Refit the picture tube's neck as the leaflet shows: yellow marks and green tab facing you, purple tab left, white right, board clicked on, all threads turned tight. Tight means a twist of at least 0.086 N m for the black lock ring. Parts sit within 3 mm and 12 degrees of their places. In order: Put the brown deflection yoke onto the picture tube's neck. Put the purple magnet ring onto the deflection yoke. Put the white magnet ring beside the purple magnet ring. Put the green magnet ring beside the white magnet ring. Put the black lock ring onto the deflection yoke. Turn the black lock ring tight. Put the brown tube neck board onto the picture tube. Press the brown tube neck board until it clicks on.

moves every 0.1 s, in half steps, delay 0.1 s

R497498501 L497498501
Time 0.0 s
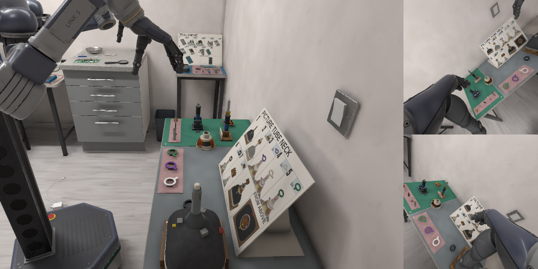C529 R469548424500600500590500543096t515488623i521606624m504606625r487607622l472604602e403549373 L432546518503600497400503508096t515512623i521394624m504394625r487393622l472396602e382534587

B502499497
B507497488
L497500501 B514494476
B521491464
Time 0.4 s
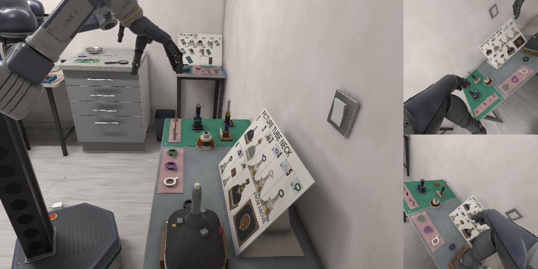C529 R469548421500600500591500541096t515488623i521606624m504606625r487607622l472604602e403548372 L434546516503600497401503511096t515512623i521394624m504394625r487393622l472396602e385533586

B527488454
B533486445
B537483437
B540481431
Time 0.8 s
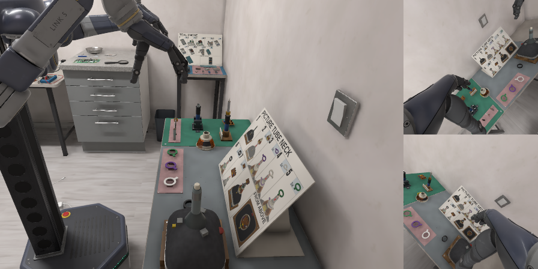C529 R473548401500600500596500527096t515488623i521606624m504606625r487607622l472604602e400548364 L453546500502600496403503525096t515512623i521394624m504394625r487393622l472396602e411534578

B542480427
B544479424
B544479423
B544479424
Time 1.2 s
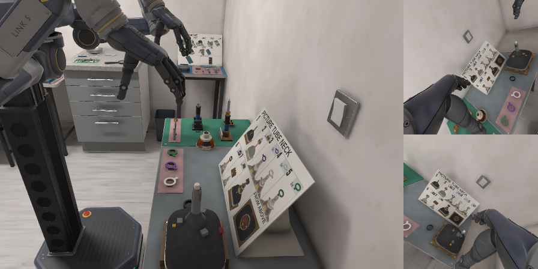C529 R472548371500600500600500505096t515488623i521606624m504606625r487607622l472604602e393549351 L475546471501600496411503546096t515512623i521394624m504394625r487393622l472396602e451534558

R495498502 B542480427
B539482432
B535484439
B530486448
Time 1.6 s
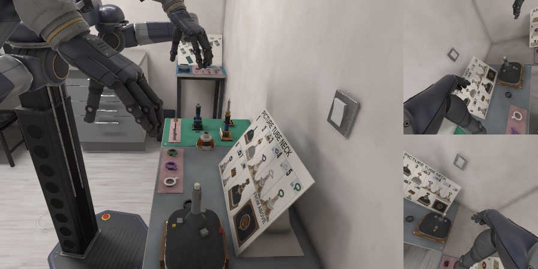C529 R465548342500600500599500483096t515488623i521606624m504606625r487607622l472604602e383549340 L490546439500600496424502565096t515512623i521394624m504394625r487393622l472396602e485533529

B525489458
B519492468
B512495479
B505498491
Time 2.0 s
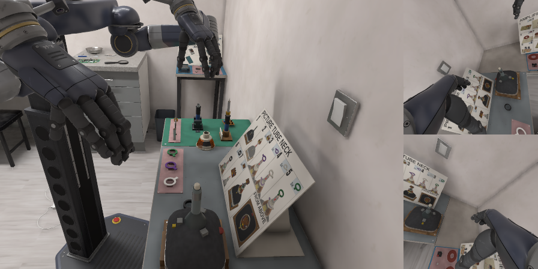C529 R458548327500600500596500471096t515488623i521606624m504606625r487607622l472604602e376549334 L495546421500600496432503573096t515512623i521394624m504394625r487393622l472396602e503533508

hold
hold
hold
hold
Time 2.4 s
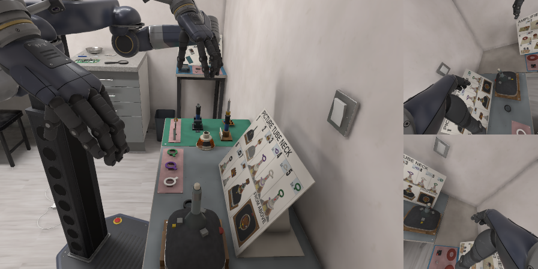C529 R457548327500600500596500471096t515488623i521606624m504606625r487607622l472604602e375548334 L494546421500600496432503574096t515512623i521394624m504394625r487393622l472396602e504533505

hold
hold
hold
hold
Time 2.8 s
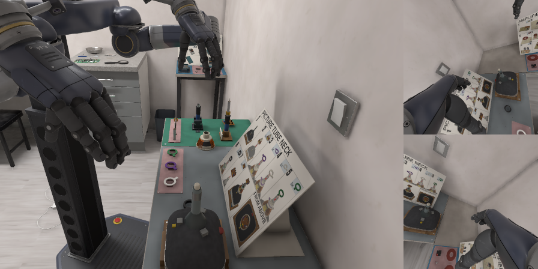C529 R458548326500600500596500471096t515488623i521606624m504606625r487607622l472604602e375549334 L495546420500600496432503574096t515512623i521394624m504394625r487393622l472396602e504534505

hold
Li498500500m500512501r500507501l500501500
Li496500500m500543488r500533498l502518507
L499500502i495500500m501558464r502561474l505549500
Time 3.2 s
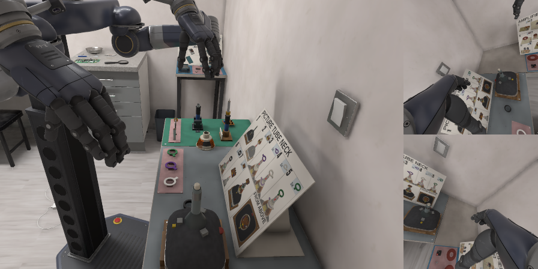C529 R458548326500600500596500471096t515488623i521606624m504606625r487607622l472604602e375549334 L495546420500600496432503574096t515512623i520394624m504401626r487398622l472397603e504534505

Lm502544455r502555453l507563474
R498498504 Li498500500m502520465r504531452l505544455
Lm501505485r502507473l503515461
Lm500502493l501501482
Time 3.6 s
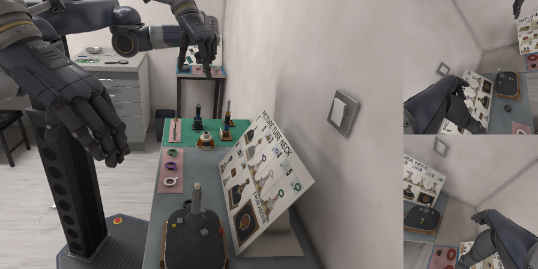C529 R458548326500600500596500471096t515488623i521606624m504606625r487607622l472604602e375549334 L495546420500600496432503574072t515512623i516396624m506455580r490460575l478462572e504534505

Lm500501495r500500494l501500493
L499504508t500493501i500507501l501500496
L502512520497500503500t500488501i500511501
L508526538495498507500t500487501i500512501
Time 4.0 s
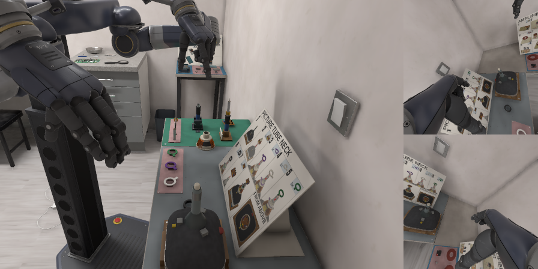C529 R458548326500600500596500471096t515488623i521606624m504606625r487607622l472604602e375549334 L495547421499600496432503574065t515508624i516399625m506457574r490460567l479461560e504534506

L510542559494498508500t500487500i500513500
L512554573492498509500t500487500i500514500
L515560581489498510500t500497500i500503500e479582595
L516564585491498511500t500485500i500513500m500500498r500500498l500500498
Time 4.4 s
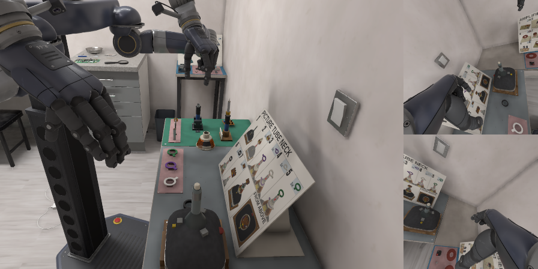C529 R458548326500600500596500471096t515488623i521606624m504606625r487607622l472604602e375549334 L497557433493599490431503572040t515492624i516416625m506457574r490460566l479461560e504546519

L515566587491498511500t500496500i500503500m500499500r500499500l500500499
L516566585490498513500t500488499i500514499m500500499r500500499l500500499
L516564585490498513500t500502500i500498500m500500501r500500501l500500501
L516566585491498511500m500500501
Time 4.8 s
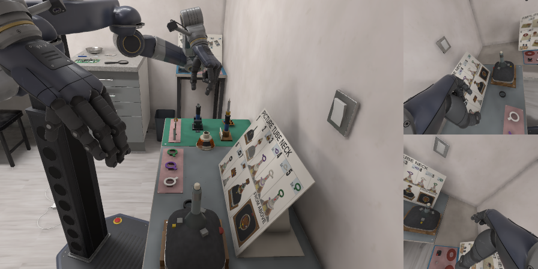C529 R458548326500600500596500471096t515488623i521606624m504606625r487607622l472604602e375549334 L501572452484597482430502571027t515483624i515425625m506456573r490460565l479461559e493568540

L516566585491498511500e400586555
L516566585491498511500e395578542
L516566585491498511500e398572526
L516568583491498511500e403564508
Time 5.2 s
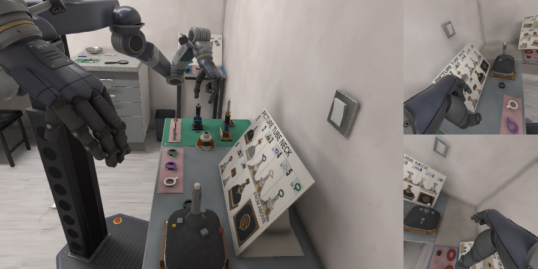C529 R458548327500600500596500471096t515488623i521606624m504606625r487607622l472604602e375549334 L504586470476593473428502570033t515487625i516420625m506456574r490460566l479461560e471588552

L515570581491498511500e412554497
L513574575491498511500e424544489
L514578569492498509500e436538486
L513578562492498509500e449530482
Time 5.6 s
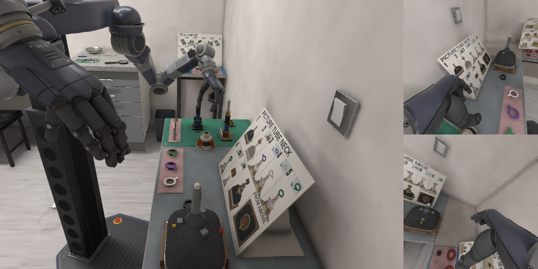C529 R458548327500600500596500471096t515488623i521606624m504606625r487607622l472604602e375549334 L507602486469589466427501568033t515487625i516420625m506456574r490460566l479461560e450601552

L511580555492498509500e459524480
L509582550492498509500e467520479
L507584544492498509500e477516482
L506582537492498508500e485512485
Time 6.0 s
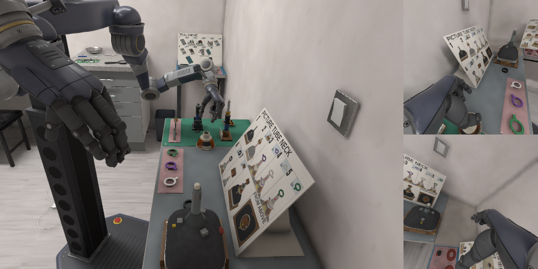C529 R458548327500600500596500471096t515488623i521606624m504606625r487607622l472604602e375548334 L509620498463583459426500567033t515487625i516420625m506456574r490460566l479461560e441607547

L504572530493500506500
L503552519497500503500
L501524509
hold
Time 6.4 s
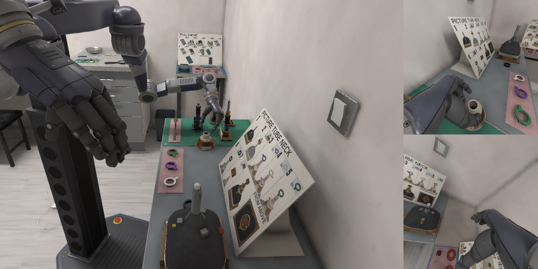C529 R458548327500600500596500471096t515488623i521606624m504606625r487607622l472604602e375549334 L510634503460580455426500567033t515487625i516420625m506456574r490460566l479461560e438609544

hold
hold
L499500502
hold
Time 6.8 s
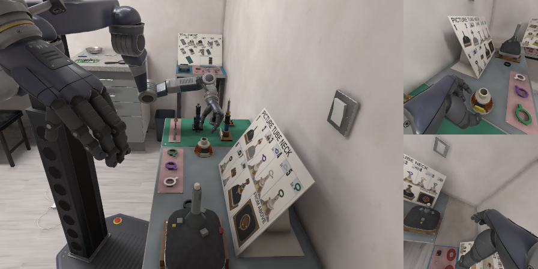C529 R458548327500600500596500471096t515488623i521606624m504606625r487607622l472604602e375549334 L510634503460580455425500567033t515487625i516420625m506456574r490460566l479461560e438609544

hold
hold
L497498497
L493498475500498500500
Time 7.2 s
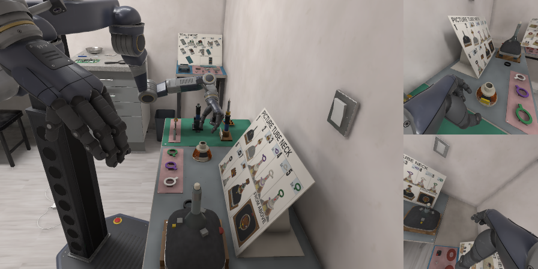C529 R458548327500600500596500471096t515488623i521606624m504606625r487607622l472604602e375549334 L510634503460580455425500567033t515487625i516420625m506456574r490460566l479461560e438609544

L489500450
L486500426500496500500
L482498414500494500500e486522461
L484498426e487516468
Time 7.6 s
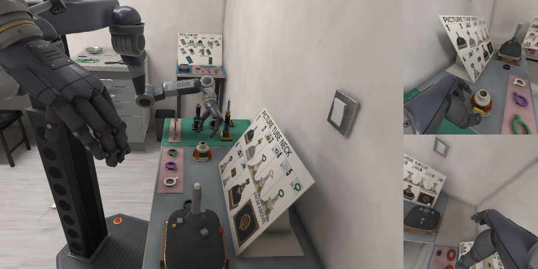C529 R458548327500600500596500471096t515488623i521606624m504606625r487607622l472604602e375548334 L508634490461580454424500565033t515487625i516420625m506456574r490460566l479461560e436612539

L488498447498498499500e492510477
L494498473e495506487
L498500495
hold
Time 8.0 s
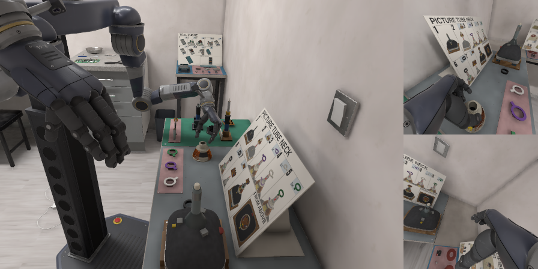C529 R458548326500600500596500471096t515488623i521606624m504606625r487607622l472604602e375549334 L507634480462580453423500564033t515487625i516420625m506456574r490460566l479461560e434615533

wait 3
L497498503
hold
L497500503
hold
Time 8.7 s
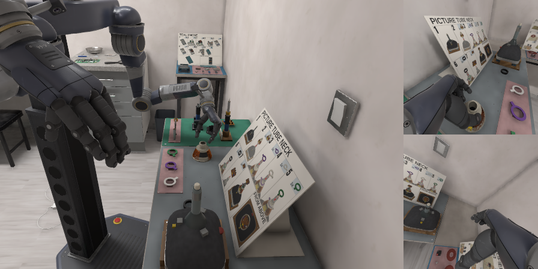C529 R458548326500600500596500471096t515488623i521606624m504606625r487607622l472604602e375549334 L506634480462580453423501564033t515487625i516420625m506456574r490460566l479461560e434615533

hold
L499516502
L499532502
L500536500
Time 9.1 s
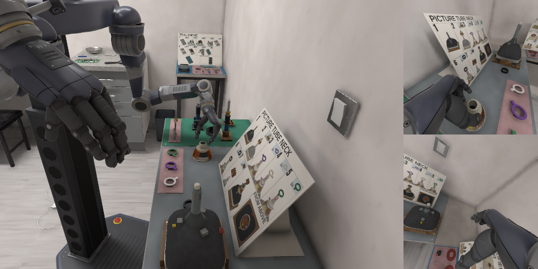C529 R458548326500600500596500471096t515488623i521606624m504606625r487607622l472604602e375549334 L506636480462580453423500564033t515487625i516420625m506456574r490460566l479461560e433615533

L500530500
L499516502
hold
L497500503
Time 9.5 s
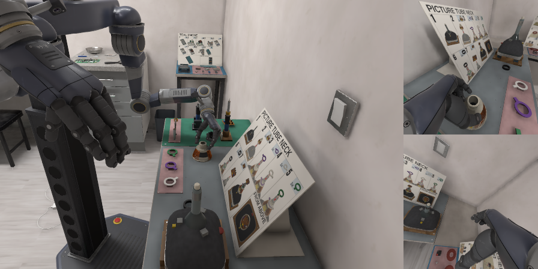C529 R458548326500600500596500471096t515488623i521606624m504606625r487607622l472604602e375549334 L506641480462580453423500564033t515487625i516420625m506456574r490460566l479461560e432616530

hold
hold
Lt500495500i500504500
Lt500494500i500505500
hold
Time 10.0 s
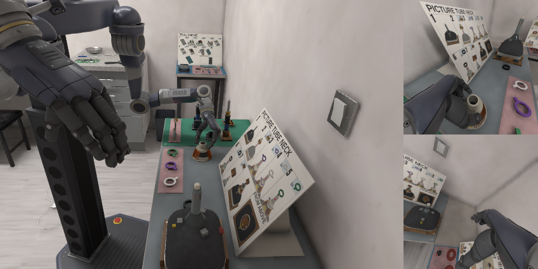C529 R458548326500600500596500471096t515488623i521606624m504606625r487607622l472604602e375549334 L506641480462580453423500564030t515485625i516422625m506456574r490460566l479461560e432616530

Lt500495500i500505500
Lt500496500i500505500
Lt500496500
Lt500496500i500505500
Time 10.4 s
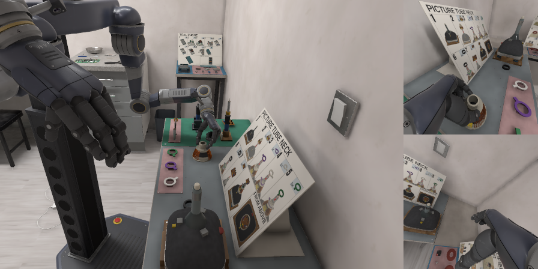C529 R458548326500600500596500471096t515488623i521606624m504606625r487607622l472604602e375549334 L506641480462580453423500564021t515479625i516428625m506456574r490460566l479461560e432616530

Lt499495500i499505500
Lt499495500i499505500
Lt500495500i500505500
L499500502t500499500i500502500
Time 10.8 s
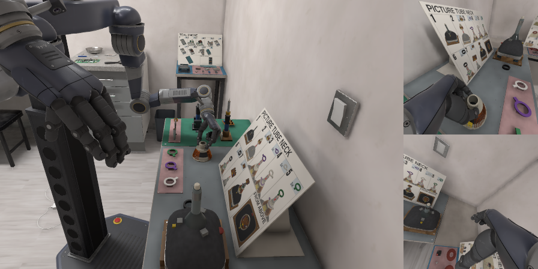C529 R458548326500600500596500471096t515488623i521606624m504606625r487607622l472604602e375549334 L506641480462580453423500564014t515474625i515432626m506456574r490460566l479461560e432616530

Lt501487496i502513496m500500499r500500499l500500499
Lt503475491i504525491m500500497r500500497l501500497
Lt504466486i506533485
Lm500500497r500500497l501499497
L499496502m500500497r500500497l501500497
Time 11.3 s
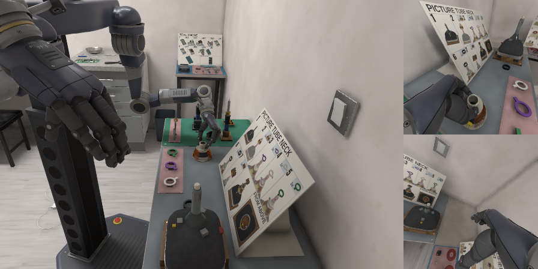C529 R458548326500600500596500471096t515488623i521606624m504606625r487607622l472604602e375549334 L506642480462580453423500564011t515472624i515434625m506456572r490460564l479461557e432616530

L499492502m500500497r500500497l500500498
L499480502500498500500m500500497r500500497l500500498
L497462501500496500500
L497436503500490500500m500500497r500499497l500499498
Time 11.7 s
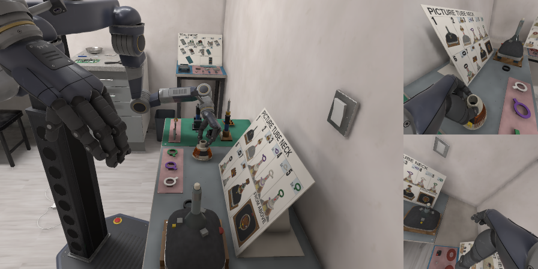C529 R458548326500600500596500471096t515488623i521606624m504606625r487607622l472604602e375549334 L506639480462580453422500563011t515472624i515434625m506456568r490460560l479460554e432616530

L497414503500482500500e501494513
L496404505500478500500m500500497l500499498e505492519
L496400505500476500500m500500497r500499498e512490523
L497400503499476502500e520488528
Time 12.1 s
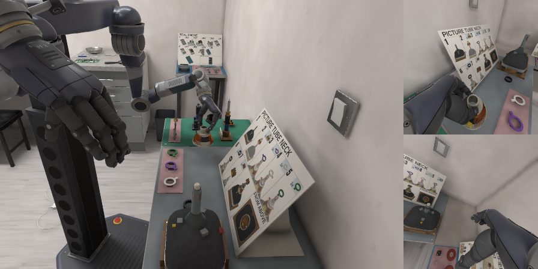C529 R458548326500600500596500471096t515488623i521606624m504606625r487607622l472604602e375549334 L506620481469580449414500552011t515472624i515434625m506456565r490459558l478459552e432615533

L497400503497478501500e529482539
L497400503498478499500m500499499r499498499l500499499e538474544
L497400501500476500500e546468550
L494402498499476502500e556458552
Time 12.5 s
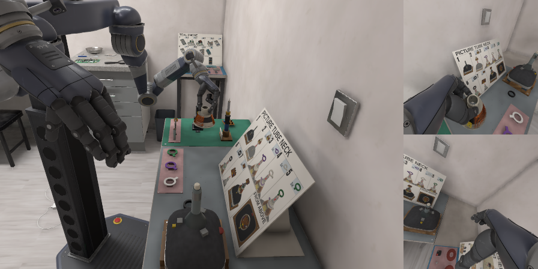C529 R458548326500600500596500471096t515488623i521606624m504606625r487607622l472604602e375549334 L506598481479580444407500536012t515472624i515434625m506456563r490458556l478459551e438611540

L495402491497476501500e567448553
L495404481498476499500e580438547
L493410466498476499500e595426537
L491420444497476501500e610416517
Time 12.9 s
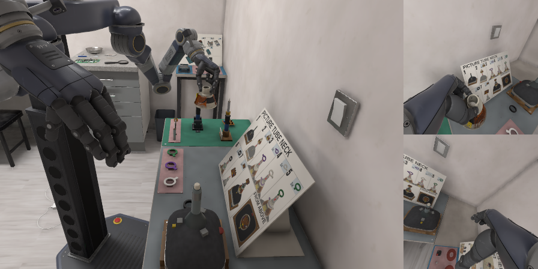C529 R458548327500600500596500471096t515488623i521606624m504606625r487607622l472604602e375549334 L506577477490580441402501518012t515472624i515434625m506455562r490457556l478458551e453600552

L491434424499474502500e628404492
L491452409499474502500e631402458
L490470398497474501500e624410425
L489486393497472501500e611414400
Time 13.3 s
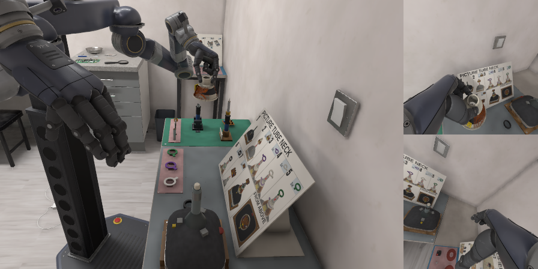C529 R458548327500600500596500471096t515488623i521606624m504606625r487607622l472604602e375549334 L505565460500580440400500500012t515472624i515434625m506455562r490457556l478458551e480579550

L488498392498472499500e594398392
L486504392498474499500e573380390
L485506393498474499500e553378381
L487506394500474500500e531390367
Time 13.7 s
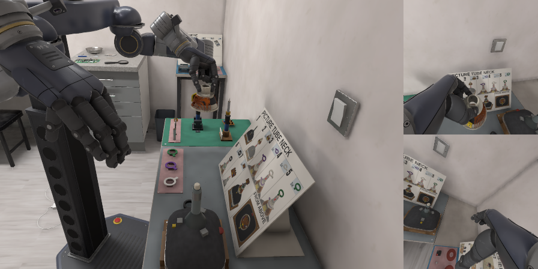C529 R458548326500600500596500471096t515488623i521606624m504606625r487607622l472604602e375549334 L503565435512580441402500479012t515472624i515434625m506455562r490457556l478458551e501556527

L489506395500472500500e511424357
L489504393498472499500e495464354
L488506392497474501500e477486355
L487506394499474502500e466492366
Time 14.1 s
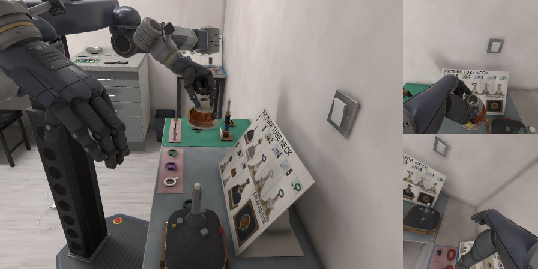C529 R458548326500600500596500471096t515488623i521606624m504606625r487607622l472604602e375549334 L502567408526580445410500457012t515472624i515434625m506455562r490457556l478458551e503539488

L488508397500474500500e453500371
L487508403498476499500e447502386
L487510409498478499500e441506399
L490512413500480500500e434504406
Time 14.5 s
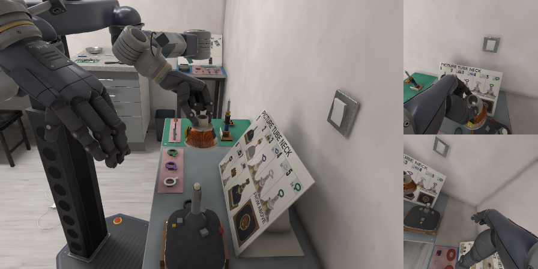C529 R458548326500600500596500471096t515488623i521606624m504606625r487607622l472604602e375548334 L500569388535580451418500442012t515472624i515434625m506455562r490457556l478458551e495539468

L491514415500480500500e426506414
L493514421498480499500e416504416
L492516427498482499500
L493524449500488500500
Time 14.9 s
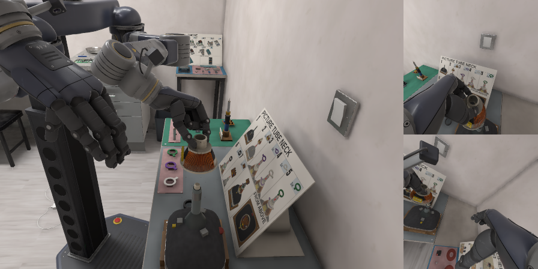C529 R458548326500600500596500471096t515488623i521606624m504606625r487607622l472604602e375548334 L499572369542580457429500430012t515472624i515434625m506455562r490457556l478458551e479539448

L496532474500494500500
L499522491
hold
hold
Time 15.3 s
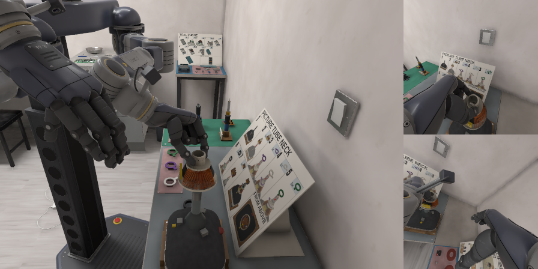C529 R458548326500600500596500471096t515488623i521606624m504606625r487607622l472604602e375548334 L498577363544580459432500427012t515472624i515434625m506455562r490457556l478458551e468542440

L498498506
hold
L497500503
L497510501
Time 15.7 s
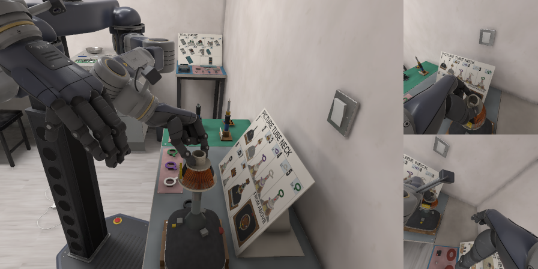C529 R458548326500600500596500471096t515488623i521606624m504606625r487607622l472604602e375549334 L498578363544580459432500427012t515472624i515434625m506455562r490457556l478458551e468542440

L496522500
L497534503501498498500
L497540503
L498542504
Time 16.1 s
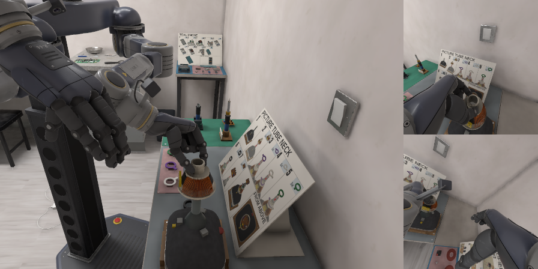C529 R458548326500600500596500471096t515488623i521606624m504606625r487607622l472604602e375549334 L498584363545580460432501426012t515472624i515434625m506455562r490457556l478458551e467545440

L498542504
L498542504
L498544504e490518493
L498544506e490518493
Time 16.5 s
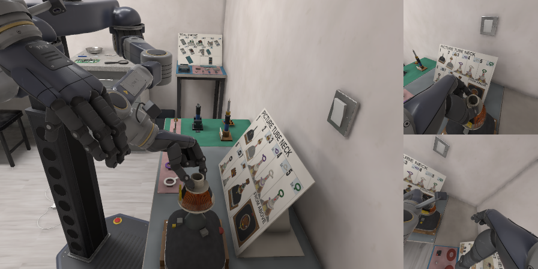C529 R458548326500600500596500471096t515488623i521606624m504606625r487607622l472604602e375549334 L498594362545580460432501426012t515472624i515434625m506455562r490457556l478458551e466551439

L497542503e490518498
L498542504
L498540504
L498532506
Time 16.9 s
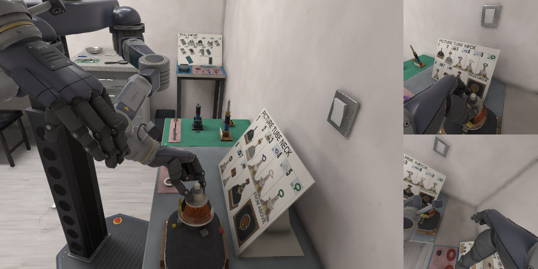C529 R458548326500600500596500471096t515488623i521606624m504606625r487607622l472604602e375549334 L498604362545580460432501426012t515472624i515434625m506455562r490457556l478458551e465555439

L498524506
L498516504
L497510503
L497504503
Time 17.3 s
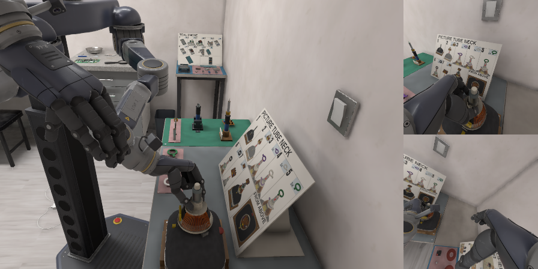C529 R458548326500600500596500471096t515488623i521606624m504606625r487607622l472604602e375548334 L498610363545580460432501426012t515472624i515434625m506455562r490457556l478458551e463559439

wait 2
L498500504t501481494i503519494
Lt500498500i500502500
Lt500501500i500499500
Lt500502500i500498500
Lt500503500i500497500
Lt500508500i500494500m500501502r500501502l500501501
Lt500515500i500488500m500501506r500502504l500502504
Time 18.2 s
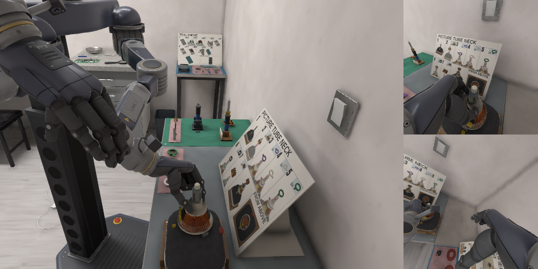C529 R458548326500600500596500471096t515488623i521606624m504606625r487607622l472604602e375548334 L498610362545580459432501426016t515474624i515431626m506455562r490457556l478458551e463559439

Lt499516500i500491500r500501503l501503504
Lt500508500m500500506r500501506l501501505
Lt500500499m500500506
Lt500497500m500500505r500500504l501500502
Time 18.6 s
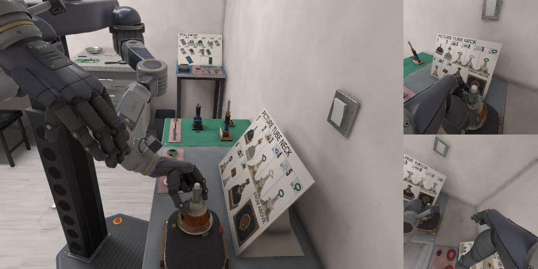C529 R458548326500600500596500471096t515488623i521606624m504606625r487607622l472604602e375548334 L498610362545580460432501426036t515489624i515421626m506456569r490459560l478461555e463559439

Lr500500502l500500502
Lm500500502r500500502
Lt500499500l500500502
hold
Lr500501501
hold
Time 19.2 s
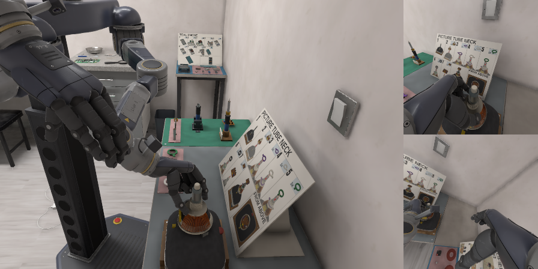C529 R458548326500600500596500471096t515488623i521606624m504606625r487607622l472604602e375548334 L498610362545580460432501426032t515486624i515421626m506456574r490459565l478461559e463559439

L499496506
hold
hold
hold
L497474503t500507500i500494500
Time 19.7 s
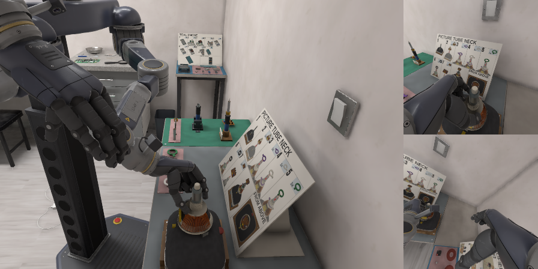C529 R458548326500600500596500471096t515488623i521606624m504606625r487607622l472604602e375548334 L498610363545580460432501426032t515486624i515421626m506456574r490460566l478461559e464559439

L497446503500502500500
L500426504500516500500
L503418508500530500500t500502500e567454536
L503414512500536500500
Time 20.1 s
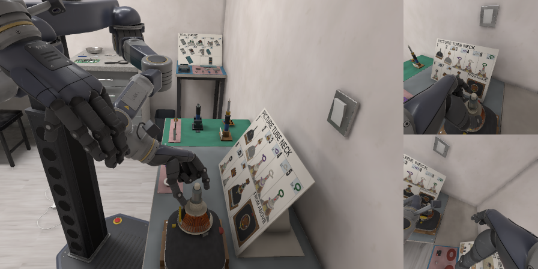C529 R458548326500600500596500471096t515488623i521606624m504606625r487607622l472604602e375548334 L498600363543580457429501430041t515492624i515415626m506456574r490460566l478461559e469554441

L498418519500538500500
L492432540500538500500
L487450562500536500500
L482462577499536502500e572480592
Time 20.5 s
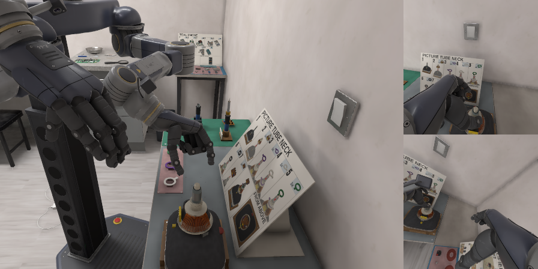C529 R458548326500600500596500471096t515488623i521606624m504606625r487607622l472604602e375548334 L497583367530580447412501453042t515492624i515415626m506456574r490460566l478461559e485545453

L482468582499538502500e562482594
L482472583500538500500e552488596
L482474583500538500500e543490601
L482476582502538501500e537492607
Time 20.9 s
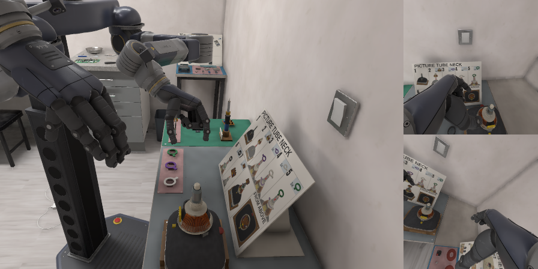C529 R458548326500600500596500471096t515488623i521606624m504606625r487607622l472604602e375548334 L493576384514579441402501479042t515492624i515415626m506456574r490460566l478461559e499542475

L482478582502538501500e527500610
L482478583499536502500e518508615
L482480583499536502500e509508621
L480482583501538503500
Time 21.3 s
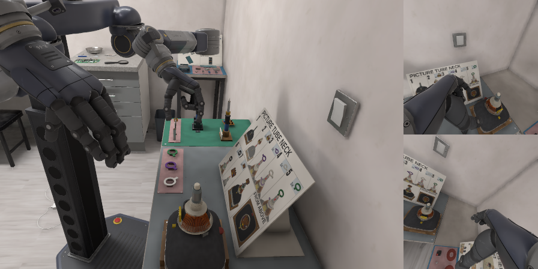C529 R458548326500600500596500471096t515488623i521606624m504606625r487607622l472604602e375549334 L489571401497580440400501507042t515492624i515415626m506456574r490460566l478461559e505541499

L480486583502538501500
L482488582500538500500
L482490582500538500500e463538628
L482494583499538502500e447540623
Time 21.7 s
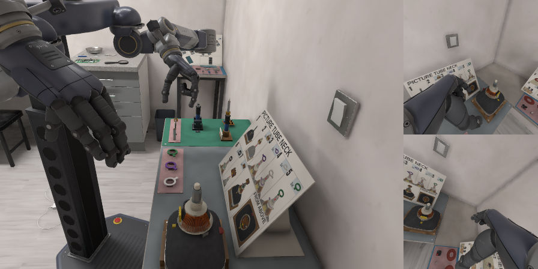C529 R458548326500600500596500471096t515488623i521606624m504606625r487607622l472604602e375549334 L484567421478580444408501538042t515492624i515415626m506456574r490460566l478461559e500548533

L482502583501538503500
L483516580502538501500
L484534572500538500500
L485552559500538500500
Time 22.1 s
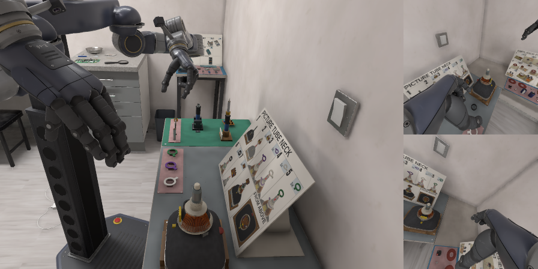C529 R458548327500600500596500471096t515488623i521606624m504606625r487607622l472604602e375549334 L480569437464580452420500560042t515492624i515415626m506456574r490460566l478461559e489557551

L488566547500538500500
L493574536500538500500
L494580528501538498500e456556505
L496582520501538498500e474542495
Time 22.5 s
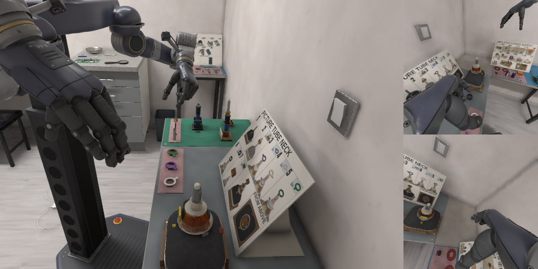C529 R458548327500600500596500471096t515488623i521606624m504606625r487607622l472604602e375549334 L477582448452579463440500580042t515492624i515415626m506456574r490460566l478461559e474575559

L497584516503538499500e486538487
L497584512503538499500e493534480
L496584509501538498500e501528477
L496584509501538498500e508524475
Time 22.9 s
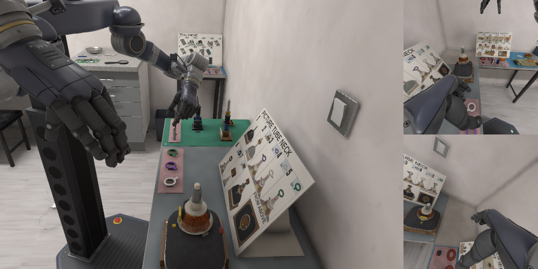C529 R458548327500600500596500471096t515488623i521606624m504606625r487607622l472604602e375548334 L476601452443580479465500594042t515492624i515415626m506456574r490460566l478461559e469584557

L496584509501538498500e512520472
L498584510501538498500e516518468
L497584507500538500500e521516466
L497584507500536500500e523514462
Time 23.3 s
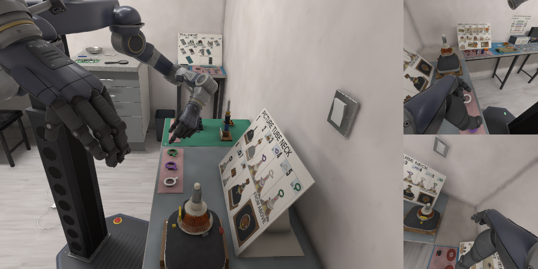C529 R458548326500600500596500471096t515488623i521606624m504606625r487607622l472604602e375548334 L475619454440580496493500600042t515492624i515415626m506456574r490460566l478461559e471589551

L496584509501536498500e524512460
L496580509499534497500e524512460
L497572507499532497500
L497554507501520498500
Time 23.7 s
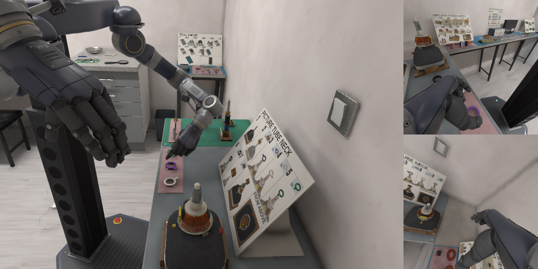C529 R458548326500600500596500471096t515488623i521606624m504606625r487607622l472604602e375549334 L475638456441580512520500598042t515492624i515415626m506456574r490460566l478461559e476592542

L498536506501508498500
L498518504
hold
hold
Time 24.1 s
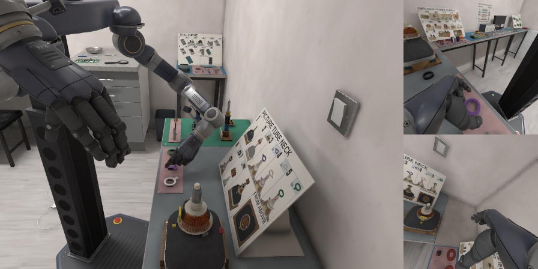C529 R458548326500600500596500471096t515488623i521606624m504606625r487607622l472604602e375549334 L475647457443580518530499595042t515492624i515415626m506456574r490460566l478461559e477594538

hold
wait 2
L500500500
hold
hold
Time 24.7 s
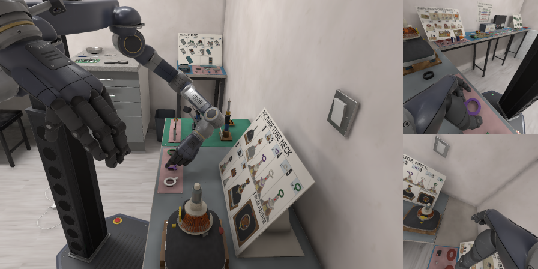C529 R458548326500600500596500471096t515488623i521606624m504606625r487607622l472604602e375549334 L475647457443580518530499596042t515492624i515415626m506456574r490460566l478461559e477594538

hold
L498510504
L498522504
L499526502
L497522501
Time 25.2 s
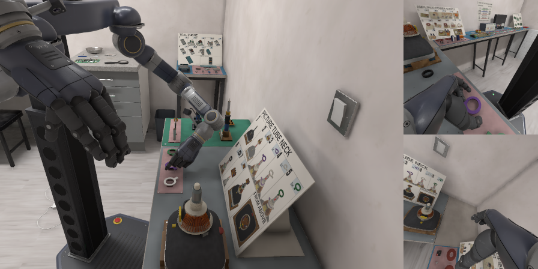C529 R458548326500600500596500471096t515488623i521606624m504606625r487607622l472604602e375549334 L475650457443580518529499596042t515492624i515415626m506456574r490460566l478461559e477595537

L499512502
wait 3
Lt500495500i500504500
hold
Lt500495500i500504500
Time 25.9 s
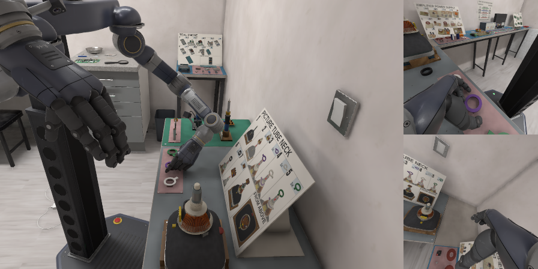C529 R458548326500600500596500471096t515488623i521606624m504606625r487607622l472604602e375549334 L475652457443580518529499596041t515492624i515415626m506456574r490460566l478461559e476596536

Lt500496500i500505500
Lt500497500i500505500
Lt500497500i500505500
Lt500496500i500506500
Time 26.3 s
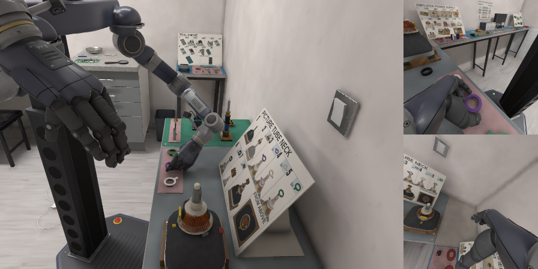C529 R458548326500600500596500471096t515488623i521606624m504606625r487607622l472604602e375549334 L475652457443580518529499596031t515485624i515422626m506456574r490460566l478461559e476596536

Lt500496500i500506500
Lt500496500i500506500
Lt500499500i500503499
Lt501489498i502513497m500500498r500500499l501500499
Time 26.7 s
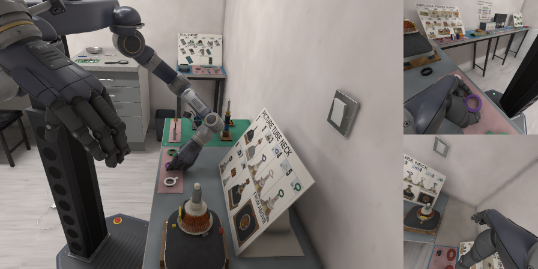C529 R458548326500600500596500471096t515488623i521606624m504606625r487607622l472604602e375549334 L475652457443580518529499596027t515483624i515425626m506456574r490460566l478461559e476596536

Lt502478495i503523494m500500497r500500497l501500497
Lt502471492i504529491m500500497
Lt502473493m500500497r500500497
L498498504t501481496i503523494m500500497r500500497l501499498
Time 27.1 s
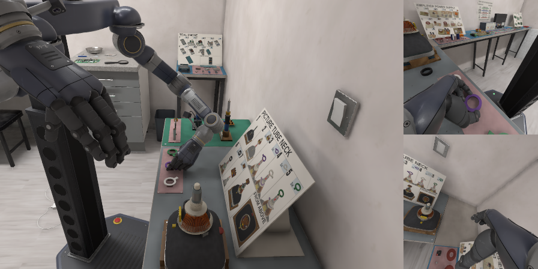C529 R458548326500600500596500471096t515488623i521606624m504606625r487607622l472604602e375549334 L475652457443580518529499596023t515480624i515427625m506456572r490460564l479461557e476596536

L498494504t501489498i502515497m500500497l501499498
L498482504500498500500m500500497r500500497l500500498
L499466502500492500500i502514497m500500497r500500497l500500498e500488515
L501452498498484499500t500487498m500500497l500500498e493488525
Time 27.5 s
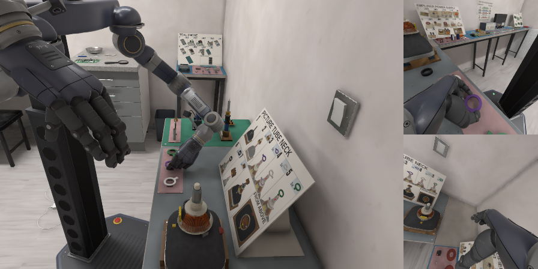C529 R458548326500600500596500471096t515488623i521606624m504606625r487607622l472604602e375549334 L475651457443580518529499596025t515482624i515428625m507456568r490460561l479460555e476596537

L503446493498474499500e484492532
L505446483499466502500m500500497r500499498l500499498e479498528
L507450473499462502500e482500521
L509458463500462500500
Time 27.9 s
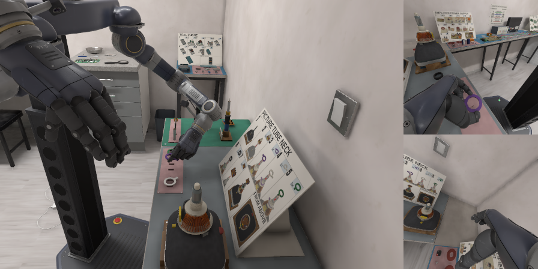C529 R458548326500600500596500471096t515488623i521606624m504606625r487607622l472604602e375549334 L475640455441580507511500599025t515482624i515428625m507456565r490460558l479460552e473594543

L509464458500464500500t501486498m500499499r500499499l500499499
L510466456500464500500
L511466455500462500500
L511464455498462499500r499498499
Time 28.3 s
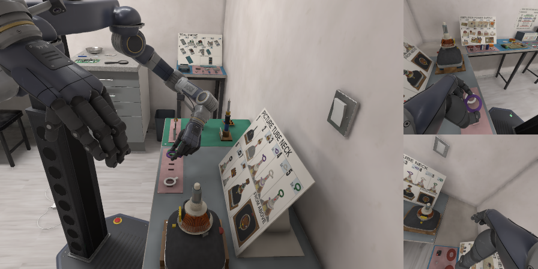C529 R458548326500600500596500471096t515488623i521606624m504606625r487607622l472604602e375549334 L478631445441580490483499598025t515482624i515428625m507455563r490459556l478458551e471594545

L508464456498464499500
L508466456500464500500e509496493
L510466456499462502500e514496488
L510466456500462500500i501513498
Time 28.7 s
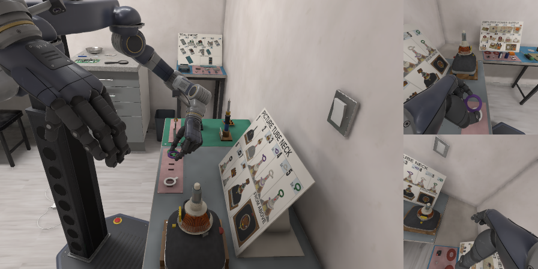C529 R458548326500600500596500471096t515488623i521606624m504606625r487607622l472604602e375548334 L481624434446580474456499590025t515482624i515428625m507455563r490457556l478458551e472594544

L508466456500462500500
L508466456498462499500
L509466454498462499500
L509464454500462500500
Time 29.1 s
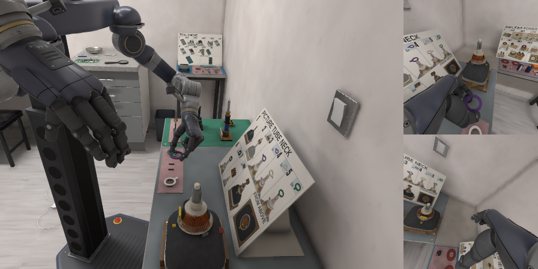C529 R458548326500600500596500471096t515488623i521606624m504606625r487607622l472604602e375549334 L484616423455580460433499574025t515482624i515427626m507455563r490457556l478458551e475596538

L508464456500462500500t502484497i502517496
L508466456498462499500t502485497i502515496
L509468454498462499500t501482497i502518496
L509466454500464500500t501479495i503520495e528496420
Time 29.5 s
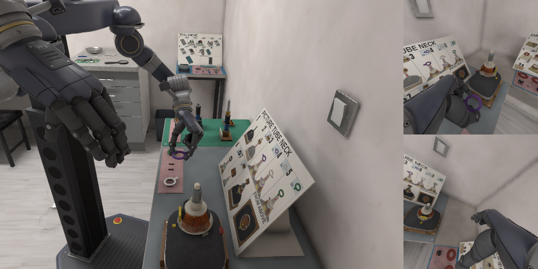C529 R458548326500600500596500471096t515488623i521606624m504606625r487607622l472604602e375549334 L486609412468580449415500552025t516482624i515428625m507455563r490457556l478458551e478600525

L508466456500464500500t500481496i502518496e533484418
L508466456500462500500t501484497i502515497
L509466454500462500500t500485497i501514497
L507466453498462499500
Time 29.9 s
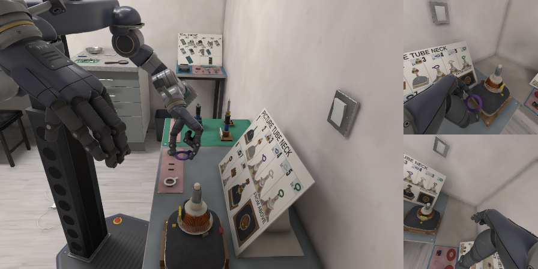C529 R458548326500600500596500471096t515488623i521606624m504606625r487607622l472604602e375549334 L489602401483580442404499527025t515481624i515428625m507455563r490457556l478458551e484598507

L507464453498462499500t501487498i502513497
L508466451500464500500t500485498i502515497
L509470449500464500500t500487498i502513497e504454406
L509474449501462498500
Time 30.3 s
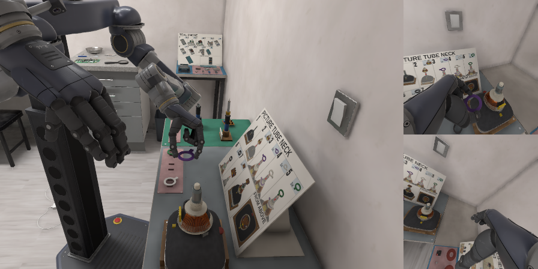C529 R458548326500600500596500471096t515488623i521606624m504606625r487607622l472604602e375548334 L492594390500580440400499499025t515482624i515428625m507455563r490457556l478458551e487591486

L510476447501462498500
L508480445498464499500
L508484445498464499500
L510490446500464500500t501485497i502514497
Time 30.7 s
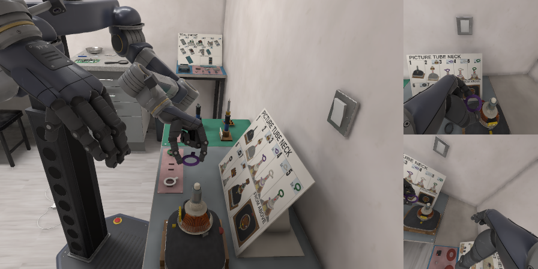C529 R458548326500600500596500471096t515488623i521606624m504606625r487607622l472604602e375548334 L495589378517580442404499471025t515482624i515428625m507455563r490457556l478458551e483581466

L511494444500464500500
L508504451500470500500
L505520467499480497500t501482496i502517496
L504524485499490497500t501479495i502520495
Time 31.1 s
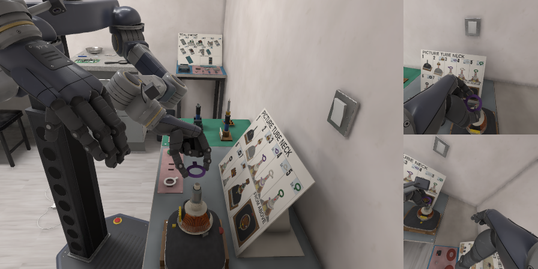C529 R458548326500600500596500471096t515488623i521606624m504606625r487607622l472604602e375548334 L498589365531580449415499447025t515482624i515428625m507455563r490457556l478458551e473572450

Lt501481496i502518496
Lt501485497i502515497
Lt500487498i502513498
hold
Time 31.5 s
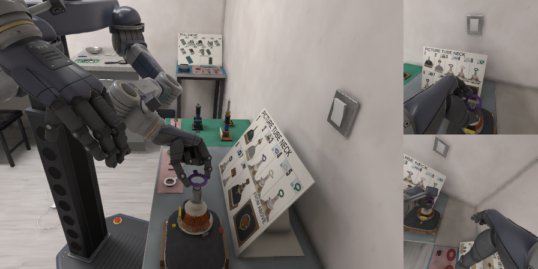C529 R458548326500600500596500471096t515488623i521606624m504606625r487607622l472604602e375548334 L499592363534580450418500443025t515481624i515428625m507455563r490457556l478458551e470572447

L497506501i501514497
L497516501502500501500e497496497
L497530501504500502500
L497540503504500502500
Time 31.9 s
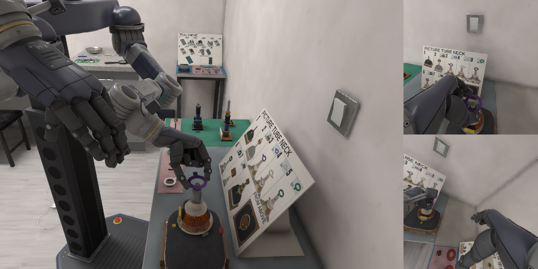C529 R458548326500600500596500471096t515488623i521606624m504606625r487607622l472604602e375548334 L499594363534580451418500443025t515482624i515428626m507455563r490457556l478458551e470572447

L498546504
L499542502
L498532504
L497516503
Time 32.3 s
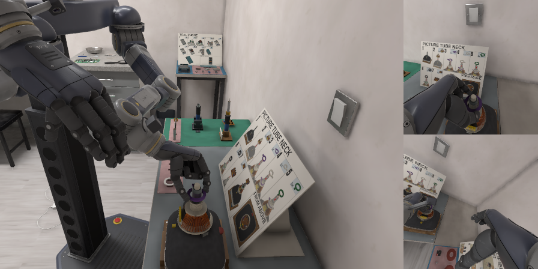C529 R458548326500600500596500471096t515488623i521606624m504606625r487607622l472604602e375548334 L499603363533581452418500443025t515482624i515428625m507455563r490457556l478458551e469575448

L498508504
L498504504
L498504504
hold
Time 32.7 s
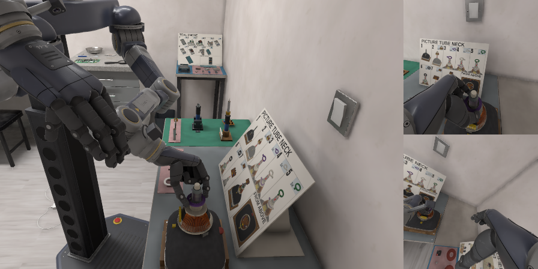C529 R458548326500600500596500471096t515488623i521606624m504606625r487607622l472604602e375548334 L499607363533581452418500443025t515482624i515428625m507455563r490457556l478458551e468576448

hold
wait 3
L498496504
hold
hold
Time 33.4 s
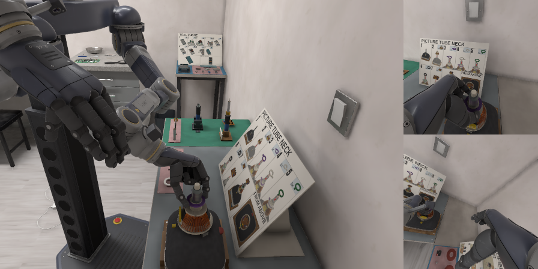C529 R458548326500600500596500471096t515488623i521606624m504606625r487607622l472604602e375548334 L499607363533581452418500443025t515482624i515428625m507455563r490457556l478458551e468576448

L498498504
hold
L498500504
L498510504
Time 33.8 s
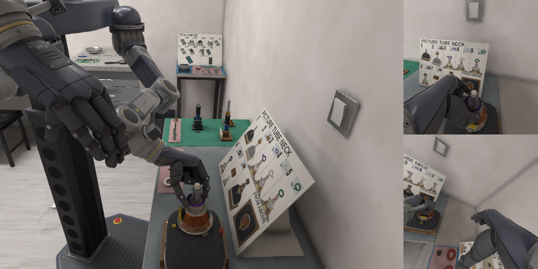C529 R458548326500600500596500471096t515488623i521606624m504606625r487607622l472604602e375548334 L499607363533581452418500443025t515482624i515428625m507455563r490457556l478458551e468576448

L498518504
L498518504
L498512504
L498506504
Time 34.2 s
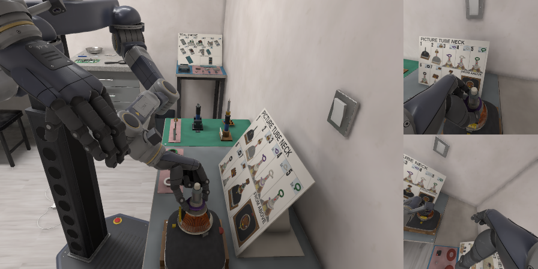C529 R458548326500600500596500471096t515488623i521606624m504606625r487607622l472604602e375548334 L499610363533581452418500443025t515482624i515428625m507455563r490457556l478458551e468578449

hold
hold
Lt500493499i501507499
Lt499500500i499500500
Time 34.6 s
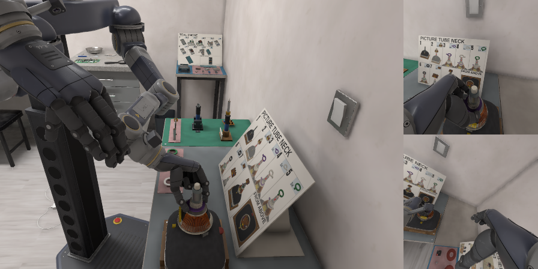C529 R458548326500600500596500471096t515488623i521606624m504606625r487607622l472604602e375548334 L499611363533581452418500443025t515482624i515428625m507455563r490457556l478458551e467578449

Lt500502500i500498500
Lt500502500i500497500
Lt500503500i500496500
L498498504498500499500t500507500i500491500m500501503r500501502l500501501
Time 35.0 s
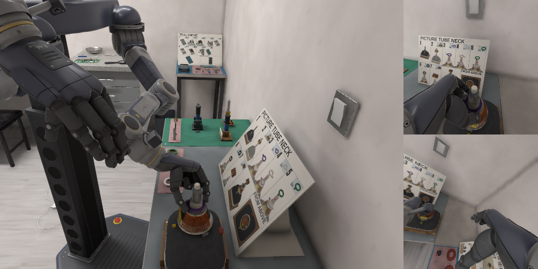C529 R458548326500600500596500471096t515488623i521606624m504606625r487607622l472604602e375548334 L499611363533581452418500443029t515484624i515425626m507455563r490457556l478458551e467578449

Lt500510500i500489500m500501506r501503503l501503503
Lt500506500r500502506l500501504
L499498502m500500506r500501504l501501503
Lm500500506l501500506
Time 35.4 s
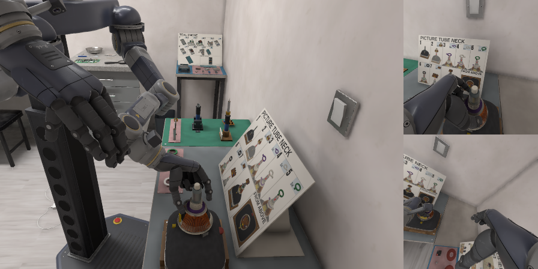C529 R458548326500600500596500471096t515488623i521606624m504606625r487607622l472604602e375548334 L499611363534581452418500443042t515493625i514414626m507456568r490460560l478460554e468578449

Lr500500502
Lr500500502
Lr500500502
Lr500500502
Lr500500502
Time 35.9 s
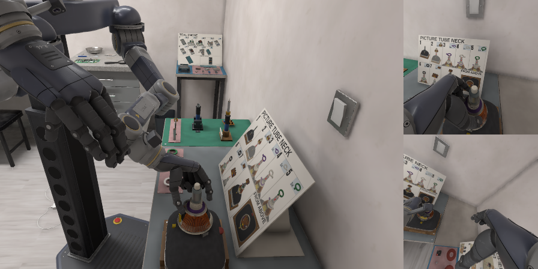C529 R458548326500600500596500471096t515488623i521606624m504606625r487607622l472604602e375548334 L499611363534581452418500443042t515493625i514414626m507456574r490460564l479461559e468578449

Rm500499500 Lr500500502
Ri498500500m500485500r500492501l500499501
Ri496500500m500453485r500462496l502480507
Ri495500500m501445465r502437471l505448498
Rm502458453r502446450l507437471
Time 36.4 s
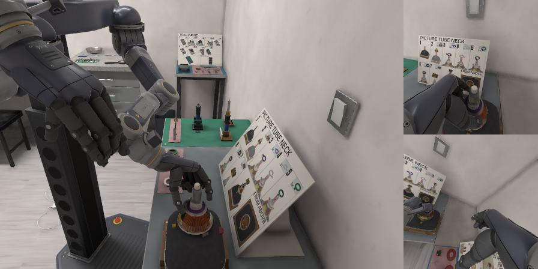C529 R458548326500600500596500471086t515488623i518605624m504573619r487581621l473592607e375548334 L499611363534581452418500443042t515493625i514414626m507456574r490460566l479460559e468578449

Ri498500500m502482464r502473451l505458452
Rr501495473l502487461
Rl500500485
Rr500501497l501500498
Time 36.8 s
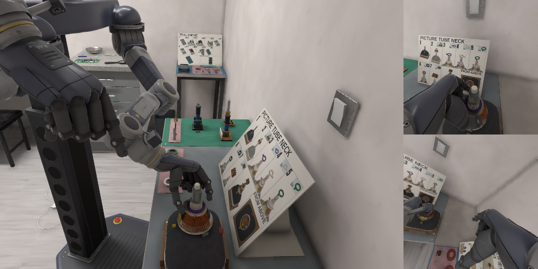C529 R458548326500600500596500471072t515488623i516605624m506544575r490540568l478539563e375548334 L499611363534581452418500443042t515493625i514414626m507456574r490460566l479460559e468578449

R499504508500498500500t500508501i500492501m500500499l501500497 L498486506
R501512518503492499500t500512501i500489501 L493464510
R503518528505488498500t500513501i500488501r500500499 L484456526500508500500
R503522534505486498500t500513500i500488500 L472466549500522500500e544524549
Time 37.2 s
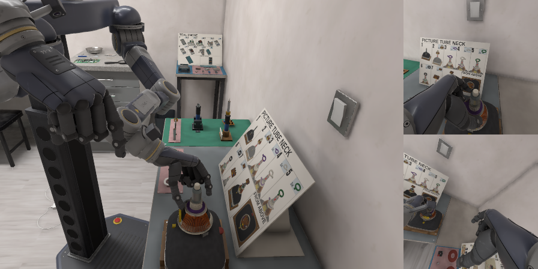C529 R458550328500600502597500474058t515497624i516596625m506544574r490541566l479539560e375550334 L498606364533581451417500444042t515493625i514414626m507456574r490460566l479460559e468578449

R505532544507482499500t500508501i500491501 L470476570498532499500e553540573
R510546559509474499500t500503500i500498500 L480478583498536499500e553542588
R513558571512466498500t500507500i500494500 L496474585498536499500e550538596
R513562575513464499500t501519499i501482499m500500497r500500498l500501498 L515470582498538499500e545530602
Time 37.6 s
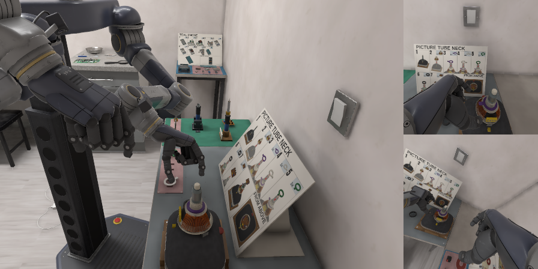C529 R460559339500600508600500491044t515506625i516587626m506544574r490540566l479539559e376558334 L492600379521580444406500465042t515493625i514414626m507456574r490460566l479460559e479585464

R511562575513466501500t500501500i500498500m500499500r500500501l500501500 L527468579498538499500e538524608
R513562575513466501500i499505500m500500501r500500501l500500501 L530468578498538499500e529520610
R513562577513464501500 L531468579498538499500e520518611
R513562577514464502500 L531466579497538501500e510514609
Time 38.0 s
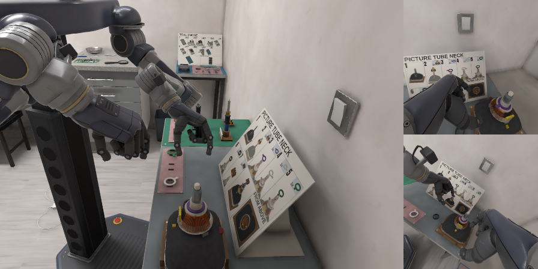C529 R463573356496598517598500518038t515510625i515583626m506543574r490540566l479539560e380570337 L497593396505579439400501493042t515493625i514414626m507456574r490460566l479460559e487591488

R513562577514464504500 L531466579497538501500e501510605
R513562575511464505500i500501500 L532468577497538501500e494504600
R513562575511466505500 L532468577497538501500e490500594
R515564576512466507500 L532466577497538501500e488494584
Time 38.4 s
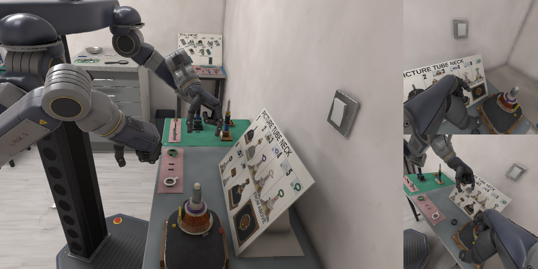C529 R466587372488596524590500544042t515508625i515585626m506544574r490540566l479539560e386581340 L504586413486578439402500522042t515493625i514414626m507456574r490460566l479460559e488593511

R515564576512464507500 L531468574497536501500e490490570
R515562576510464507500 L528472566499532502500e493488556
R515562576510466507500 L520476554500528500500
R515564576509466508500 L513484536500520500500
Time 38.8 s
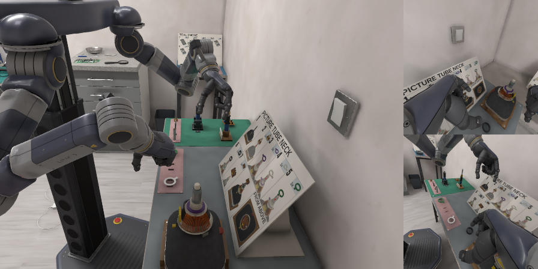C529 R469601389475593528574500567042t515508625i515586626m506544574r490540566l479539560e395588343 L510580428471577443411500545042t515493625i514414626m507456574r490460566l479460559e485592527

R513564577509466510500e559516515 L507492520499510502500
R513562577507466509500e565512515 L501496509
R515562576507466509500e571512522 L498498504500502500500
R514564578507464509500e576510526
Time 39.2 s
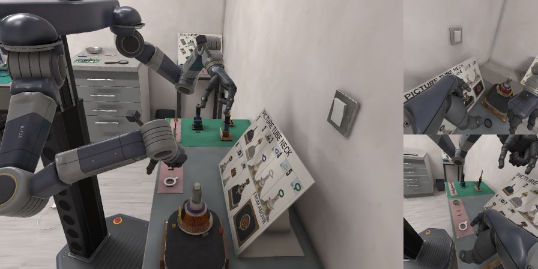C529 R472616406460588525554501584042t515508625i515586626m506544574r490540566l479539560e408592347 L511578432467577445414500552042t515493625i514414626m507456574r490460566l479460559e485590530

R514564578506464511500e580506532
R514564578506466511500e583506540
R514568574504466511500e584504547
R511574566502466510500e583502555
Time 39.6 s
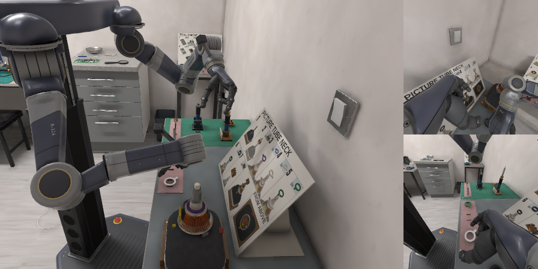C529 R475630422447583516529501596042t515508625i515586626m506544574r490540566l479539560e426594354 L512578432466577445415500552042t515493625i514414626m507456574r490460566l479460559e485590530

R509574554502470510500e571500559
R506568537501480507500e550502552
R501548522501490503500e529504534
R499522508500496500500
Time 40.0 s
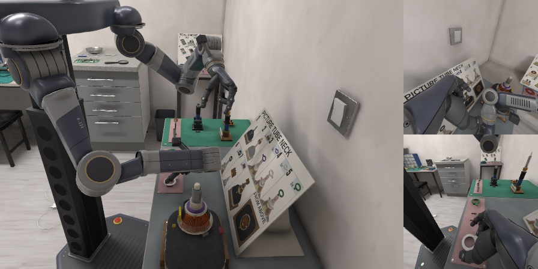C529 R476645433438579506510501600042t515508625i515586626m506544574r490540566l479539560e441595366 L512578432466577445415500552042t515493625i514414626m507456574r490460566l479460559e485590530

hold
hold
hold
hold
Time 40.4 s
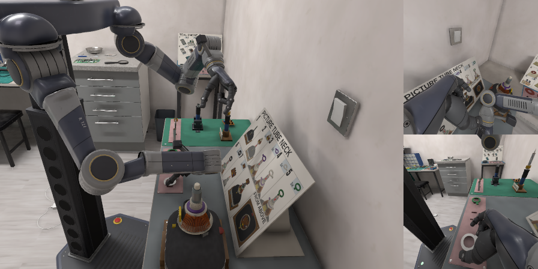C529 R477647433438579505509501600042t515508625i515586626m506544574r490540566l479539560e442595368 L512578432466577445415500552042t515493625i514414626m507456574r490460566l479460559e485590530

hold
R497498501 L497500497
hold
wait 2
R499510497
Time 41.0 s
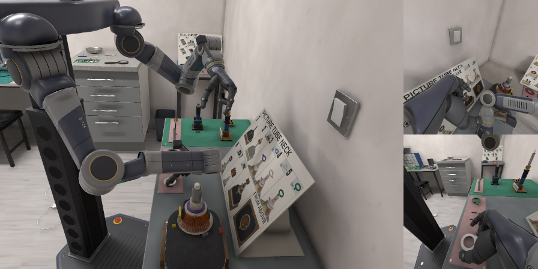C529 R476647433439579505509501600042t515508625i515586626m506544574r490540566l479539560e442595368 L511578431466577445415500552042t515493625i514414626m507456574r490460566l479460559e485590530

R500522496
R499524497
R498520499
R498512499
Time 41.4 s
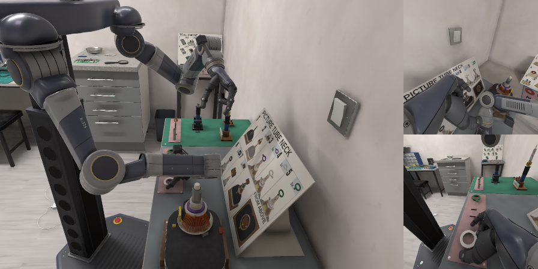C529 R477651432438579505509501600042t515508625i515586626m506544574r490540566l479539560e442596369 L512578431466577445415500552042t515493625i514414626m507456574r490460566l479460559e485590530

hold
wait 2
Rt500504500i500496500
hold
Ri500496500
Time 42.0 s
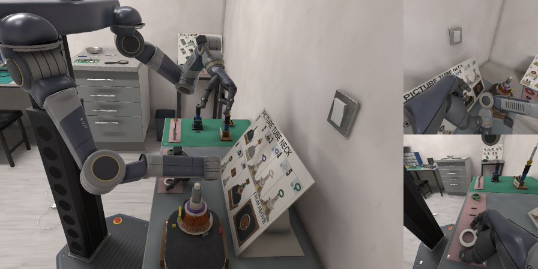C529 R477652432439579505509501600039t515510625i515584626m506544574r490540566l479539560e442596370 L511578431466577445415500552042t515493625i514414626m507456574r490460566l479460559e485590530

Rt500503500i500495500
Rt500503500i500495500
Rt500503500i500495500
Rt500504500i500495500
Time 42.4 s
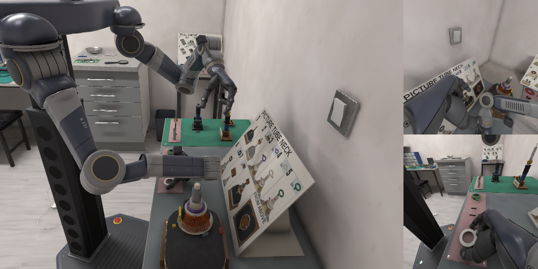C529 R477652432439579505509501600033t515513625i515578626m506544574r490540566l479539560e442596370 L511578431466577445415500552042t515493625i514414626m507456574r490460566l479460559e485590530

Rt500504500i500495500
Rt500504500i500494500
Rt500504500i500494500
Rt500501500i500498500
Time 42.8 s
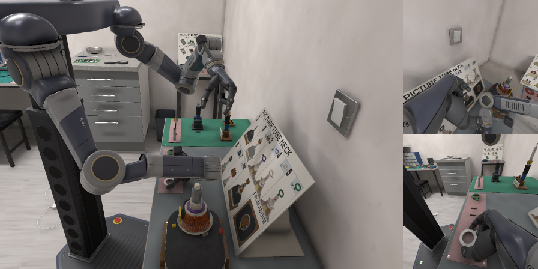C529 R477652432439579505509501600027t515517625i515573626m506544574r490540566l479539560e442596370 L511578431466577445415500552042t515493625i514414626m507456574r490460566l479460559e485590530

Rt500512498i501489498m500500498r500500498l500500498
Rt502523495i503479494m500500497r500500497l501500497
Rt502530492i504472491m500500497
Rt502528492m500500497r500500497l501501497
R497494501t503530492i504471490m500500497r500500497
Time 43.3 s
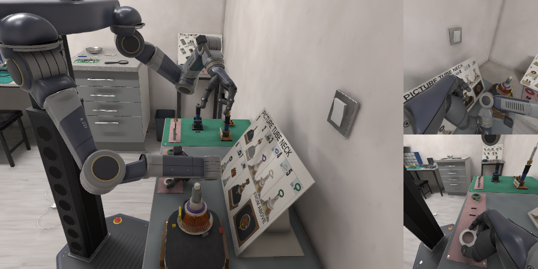C529 R477652432439579505509501600024t515519624i516571626m506544572r490540564l479539557e442596370 L511578431466577445415500552042t515493625i514414626m507456574r490460566l479460559e485590530

R498482499500504500500m500500497l501500498
R498464499500508500500m500500497r500500497l500500498
R497450497501516498500
R499442493501528498500m500500497r500501497l500500498e463500465
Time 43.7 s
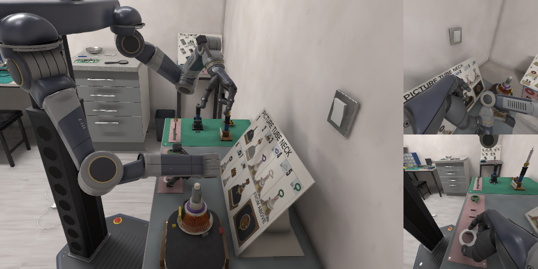C529 R477648432439579507512501599023t515519624i517571626m506544568r490540561l479540555e441596368 L512578431466577445415500552042t515493625i514414626m507456574r490460566l479460559e485590530

R499440491500536500500e456502461
R499440487499538502500m500500497r500501498l500501498e451504466
R499442482500538500500e449506472
R502442479500536500500e450504474
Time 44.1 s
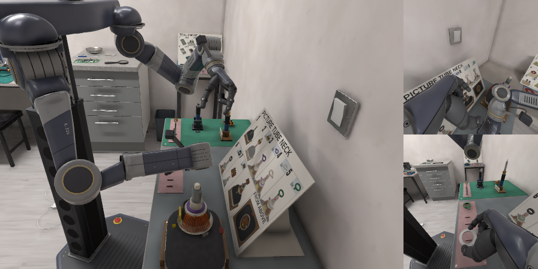C529 R477635431443579521536501593023t515519624i517571626m506544565r490541558l479540553e431597360 L511578431466577445415500552042t515493625i514414626m507456574r490460566l479460559e485590530

R502444475500536500500t504530492m500501499r500501499l500501499e455502478
R504446469502538501500e454502480
R506450466502538501500
R507452464500536500500t504530491r499501499
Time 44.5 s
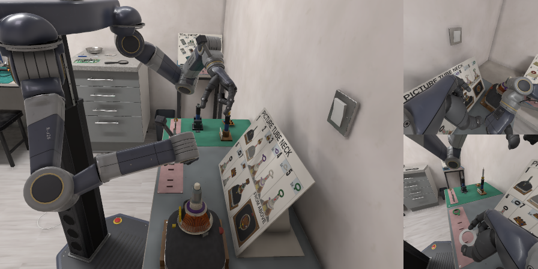C529 R479623426451579537561500579024t515519625i517571626m506545563r490542557l478541551e420598355 L511578431466577445415500552042t515493625i514414626m507456574r490460566l479460559e485590530

R508454460500536500500
R508458456500536500500
R508462456500536500500
R509464454500536500500e463494491
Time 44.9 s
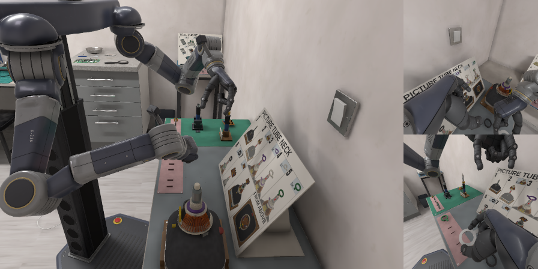C529 R481613417464579549581500559024t516520624i517571626m506545563r490543556l478542551e410598352 L511578431466577445415500552042t515493625i514414626m507456574r490460566l479460559e485590530

R510466452500536500500
R511466450500538500500
R510466452500538500500
R510468452500536500500
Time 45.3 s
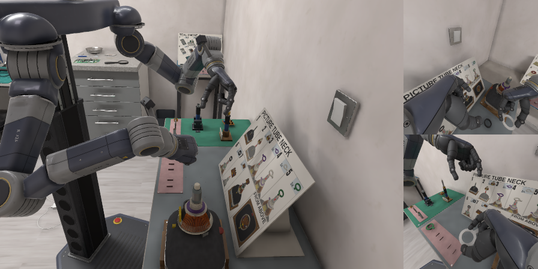C529 R484606407479579558594500534024t517520624i517571626m506545563r489543556l478542551e402597351 L511578431466577445415500552042t515493625i514414626m507456574r490460566l479460559e485590530

R510468452500536500500
R511468450500538500500
R510468452500538500500e481488489
R510468452500536500500
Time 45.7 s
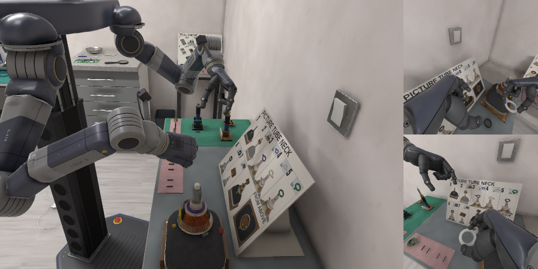C529 R488599396496579561600500506024t517520624i517571626m506545563r489543556l478542551e396597350 L511578431466577445415500552042t515493625i514414626m507456574r490460566l479460559e485590530

R510470452498536499500
R510472452498536499500t504529492
R511474450500538500500
R511478448500538500500
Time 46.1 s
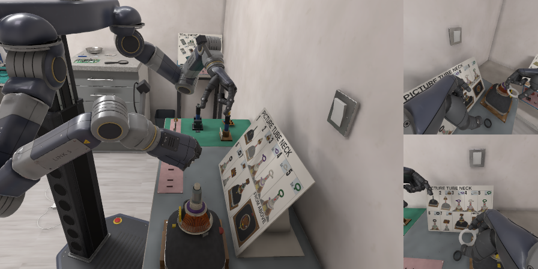C529 R491592385514579560598500478024t517519625i517571626m506545563r489543556l478542551e393595348 L511578431466577445415500552042t515493625i514414626m507456574r490460566l479460559e485590530

R512482446500536500500
R514488447500536500500
R514492447500538500500e499492493
R513494449500538500500
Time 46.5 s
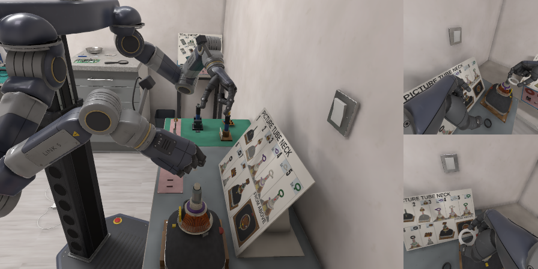C529 R495588372530579554587500452024t518519625i517571626m506545563r489543556l478542551e392594348 L511578431466577445415500552042t515493625i514414626m507456574r490460566l479460559e485590530

R511504455498532499500
R507520468498520499500
R503524484500510500500
R501512494
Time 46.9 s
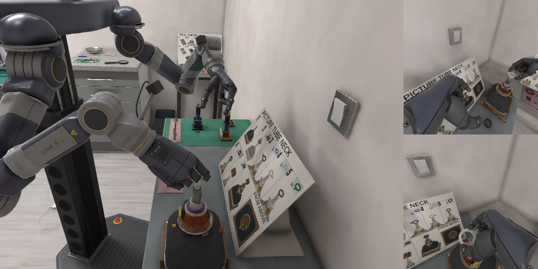C529 R498590362541579546574500433024t518519625i517571626m506545563r489543556l478542551e392594348 L511578431466577445415500552042t515493625i514414626m507456574r490460566l479460559e485590530

R497502501498502499500
hold
hold
hold
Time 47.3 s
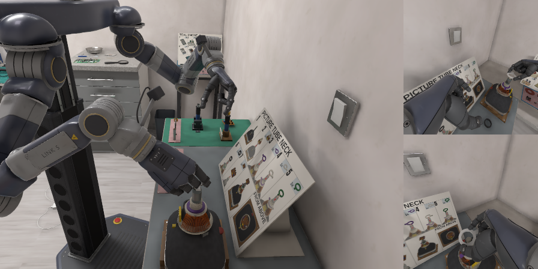C529 R498592361542579544573500431024t518519625i517571626m506545563r489543556l478542551e391595349 L511578431466577445415500552042t515493625i514414626m507456574r490460566l479460559e485590530

hold
R498510499499498502500
R497524497497496501500t501529492
R496536498496494500500
R497544501493494501500e486516518
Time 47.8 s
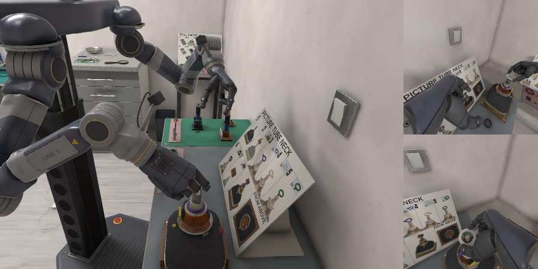C529 R498595361541580544574499433024t518519625i517571626m506545563r489543556l478542551e391597350 L511578431466577445415500552042t515493625i514414626m507456574r490460566l479460559e485590530

R499546502e488516519
R497542501e489518521
R497526501
R497512501
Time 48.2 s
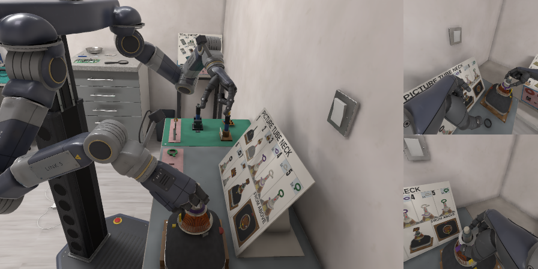C529 R498605361539581543576498434024t518519625i517571626m506545563r489543556l478542551e388600355 L511578431466577445415500552042t515493625i514414626m507456574r490460566l479460559e485590530

R499506502
R499506502
hold
hold
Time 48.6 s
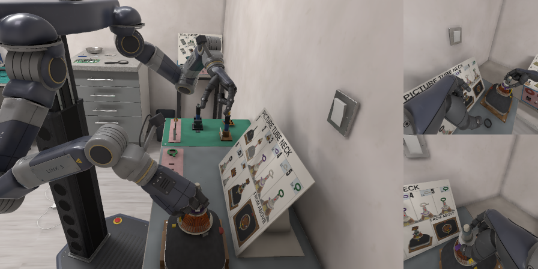C529 R498607361539581543575498434024t518519625i517571626m506545563r489543556l478542551e387602357 L511578431466577445415500552042t515493625i514414626m507456574r490460566l479460559e485590530

hold
hold
hold
R497498503
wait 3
R499510502
R499518502502502501500
R497518501
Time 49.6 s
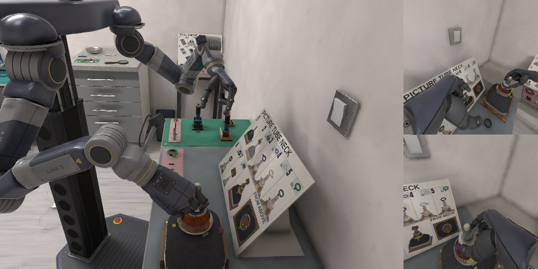C529 R498608361539581543576498434024t518519625i517571626m506545563r489543556l478542551e387602357 L511578431466577445415500552042t515493625i514414626m507456574r490460566l479460559e485590530

R497512501
hold
hold
Rt500522494i501477493
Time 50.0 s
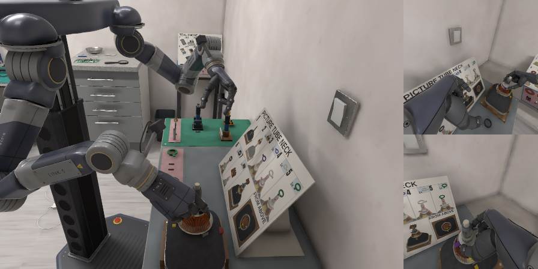C529 R498611361540581543575499434024t518519625i517571626m506545563r489543556l478542551e386604359 L511578431466577445415500552042t515493625i514414626m507456574r490460566l479460559e485590530

Rt500508499i500492499
Rt500499500i500501500
Rt501498500i501502500
Rt501497500i501503500
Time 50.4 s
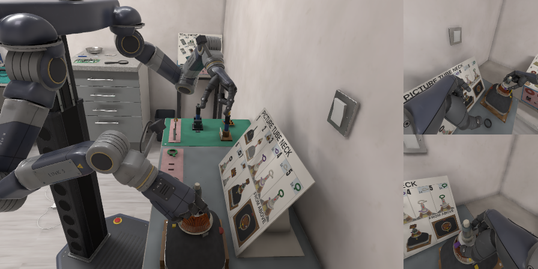C529 R498611361540581543575499434027t518518625i517573626m506545563r489543556l478542551e386604359 L511578431466577445415500552042t515493625i514414626m507456574r490460566l479460559e485590530

Rt501496500i501504500
Rt498490500i499511500m500499505r500500503l501498502
Rm500498507r500499504l501498505
Rt497494500i498507500m500498507r500498507l500499504
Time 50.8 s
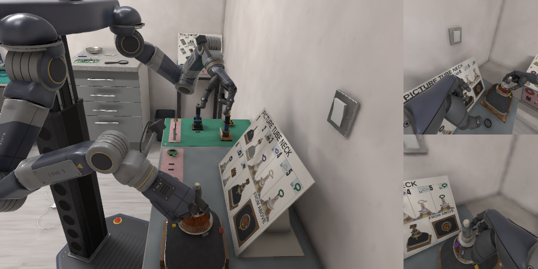C529 R498611361540581543575499434037t517511625i517581626m506544566r490542557l478540552e386604359 L511578431466577445415500552042t515493625i514414626m507456574r490460566l479460559e485590530

Rt498499500m500500506r500499504l500499503
Rm500501504r500501503l500500502
Rm500501503r500500502
Rl501500502
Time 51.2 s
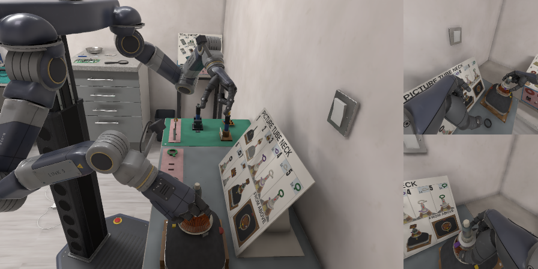C529 R498611361540581543575499434042t515508625i516585626m506543573r490542563l478539556e386604359 L511578431466577445415500552042t515493625i514414626m507456574r490460566l479460559e485590530

Rr500500502
Rr500500502l500500502
R499496502l500500502
R499474502r500499501
R497448501500496500500
R498426499500486500500e518450443
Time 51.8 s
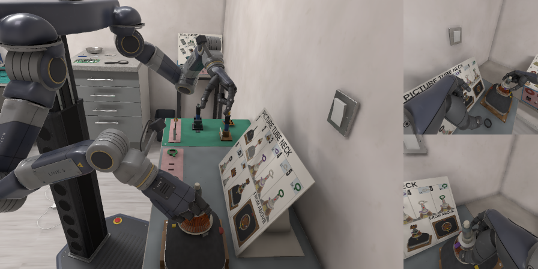C529 R498609361539581543575499434042t515508625i516585626m506544574r490541566l478539559e387603358 L511578431466577445415500552042t515493625i514414626m507456574r490460566l479460559e485590530

R499412502500476500500
R499412513502470501500
R495426533503466499500
R489472561501466498500
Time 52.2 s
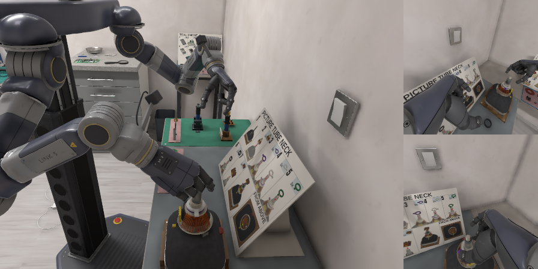C529 R498591362532581549584500446042t515508625i516585626m506544574r490540566l478539560e392591346 L511578431466577445415500552042t515493625i514414626m507456574r490460566l479460559e485590530

R484518587503466499500e504514511
R483540600503464499500e503524519
R482542597503464499500
R482542597502464501500
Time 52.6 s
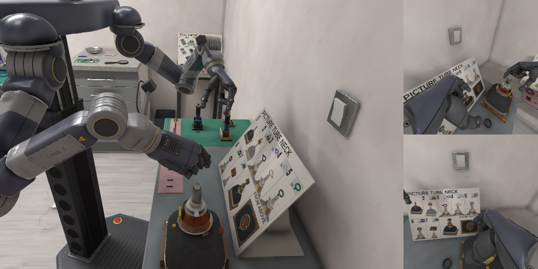C529 R495592379518580557596499470042t515508625i516585626m506544574r490540566l478539560e393592346 L511578431466577445415500552042t515493625i514414626m507456574r490460566l479460559e485590530

R482542597500464500500
R482542599500464500500e516520518
R483542600502464501500e520516515
R484542598502466501500e526516516
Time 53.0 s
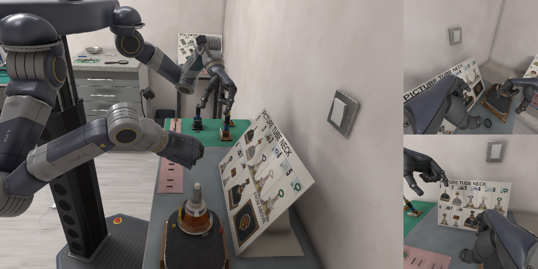C529 R490601400502580560600500498042t515508625i516585626m506544574r490540566l478539560e396598351 L511578431466577445415500552042t515493625i514414626m507456574r490460566l479460559e485590530

R482542597502466501500e530516517
R482542599502464501500e537514516
R482542599502464501500e541512516
R483542600502466501500e547512518
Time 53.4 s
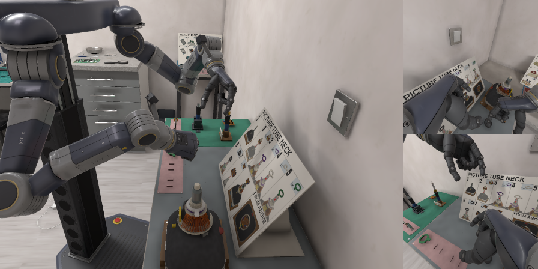C529 R486611422485579559597500525042t515508625i516585626m506544574r490540566l478539560e403601355 L511578431466577445415500552042t515493625i514414626m507456574r490460566l479460559e485590530

R484542598502466501500e552510520
R482542599502464501500e558506523
R482542599503464499500e562504527
R482542599501466498500e567504531
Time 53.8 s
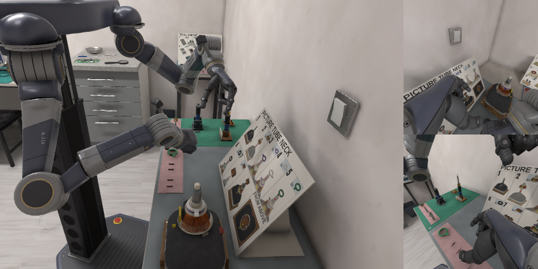C529 R482620443468578554587501550042t515508625i516585626m506544574r490540566l478539560e415603359 L511578431466577445415500552042t515493625i514414626m507456574r490460566l479460559e485590530

R482542599500466500500e570502539
R484542598502466501500e573498547
R485546596502466501500e573494553
R485554585502468501500
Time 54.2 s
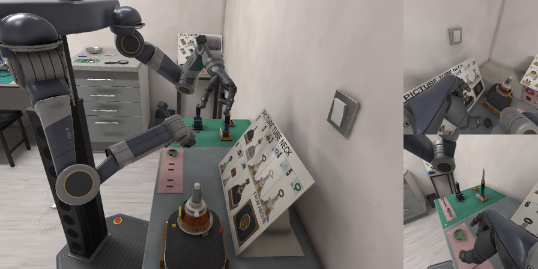C529 R478630465454577544570501572042t515508625i516585626m506544574r490540566l478539560e430603368 L511578431466577445415500552042t515493625i514414626m507456574r490460566l479460559e485590530

R487562571502470501500
R491562551500478500500
R494554530501488498500
R497532512
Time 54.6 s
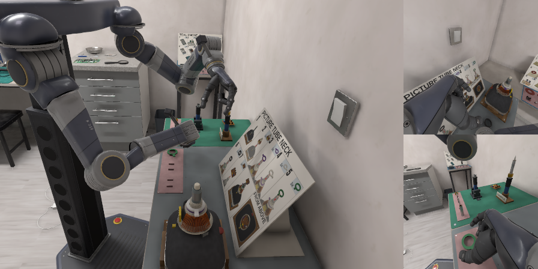C529 R474643480444577532552502586042t515508625i516585626m506544574r490540566l478539560e442602380 L512578432466577445415500552042t515493625i514414626m507456574r490460566l479460559e485590530

R499508502501500498500
hold
R498498499500500500500
hold
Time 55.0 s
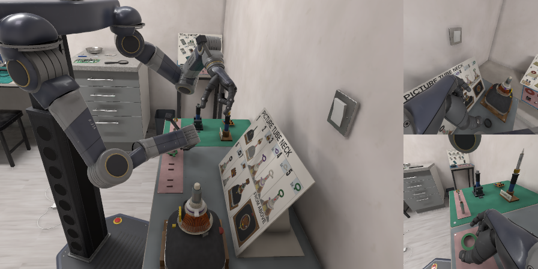C529 R474647482444577531550501587042t515508625i516585626m506544574r490540566l478539560e442603383 L511578431466577445415500552042t515493625i514414626m507456574r490460566l479460559e485590530

R498500499
R499510497
R499522497
R498524499
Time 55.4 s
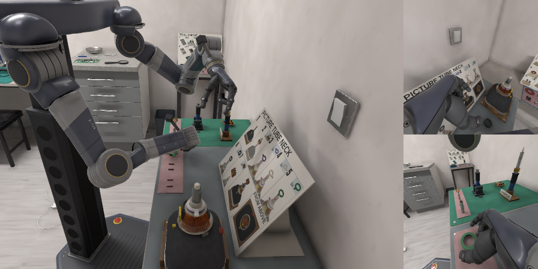C529 R474649482444577531550501587042t515508625i516585626m506544574r490540566l478539560e442604383 L512578432466577445415500552042t515493625i514414626m507456574r490460566l479460559e485590530

R498520499
R498512499
hold
hold
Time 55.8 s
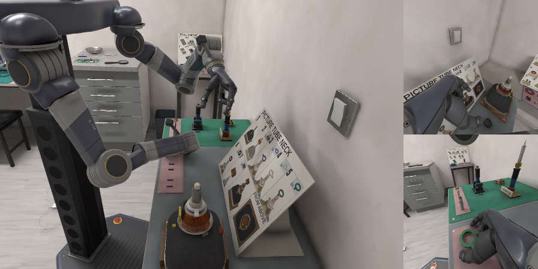C529 R474652482444577532550501587042t515508625i516585626m506544574r490540566l478539560e441605385 L511578431466577445415500552042t515493625i514414626m507456574r490460566l479460559e485590530

Rt500505500i499496500
Rt500512499i500488499m500500497r500500497l501500497
R499500497t501520498i501481498
Rt501513498i501487498m500500497r500500497
R499500497t500511498i500490498m500500497r500500497l501501497
Rt499502500i499499500m500500497
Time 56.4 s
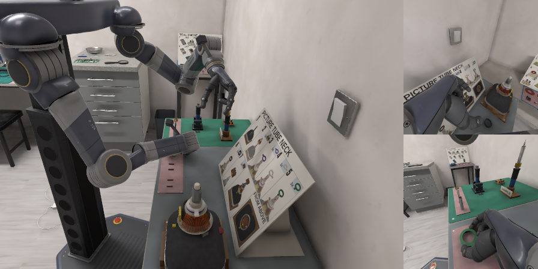C529 R475653482444577532550501587025t516519624i516574625m506544571r490540563l479539557e441605384 L512578431466577445415500552042t515493625i514414626m507456574r490460566l479460559e485590530

Rt499498501i500502501m500500497r500500497
Rm500500499r500501500l500500501
R498494499i500501500m500500502r500500502l500499502e504494495
R498482499500502500500m500500504r500500503l500499503e504494491
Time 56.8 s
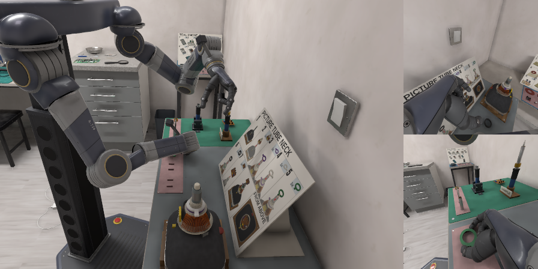C529 R475652481444577532550501587027t515518625i516575626m506544568r490540561l479540555e441605384 L511578431466577445415500552042t515493625i514414626m507456574r490460566l479460559e485590530

R497474501500504500500t500491500i500509500m500500504r500500503e500496489
R497474501500504500500t500497500i500503500m500500504r500500502l500500502e500496489
R498480499t500492500i500508500r500500502l500500502e501496492
R498490499500502500500r500500502e500498496
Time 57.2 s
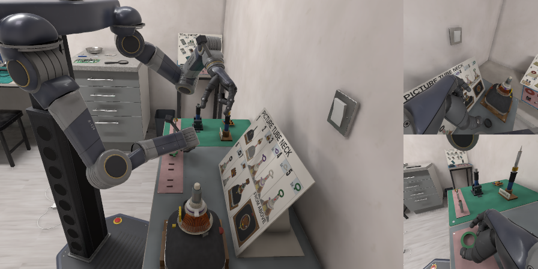C529 R475648482445577533552501585035t515513625i515581626m506544572r490540564l479539558e441604382 L512578431466577445415500552042t515493625i514414626m507456574r490460566l479460559e485590530

Re500498500
hold
hold
R498512499
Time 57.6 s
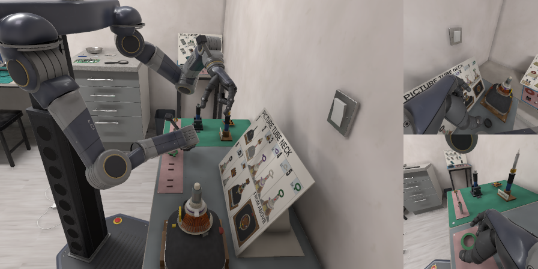C529 R475647481445577533553501585041t515508625i515585625m506544574r490540566l479539559e441603382 L512578431466577445415500552042t515493625i514414626m507456574r490460566l479460559e485590530

R498522499
R498524499
R498520499
R498512499
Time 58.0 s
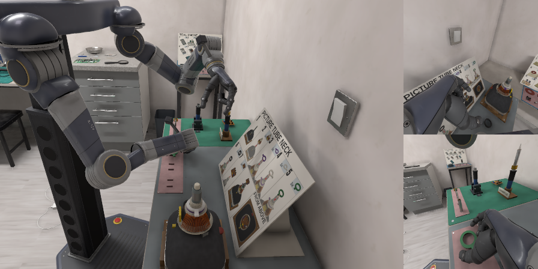C529 R475651481445577533553501585042t515508625i515585625m506544574r490540566l479539559e440604383 L512578431466577445415500552042t515493625i514414626m507456574r490460566l479460559e485590530

hold
hold
Rt500502500i500496500
Rt500503500i500495500
hold
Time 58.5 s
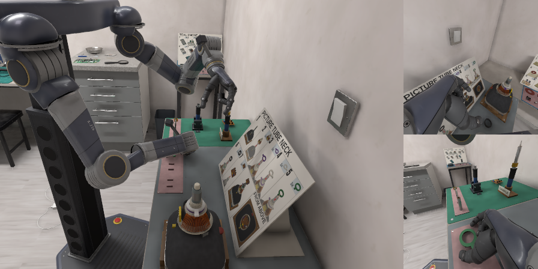C529 R475653481445577533553501585040t515509625i516584625m506544574r490540566l479539559e440605384 L511578431466577445415500552042t515493625i514414626m507456574r490460566l479460559e485590530

Rt499503500i499495500
Rt499503500i499495500
hold
Rt500503500i500495500
Rt500503500i500495500
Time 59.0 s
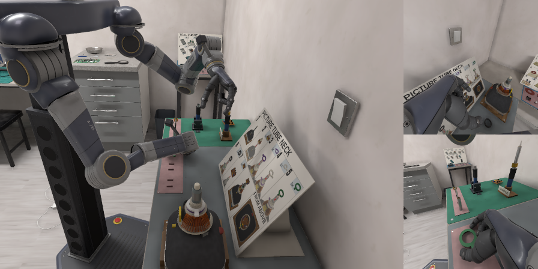C529 R475652481445577533553501585034t515512625i515578626m506544574r490540566l479539559e440605384 L511578431466577445415500552042t515493625i514414626m507456574r490460566l479460559e485590530

Rt500503500i500495500
Rt500504500i500494500
R496500498t500505500i500494500
Ri500494500
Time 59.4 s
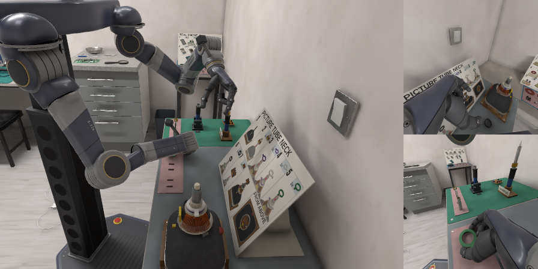C529 R475652481445577533553501585028t515516625i515573626m506544574r490540566l479539559e440605384 L512578431466577445415500552042t515493625i514414626m507456574r490460566l479460559e485590530

Rt500505499i500494499
Rt501515497i502483496m500500498r500500498l500500498
Rt501525494i503474492m500500497r500500497l501500497
Rt502529492i504471490m500500497
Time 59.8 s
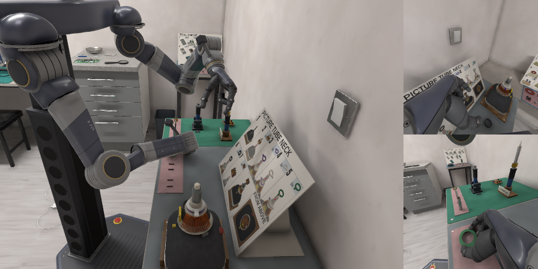C529 R475652481445577533553501585025t516518624i516571626m506544573r490540565l478539558e440605383 L512578432466577445415500552042t515493625i514414626m507456574r490460566l479460559e485590530

Rt502530492i504470489m500500497r500500497l501501497
R498496499m500500497r500500497
R498490499t502521495i502477493m500500497l500500498
R498474499501502498500t501513498i500485497m500500497r500500497l500500498
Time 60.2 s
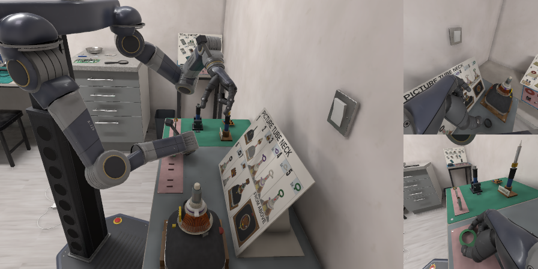C529 R475652481445577533553501585024t515518624i516571625m506544569r490540561l479540555e440605383 L512578431466577445415500552042t515493625i514414626m507456574r490460566l479460559e485590530

R498456495501508498500m500500497l500500498
R500438480500518500500t501514498m500500497r500501497l500501498e485494463
R504428460500528500500m500500497l500501498e470496448
R508434436500534500500t502517497i503484496r500501498e450502444
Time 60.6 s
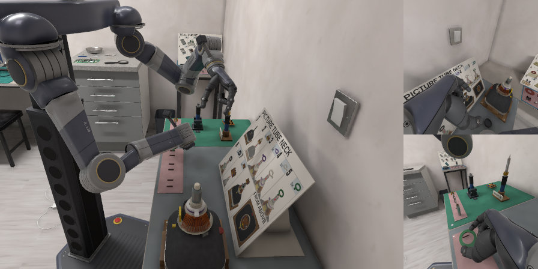C529 R476642479449577538561501579025t515517625i514570626m506544565r490541558l479540553e438604379 L512578432466577445415500552042t515493625i514414626m507456574r490460566l479460559e485590530

R509446419502534501500t502520496i503482495m500501498l500501499e433508447
R511454413502534501500t502523495i504479494r499501499e428508454
R512456412500534500500t501526494i503476493
R512456412499534502500t502528493i504474491r500501499
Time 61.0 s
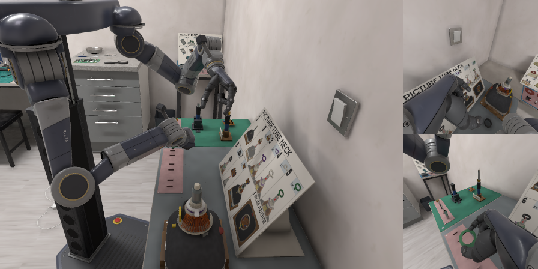C529 R479630462462577552580500560025t515518625i516570626m506545563r490542557l478542551e424605367 L511578431466577445415500552042t515493625i514414626m507456574r490460566l479460559e485590530

R512456412499536502500t503531491i504471489r500501499
R512456412500536500500
R510456411500534500500e447492477
R512456412499534502500t503530492e455488478
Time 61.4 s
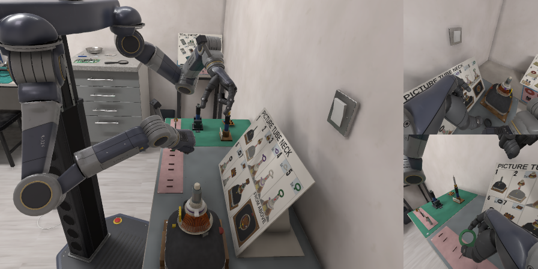C529 R483620442477577560593500536024t515518624i518570626m506545563r490543556l478542551e409606362 L511578431466577445415500552042t515493625i514414626m507456574r490460566l479460559e485590530

R512456412499534502500e459490484
R511456413500534500500e464492489
R511456413498536499500e468490488
R513454414500536500500
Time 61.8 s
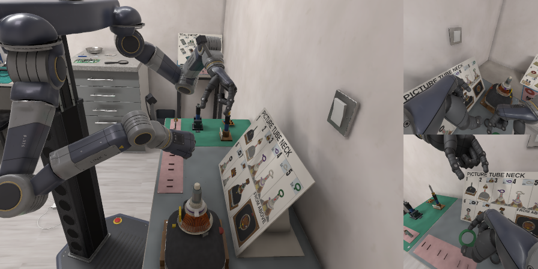C529 R486610423494577564600500509024t515518624i518570626m506545563r490543556l478542551e399604358 L511578431466577445415500552042t515493625i514414626m507456574r490460566l479460559e485590530

R513454414500536500500
R513456414500534500500t503528493i501474491
R510456415500534500500t504525494i501477492
R510456415500536500500t503523495i501479494e492478477
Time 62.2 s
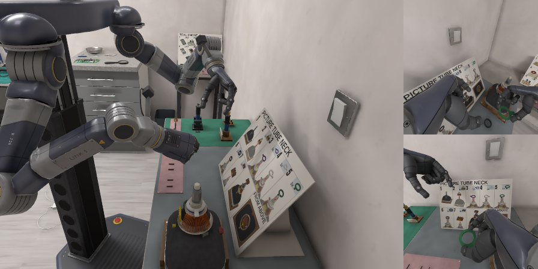C529 R490600403511576563598500482025t515518625i515570625m506545563r490543556l478542551e394602356 L511578431466577445415500552042t515493625i514414626m507456574r490460566l479460559e485590530

R512456416500536500500t502525494i503477493
R512460416500534500500t500517497i502484496r500501499l500500499
R511468418500534500500t500515498i502486497
R512474420498532499500
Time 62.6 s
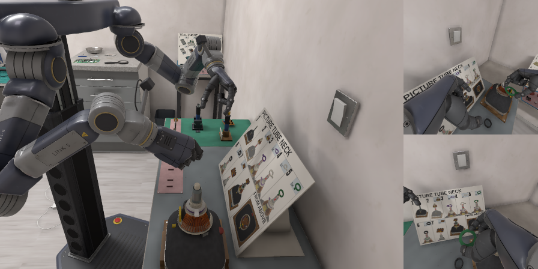C529 R494591384528576558590500457025t517517625i514570625m506545563r490543556l478542551e392598352 L511578431466577445415500552042t515493625i514414626m507456574r490460566l479460559e485590530

R512480422498530499500e500482485
R513490425500530500500e498486488
R510498430500528500500t499515497
R506512450500520500500
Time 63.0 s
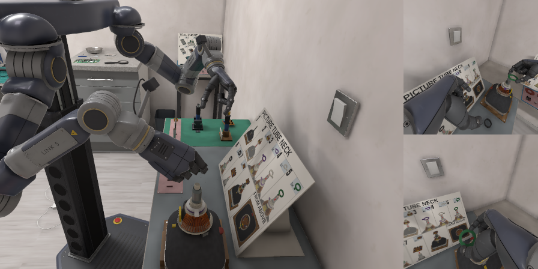C529 R497588367540576550578500437025t517517625i514570626m506545563r490543555l478542550e392595349 L511578431466577445415500552042t515493625i514414626m507456574r490460566l479460559e485590530

R503524473500510500500
R500520489
R499506497498502499500
hold
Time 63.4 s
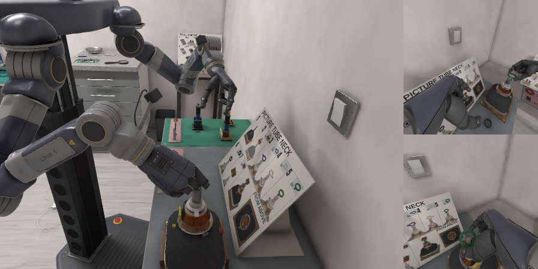C529 R498592361544576547573500432025t515517625i514570626m506545563r490543555l478542550e390597351 L511578431466577445415500552042t515493625i514414626m507456574r490460566l479460559e485590530

R498498504
hold
hold
R498498504
R498498506
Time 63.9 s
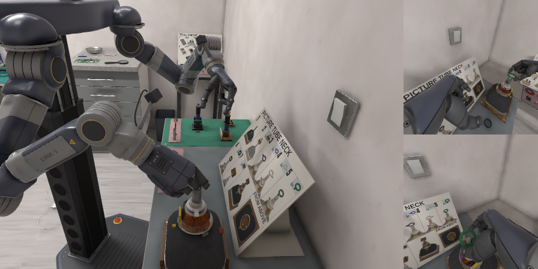C529 R498592361544577547573500431025t515517625i514570626m506545563r490543555l478542550e390597351 L511578431466577445415500552042t515493625i514414626m507456574r490460566l479460559e485590530

hold
hold
hold
R500510500
R500524500497500501500
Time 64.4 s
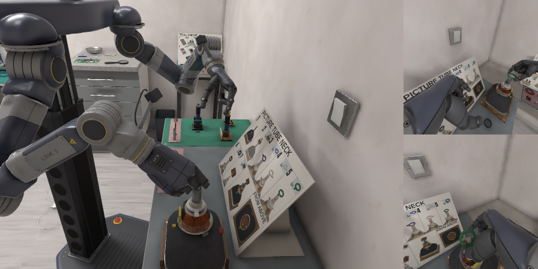C529 R498592361544577547573500431025t515517625i514570626m506545563r490543555l478542550e391597351 L511578431466577445415500552042t515493625i514414626m507456574r490460566l479460559e485590530

R498536499496500500500
R497544501496500500500e485520524
R497544501e485518524
R499538502t499515497e491516522
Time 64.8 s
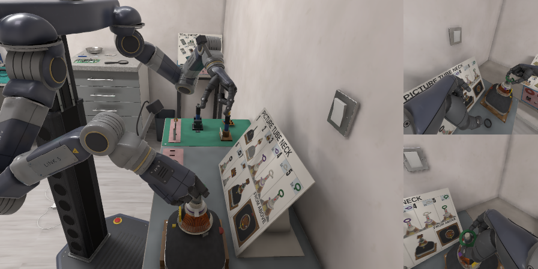C529 R499600361544578545573499432025t515517625i514570626m506545563r490543555l478542550e388601355 L511578431466577445415500552042t515493625i514414626m507456574r490460566l479460559e485590530

R499526502
R497514501
R497506501
R497504501
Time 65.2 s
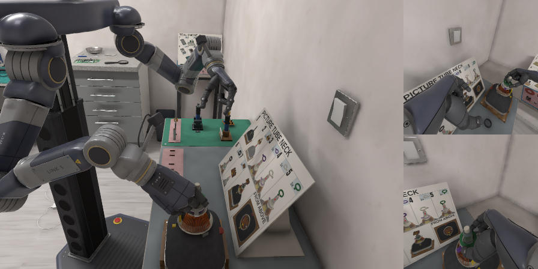C529 R499606361544578545573499432025t514517624i514570626m506545563r490543555l478542550e387604359 L511578431466577445415500552042t515493625i514414626m507456574r490460566l479460559e485590530

hold
hold
hold
R499508502502500501500
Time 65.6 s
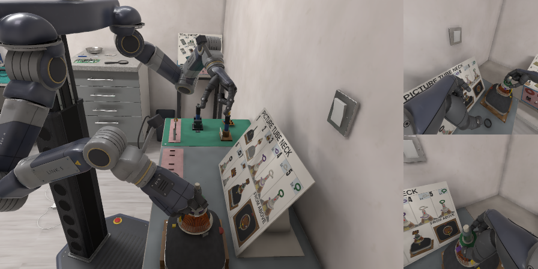C529 R498607361544578545573499431025t514517624i514570626m506545563r490543555l478542550e386604360 L511578431466577445415500552042t515493625i514414626m507456574r490460566l479460559e485590530

R499514502
R498512504502502501500
R499508502
hold
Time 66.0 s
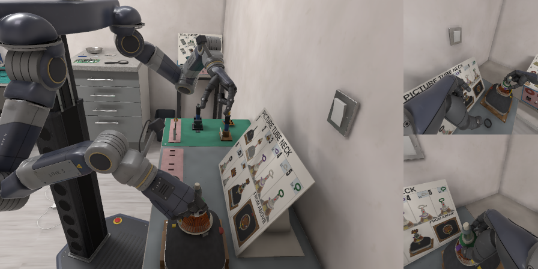C529 R499609361543578545572500431025t514517624i514570626m506545563r490543555l478542550e386605361 L511578431466577445415500552042t515493625i514414626m507456574r490460566l479460559e485590530

R497500501
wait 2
Rt502511499i502489498
Rt501504500i501496500
Rt500499500i500501500
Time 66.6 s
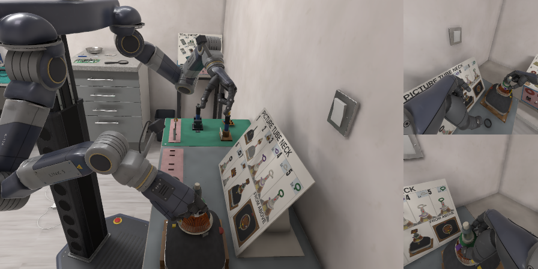C529 R499610361543578545572500431026t514517624i515571626m506545563r490543555l478542550e386605362 L511578431466577445415500552042t515493625i514414626m507456574r490460566l479460559e485590530

Rt499498500i499502500
Rt500497500i500503500
Rt500496500i500504500
Rt500490500i500513500m500499505r500498504l501498502
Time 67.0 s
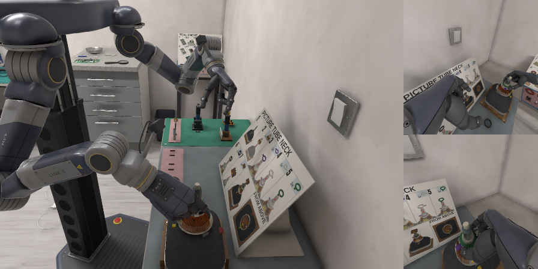C529 R499610361543578545572500431030t514514625i514574626m506545563r490543555l478542550e386605362 L511578431466577445415500552042t515493625i514414626m507456574r490460566l479460559e485590530

Rt500493500m500498507r500499503l501498505
Rt501496500m500499509r500498507l501497505
Rm500500506r500499503l500499506
Rm500501504r500497504
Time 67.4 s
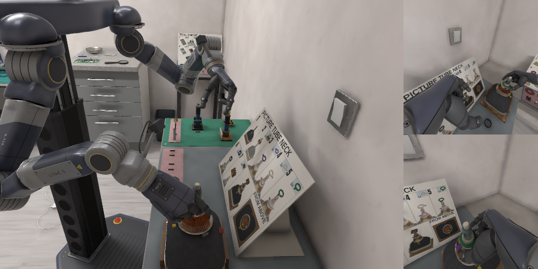C529 R499610361543578545572500431042t514507625i514586626m506543571r490541561l479539555e386605362 L511578431466577445415500552042t515493625i514414626m507456574r490460566l479460559e485590530

Ri501500500r500498503
Rr500499503l501500502
Rm500500501
Rr500501501
R497494501r500501501
R499474502r500501501
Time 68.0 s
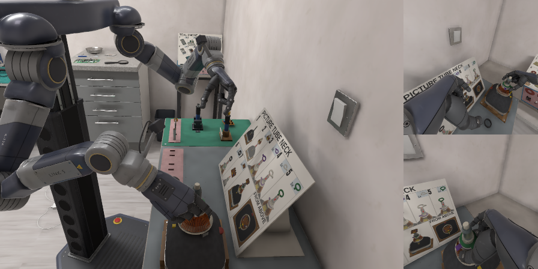C529 R499610361543578545572500431043t515507625i515586626m506544574r490539565l479539559e386605362 L511578431466577445415500552042t515493625i514414626m507456574r490460566l479460559e485590530

R499450502499496502500
R500434500496484505500e522448433
R502426501491472507500e528428420
R503422503488466508500e534420425
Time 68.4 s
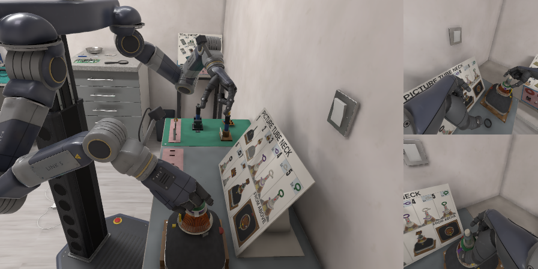C529 R499600361540579546576500435043t515507625i515586626m506544574r490540566l479539559e389599353 L511578431466577445415500552042t515493625i514414626m507456574r490460566l479460559e485590530

R502426512485466509500
R498456536486466507500
R495492561487466505500
R496518570487466505500
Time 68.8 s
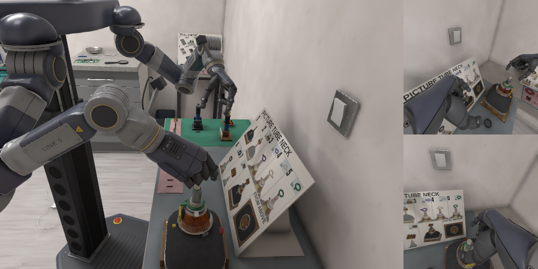C529 R498587364522586546590500456043t515507625i515586626m506544574r490540566l479539559e397584341 L511578431466577445415500552042t515493625i514414626m507456574r490460566l479460559e485590530

R497530568485466504500
R496538566485466504500e520498498
R495542563485466504500
R495546561484466502500
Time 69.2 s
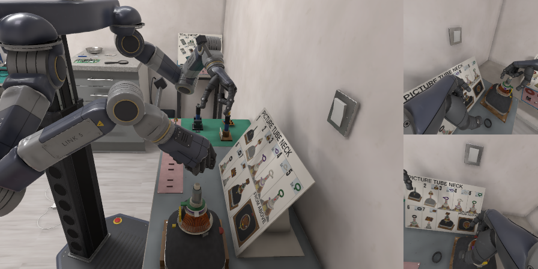C529 R497593379508591540598500481043t515507625i515586626m506544574r490540566l479539559e402584340 L511578431466577445415500552042t515493625i514414626m507456574r490460566l479460559e485590530

R494550559485466500500
R495554552485466500500
R497558549484466497500
R496560544485466496500e514510508
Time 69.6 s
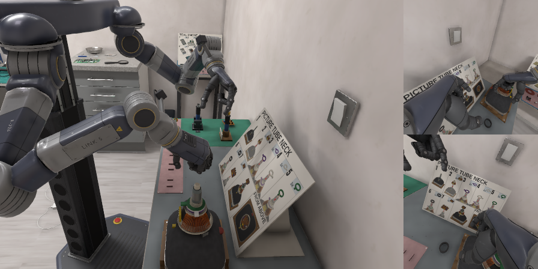C529 R496605391497596529600501507043t515507625i515586626m506544574r490540566l479539559e406586342 L511578431466577445415500552042t515493625i514414626m507456574r490460566l479460559e485590530

R495562541486466496500e512508507
R496566535485468496500e511510509
R495568533485468496500
R494570528485466494500
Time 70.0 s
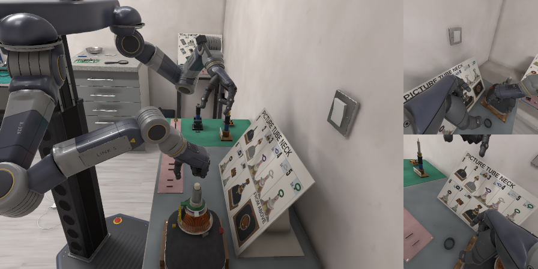C529 R496619399494598517595500532043t515507625i515586626m506544574r490540566l479539559e408588344 L511578431466577445415500552042t515493625i514414626m507456574r490460566l479460559e485590530

R494570524486466492500
R496570520486466492500
R497570516489468491500
R496562514492478492500
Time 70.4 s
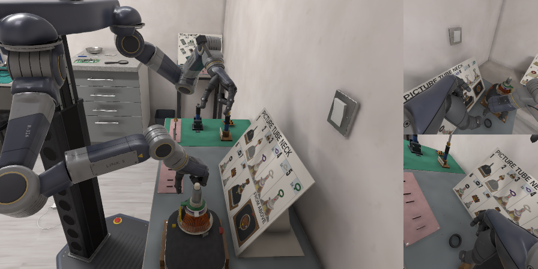C529 R495635404497600504583500556043t515507625i515586626m506544574r490540566l479539559e409592346 L511578431466577445415500552042t515493625i514414626m507456574r490460566l479460559e485590530

R496546509495488496500e502506505
R498524506496494498500
hold
R497500501
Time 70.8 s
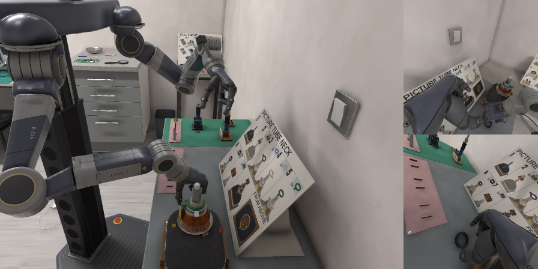C529 R495645406500600500576500565043t515507625i515586626m506544574r490540566l479539559e410593348 L511578431466577445415500552042t515493625i514414626m507456574r490460566l479460559e485590530

hold
hold
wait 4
Ri500501500m500500501
Rt500496500i502506500m499501511
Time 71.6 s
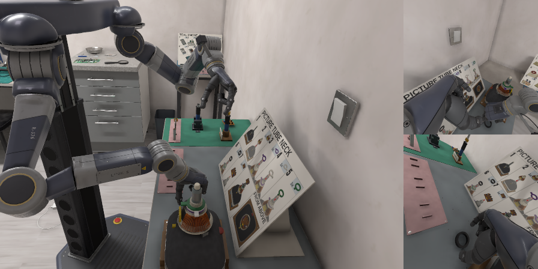C529 R495645406500600499576501565043t515507625i515586626m506544574r490540566l479539559e410593348 L511578431466577445415500552042t515493625i514414626m507456574r490460566l479460559e485590530

Rt500489500i505513500m498513533
Rt500483499i506516499m499543547
Rt500485498i506510499m501557538
Ri504507498m502548517
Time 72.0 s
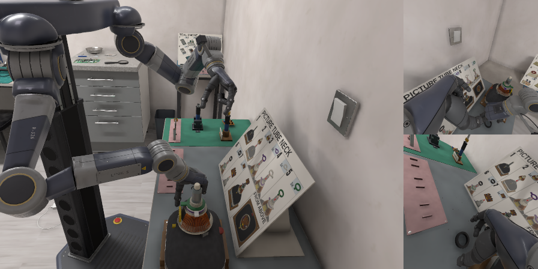C529 R495645406500600499576501565076t515493624i520601626m504568618r490540566l479539559e410593348 L511578431466577445415500552042t515493625i514414626m507456574r490460566l479460559e485590530

Rm501525502
Rm500510499
hold
hold
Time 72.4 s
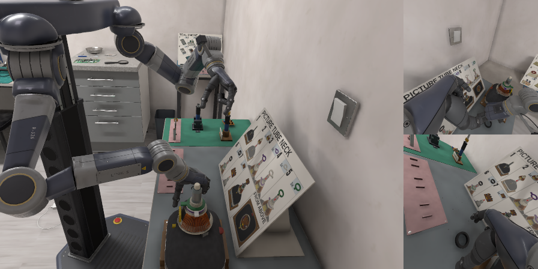C529 R495645406500600499576501565096t515488623i523606624m506606625r490540566l479539559e410593348 L511578431466577445415500552042t515493625i514414626m507456574r490460566l479460559e485590530

hold
R498516499t500513502i500488502m500492500
R498530499t500518502i500483502m500488500
R498534499t500516501i500485501m500488500
R499528502501500498500t500511500i500490500m500488500
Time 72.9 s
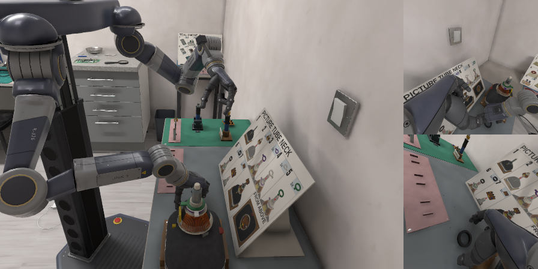C529 R495650405500600500576501565078t515502625i523592626m506597625r490540566l479539559e409595349 L511578431466577445415500552042t515493625i514414626m507456574r490460566l479460559e485590530

R497516501t500504500i500492500m500488500
Rt500505500i500497500m500490500
R498500499i500497500m500495500
Rt500504500i500500499m501500500
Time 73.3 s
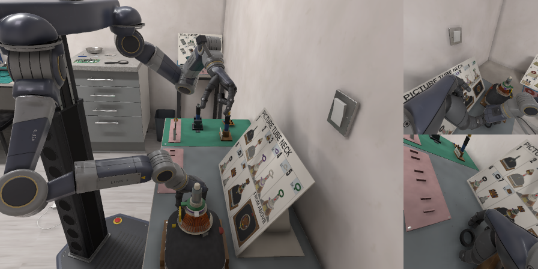C529 R495653405500600500576500565060t515509625i523584626m506584625r490540566l479539559e408596350 L511578431466577445415500552042t515493625i514414626m507456574r490460566l479460559e485590530

Rt500501500i500498500m500497500 Lt500505500i500495500
Rt500504500i500495500m500495500 Lt500513500i500487500
hold
Rt500504500i500495500m500495500
Rt500504500i500495500m500495500
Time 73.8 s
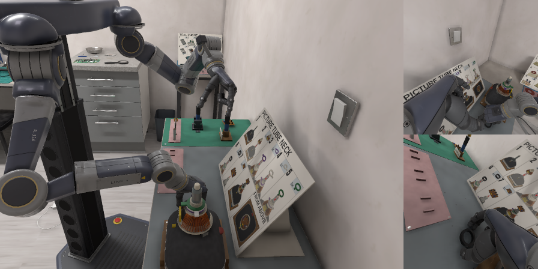C529 R495653405500600500576500565051t515514625i523579626m506579625r490540566l479539559e408596350 L511578431466577445415500552059t515503625i514402626m507456574r490460566l479460559e485590530

Rt500504500i500495500m500495500
Rt500504500i500495500m500495500
Rt500504500i500494500m500495500
Rt500505500i500494500m500495500
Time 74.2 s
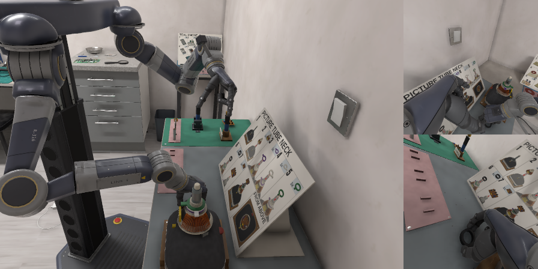C529 R495653405500600500576500565041t515518625i523573626m506574625r490540566l479539559e408596350 L511578431466577445415500552062t515506625i514401625m507456574r490460566l479460559e485590530

Rt500500499i500499500m500495500
Rt500505499i500497499m500498499
Rt501517497i499492498m500494498r500500498l500501498
Rt502528493i499487497m500490496r500500497l501500497
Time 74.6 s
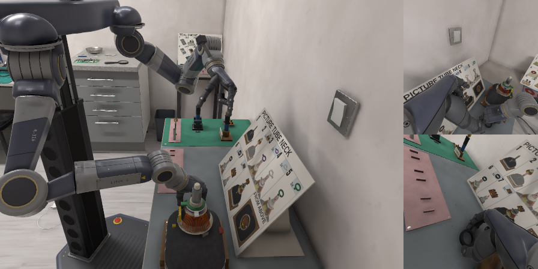C529 R495653405500600500576500565037t515518624i524571626m506570626r490540566l479539559e408596350 L511578431466577445415500552062t515506625i514401625m507456574r490460566l479460559e485590530

Rt503530491i498485496m500487495l501500497
R499498502t503530491i498484496m499486495r500500497l501500497
R499494502t503529492r500500497
R497488501l500500498
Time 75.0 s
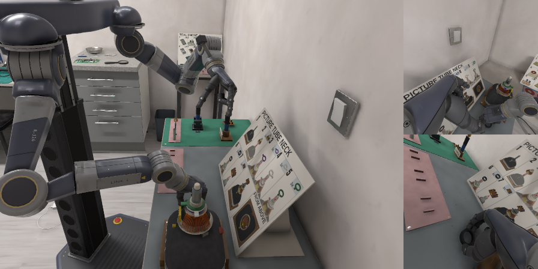C529 R495653405500600500576500565034t515522624i524570626m506570625r490540562l479539556e408596350 L511578431466577445415500552062t515506625i514401625m507456574r490460566l479460559e485590530

R497470501500498500500r500500497l500500498
R499450497500496500500 L498500499
R499428491500494500500t503529491r500501497l500501498 L496510485497498501500
R501410483500490500500 L495520467495496502500
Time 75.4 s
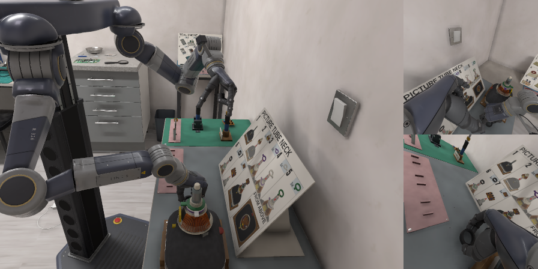C529 R495647405500600500575500566034t515521624i523570626m505569625r491540559l479539554e409594348 L511578431466577445415500552062t515506625i514401625m507456574r490460566l479460559e485590530

R502402470500488500500e518446464 L492532447491496505500
R501400461500488500500r499501499l500501499 L490542428489496506500
R503400458500488500500 L488548421487494505500
R504400456501488503500 L489550419486492507500e482528460
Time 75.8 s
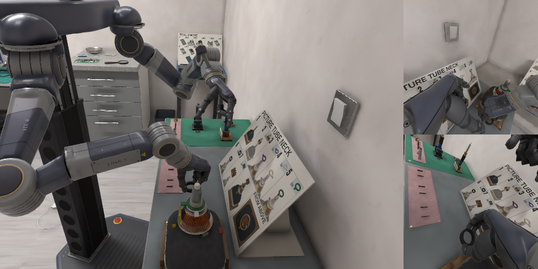C529 R496626399501600500569500572034t515521624i523570626m505569625r490541557l479540552e412584341 L510585420465572440413500550062t515506625i514401625m507456574r490460566l479460559e483595524

R503400458501488503500i498483495r500501499l500501499 L489550419486494507500e484524461
R504402456500488500500 L488550421487494505500e484524456
R503406451500488500500 L488550421487492505500e482522455
R503410447500488500500 L489550419486492507500e483518453
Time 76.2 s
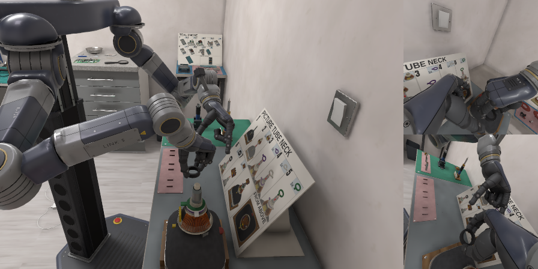C529 R497604389500600500562500578034t515521624i523570626m505569625r490542556l478542551e414572336 L508596401464564432411500546062t515506625i514401625m507456574r490460566l479460559e480601514

R505426439500488500500 L487548423486494507500e485516454
R506448431500490500500 L489544430487494505500e488514458
R506470424499490502500 L490534443488494503500e489510465
R506486426499492502500 L488528456490494502500e488506471
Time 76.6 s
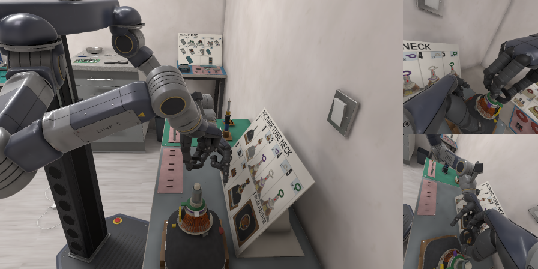C529 R498588375501600500555499583034t515521624i523570626m505569625r490542556l478542551e416563334 L506606384464555425409499542062t515506625i514401625m507456574r490460566l479460559e477605505

R503508447500494500500 L488524462493496501500
R502524470 L485522465495496502500
R501520487 L485522465
L483522464
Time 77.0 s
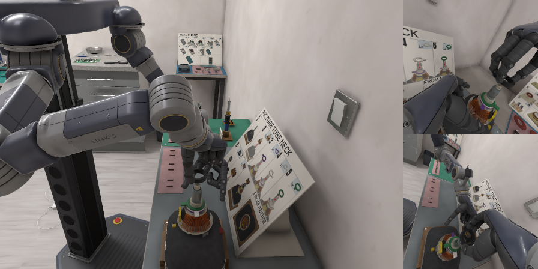C529 R499589363500600501551499586034t515521624i523570626m505569625r490542556l478542551e416563334 L504612374466551421408500540062t515506625i514401625m507456574r490460566l479460559e474606499

R498500504497500501500 L484520467
L485518470
L490512483
hold
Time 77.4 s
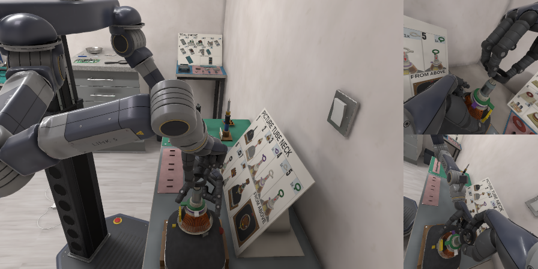C529 R499590362500600500551500586034t515521624i523570626m505569625r490542556l478542551e416563334 L500617366466550421408500539062t515506625i514401625m507456574r490460566l479460559e473606492

hold
hold
hold
hold
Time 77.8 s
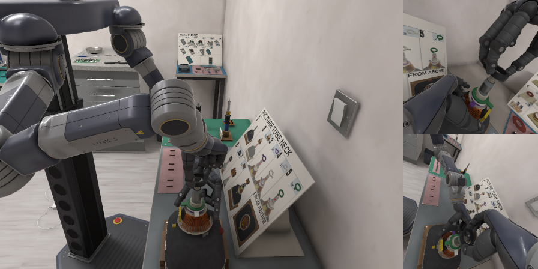C529 R499590362500600500551501586034t515521624i523570626m505569625r490542556l478542551e416563334 L500618365466550420408500539062t515506625i514401625m507456574r490460566l479460559e473606492

R498498504 L498496504
L500496504
hold
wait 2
R497510501
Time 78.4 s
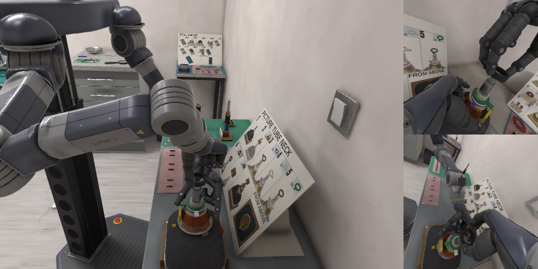C529 R499590362500600500551501586034t515521624i523570626m505569625r490542556l478542551e416563334 L500618365466550420408500539062t515506625i514401625m507456574r490460566l479460559e473606492

R497524501
R497536503
R497544503e492518503
R498544504
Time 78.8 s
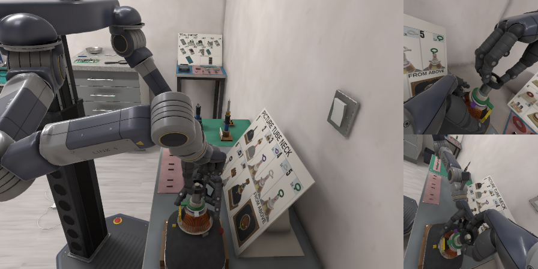C529 R499596362500600500551500586034t515521624i523570626m505569625r490542556l478542551e416566334 L500618365466550421408500539062t515506625i514401625m507456574r490460566l479460559e473606492

R499538502501500498500
R499524502
R497512503
R497506503
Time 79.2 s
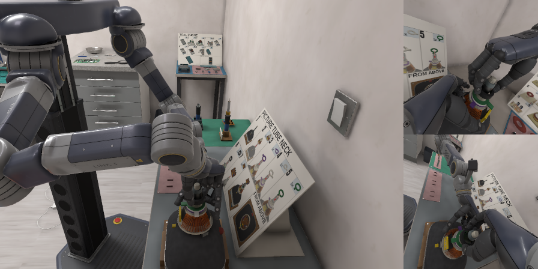C529 R499604362500600500551500586034t515521624i523570626m505569625r490542556l478542551e414570335 L500618365466550420408500539062t515506625i514401625m507456574r490460566l479460559e473606492

R498504504
hold
R499500502
hold
hold
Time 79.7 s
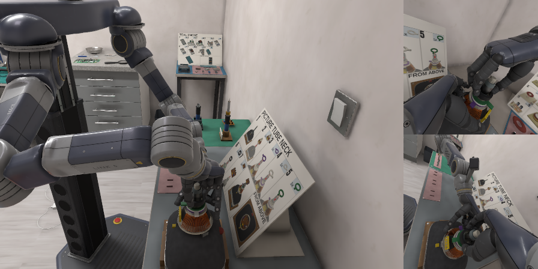C529 R499605362500600500551500586034t515521624i523570626m505569625r490542556l478542551e414571336 L500618365466550420408500539062t515506625i514401625m507456574r490460566l479460559e473606492

R498502504 Lt500496500i500504500
R498504504
R498504504 Lt500496500i500504500
Lt500496500i500503500
Lt500496500i500504500
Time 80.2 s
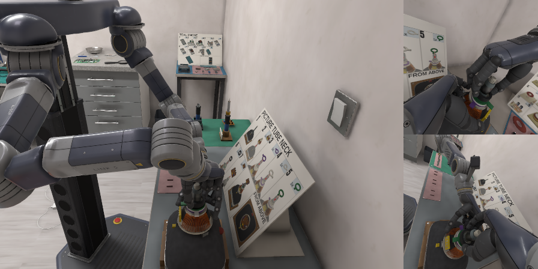C529 R499606362500600500551500586034t515521624i523570625m505569625r490542556l478542551e414571336 L500618365466550421408500539056t515502625i514405626m507456574r490460566l479460559e473606492

Rt502529491m501487495r500501500 Lt500496500
Lt500496500i500503500
Lt500497500i500504500
Lt500496500
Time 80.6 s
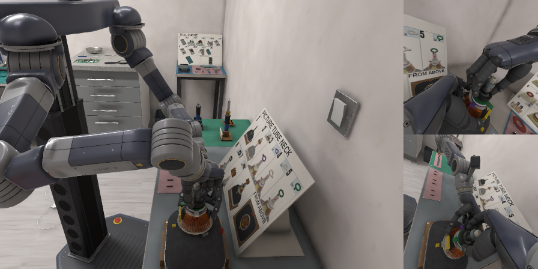C529 R499606362500600500551500586034t514521624i523570625m507569625r490543556l478542551e414571336 L500618365466550420408500539048t515496625i515410626m507456574r490460566l479460559e473606492

Li500503500
Lt500497500i500504500
Lt500497500
Lt500497500i500504500
Lt500497500i500499500
R499498502500514500500t503526493i498485496m499488496 Lt500499500i500501500
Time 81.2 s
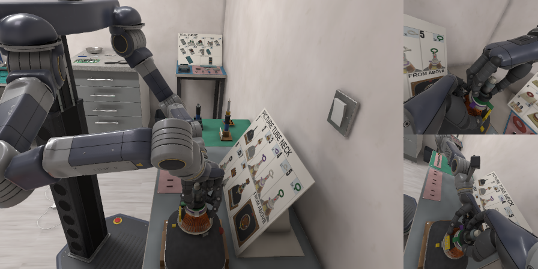C529 R499606362500600500551500586034t514521624i523570625m507569625r490543556l478542551e414571336 L500618365466550420408500539041t515492625i515415626m507456574r490460566l479460559e473606492

R499498502499552502500t503524494i499486497m499489497 Lt500488499i501513499m500500499r500500499l500500499
R497498501497584501500t503522495i499487497m500490497e443508495 Lt501478497i502524497m500500497r500500497l500500497
R497500501498596499500t502521495i499488497 Lt502472495i503529495
R499500502501594498500t502520495i498488497m500491497e463514504 Lm500500497r500500497
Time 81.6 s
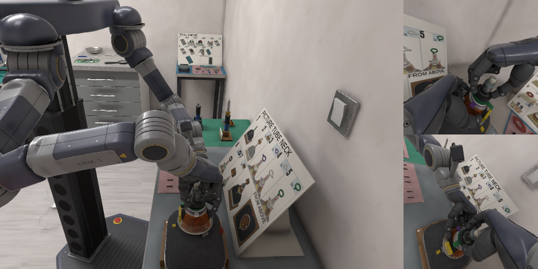C529 R499606362499600499583501556034t514521624i524570626m507570625r490543556l478542551e407573335 L500618365466550420408500539037t515489624i515417625m507456572r490460564l479460557e473606492

R499500502501592498500e488530512 Lt502470494i503531494m500500497r500500497l501499498
R499500502500594500500t503519495i498489497 Lm500500497l501499498
R499500502499598502500t503519496 Lm500500497r500500497l501499498
R499500502499598502500 Lm500500497l500500498
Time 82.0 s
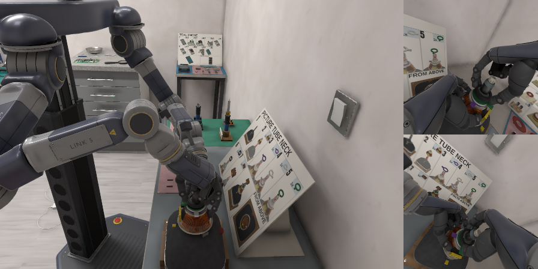C529 R499606362500600501599500488034t514520624i524570625m507570625r490543556l478542551e402577337 L500618365466550420408500539036t515488624i515417625m507456568r490460561l479460555e473606492

R499498502498598499500m500492497 Lm500500497r500499497l500500498
R499498502498600499500t503519496e588490514
R499498502499600502500i499490498 Lm500499497r500499498l500499498
R499498502499590502500e591496531
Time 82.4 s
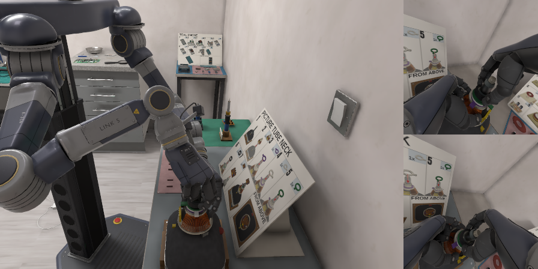C529 R499606362501600501565500424034t514520624i524569625m507569625r490543556l478542551e416578339 L500618365466550421408500539036t515488624i515417625m507456565r490459558l479459553e473606492

R498498504497554501500
Lr499499499
hold
hold
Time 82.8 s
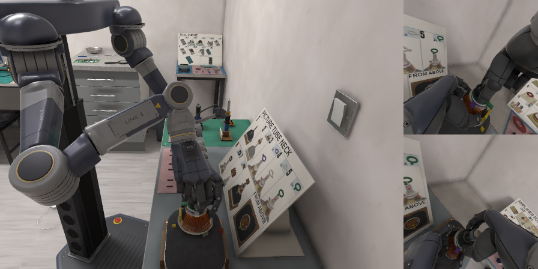C529 R499606362501600500536499407034t514520624i524570626m507569625r490543556l478542551e428578343 L500618365466550420408500539036t515488624i515417625m507455563r490458556l478459551e473605492

Rt503514497i499493498m499495498
Rt501504500i500498500m500498500
R499498502500496500500t500499500i500501500m500501500
R499498502500484500500t500498500i500502500m501502500
R498500504500448500500t500497500i500503500m500504500
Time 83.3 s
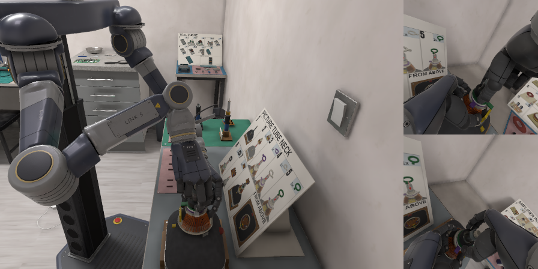C529 R499606361500600500539500408038t514518625i524571626m507571625r490543556l478542551e428578343 L500618365466550420408500539036t516488624i515417625m507455563r490458556l478458551e473606492

R498500504502412501500t500496500i500505500m500505500e418492467
R497498503502396501500t500496500i500506500m500506500r500500503l500499501
R497496503500392500500t500499500m500504500r500499504l501498505e409490478
R498498504501392498500r500498507l500498504e422472479
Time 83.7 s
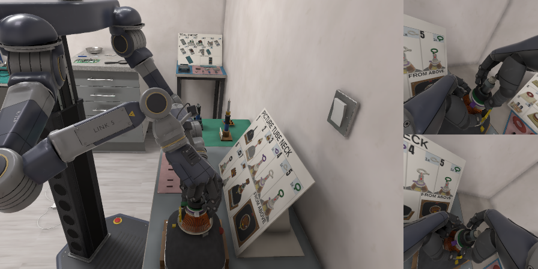C529 R499606362499600500587501450048t514514625i524577626m507577625r490543557l478541551e413577338 L500618365466550420408500539036t515488624i515417625m507455563r490458556l478458551e473606492

R498498504501394498500l501499506e444426469
R498498504501404498500r500500503l500499504e465414470
R497496501501414498500m499500500r500500502l501500504e493452486
R498496499503414499500t501501500r500500502l500500502
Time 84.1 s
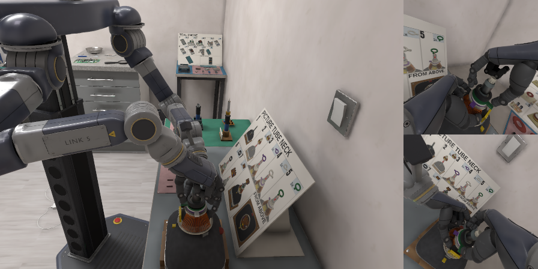C529 R499606362499600499597501523048t514515625i524578626m507578625r490541563l479539558e401564332 L500618365466550420408500539036t515488624i515417625m507455563r490458556l478458551e473606492

R499496502503410499500
R498498504501406498500r500499501e558510507
R498500504500400500500r500499501
R498500504500394500500e596484515
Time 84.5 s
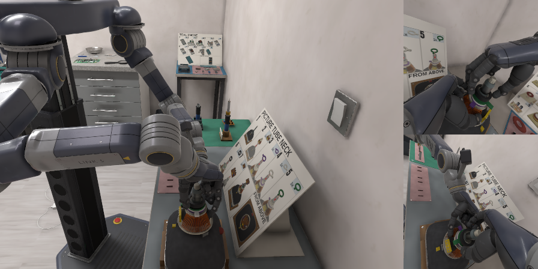C529 R499606362500600500560500580047t515516625i524578626m506578625r490541565l478539559e408565333 L500618365466550420408500539036t515488624i515417625m507455563r490458556l478458551e473606492

R497498503500390500500
R497496501500398500500
R499498502500438500500
R499498502498478499500
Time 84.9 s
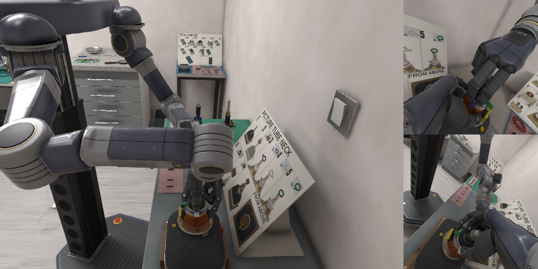C529 R499606362500600501489499599047t515516625i524578626m506578625r490540566l479539559e428561337 L500618365466550420408500539036t516488624i515417625m507455563r490458556l478458551e473606492

R496498500
hold
Rt500504500i499495500m500496500
Rt500505500i499494500m500495500e506492501
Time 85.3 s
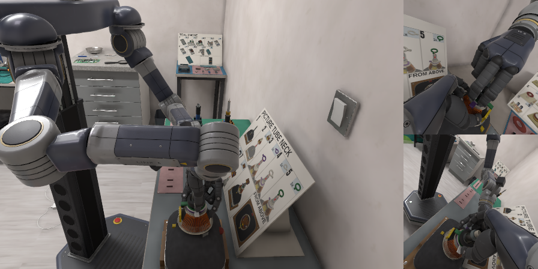C529 R499606362501600500485500599047t515516625i524578626m506578625r490540566l479539559e431560338 L500618365466550420408500539036t516488624i515417625m507455563r490458556l478458551e473606492

Rt500505500i500494500m500495500
Rt500505500i500494500m500495500
R498500504500502500500t500499500i500494500m500495500
Rt500501500i500498500m500499500
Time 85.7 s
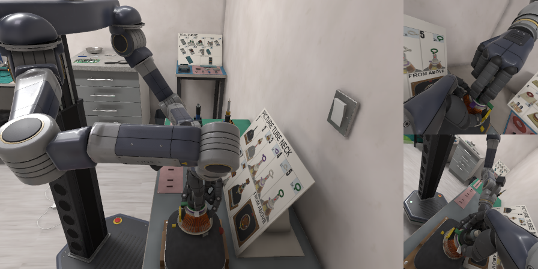C529 R499606362500600500486500599037t515519625i524571626m506572626r490540566l479539559e431559338 L500618365466550420408500539036t516488624i515417625m507455563r490458556l478458551e473605492

R499498502500504500500t500508499i500497499m500498499r500500499
R499498502500508500500t501517497i499495498m500496498r500500497l500500497
R499500502500518500500t501520495i499492497m500492497l501500497
R499500502498552499500i499491498r500500497
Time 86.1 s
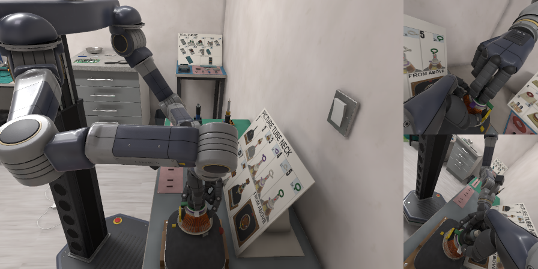C529 R499606362500600500491500600035t515521625i524570625m506571625r490540564l478539558e430560338 L500618365466550420408500539036t516488624i515417625m507455563r490458556l478458551e473605492

R498498504498588499500i499490498m500491498r500500497l501501498e419520476
R498498504500604500500t501518496l501500498
R499498502500606500500r500500497l500500498e411510484
R501498503501600498500m500491497r500500497l500500498
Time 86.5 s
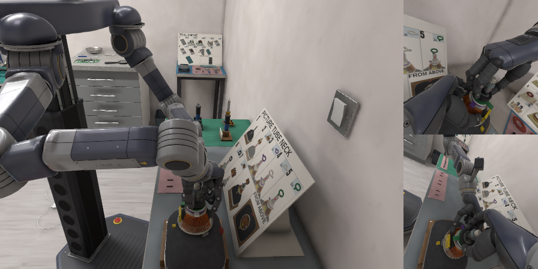C529 R499606362500600500553501585034t515521624i524569625m506571625r490540561l479540555e415564334 L500618365466550420408500539036t516488624i515417625m507455563r490458556l478458551e473605492

R499498502501594498500e440488492
R499498502500588500500r500501498l500501498
R499500502500584500500e482484497
R499500502500584500500
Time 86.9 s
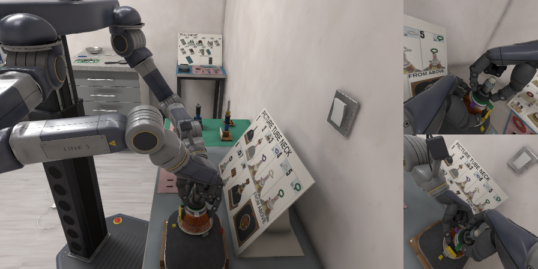C529 R499606362500600500595500531034t515521624i524569625m506571625r491540558l479540553e401561331 L500618365466550420408500539036t516488624i515417625m507455563r490458556l478458551e473606492

R499500502500584500500t502519496r499501499l500501499
R500498500500586500500
R500498500500592500500
R500500500500600500500r500501499l500501499
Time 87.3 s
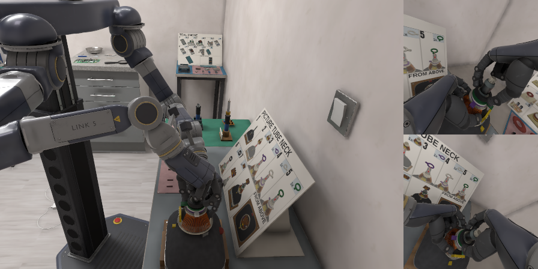C529 R499606362500600500595500468034t515521624i524569625m506571625r490541557l478541552e404561331 L500618365466550420408500539036t516488624i515417625m507455563r490458556l478458551e473606492

R500500500500606500500e603510523
R498498499499610502500
R497498501497586501500
R497498501497542501500
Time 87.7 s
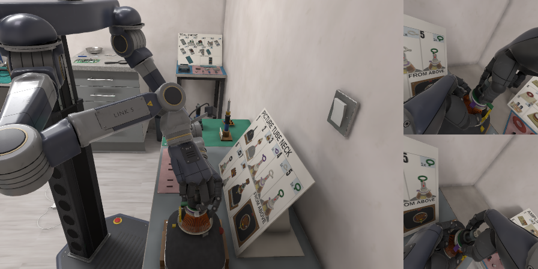C529 R499606362501600501546500411034t515521624i524569625m506571625r490542556l478542551e423564336 L500618365466550420408500539036t516488624i515417625m507455563r490458556l478458551e473606492

R497498501
hold
hold
R497500501501538503500e539464510
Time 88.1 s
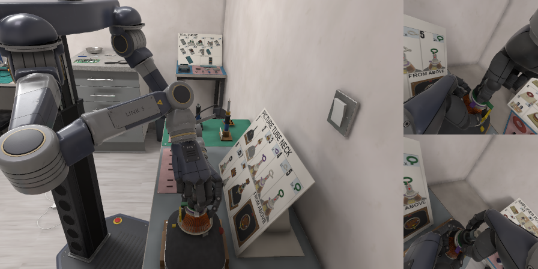C529 R499606362501600500536500407034t515521624i524569625m506571625r490542556l478542551e428565338 L500618365466550420408500539036t516487624i515417625m507455563r490458556l478458551e473606492

R497500501501578503500e573436523
R497498501499592502500e576436531
R497498501498592499500e567440536
R497498501498592499500e559432536
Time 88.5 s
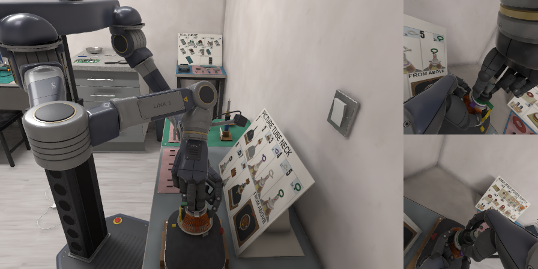C529 R499606362500600500482500402034t516521625i524569625m506570625r490542556l478542551e440555342 L500618365466550420408500539036t516488624i515417625m507455563r490458556l478458551e473606492

R496498500500592500500e550436537 Le503500499
R496498500500592500500e538452534
R497498501500586500500e530466530
R497498501500552500500
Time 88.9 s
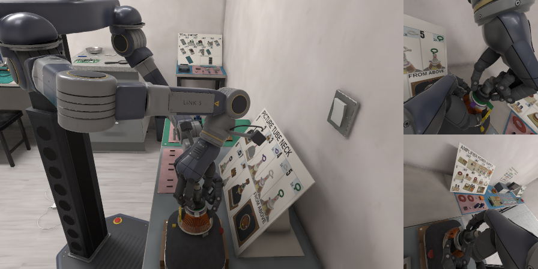C529 R499606362500600500424500436034t515521625i524569625m506570625r490542556l478542551e450542350 L500618365466550420408500539036t516488624i515417625m507455563r490458556l478458551e473605492

R497498501500518500500e506496507
Rt503519496r500501499
hold
Rt502515497i499493498m500494498r500501500
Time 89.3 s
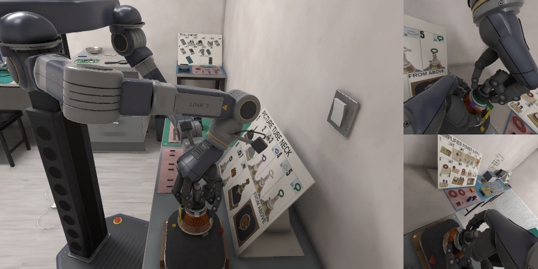C529 R499606362500600500414500448034t515521625i524569625m506570625r490543556l478542551e452539352 L500618365466550420408500539036t516487624i515417625m507455563r490458556l478458551e473605492

Rt500505499i500498499m500498499r500500501e502490505
R497498501500498500500t499499500i500501500m500501500
R497498501500494500500t500498500i500502500m500502500r500499500e502486505
R499498502500484500500t500497500i500503500m500503500e500478504
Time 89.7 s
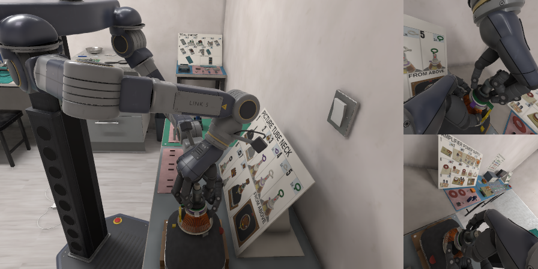C529 R499606362500600500415500447037t515519625i525570625m506571625r490543556l478542551e452538352 L500618365466550420408500539036t516487624i515417625m507455563r490458556l478458551e473606492

R501498503500450500500t500497500i500505500m500505500e498446510
R499498502500412500500t500496500i500507500m500505500r500499502l500498503e484424506
R497498503500396500500t500498500r500498506l501497505
R497498501500394500500t500500499i499503500r500500505l500499503
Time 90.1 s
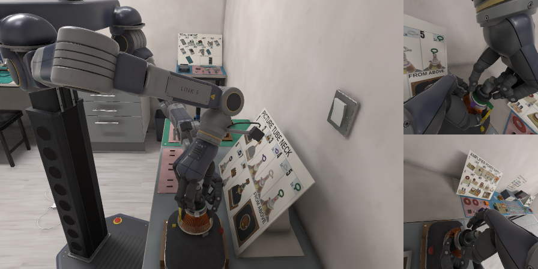C529 R499606361500600500448500414047t515515625i524576625m507577625r490541557l478541552e451527353 L500618366466550420408500539036t516488624i515417625m507455563r490458556l478458551e473606492

R499498502500392500500t500501500r500499503l501498503e444488458
R498500504500392500500r500500502l501498503e427524438 L497500501
R498500504502394501500e409550428
R501498503501394498500r500500502l500500502e395548435
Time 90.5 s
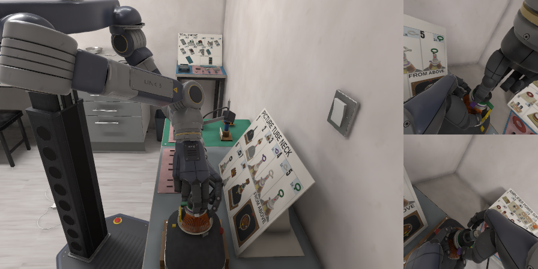C529 R499606362499600500527500404047t515515624i524578625m507577625r490540562l479538557e438525344 L500618366466550420408500539036t516488624i515417625m507455563r490458556l478458551e473606492

R501498503501392498500r500500502e388546447
R499498502501400498500l500501501
R500498500499438497500r500500502
Rl500500501
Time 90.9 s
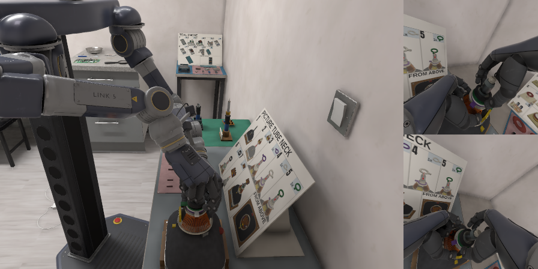C529 R499606362500600499586500448047t515516625i523578625m507577625r490540564l479539558e415533332 L500618365466550420408500539036t516488624i515417625m507455563r490458556l478458551e473606492

Rl500500501
hold
hold
hold
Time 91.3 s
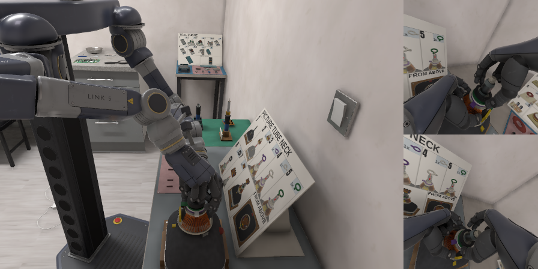C529 R499606362500600499587500451047t515516625i523578625m507577625r490540566l479539559e413533332 L500618366466550420408500539036t516488624i515417625m507455563r490458556l478458551e473606492

hold
Rt500504500i500496500m500496500
Rt500505500i500495500m500495500
Rt500505500
R498498504500502500500t500499500i500495500m500495500
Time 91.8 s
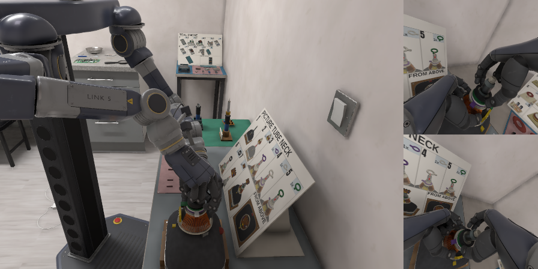C529 R499606362500600500587500451041t515518625i523574625m506574625r490540566l479539559e413533332 L500618366466550420408500539036t516488624i515417625m507455563r490458556l478458551e473606492

Rt500499500i500496500m500495500
R499498502500502500500i500495500
R499500502500508500500i500495500m500501500
R497500503500518500500t500504500i500499500m500498500
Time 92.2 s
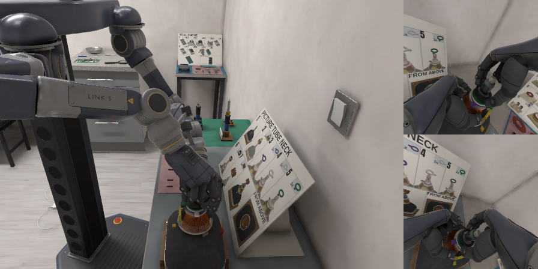C529 R499606362500600500587500450038t515517625i524570625m506570625r490540566l479539559e413533332 L500618365466550420408500539036t516488624i515417625m507455563r490458556l478458551e473606492

R497500503500554500500t501511498i499497499m500495498r500500498l500501499e554502512
R497500501500590500500t501514497i499495498m500493498r500500497l501500497
R499498502500608500500t501514497i499493498m499493497l501501497e603516533
R499498502500612500500t501515497i499492498m499492498r500500497
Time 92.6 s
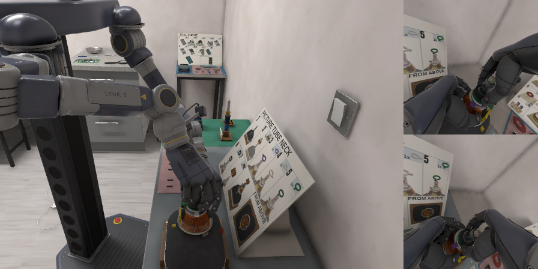C529 R499606362500600500561500421036t515519624i524570625m507570625r490540564l479539558e423535334 L500618366466550420408500539036t516487624i515417625m507455563r490458556l478458551e473606492

R497498501499610502500t501517497r500500497l501500498e591522546
R497498503499610502500m500492498l500500498e585484556
R497498503499612502500r499500497l500500498e577454564
R497498503499610502500l500500498e563454562
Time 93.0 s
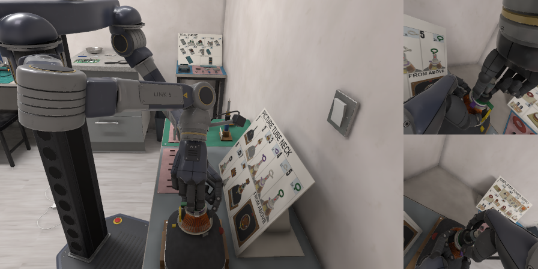C529 R499606361500600500482501402035t515520624i524569625m506569625r491540561l479540555e443536344 L500618365466550420408500539036t516488624i515417625m507455563r490458556l478458551e473606492

R497498501500610500500r500501497l500501498e552464557
R497498501500602500500e539476547
R497498501500564500500
Rm500492497r499501499l500501498
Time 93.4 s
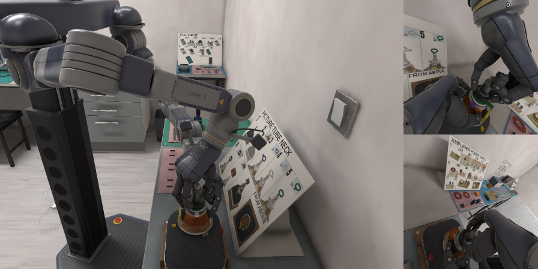C529 R499606362500600500416500446035t514520624i524569625m506570625r490541558l479541553e454528356 L500618366466550420408500539036t516487624i515417625m507455563r490458556l478458551e473606492

R497498501
hold
Rt502512498i499494499m500494498r500501499
Rt500504500i500498500m500498500r501500500
Rt500499500i500501500m500501500l500500501
R499498502500496500500t500498500i500502500m500502500r500499501
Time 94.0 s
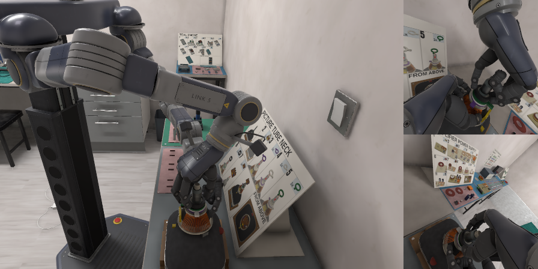C529 R499606362500600500411500454036t514519625i524569625m506570626r490542556l478542551e454528357 L500618366466550420408500539036t516487624i515417625m507455563r490458556l478458551e473606492

R499498502500486500500t500497500i500503500m500503500
R499498502498456499500t500496500i500504500m500504500e495480502
R499498502500424500500i500506500m500506500r500499502l501498503
R499498502500410500500t501499500r500499506l500499503e477462492
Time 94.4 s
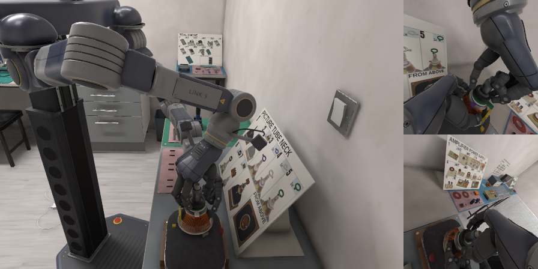C529 R499606362500600500425500434044t514515625i524573625m506574626r490541557l478541552e454526357 L500618365466550420408500539036t516487624i515417625m507455563r490458556l478458551e473606492

R499498502500408500500t501501500l501497504
R497498501500408500500l501499505e459490465
R499500502500408500500r500500502e444518443
R499502502500408500500r500500502e434542435
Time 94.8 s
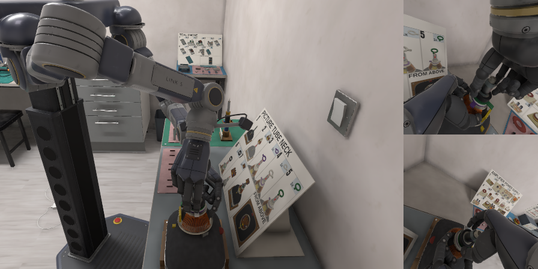C529 R499606362500600500485500401047t515515625i524577625m506578626r490540563l479539558e446520352 L500618366466550420408500539036t516487624i515417625m507455563r490458556l478458551e473606492

R499500502500408500500r500500502e421552431
R499498502501408498500r500500502l500500501e414546441
R501498503501408498500e408540450
R500498504501408498500 Lt500471494r500499499
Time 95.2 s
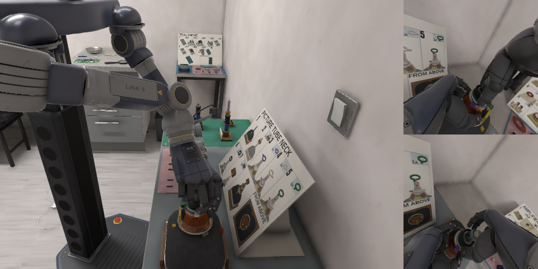C529 R499606362500600500553500415047t515516625i524577625m506578626r490540566l479539559e430529338 L500618366466550420408500539036t516487624i515417625m507455563r490458556l478458551e473606492

R498498504501414498500
R497498501498446499500
hold
hold
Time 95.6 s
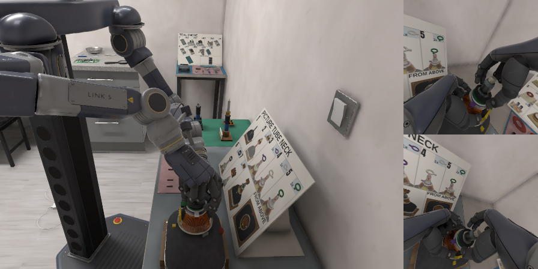C529 R499606362500600499587499452047t515516625i524577625m506578626r490540566l479539560e413532332 L500618365466550420408500539036t516487624i515417625m507455563r490457556l478458551e473605492

hold
hold
hold
R497500501
R497502501502500501500
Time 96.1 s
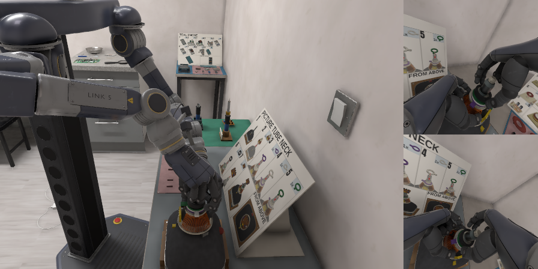C529 R499606362500600499587500451047t515516625i524577625m506578626r490540566l479539560e413532332 L500618365466550420408500539036t516487624i515417625m507455563r490457556l478458551e473605492

hold
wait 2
Rt500505500i500495500m500495500
hold
Rt500505500i500495500m501495500
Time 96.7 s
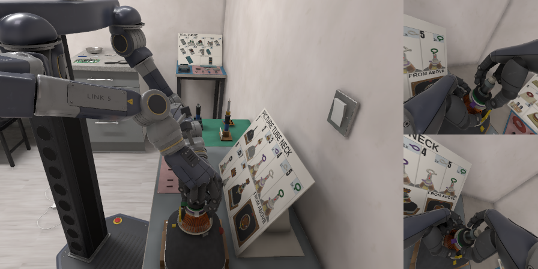C529 R499607362500600500587500451046t515516625i524576625m506577626r490540566l479539560e413532332 L500618365466550420408500539036t516487624i515417625m507455563r490457556l478458551e473605492

R499498502498502499500t500500499i500495500m501495500
Rt500499500i500495500m500495500
R498498504500504500500i500498500m500494500
R498498504500508500500t500502500m500499500e508496501
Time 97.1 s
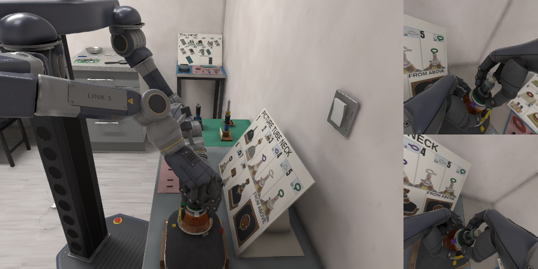C529 R499607361500600499587500450038t515518624i524571625m507571626r490540566l479539560e413532332 L500618365466550420408500539036t516488624i515417625m507455563r490457556l478458551e473605492

R498498504500518500500t501509499i499496499m500497498r500500499l500500499e518496503
R497500503500554500500t501515497i499493498m500494497r500500497l500500497
R499500502500590500500t501512498l501500497e586512522
R499498502500606500500t501512498r500500497
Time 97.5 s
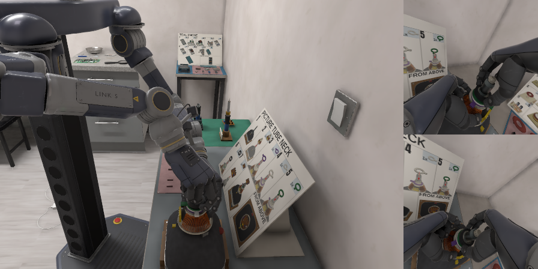C529 R499607362500600500575500433036t515519624i524570625m507570625r490540565l479539559e419533333 L500618365466550420408500539036t516487624i515417625m507455563r490457556l478458551e473606492

R499498502500610500500t501514498i499493499m499493498r500500497l501501497e598524540
R497498501499612502500t502516497i499492499m499492498e591520546
R497498501499612502500t503517497r500500497e585486556
R497500501499610502500r500500497l500500498e575458563
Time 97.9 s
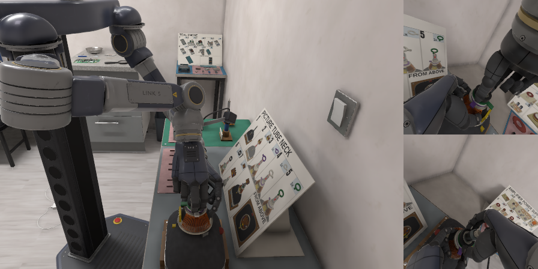C529 R499607361500600501503501400035t514519624i524569625m506569625r490540561l479540555e439537341 L500618365466550420408500539036t516487624i515417625m507455563r490457556l478458551e473606492

R497498501497610501500i499493498l500500498e564454564
R497498501498610499500e552468557
R498498499500604500500r500501498l500501498e536498537
R500498500500564500500
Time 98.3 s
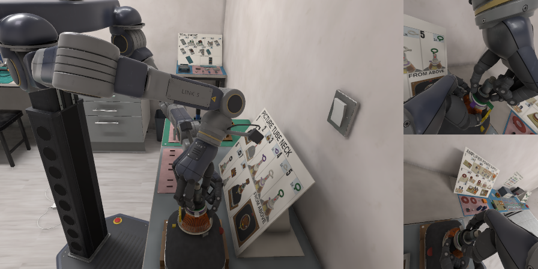C529 R498607362500600499428500431035t515519624i524569625m506569625r491540558l479540553e452528354 L500618366466550420408500539036t516487624i515417625m507455563r490457556l478458551e473606492

R498498499500522500500
R498498499501504498500i499492498r499501499l500501499
hold
Rt502513498i499494499m500495498
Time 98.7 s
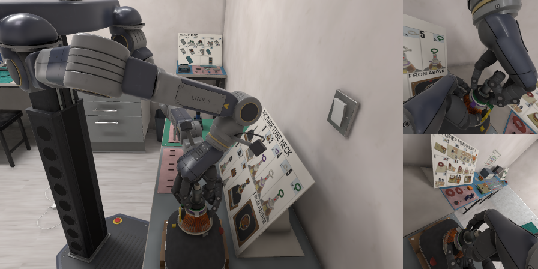C529 R498607362500600500411500454035t514520624i524569625m506569625r490541557l479541551e454530356 L500618365466550420408500539036t516487624i515417625m507455563r490457556l478458551e473606492

Rt501504500i500498500m500498500r501500500
R498498499500498500500t500499500i500501500m500501500l500499501
R498498499500496500500t500498500i500502500m500502500
R500498500500486500500t500497500i500504500m500503500
R500498500500456500500t500496500i500505500m500504500e497480503
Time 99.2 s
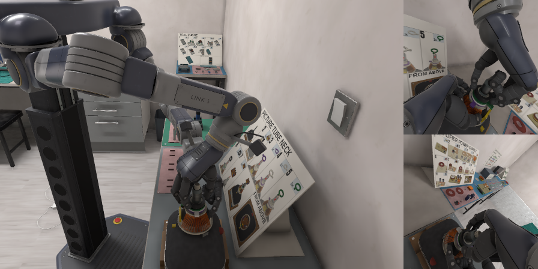C529 R498607362500600500412500453038t514517625i524570625m506570626r491541556l478541551e454529356 L500618365466550420408500539036t516487624i515417625m507455563r490457556l478458551e473606492

R499500502500424500500t501496500i500506500m500507500r499499502l501499503
R498498504500410500500t501500500r499499506
R499498502500408500500m501503500r499499505e470464485
R499498502500408500500l500499505e461474474
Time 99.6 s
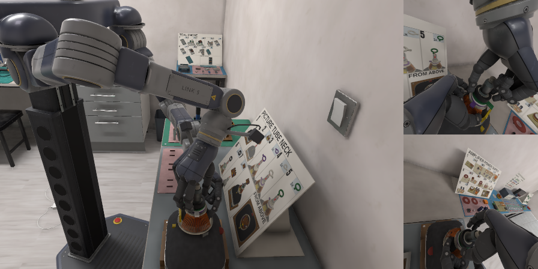C529 R499607361500600500444500417048t514514625i524577625m506577626r490540559l479540554e451524354 L500618366466550420408500539036t516487624i515417625m507455563r490457556l478458551e473606492

R497498503500408500500r500500502e449504456
R498500504500408500500r500500502e437534440
R499500502501408498500r500500502e424548435
R499498502501408498500r500500502l501500501e413554439
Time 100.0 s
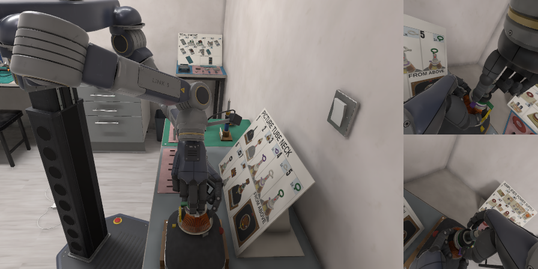C529 R499607362499600500512500401047t515515625i524577625m507578626r490540563l478539558e439524345 L500618366466550420408500539036t516487624i515417625m507455563r490457556l478458551e473606492

R499498502501408498500r500500502e407544449
R499498502500408500500r500500502e404538459
R499498502498414499500
R499498502499448497500
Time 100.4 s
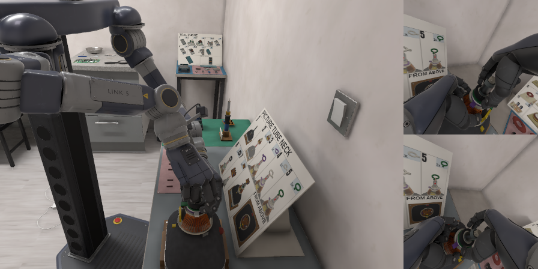C529 R499606362499600500573501432047t515515625i524577625m507578626r490540565l479539559e419533333 L500618365466550420408500539036t516487624i515417625m507455563r490457556l478458551e473606492

R499498502501482498500
hold
hold
Rt500505500i500496500m500495500
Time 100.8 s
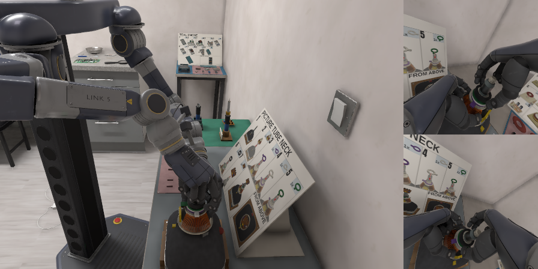C529 R499606362500600500588500452047t515515625i524577625m507578626r490540566l479539559e412534332 L500618365466550420408500539036t516487624i515417625m507455563r490457556l478458551e473606492

Ri500495500
R499500502500502500500t500505500i500495500m500494500
Rt501500500i500495500m500494500
R499500502500502500500i500495500m500494500
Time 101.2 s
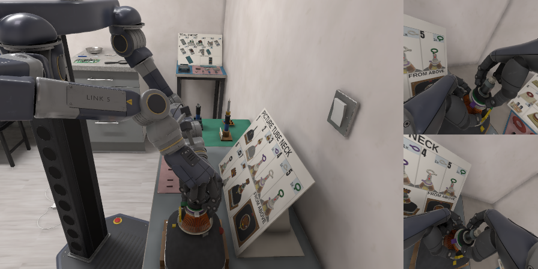C529 R499606362500600500587500451039t515519625i524573625m506573626r490540566l479539559e412534332 L500618365466550420408500539036t516487624i515417625m507455563r490457556l478458551e473606492

R499500502500504500500i500495500m500499500
R497498503500508500500t500505499i499499500m500498499
R497498503500518500500t500513498i499497499m500495498r500501498l500501498
R497500503500554500500t501517497i499494498m499492497r500500497l500500497e555504513
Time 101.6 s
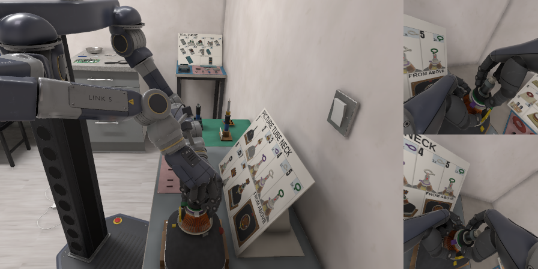C529 R499606362500600500585500448038t515518625i524570626m507571626r490540566l479539559e413534332 L500618365466550420408500539036t516487624i515417625m507455563r490457556l478458551e473606492

R499500502500590500500t501513498m499493498l501500497
R500498500500606500500t501513497i499492498m500491497r500500497l501500497e606518537
R500498500499610502500t501516497r500500497
R497498501499610502500t501518496i499492498m500491497l500500498e591522546
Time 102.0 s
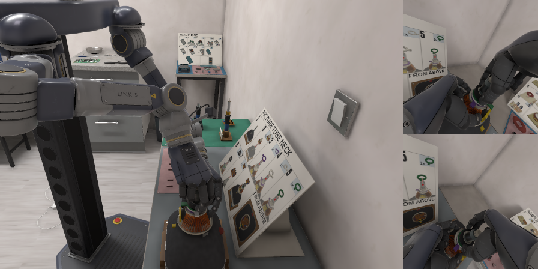C529 R499607361501600501543500410035t515520624i524569625m506569625r490540563l479539556e429537336 L500618365466550420408500539036t516487624i515417625m507455563r490457556l478458551e473606492

R497500503499610502500t502519496r500500497l500500498e584488553
R497500501499610502500l500500498e576456561
R497498501497610501500r500501497l500501498e563450562
R497498501498612499500e552462557
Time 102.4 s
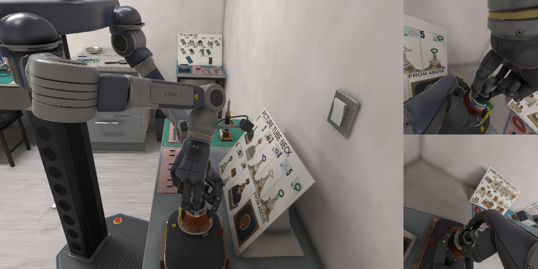C529 R499607361500600500462500407034t514520624i524569625m506569625r490540559l479539553e446534347 L500618365466550420408500539036t516487624i515417625m507455563r490457556l478458551e473606492

R497498501500604500500e539474547
R498498499500564500500t503519496r499501499l500501499
hold
R498498499
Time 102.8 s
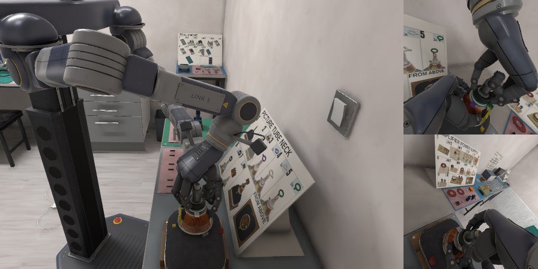C529 R499607362500600500412500453034t514520624i524569625m506569625r490541557l479540552e454529356 L500618365466550420408500539036t516487624i515417625m507455563r490457556l478458551e473606492

Rr500501499l500501499
Rt503514498i499494499m500493498
Rt501505500i500498500m500498500
Rt500499500i500501500m500501500r500499501l500499501
R498498499500496500500t500498500i500502500m500502500
R498498499500486500500t500497500i500503500m500503500
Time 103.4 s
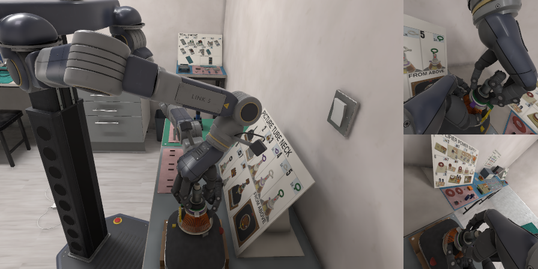C529 R499607362500600500412500453037t513518624i524570625m506571626r490541557l478541551e454529356 L500618365466550420408500539036t516487624i515417625m507455563r490457556l478458551e473606492

R497498501501456498500t500496500i500504500m500504500e494480499
R499498502501424498500t501496500i500506500m500506500r500500502l501499503
R499498502500410500500t501498500r500499506e479464493
R499498502500408500500t501501500
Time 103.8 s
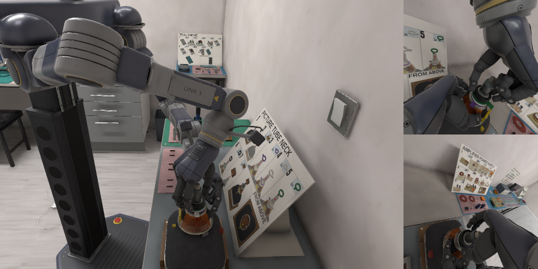C529 R499607361500600500437500422047t514514624i524575625m506576626r490541558l478540553e452525355 L500618365466550420408500539036t516487624i515417625m507455563r490457556l478458551e473606492

R498498504500408500500t501502500r500500503l501498503e461484470
R498500504500408500500r500500502l501498503e448516449
R498500504500408500500r500500502e437540438
R499498502500408500500r500500502e424548435
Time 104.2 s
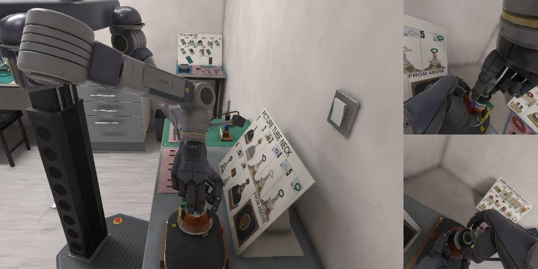C529 R499607362500600500503500400047t515515624i524577625m506578626r490540563l479538557e443521348 L500618365466550420408500539036t516487624i515417625m507455563r490457556l478458551e473606492

R501498503501408498500i499501500r500500502l500501501e416546442
R501500503501410498500e407550447
R499500502498410499500l500501501
R499498502498414499500
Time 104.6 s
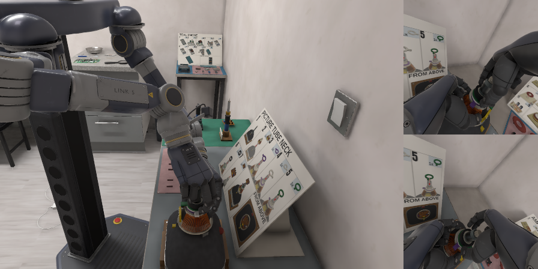C529 R499607362499600500566501425047t515515624i523578625m506578626r490540566l479539558e425531336 L500618365466550420408500539036t516487624i515417625m507455563r490457556l478458551e473606492

R498498504501446498500l500500501
hold
hold
hold
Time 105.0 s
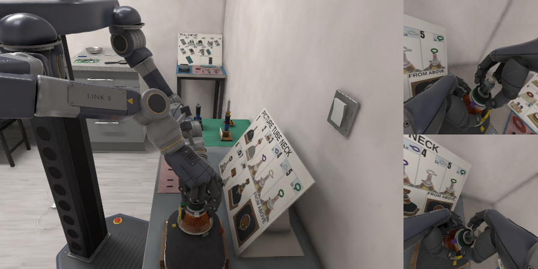C529 R499606362500600500587499451047t515516624i523578625m506578626r490540566l479539559e413533332 L500618365466550420408500539036t516487624i515417625m507455563r490457556l478458551e473606492

Rt500505500i500496500m500495500
Rm500494500
R497500501t500505500i500495500m500494500
Rt500499500i500496500m500494500
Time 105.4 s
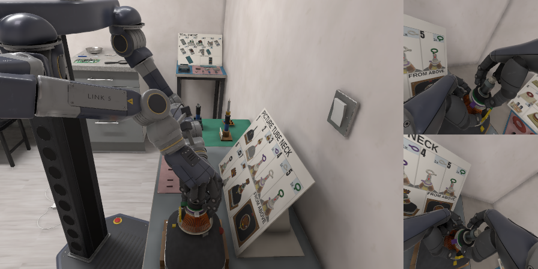C529 R499606362500600500587500450040t515519625i523574625m506573626r490540566l479539559e413533332 L500618365466550420408500539036t516487624i515417625m507455563r490457556l478458551e473606492

R499498502500502500500t500499500i500496500m500494500
R499498502500504500500i500496500m500499499
R497498501500508500500i500496500
R497500503500518500500t500504500i500499500m500496499
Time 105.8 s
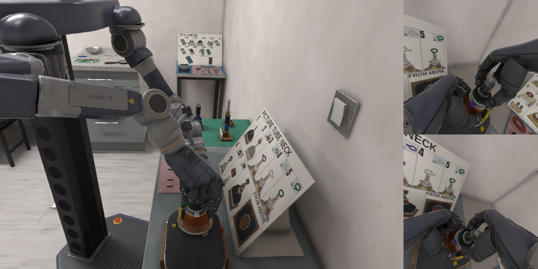C529 R499606362500600500586500448038t515517625i523570625m506571626r490540566l479539559e413533332 L500618365466550420408500539036t516487624i515417625m507455563r490457556l478458551e473606492

R497500503499554502500t501510498i500497499m500493498r500501498l500501499e557500514
R497500501499590502500t501514498i499495499m500491498r500500497l501500497
R499498502500606500500t501514497i499493498m500491497l501501497e604516536
R499498502498610499500t501515497i499493498r500500497
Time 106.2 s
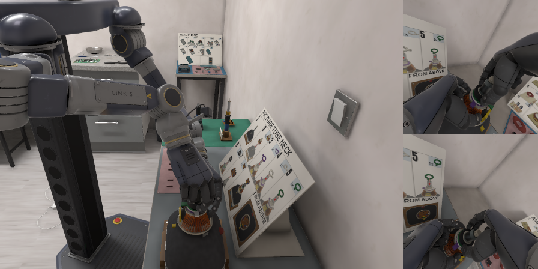C529 R499607361500600501552500414035t515519624i524570625m506569625r490540564l479539557e424534335 L500618365466550420408500539036t516487624i515417625m507455563r490457556l478458551e473606492

R497498501497610501500t501517496i499492498m500491497r500500497l501500498e591522546
R497498501499610502500l500500498e582492553
R497500501499612502500r500500497l500500498e572460559
R497498501500612500500t502518497i499494499l500500498e566448565
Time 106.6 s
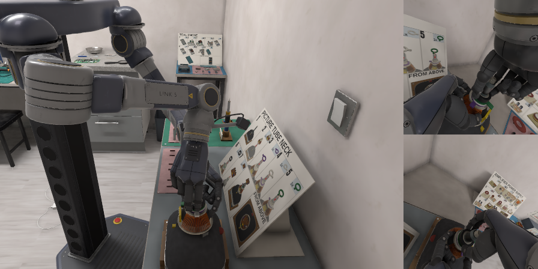C529 R499607361500600500472500404035t515519624i524569625m506568625r490540561l479539555e443536344 L500618365466550420408500539036t516487624i515417625m507455563r490457556l478458551e473606492

R497498501498610499500e550464556
R499496502498602499500r500501498l500501498e536498537
R500496500500566500500
hold
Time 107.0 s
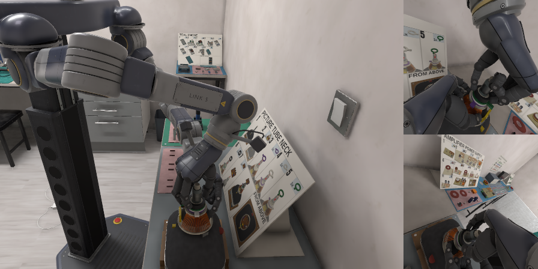C529 R498607362500600499413500450035t515520624i524569625m506569625r490541558l479540552e453530355 L500618365466550420408500539036t516487624i515417625m507455563r490457556l478458551e473606492

R498498499i499493498r499501499l500501499
hold
Rt502513498i499495499m500493498r500501499
Rt501505499i500498500m500498499r501500500
Rt500499500i500501500m500501500l500499501
R498498499500496500500t500498500i500502500m500502500r500499501
R500498500500486500500t500497500i500504500m500503500e500490504
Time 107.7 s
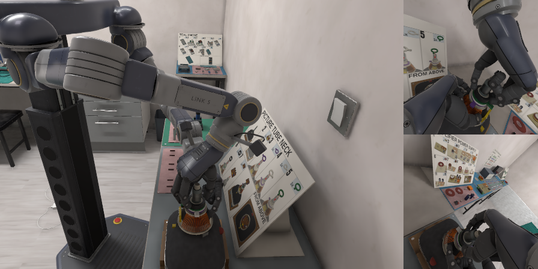C529 R498607362500600500411500454037t514518624i524570625m506570625r491541557l478541551e454531355 L500618365466550420408500539036t516487624i515417625m507455563r490457556l478458551e473606492

R500498500500456500500t500497500i500505500m500504500
R499498502500424500500t501496500i500506500m500507500r500500502l500500502
R498498504500410500500t501499500r500499506e476464490
R499498502501408498500t501501500l501499505
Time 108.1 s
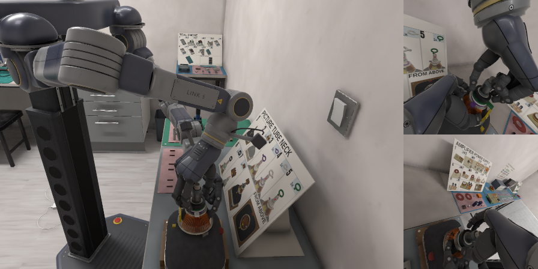C529 R499607361500600500431500428045t514515624i524575625m506575626r490541558l478540553e452527355 L500618365466550420408500539036t516487624i515417625m507455563r490457556l478458551e473606492

R499498502500408500500l500500503
R499500502500410500500r500500502l500500503e451504457
R498500504500410500500r500500502l500500502e438536441
R499500502500408500500e427544438
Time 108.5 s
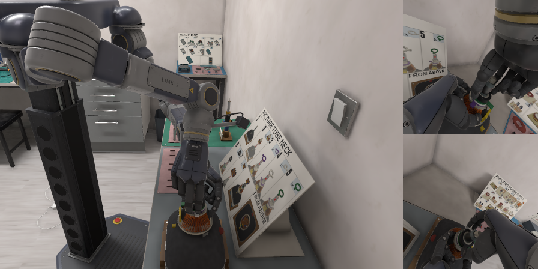C529 R499607361500600500494500400048t515515624i524577625m506578626r490540564l478540557e443522349 L500618366466550420408500539036t516487624i515417625m507455563r490457556l478458551e473606492

R499498502501408498500l501499502e414544441
R499498502501410498500r500501501e408538450
R499498502500410500500
R498498504500414500500e414528472
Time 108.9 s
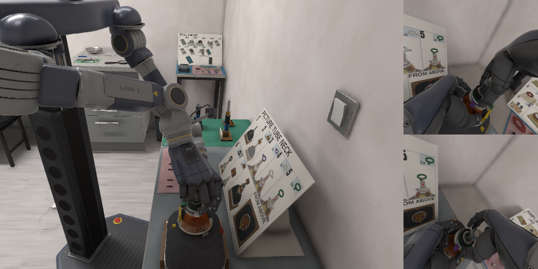C529 R499607362500600500559500419047t515516624i524577625m506578626r491540566l479539559e425530336 L500618366466550420408500539036t516487624i515417625m507455563r490457556l478458551e473606492

R499498502501446498500
hold
hold
hold
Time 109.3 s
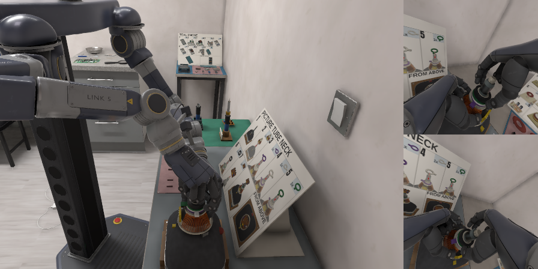C529 R499606362500600500587500450047t515516624i524577625m506578626r491540566l479539560e413534332 L500617366466550420408500539036t515487624i515417625m507455563r490457556l478458551e473606492

Rt500504500i500496500m500495500
Rt500505500
Rt500505500i500495500m500495500
R499500502500502500500t500499500i500496500m500494500
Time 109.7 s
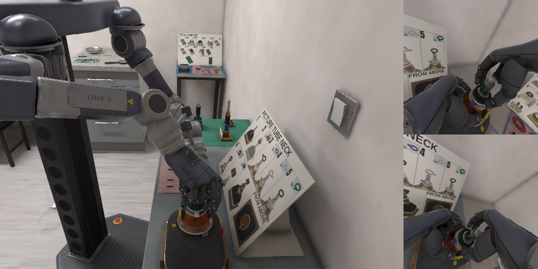C529 R499606362500600500586500450042t515518624i524575625m506575626r491540566l479539560e413534332 L500618366466550420408500539036t515487624i515417625m507455563r490457556l478458551e473606492

Rt500499500i500496500m500495500
R499498502500504500500i500496500m500494500
R498498504500508500500i500496500m500500499
R497498503500518500500t500505500i500499500m500498499
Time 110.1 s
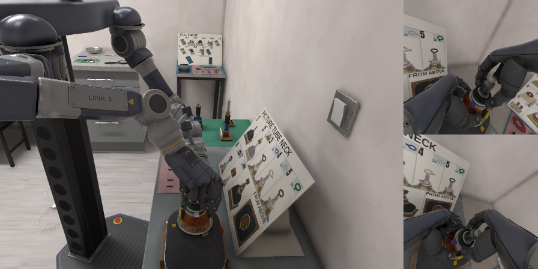C529 R499607362500600500586500448038t515517625i524570625m506570626r491540566l479539560e413534332 L500618366466550420408500539036t515487624i515417625m507455563r490457556l478458551e473606492

R497500503500552500500t501512498i499497499m500495498r499500498l500500498
R497500501500590500500t501514498i499495499m500493498r499500497
R499500502497606501500i499493499m500493498l501500497e609522536
R499498502497610501500t501514497i499493498m500492497r500500497e604522542
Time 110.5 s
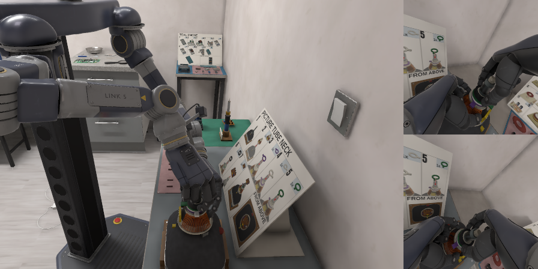C529 R499607362500600501560501420035t515520624i524570625m506569625r490540564l479539558e423537334 L500617366466550420408500539036t515487624i515417625m507455563r490457556l478458551e473606492

R497500501500610500500t501516496i499492498r500500497l501501497e592512548
R497500501499610502500t502517496m500491497e583476555
R497498501499610502500m500492498r500500497l500500498e575448563
R497498501499610502500l500500498e564446564
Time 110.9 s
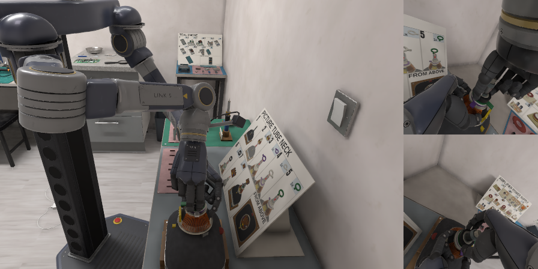C529 R499607361500600500481500402035t514519624i524569625m506568625r490540561l479540555e443537344 L500618366466550420408500539036t516487624i515417625m507455563r490457556l478458551e473606492

R497498501500610500500t502517497r500501497l500500498e550462556
R498498499498602499500e536486542
R498498499500564500500r500501498l500501498
hold
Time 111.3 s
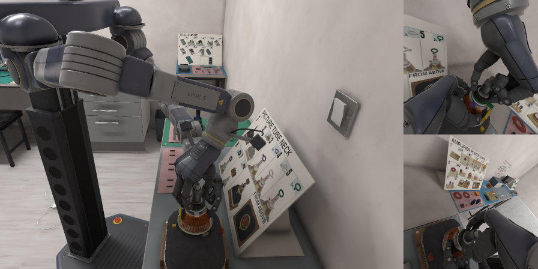C529 R498607362500600500416500445035t514519624i524569625m506569625r490541558l479540553e454529356 L500618366466550420408500539036t516487624i515417625m507455563r490457556l478458551e473606492

R498498499501504498500
Rt503517497r500501499l500501499
hold
Rt503513498i499495499m500494498
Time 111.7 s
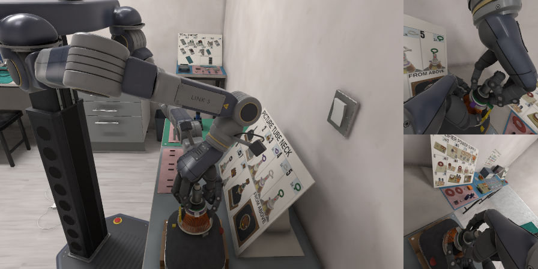C529 R498607362500600500411500454035t514520624i524569625m506569625r490542556l478541551e454529356 L500618366466550420408500539036t516487624i515417625m507455563r490457556l478458551e473606492

Rt501504499i500498499m500498499
R500498500500498500500t500499500i500501500m500501500r500499501l500499501
R500498500500494500500t500498500i500502500m500502500
R500498500500486500500t500497500i500503500m500503500
R500498500500450500500t500496500i500504500m500504500e493476501
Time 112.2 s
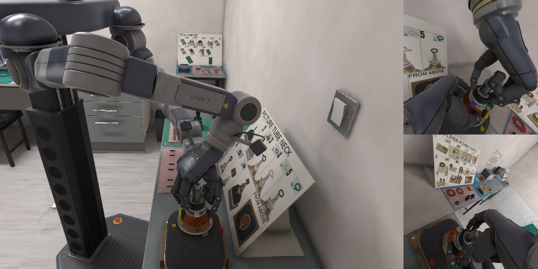C529 R499607362500600500413500451039t513517624i524571625m506571625r490541557l478541552e454529356 L500618366466550420408500539036t516487624i515417625m507455563r490457556l478458551e473606492

R500498500500410500500t501496500i500506500m500508500r500500502l501499503
R497498501498392499500t501499500m500506500r500501504e469456487
R497498501500390500500t501501500m500503500r500500505
R498500504500390500500l501498503e444498452
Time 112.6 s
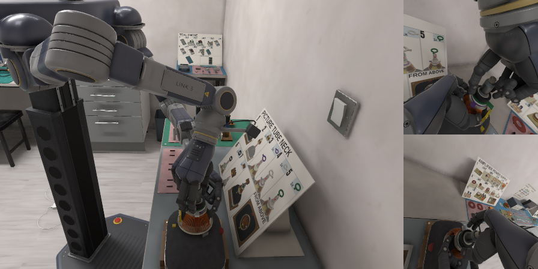C529 R499607361500600500462500408049t514514624i524577625m506578626r490541560l478540554e450522354 L500618366466550420408500539036t516487624i515417625m507455563r490457556l478458551e473606492

R498500504500392500500e425540426
R499500502500392500500r500500502l501499503e409558422
R501498503501392498500e397552432
R500498504501390498500r500500502e388550446
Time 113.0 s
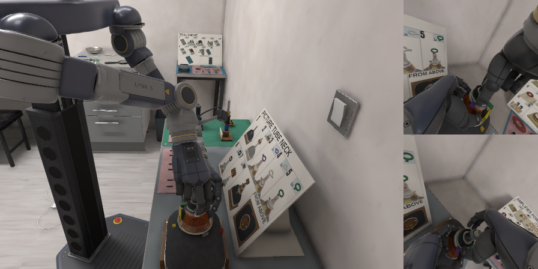C529 R499607362499600500542500409047t514515624i524577625m506578626r490541563l479538557e434527341 L500617366466550420408500539036t515487624i515417625m507455563r490457556l478458551e473606492

R499498502501398498500r500500502l500501501
R498498499501438498500
R500498500501480498500r500499501
Rl500500501
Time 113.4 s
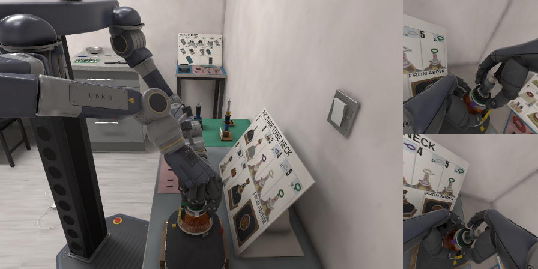C529 R499606362500600500586499449047t514515624i524577625m506578626r490541566l479539559e414533332 L500617366466550420408500539036t515487624i515417625m507455563r490457556l478458551e473606492

R499500502500500500500l500500501
hold
hold
Rt501504500i500496500m500495500
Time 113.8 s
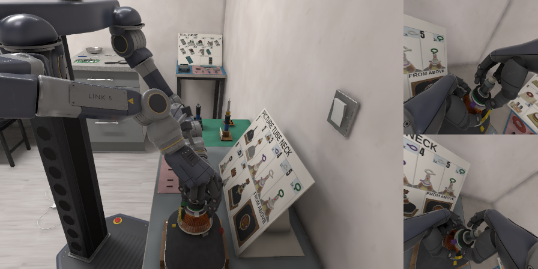C529 R499606362500600500586499449047t514515624i524577625m506578626r490540566l479539560e413533332 L500617366466550420408500539036t515487624i515417625m507455563r490457556l478458551e473606492

R499500502500502500500t501505500
Ri500496500m500495500
R499498502500502500500t500501500i500496500m500495500
Rt500499500i500496500m500495500
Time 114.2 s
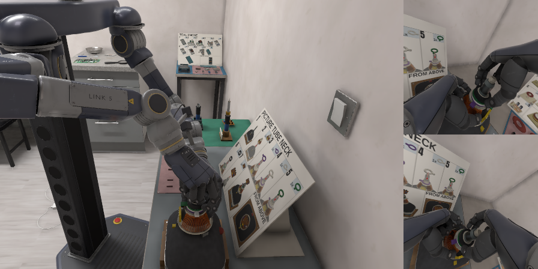C529 R499607362500600500586500448040t515518624i524573625m506573625r490540566l479539560e413533332 L500617366466550420408500539036t515487624i515417625m507455563r490457556l478458551e473606492

R499498502500504500500i500496500m500495500
R498498504500508500500t500501500i500501500m500499500
R498500504500518500500t500508499i499498499m500497498r500500499l500500499
R497500503500552500500t501514498i499495499m500494498r500500497l500500498
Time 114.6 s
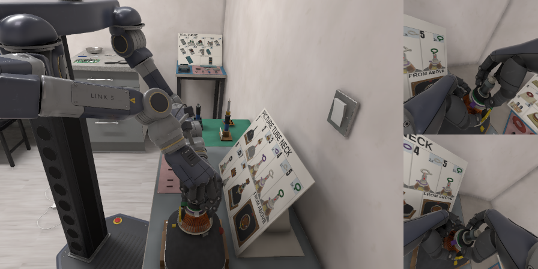C529 R499606362500600500583500444038t515517624i524571625m506570626r490540566l479539560e414533332 L500617366466550420408500539036t515487624i515417625m507455563r490457556l478458551e473606492

R497498501500590500500m500494498l501500497e586514522
R500498500500606500500i499494499m500493498r500500497
R500498500499608502500t501513498i499494499r500500497l501501497e601522543
R497498501499610502500t502516497i499493499m500492498e592518548
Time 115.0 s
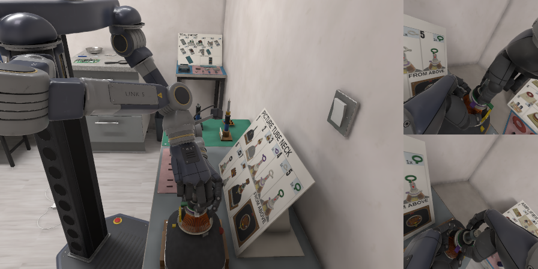C529 R499607361500600501532501405035t514519624i524570625m506569625r491540563l479539557e429537336 L500618366466550420408500539036t516487624i515417625m507455563r490457556l478458551e473605492

R497500501497610501500t502517497r500500497l500500498e580488552
R497500501499608502500m500492497r500500497l500500498e572458559
R497498501500608500500l500500498e561448561
R497498501500610500500e550462556
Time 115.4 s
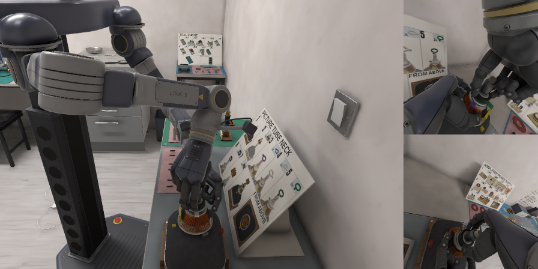C529 R499607362500600500452500412035t515520624i524570625m506568625r491540559l479539554e447534347 L500618366466550420408500539036t516487624i515417625m507455563r490457556l478458551e473606492

R498498499500604500500r499501498l500501498e539480545
R498498499500564500500
R498498499500522500500
R498498499e504498506
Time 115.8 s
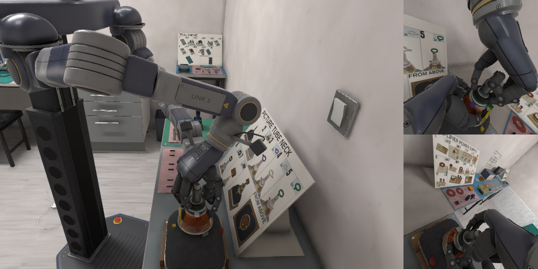C529 R498607362500600500411500453035t514520624i524570625m506569625r490541557l479540552e454529356 L500618365466550420408500539036t515487624i515417625m507455563r490457556l478458551e473606492

Rr500502499l500501499
hold
Rt502513498i499495499m500494498r500501500l500501500
Rt501504500i500498500m500498500r500499500l500500501
Rt500499500i500501500m500501500l500499501
R498498499498496499500t500498500i500502500m500502500r500499500
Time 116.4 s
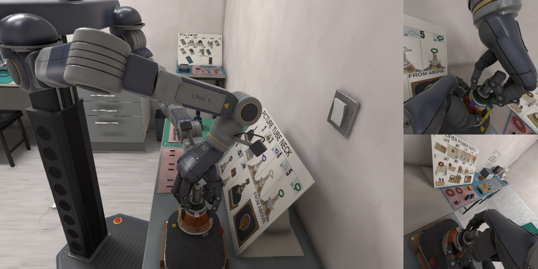C529 R498607362500600500411500454036t513519625i524570625m506569626r490541557l478541551e454528357 L500617366466550420408500539036t515487624i515417625m507455563r490457556l478458551e473606492

R500498500498486499500t500497500i500504500m500503500
R499498502500454500500t501496500i500505500m500504500
R499500502500420500500i500506500m500507500r500500503l500500502e483468495
R499500502500406500500t501500500r500499503l501499503
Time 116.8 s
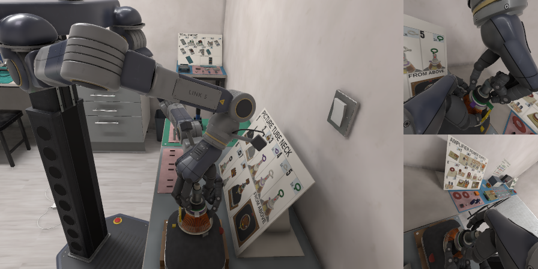C529 R499607361500600500425500433044t514515625i524575625m506573626r490541557l478541552e453526356 L500618365466550420408500539036t515487624i515417625m507455563r490457556l478458551e473606492

R499498502500404500500t501501500r500499507
R499498502500404500500l501499505e455488463
R499500502500404500500e442522442
R498500504502404501500r500500502l500500504e426544429
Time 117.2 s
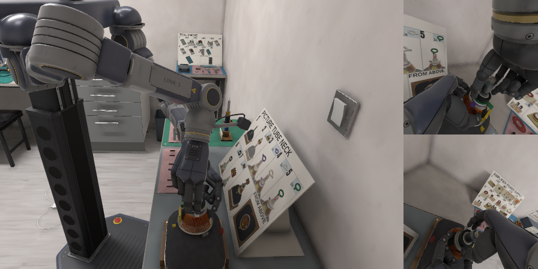C529 R499607361500600500490500401048t515515625i524578625m506578626r490540564l479539557e446520351 L500617366466550420408500539036t515487624i515417625m507455563r490457556l478458551e473606492

R499498502500404500500r500500502l500500502e416554431
R499498502501404498500e406552440
R498500504501404498500r500501501e399540450
R499498502501404498500
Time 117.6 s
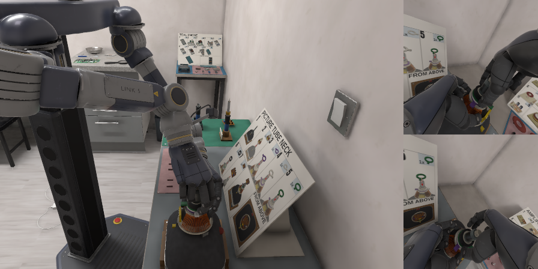C529 R499607362500600500559501419048t515515625i524578625m506578626r490540566l479539559e428530337 L500618366466550420408500539036t515487624i515417625m507455563r490457556l478458551e473606492

R499498502498410499500e417496480
R499500502498444499500
hold
R499500502503498499500
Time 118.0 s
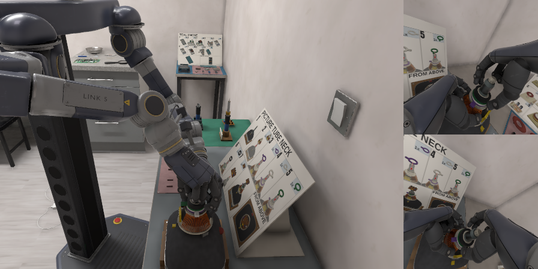C529 R499607362500600499592500460048t515515625i524578625m506578626r490540566l479539559e411531332 L500617366466550420408500539036t515487624i515417625m507455563r490457556l478458551e473606492

R499500502
hold
hold
Rt500505500i500495500m500495500
hold
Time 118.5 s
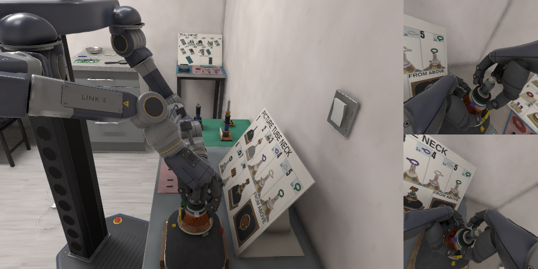C529 R499607362500600500592500460048t515515625i524578625m506578626r490540566l479539559e411532332 L500617365466550420408500539036t515487624i515417625m507455563r490457556l478458551e473606492

R499500502500502500500t500505500i500495500m500495500
Rt501500500i500495500m500494500
Ri500495500m500494500
R499498502i500495500m500494500
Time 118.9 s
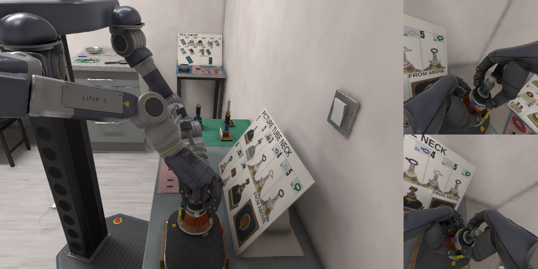C529 R499607362500600500591500459038t515519625i524572625m506572626r490540566l479539559e411532332 L500617366466550420408500539036t515487624i515417625m507455563r490457556l478458551e473606492

R497498503500502500500t500505499i500499499m500499499
R497498503500504500500t500513498i499497499m500497498r500500498l500500498
R497498503500508500500t501519496i499493498m500493497r500500497
R499498502500516500500i499491498m500491497l501500497
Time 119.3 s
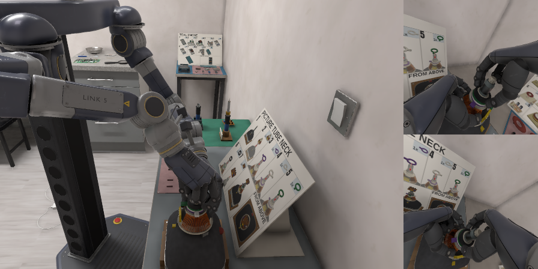C529 R499607362500600500591500458036t515519624i524571625m506571626r490540566l479539559e411532332 L500617366466550420408500539036t515487624i515417625m507455563r490457556l478458551e473606492

R499498502500544500500t502517496i499490498m499490497r500500497e543504507
R499498502500572500500r500500497l501501498
R500498500497586501500l501501498e589508525
R500498500497588501500m500491497r500500497l500500498
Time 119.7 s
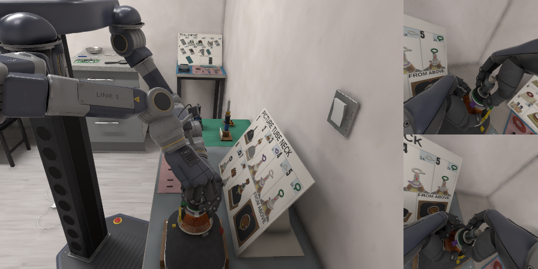C529 R499607362500600501573500431034t514521624i525570625m506570625r490540562l479539556e419533333 L500617365466550420408500539036t515487624i515417625m507455563r490457556l478458551e473605492

R497498501500588500500t503518496l500500498e582518533
R497498501500590500500
R496498500499590502500t506518496r500501497l500501498e572516540
R496498500499582502500e561486541
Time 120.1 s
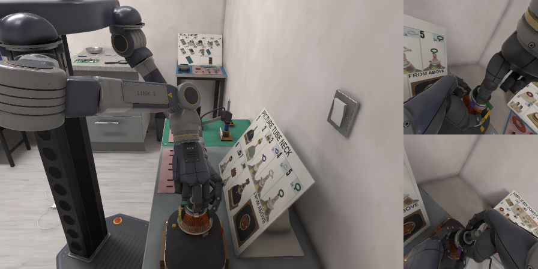C529 R499607362501600500515500401034t511520624i525569625m506569625r491540559l479540553e436537340 L500617366466550421408500539036t515487624i515417625m507455563r490457556l478458551e473605492

R497498501500550500500t510518497l500501498
R500496500500518500500e516490513
R500496500500504500500t513518497i497492498r499501499l500501499
hold
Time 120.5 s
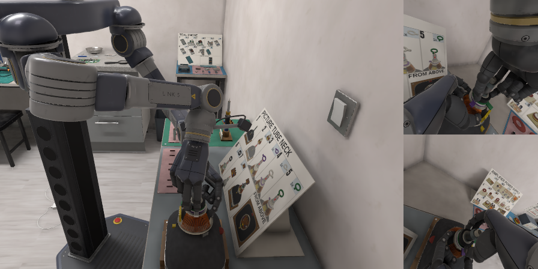C529 R498607362500600500476500403033t509521624i525569625m506568625r491541557l479541551e444535345 L500617366466550421408500540036t515487624i515417625m507455563r490457556l478458551e473605492

R502498501500504500500
R502498501500524500500t514518497i498491498m500493498r500502500e517488516 Lt502472494
R502498501501540498500e523478523
R502498501499530497500
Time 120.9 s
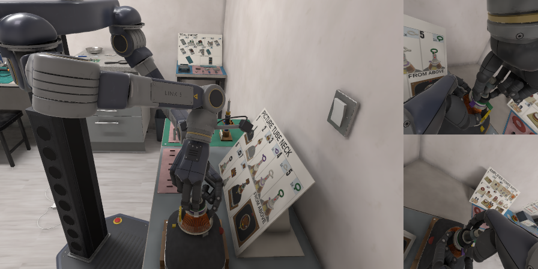C529 R498607362499600500469500405033t510521624i524569625m506568625r490542556l478542551e446534347 L500617366466550421408500540036t515487624i515417625m507455563r490457556l478458551e473605492

R503498499
R501498498500504500500
Rt515518496i497489497
hold
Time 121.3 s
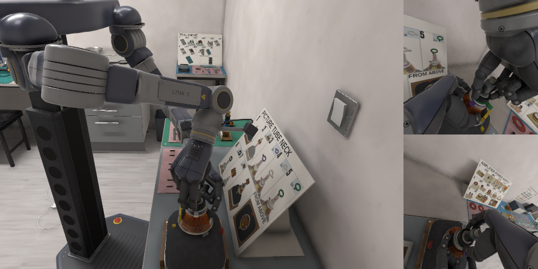C529 R498607362499600500457499410033t510521624i524570625m506568625r490543556l478542551e448532349 L500617366466550421408500540035t515486624i516417625m507455563r490457556l478458551e473605492

Rt511514497i498492498m500495498 Lt502479497i501524497
Rt504505500i500497500m500498500 Lt501493500i500508500
R503498499t500499500i500501500m500501500 Lt500501500i500499500
Rt500498500i500502500m500502500 Lt500502500i500498500
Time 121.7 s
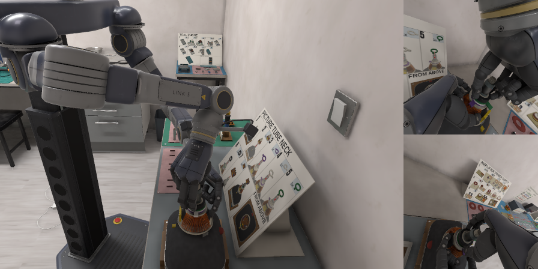C529 R498607362499600500456499410033t510521624i524570626m506568625r490544556l478542551e448532349 L500617366466550421408500540036t515487624i516416626m507455563r490457556l478458551e473605492

Rt501497500i500504500m500504500 Lt500503500i500497500
R500500500501500498500t501496500i500504500m500504500 Lt500504500i500497500
Rt504489500i500511500m500514500r500498503l500498504 Lt500514500i500489500m500501505r500500503l500501502
Rt505485500i500516500m500518500r500499503l500499503 Lt500519499i499483498m500502507r500501503l500502505
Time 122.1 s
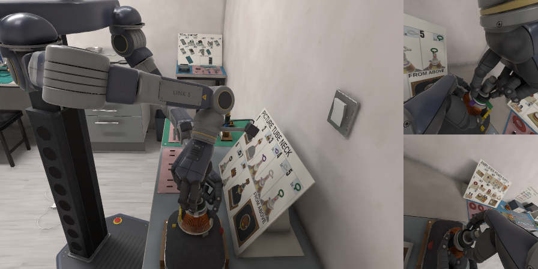C529 R499607361500600500456500410041t509517624i524574626m506572625r490544556l478542551e448532349 L500618366466550421408500539042t515490624i516412626m507455563r490457556l478458551e473606492

Rt504489500r500498506l501498506 Lt500513499i499489499m500502508r500502507l500501504
Rt502495500m500507500r500499503l500500503 Lt500505500i499498500m500500506r500501504
Rt501500500l500500503 Li500503501m500499504l501500502
R499498502i499500500r500500502l500500502 Lr500500502
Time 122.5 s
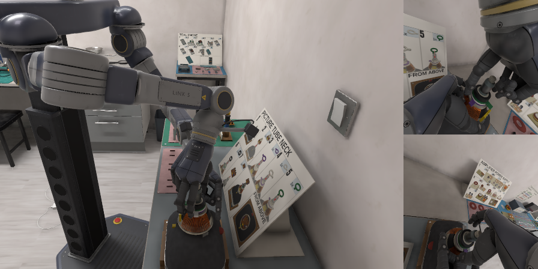C529 R499607361500600500456500410071t514504624i524589626m506589625r490541562l479540556e448532349 L500618365466550421408500539064t515507624i515398625m507457571r490459562l478460556e473606492

Ll500500502
Rr500500502 Lm500500501r500500502l500500502
Rr500500502l500500501 Lr500500502
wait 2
Rr500499501l501499501 Lr500501501l501501501
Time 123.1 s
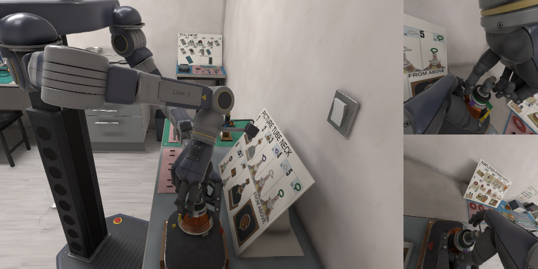C529 R499607361500600500456500410070t514504624i523589626m506589626r490541565l478540559e448532349 L500618365466550420408500539063t515506624i515400626m507456574r490459565l478460559e473606492

Re499530493
Re495552487
Re496558489
R499492502e498540495 L501494509
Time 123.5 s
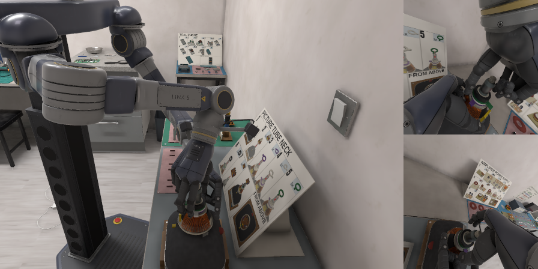C529 R499607361500600500456500410070t514504624i523589626m506589626r490540566l479539560e447538347 L500618365466550421408500539063t515506624i515400626m507456574r490460566l479461560e473606492

R498470504e498494499 L510480528
R498454504499496497500e496458500 L519468552501502498500
R496454505496482494500e485444496 L524460567505508498500
R496462505495470491500e476454490 L524460576511510496500
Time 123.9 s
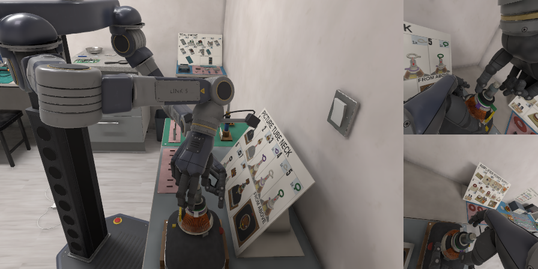C529 R499600361502600500459500409070t514504624i523589626m506589626r490540566l479539560e446538346 L503613373466551421408500540063t515506624i515400625m507456574r490460566l479461560e474606496

R497468503496466489500e470468485 L525460585511512494500
R496468500497466488500e466474483 L522462590511512494500
R496468498497466488500e457480477 L522462596511514494500
R495470496499466487500e456496477 L519464602512514492500
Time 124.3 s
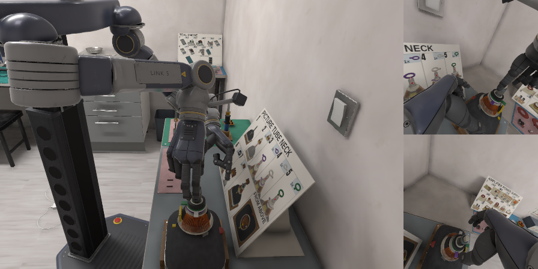C529 R499593361510599498483500401070t514504624i523589626m506589626r490540566l479539560e439529343 L509605392462559429412500547063t515506625i515400625m507456574r490460566l479461560e478603509

R497472492501466487500e446514468 L520464605512514492500
R497474486501466487500e445526470 L520464605514514493500
R498476480501466487500e437530469 L520464605514514493500
R498482475501466487500e431520473 L520466605512514492500
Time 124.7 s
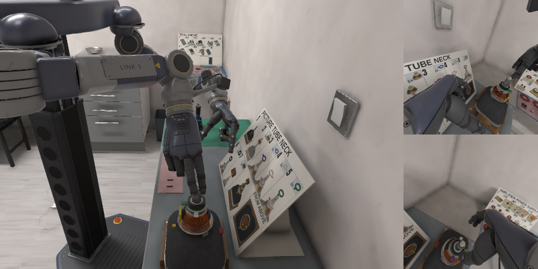C529 R499587359520598502509500400070t514504624i523589626m506589626r490540566l479539560e428531337 L513598415459567438417501555063t515506625i515400625m507456574r490460566l479461560e479600522

R498486473502466486500e426510479 L520466605510516491500
R497488472504466486500 L520468605510516491500
R497492471506466487500 L520470605513514490500e502468551
R498494469506466487500 L521472607513512490500e498466549
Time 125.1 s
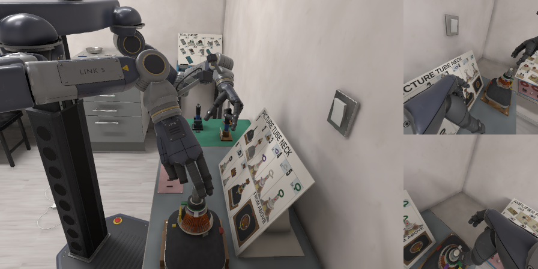C529 R499584353527596511535500406070t514504624i523589626m506589626r490540566l479539560e411535331 L518591438458575448423501564063t515506625i515400625m507456574r490460566l479461560e479595534

R498496469505466489500 L521476607510514491500e495470546
R498496469507466490500 L521478607510514491500e495472541
R499494467507466488500 L521478607511514490500e494472539
R499492467507466488500 L521480607511514490500e493472536
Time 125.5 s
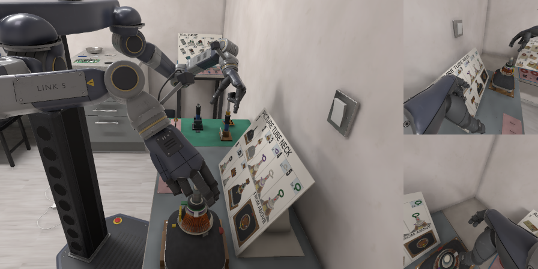C529 R499583346531592523558501419070t514504624i523589626m506589626r490540566l479539560e395541330 L522587461460582459429501571063t515506625i515400625m507456574r490460566l479461560e477589545

R498492469508466491500 L520484606508514491500e492472534
R500492470508466491500 L520486606508512491500e490472533
R501492468508466491500 L520488606509512489500e491470531
R501492468510466491500 L520490606509514489500
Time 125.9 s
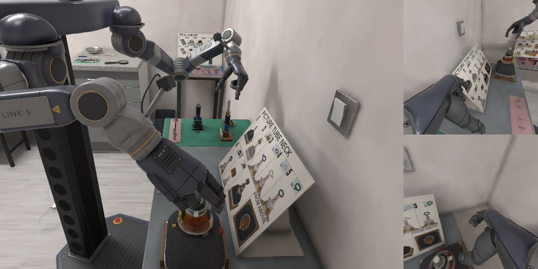C529 R500582339530588537577501436070t514504624i523589626m506589626r490540566l479539560e386548331 L527584485463587468437501577063t515506625i515400625m507456574r490460566l479461560e475583553

R501492468509466493500 L520492606509514489500
R502492470509466493500 L520494606509512489500
R502492470511466494500 L519496608509512489500e493466525
R502492470511464494500 L519500608507512488500e494466524
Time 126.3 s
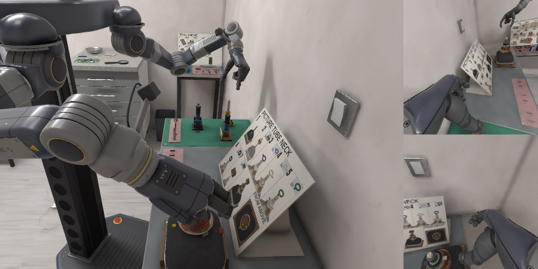C529 R500580333523583551591501458070t514504624i523589626m506589626r490540566l479539560e389557331 L532582509468592477444502583063t515506625i515400625m507456574r490460566l479461560e473577558

R502490470511464496500 L520508606507514488500e491458527
R502490470512466497500 L519518604508514486500e491456527
R503488468512466498500 L517532601508512486500e493472517
R502490470512466498500 L515548591507512488500e498490506
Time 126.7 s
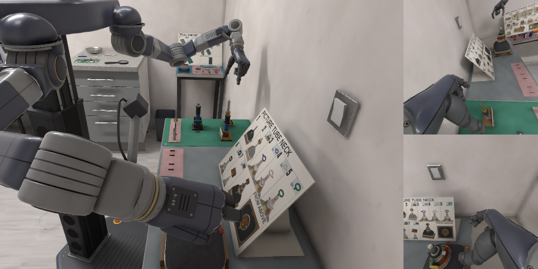C529 R501578326510577563599500483070t515504624i523589626m506589626r490540566l479539560e400559331 L537585532475596485453502588063t515506625i515400625m507456574r490460566l479461560e470569564

R503490473512468498500 L513562577507512488500e497500501
R501492478509474499500 L510574563506512487500
R498492488 L505582548506512487500
L502590536506512487500
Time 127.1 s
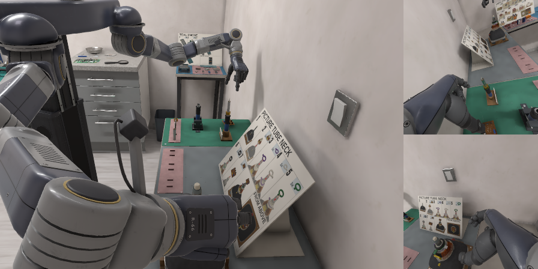C529 R501576321497572569600500505070t515504624i523589626m506589626r490540566l479539560e419553333 L540600549483598491461502592063t515506625i515400625m507456574r490460566l479461560e469569565

R496500500500500500500 L500592526506512487500
L500594520506510487500e496528489
L500596515504510486500e496528489
L501596513504512486500e500528485
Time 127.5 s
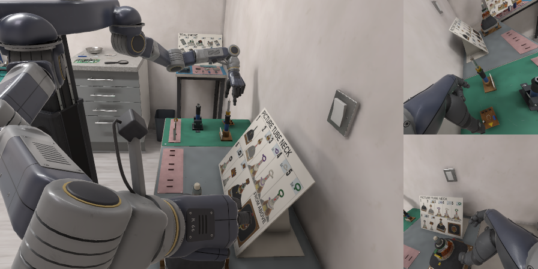C529 R501576321497572569600500505070t515504624i523589626m506589626r490540566l479539560e420552333 L541621554491600495469502595063t515506625i515400625m507456574r490460566l479461560e468575563

L501594513504512486500e507530479
L498586514505510489500
L498566510503506493500
L499540506
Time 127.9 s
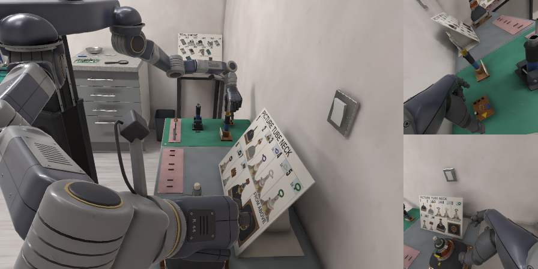C529 R501576321497572569600500505070t515504624i523589626m506589626r490540566l479539560e421552333 L541641557499600498477502597063t515506625i515400625m507456574r490460566l479461560e469581559

L499518502
hold
hold
hold
hold
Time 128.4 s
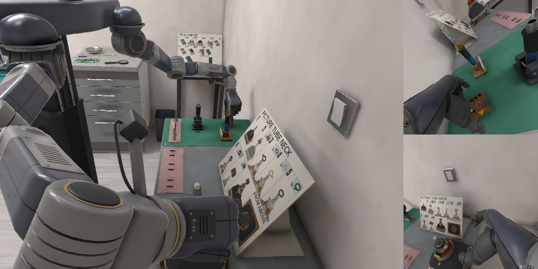C529 R501576321497572569600500505070t515504624i523589626m506589626r490540566l479539560e420552333 L542645558500600498478502597063t515506625i515400625m507456574r490460566l479461560e470582557

hold
L496498498
hold
hold
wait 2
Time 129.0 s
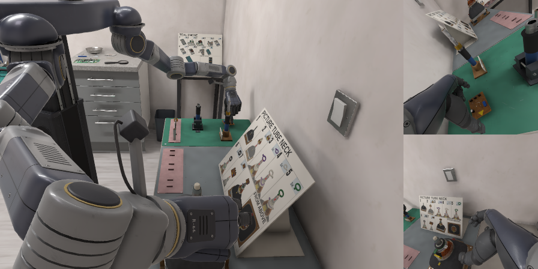C529 R501576321497572569600500505070t515504624i523589626m506589626r490540566l479539560e421552333 L541645558500600498478502597063t515506625i515400625m507456574r490460566l479461560e470583557

Lt500501500i501499500m499500507
Lt500503499i504497499m498493526
Lt500505499i507495499m499467545
Lt500505499i507495499m499444542
Lm500450524
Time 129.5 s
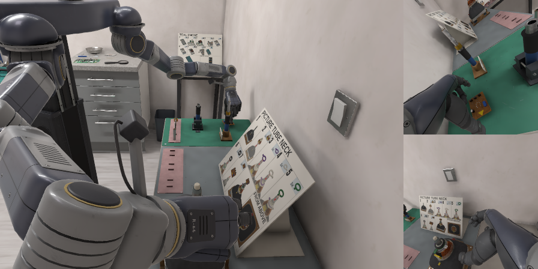C529 R501576321497572569600500505070t515504624i523589626m506589626r490540566l479539560e421552333 L541645558500600498478502597077t515510624i520396625m503440612r490460566l479461560e470582557

Lm503470505
Lm502486500
hold
Lm500496500
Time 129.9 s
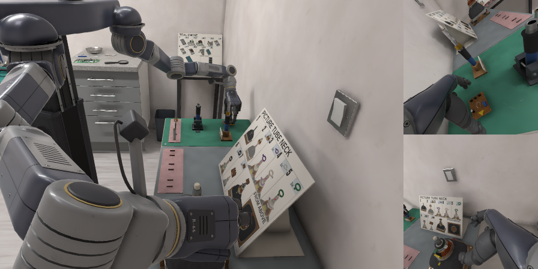C529 R501576321497572569600500505070t515504624i523589626m506589626r490540566l479539560e421552333 L541645558500600498478502597096t515512623i523394624m506396626r490460566l479461560e470582557

hold
L498504499t500490501i500506501m500505499
L498518499t500484501i500512501m500512499
L497532501i500513501m500512500
L497534501t500495500i500510500m500511500
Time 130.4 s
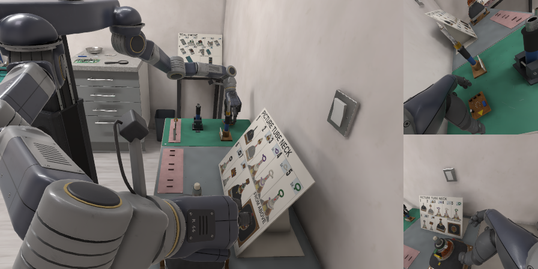C529 R501576321497572569600500505070t515504624i523589626m506589626r490540566l479539560e421552333 L541647557500600498478502597088t515503624i523401626m506399625r490460566l479461560e470583557

L498526499t500498500i500504500
L498512499i500502500
hold
hold
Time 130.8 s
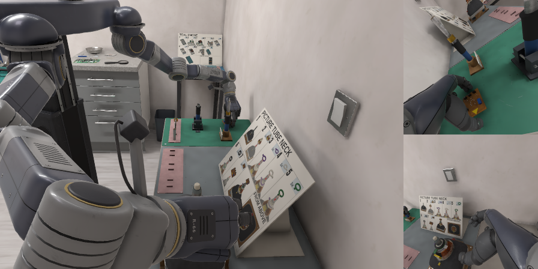C529 R501576321497572569600500505070t515504624i523589626m506589626r490540566l479539560e421552333 L541652557500600498478502597071t515497624i523410626m506410625r490460566l479461560e473583555

Lt500497500m500502500
Lt500494500i500504500m500505500
hold
Lt500495500m500505500
Lt500495500i500504500m500505500
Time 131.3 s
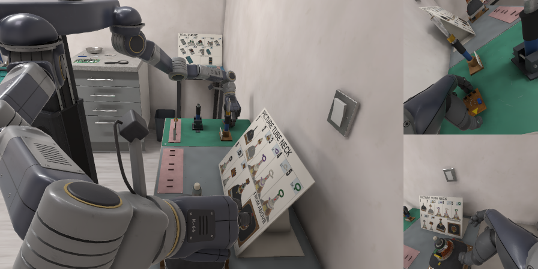C529 R501576321497572569600500505070t515504624i523589626m506589626r490540566l479539560e421552333 L541652558500600498478502597063t515492624i523413626m506414625r490460566l479461560e472583555

Lt500495500i500504500m500505500
Lt500496500i500504500m500505500
Lt500501500i500504500m500500501
Li500504500m500499500
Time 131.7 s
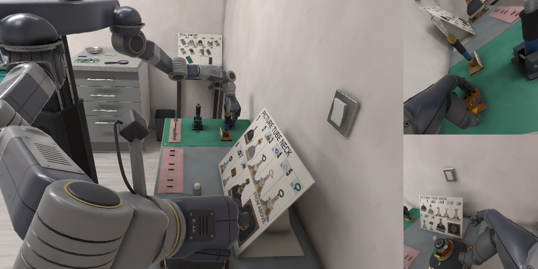C529 R501576321497572569600500505070t515504624i523589626m506589626r490540566l479539560e421552333 L541652558500600498478502597054t515488624i523418626m506419625r490460566l479461560e472583555

Li500505500
Lt500496500i500500499m500502500
Li500499500r500499498l500499498
hold
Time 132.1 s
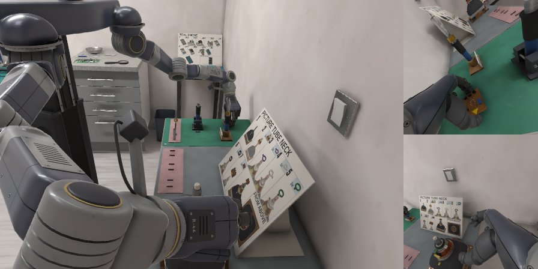C529 R501576321497572569600500505070t515504624i523589626m506589626r490540566l479539560e421552333 L541652558500600498478502597055t515489624i523421626m506418625r490460566l479461560e472583555

Li500501500m500502499r500500497
Li500502500r500500498l500500499
hold
hold
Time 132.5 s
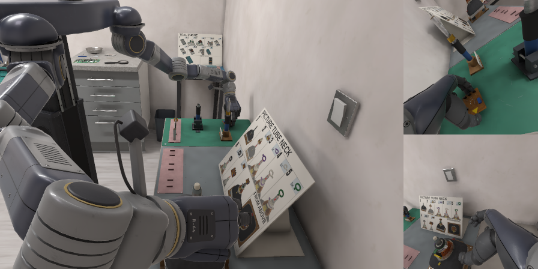C529 R501576321497572569600500505070t515504624i523589626m506589626r490540566l479539560e421552333 L541652558500600498478502597053t515488624i523419625m506419625r490460563l479460557e472583555

L497494501
L497484501
L498460499500496500500
L498434499500492500500
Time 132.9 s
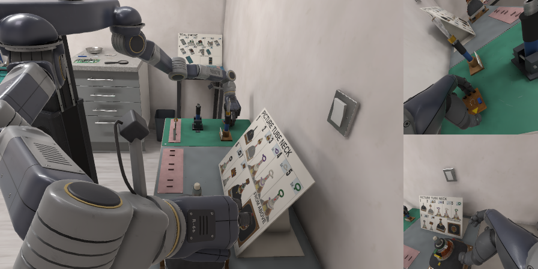C529 R501576321497572569600500505070t515504624i523589626m506589626r490540566l479539560e421552333 L541651558500600498478502597053t515488624i524419626m506420625r490459563l478460557e472583555

L497414501498490499500e469490526
L497404501498486499500e473486528
L498402499500484500500e476484525
L498402499500484500500e484482522
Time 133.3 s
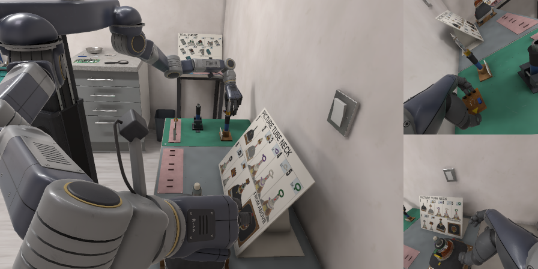C529 R501576321497572569600500505070t515504624i523589626m506589626r490540566l479539560e420552333 L541634558501600498470502595053t515488624i524419626m506420625r490459563l478460557e465582561

L497400497500484500500e489478519
L497400492500484500500e492478518
L495404482498484499500e494480515
L491408470497484501500e494482513
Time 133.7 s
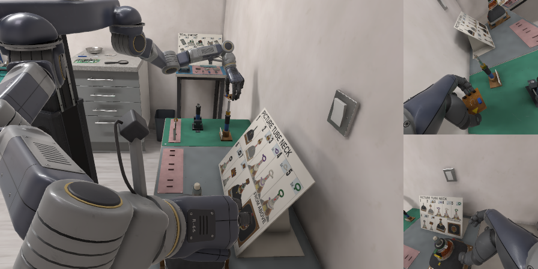C529 R501576321497572569600500505070t515504624i523589626m506589626r490540566l479539560e421552333 L541612557501600499458501591053t515488624i524419626m506420625r490459563l478460557e461578565

L487416455499484502500
L485428439500484500500
L481442422500484500500
L478456410500484500500e497508497
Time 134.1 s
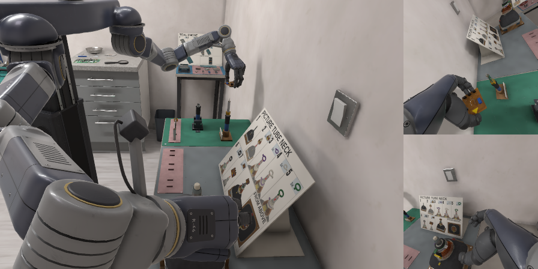C529 R501576321497572569600500505070t515504624i523589626m506589626r490540566l479539560e421552333 L539594547501600499448502585053t515488624i524419626m506420625r490459563l478460557e459576568

L475472400498484499500e496514494
L473486395497482501500e502518490
L474494393497482501500e508518486
R497498501 L476498394498482499500e516514483
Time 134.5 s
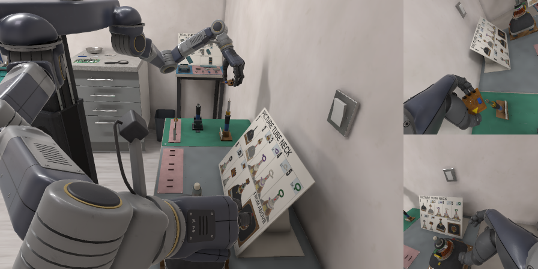C529 R501576321497572569600500505070t515504624i523589626m506589626r490540566l479539560e421552333 L534587526501600499437501578053t515488624i524419626m506420625r490459563l478460557e458579566

L476498394500482500500e525508482
L474498393500482500500e535504480
L473498395498482499500e541498476
L473498395497482501500
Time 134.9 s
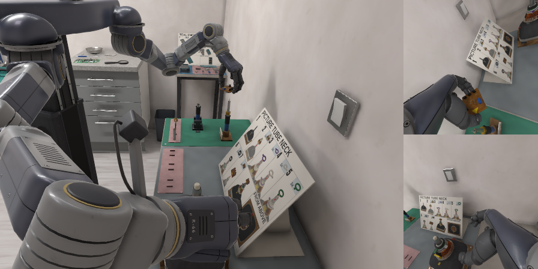C529 R501576321497572569600500505070t515504624i523589626m506589626r490540566l479539560e421552333 L530587502501600500427501568053t515488624i524419626m506420625r490459563l478460557e463581563

L473498395497482501500
L473498395500482500500
L475498396500482500500e574476445
L476498394498484499500e575472432
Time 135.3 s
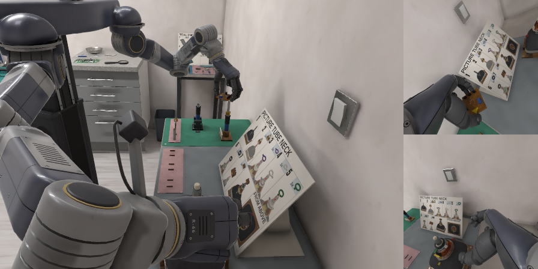C529 R501576321497572569600500505070t515504624i523589626m506589626r490540566l479539560e421552333 L524587478501600499418502558053t515488624i524419626m506420625r490459563l478460557e476579555

L476498394498482499500e575470421
L473498395500482500500
L473498395500482500500
L475498396498482499500
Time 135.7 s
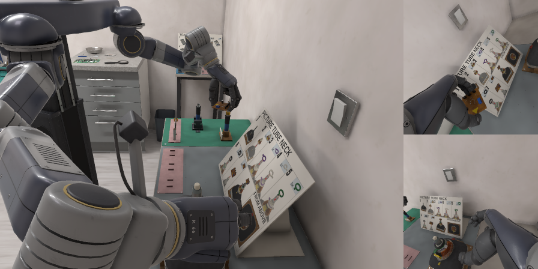C529 R501576321497572569600500505070t515504624i523589626m506589626r490540566l479539560e420552333 L519587455502600499412502547053t515488624i524419626m506420625r490459563l478460557e493572537

L475498396498482499500e540474382
L473498395500482500500e530470380
L473498397500482500500e517472379
L474498398498484499500e504476380
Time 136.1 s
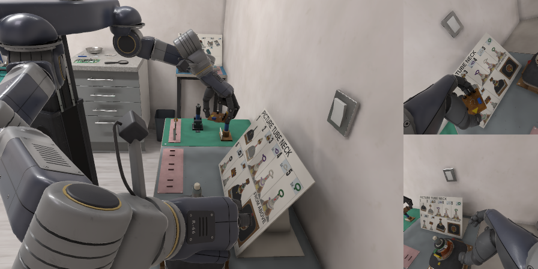C529 R501576321497572569600500505070t515504624i523589626m506589626r490540566l479539560e420552333 L514586431502600499406502534053t515488624i524419626m506420625r490459563l478460557e502566512

L475498396498484499500e492478381
L475498396500482500500e481476381
L474498398498482499500e471476385
L474498399498484499500e460478389
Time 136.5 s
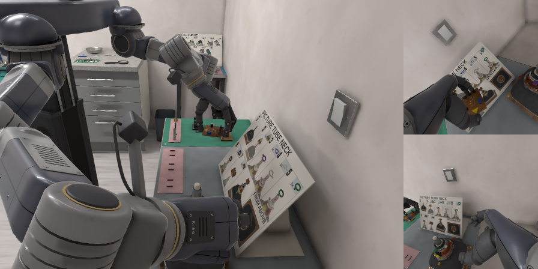C529 R501576321497572569600500505070t515504624i523589626m506589626r490540566l479539560e420552333 L509586407501600500402501521053t515488624i524419626m506420625r490459563l478460557e501561485

L475496402498484499500e452476394
L478498405498484499500e446470403
L478498410498486499500
L480498415498486499500
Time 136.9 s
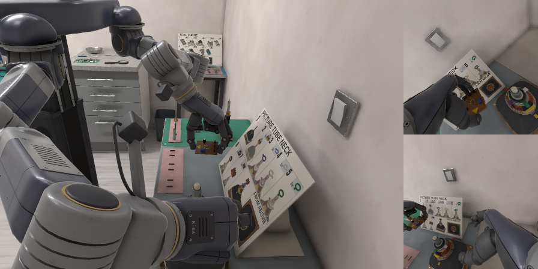C529 R501576321497572569600500505070t515504624i523589626m506589626r490540566l479539560e420552333 L504586385501600500400501508053t515488624i524419626m506420625r490459563l478460557e491555462

L481498422498486499500
L483500428498488499500
L486512446498492499500
L491524470499496497500
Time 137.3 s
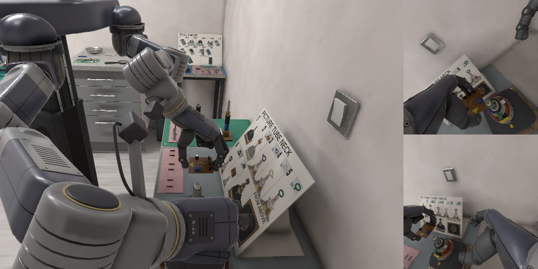C529 R501576321497572569600500505070t515504624i523589626m506589626r490540566l479539560e420552333 L500586366501600500400501498053t515488624i524419626m506420625r490459563l478460557e474549444

L498520490
L500508500498500499500
hold
hold
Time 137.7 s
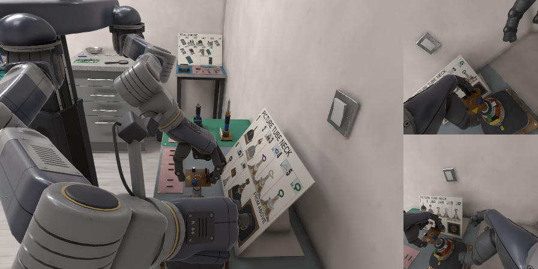C529 R501576321497572569600500505070t515504624i523589626m506589626r490540566l479539560e420552333 L499590362502600500400502496053t515488624i524419626m506420625r490459563l478460557e467548440

hold
hold
L498498506
L499498508
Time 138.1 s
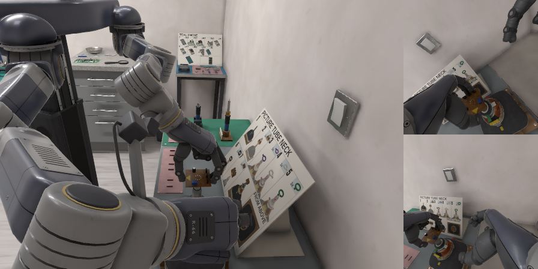C529 R501576321497572569600500505070t515504624i523589626m506589626r490540566l479539560e420552333 L499590361502600500400502496053t515488624i524419626m506420625r490459563l478460557e467548440

hold
hold
hold
L496504505494500504500
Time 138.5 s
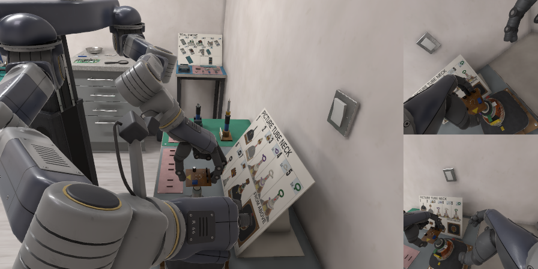C529 R501576321497572569600500505070t515504624i523589626m506589626r490540566l479539560e420552333 L499590362502600500400502496053t515488624i524419626m506420625r490459563l478460557e468549440

L497508507487500505500
L499508508489500504500
L499504506
L497504503
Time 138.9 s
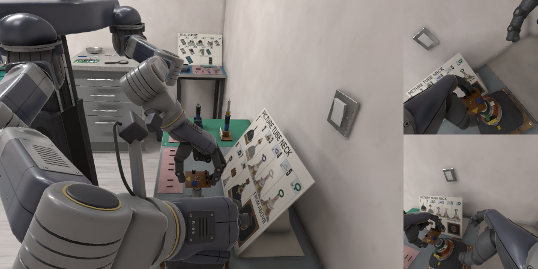C529 R501576321497572569600500505070t515504624i523589626m506589626r490540566l479539560e420552333 L499592362499600493400499496053t515488624i524419626m506420625r490459563l478460557e472552443

L497504503
L497502503
hold
hold
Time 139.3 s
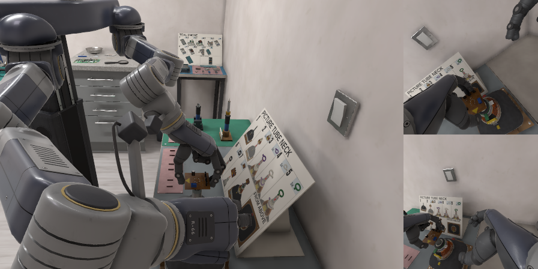C529 R501576321497572570600500505070t515504624i523589626m506589626r490540566l479539560e420552333 L499593362499600494400499496053t515488624i524419626m506420625r490459563l478460557e472552443

L498504504
L498506504
L498506504
L498504504
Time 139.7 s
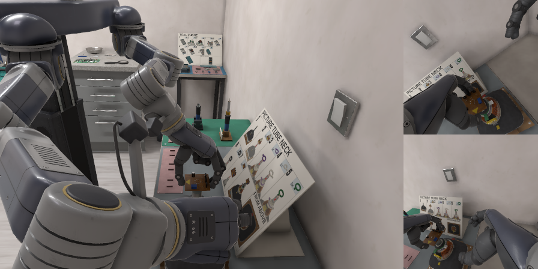C529 R501576321497572569600500505070t515504624i523589626m506589626r490540566l479539560e420552333 L499594362499600494400499496053t515488624i524419626m506420625r490459563l478460557e472553443

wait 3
Lt500498500i500501500m500501500
Lt499500500i500501500m500501500
Lt500502500i500498500m500498500
Lt500503500i500497500m500497500
Lt500504500i500495500m500495500
Lt500504500i500495500m500495500r500500501l500500501
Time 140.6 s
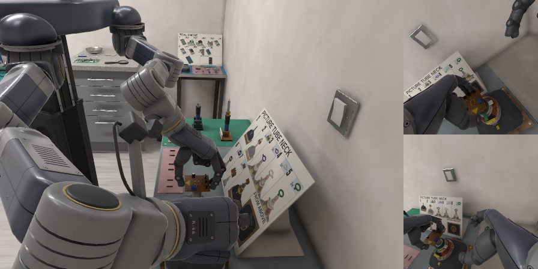C529 R501576321497572569600500505070t515504624i523589626m506589626r490540566l479539560e420552333 L499594362499600494400499496056t515489624i524418626m506418625r490459563l478460557e472553443

Lt500503500r500500502
Ll500500502
L498490506r500500502
L498476506
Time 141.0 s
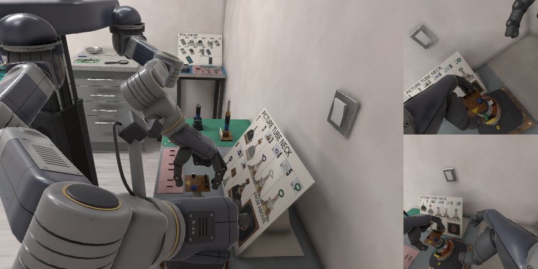C529 R501576321497572569600500505070t515504624i523589626m506589626r490540566l479539560e420552333 L499594362499600494400499496065t515493624i524413626m506413625r490460564l478460558e472553443

L498466504
L498466504
L497476503l501501500
L497488503
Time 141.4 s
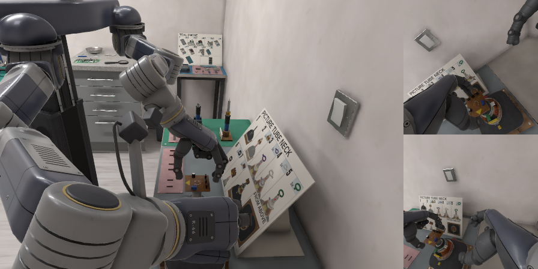C529 R501576321497572569600500505070t515504624i523589626m506589626r490540566l479539560e420552333 L499589362499600494400499496065t515493624i524413626m506413625r490460565l478460559e472550443

L498496504
hold
hold
Lt505498501i500496499m500499500
Lt531481499i501481496m500488501r500501507l500500502
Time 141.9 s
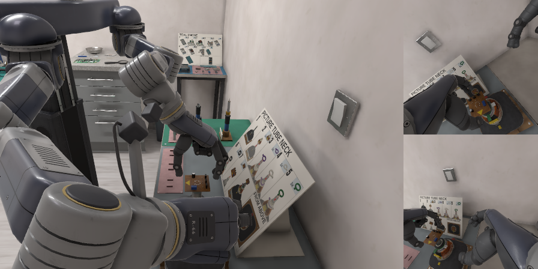C529 R501576321497572569600500505070t515504624i523589626m506589626r490540566l479539560e420552333 L499587362499600494400499496065t515493624i524413626m506413625r490460566l479461559e472549443

Lt552456487i502466489m500470499r499493532l500500514
Lt550434468i503456479m499447487r494453553l492478540
Lt519426455i502468481m498452481r494408534l481437537
Lt490442461i501483487m498470483r494408503l480420511
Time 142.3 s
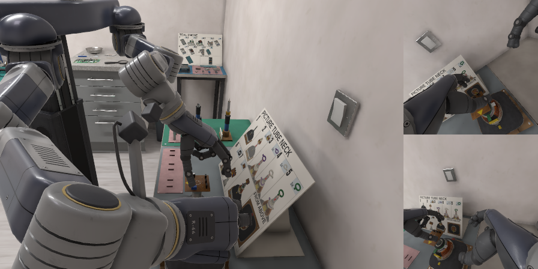C529 R501576321497572569600500505070t515504624i523589626m506589626r490540566l479539560e420552333 L499587362499600494400499496060t567455614i526379615m506381624r489452600l479460577e472549443

Li500491492l486442490
Lt490491495i499498499m500498498l496478488
Lt497505505i493521516m499523514r500505503
Lt494520512i490555528m499570515r502543517l503521511
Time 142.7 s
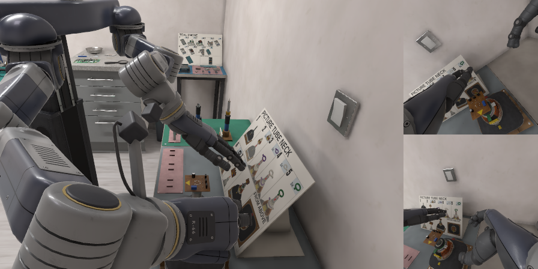C529 R501576321497572569600500505070t515504624i523589626m506589626r490540566l479539560e420552333 L499587362499600494400499496028t559399576i526359600m504352607r483361604l459383591e472549443

Lt484534511i493579521m501597482r505587498l511557508
Lt472544502i498573505m503577454r506586461l518574478
Lt472538494i500542497m503535454r505553450l515554460
Lt480525495i500514497m501507478l510521465
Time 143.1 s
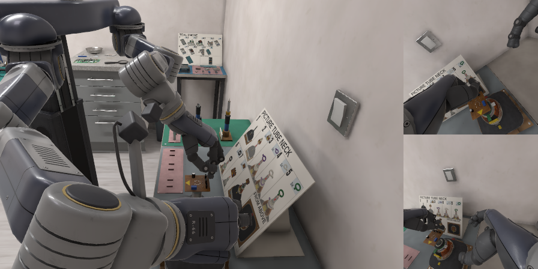C529 R501576321497572569600500505070t515504624i523589626m506589626r490540566l479539560e420552333 L499587362499600494400499496000t543430588i517436628m505450598r488446604l468441598e472549443

Li500502499m500501493
Lt495502497r500500494l501500495
L498506506503502499500t497501497r500499495l500499496
L499518506509502499500t499500498
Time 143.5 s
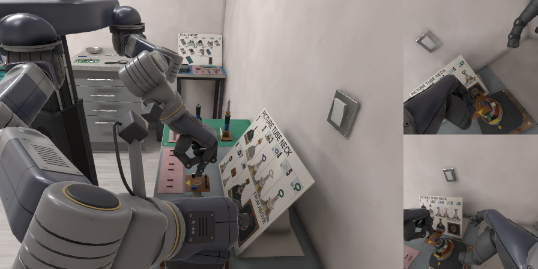C529 R501576321497572569600500505070t515504624i523589626m506589626r490540566l479539560e420552333 L499587362499600494400499496000t523456583i517452625m506457575r490461570l478462563e472549443

L500522504510500498500t499500498
L500516504507500499500i500498501
L498510504i500498501
L500506504
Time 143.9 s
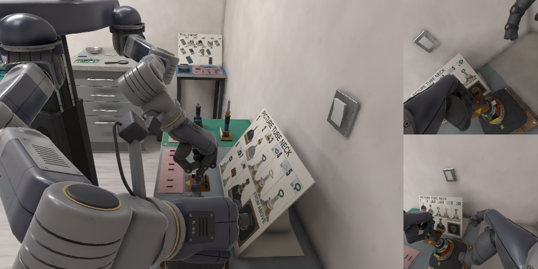C529 R501576321497572569600500505070t515504624i523589626m506589626r490540566l479539560e420552333 L499592363500600500400500496000t521457581i518453624m506457574r490460566l478461560e468550441

L500506504
L498510504
L498512506i499498501
L496516505
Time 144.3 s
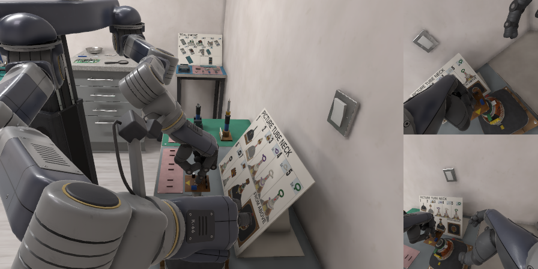C529 R501576321497572569600500505070t515504624i523589626m506589626r490540566l479539560e420552333 L500592363500600500400500496000t521456580i518454624m506457574r490460566l478461560e468550441

L498520504i499497501
L498522506i499497501
L495522507
Li499495502
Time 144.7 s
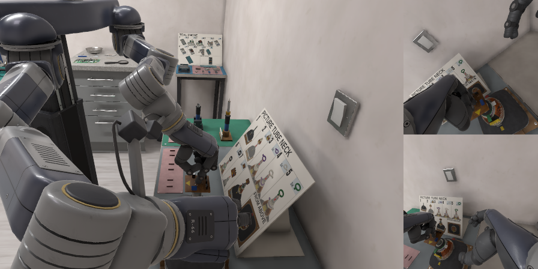C529 R501576321497572569600500505070t515504624i523589626m506589626r490540566l479539560e420552333 L500592362501600499400501496000t521456580i518455624m506457574r490460566l478461560e469551441

hold
Li499494502
L496522505
hold
Li498493502
L496516505i498492502
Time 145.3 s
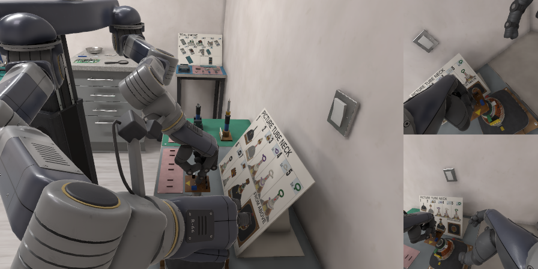C529 R501576321497572569600500505070t515504624i523589626m506589626r490540566l479539560e421552333 L500592363501600499400501496000t521456580i518455624m506457574r490460566l478461560e469551441

L496508505i498491503
L496498505i498492502
L498486506i498492502
L498478506496498500500i498493502e508484506
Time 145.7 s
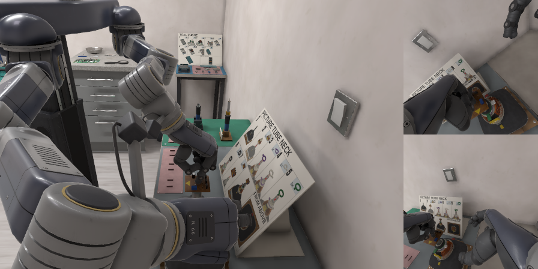C529 R501576321497572570600500505070t515504624i523589626m506589626r490540566l479539560e421552333 L499592362500600500400500496000t521456580i517451625m506457574r490460566l478461560e468550441

L496470505488500502500i500499500e521490511
L496476505488500502500i500502500e519496512
hold
hold
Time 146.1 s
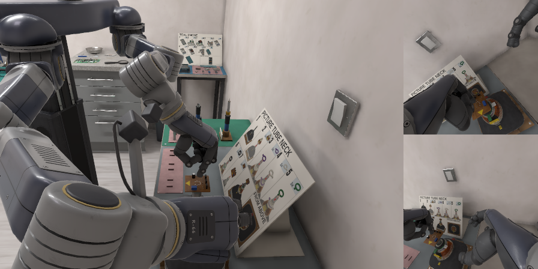C529 R501575321497572569600500505070t515504624i523589626m506589626r490540566l479539560e420552333 L499587362499600493400499496000t521456580i517450625m506457574r490460566l478461560e472549443

Li500501500
hold
Lt500499502i500496501
Lt499502518i499483504m500499511
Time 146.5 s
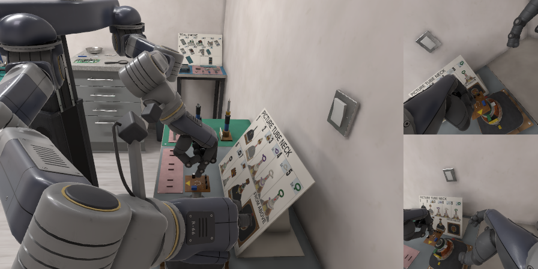C529 R501576321497572570600500505070t515504624i523589626m506589626r490540566l479539560e420552333 L499587362499600494400499496000t521456581i517452625m506457574r490460566l478461560e472549443

Lt497519538i501468505m499489532
L498498504t495542541i504454501m499461547
Lt495552525i506461497m500441538l501500500
Lt497537507i506475496m501455518
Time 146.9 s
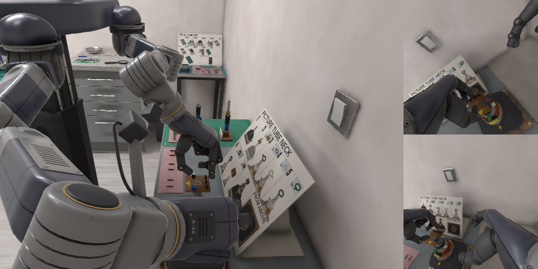C529 R501576321497572569600500505070t515504624i523589626m506589626r490540566l479539560e420552333 L499587362499600494400499496043t517482623i519414629m505435617r490460566l478461560e472549443

Lt499518498i504486497m501474502
Lt500507498m501489499
hold
hold
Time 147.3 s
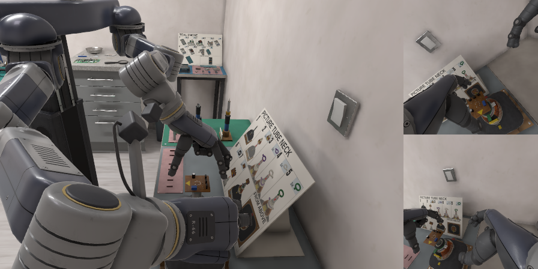C529 R501576321497572569600500505070t515504624i523589626m506589626r490540566l479539560e420552333 L499587362499600494400499496096t515511624i524395624m506396625r490460566l479461560e472549443

L498512504503500499500t500496501i500502501m500502500
L498528504508500497500t500486501i500515501m500511500
L497534501509500495500t500485501i500516501m500513500
L499530502506500496500t500488500i500512500m500512500
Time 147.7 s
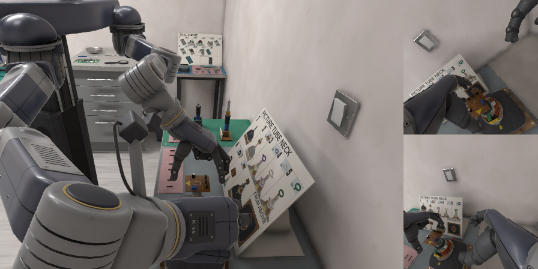C529 R501576321497572569600500505070t515504624i523589626m506589626r490540566l479539560e420552333 L499591362500600497400500496085t515503625i524404626m506401625r490460566l479461560e471549442

L498516504503500497500t500498500i500499500m500503500
Lt500487500i499506500m500508500r500500498l500500498
L498498504500500500500t500496500i500501500m500501500r500501500l501500500
Lt500486499i499507500m500506500r500500499l500500499
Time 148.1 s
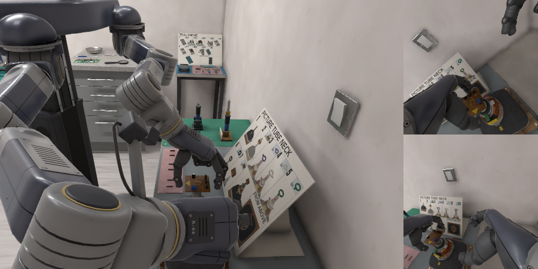C529 R501576321497572569600500505070t515504624i523589626m506589626r490540566l479539560e420552333 L499595362502600500400502496065t515491625i524412626m506411625r490460565l478461559e468551441

Lt500504500i501500500m500501500r500500501l500500501
Lt500502500i500504500m500504500
Lt500503500i500504500m500505500
Lt500501500i500505500
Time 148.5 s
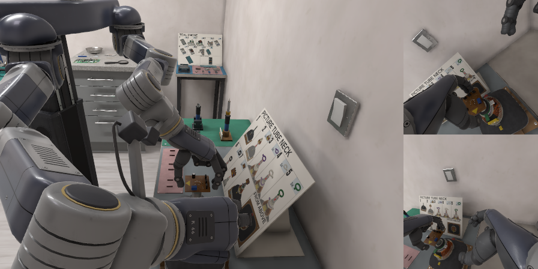C529 R501576321497572569600500505070t515504624i523589626m506589626r490540566l479539560e420552333 L499595362502600500400502496061t515491625i524415625m506414625r490460566l478461560e468551440

Li500505500m500505500
Li500505500m500505500
Li500505500m500505500
Li500501500m500505500
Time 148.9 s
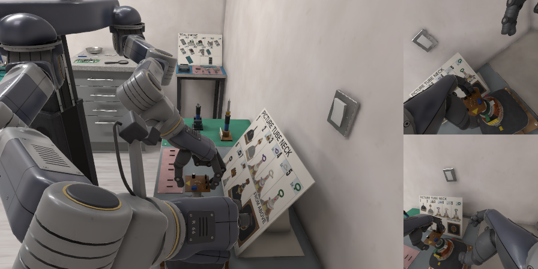C529 R501576321497572569600500505070t515504624i523589626m506589626r490540566l479539560e420552333 L500595362502600500400502496056t515492625i524421626m506420625r490460566l478461560e468551440

Lt500497500i500501500m500501500
Lt500496500i500502500r500500498l501500498
Lt500495500m500502500r500500497
Li500503499m500503499l501500497
Li500504499m500504499r500500497
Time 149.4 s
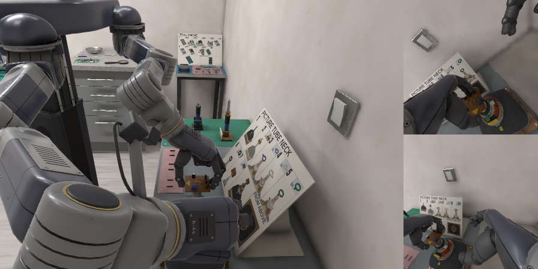C529 R501576321497572569600500505070t515504624i523589626m506589626r490540566l479539560e420552333 L500595362502600500400502496054t515490625i524421626m506421626r490460564l479461558e468551440

L496496505r500499498l500499498
L496494505r500499498
hold
Ll500500499
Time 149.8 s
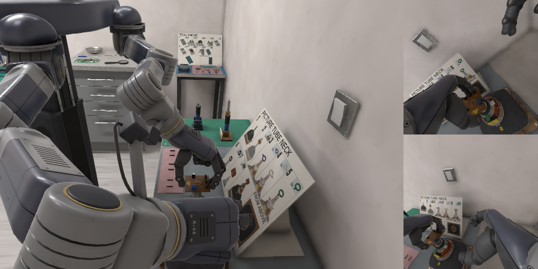C529 R501576321497572569600500505070t515504624i523589626m506589626r490540566l479539560e420552333 L500594362502600500400502496053t515489625i524421625m506421625r490459561l479460556e468551440

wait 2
Lt500498500i500502500m500502500
Lt499500500i499500500m500501500
Lt500502500i500498500m500498500
Lt500503500i500497500m500497500
Lt500505500i500496500m500496500
Lt500508500i500491500m500491500r500500502l500500502
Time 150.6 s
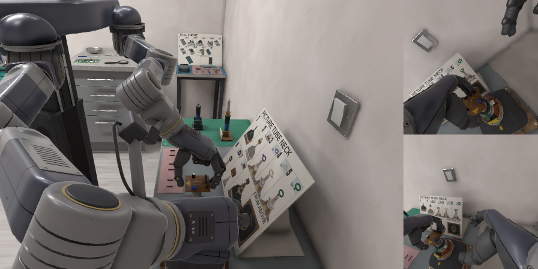C529 R501576321497572569600500505070t515504624i523589626m506589626r490540566l479539560e420552333 L499594362502600500400502496058t515491625i524418625m506418626r490459561l478460555e468550440

L500498504t500506500i500491500m500491500l501501502
Ll501501503
Lr500500502
Lr500500502l500500502
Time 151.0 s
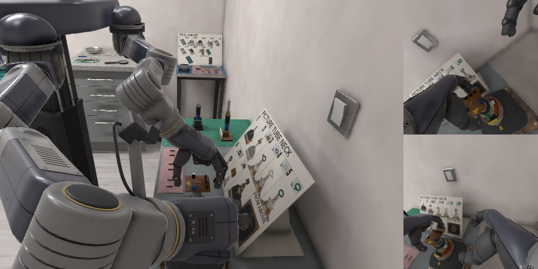C529 R501576321497572569600500505070t515504624i523589626m506589626r490540566l479539560e420552333 L499594362502600500400502496074t515498625i524409625m506409626r490459563l479461558e468550440

L498484506r500500502l500500502
L498462506r500500502
L497448507496502500500
L493448517487510501500
L491452527480514500500
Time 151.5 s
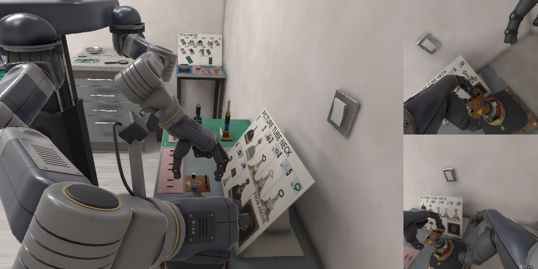C529 R501576321497572570600500505070t515504624i523589626m506589626r490540566l479539560e420552333 L499587362502600499400502497074t515498625i524409625m506409626r490459566l479461560e469548441

L487466540478516501500
L481480550477518503500e572528570
L476488555476520505500
L475494559473522506500
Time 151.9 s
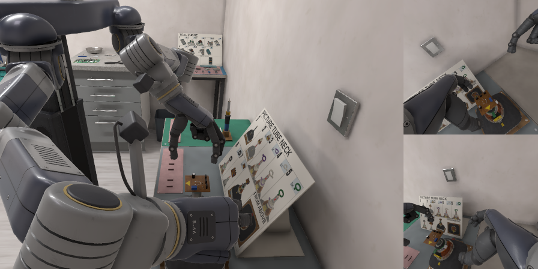C529 R501576321497572569600500505070t515504624i523589626m506589626r490540566l479539560e420552333 L496579369500598482400502509074t515498625i524409625m506409626r490459566l479461560e485552454

L474496561473522506500
L473496562473520508500
L474496561474520510500
L475496559474522510500
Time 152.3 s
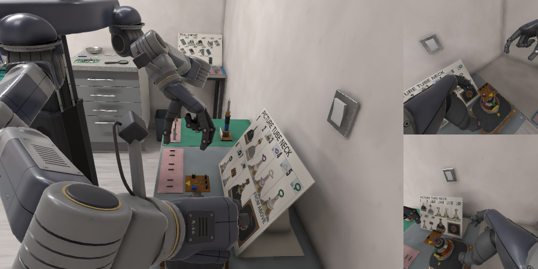C529 R501576321497572570600500505070t515504624i523589626m506589626r490540566l479539560e420552333 L491578381492593463403501524074t515498625i524409625m506409626r490459566l479461560e496563473

L475496559476522511500e510554587
L477496558476520509500e502552586
L482496547481516509500
L486498533486512507500
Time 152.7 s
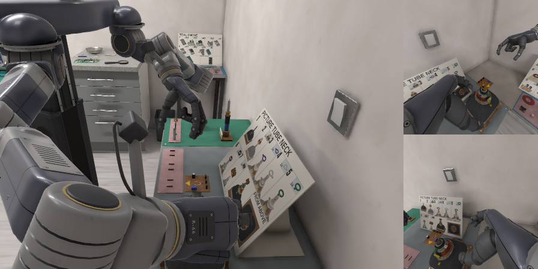C529 R501576321497572569600500505070t515504624i523589626m506589626r490540566l479539560e420552333 L485577392479583448408501539074t515498625i524409625m506409626r490459566l479461560e498575491

L491498516494508504500
hold
L499498502
hold
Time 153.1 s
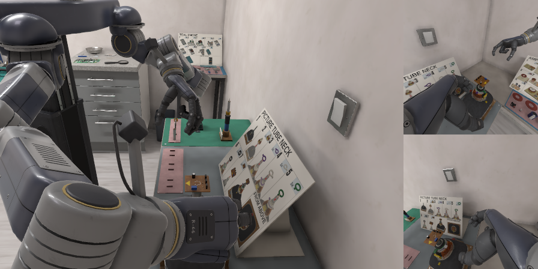C529 R501576321497572569600500505070t515504624i523589626m506589626r490540566l479539560e420552333 L483576396473579445410500544074t515498625i524409625m506409626r490459566l479461560e496580498

hold
hold
hold
hold
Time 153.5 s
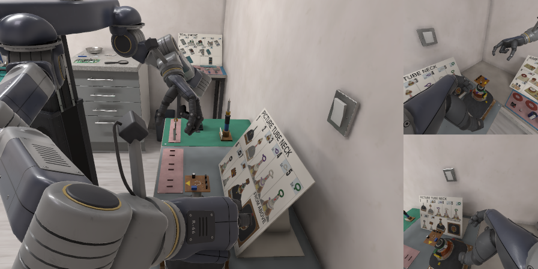C529 R501576321497572569600500505070t515504624i523589626m506589626r490540566l479539560e420552333 L483576396473579445410500544074t515498625i524409625m506409626r490459566l479461560e496580498

hold
hold
hold
hold
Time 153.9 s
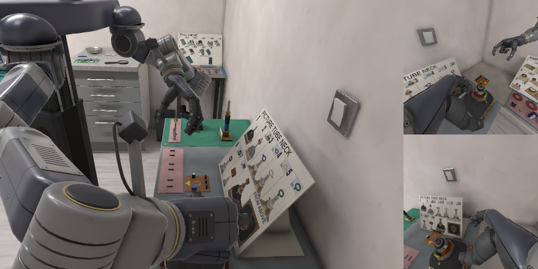C529 R501576321497572569600500505070t515504624i523589626m506589626r490540566l479539560e420552333 L483576396473579445410500544074t515498625i524409625m506409626r490459566l479461560e496580498

hold
hold
hold
hold
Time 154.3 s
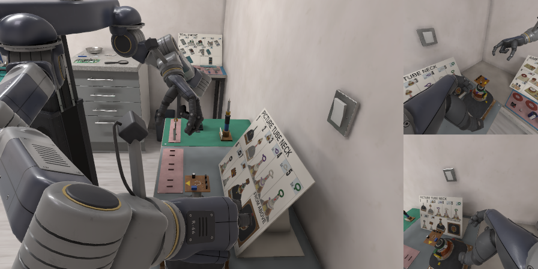C529 R501576321497572569600500505070t515504624i523589626m506589626r490540566l479539560e420552333 L483576396473579445410500544074t515498625i524409625m506409626r490459566l479461560e496580498

done
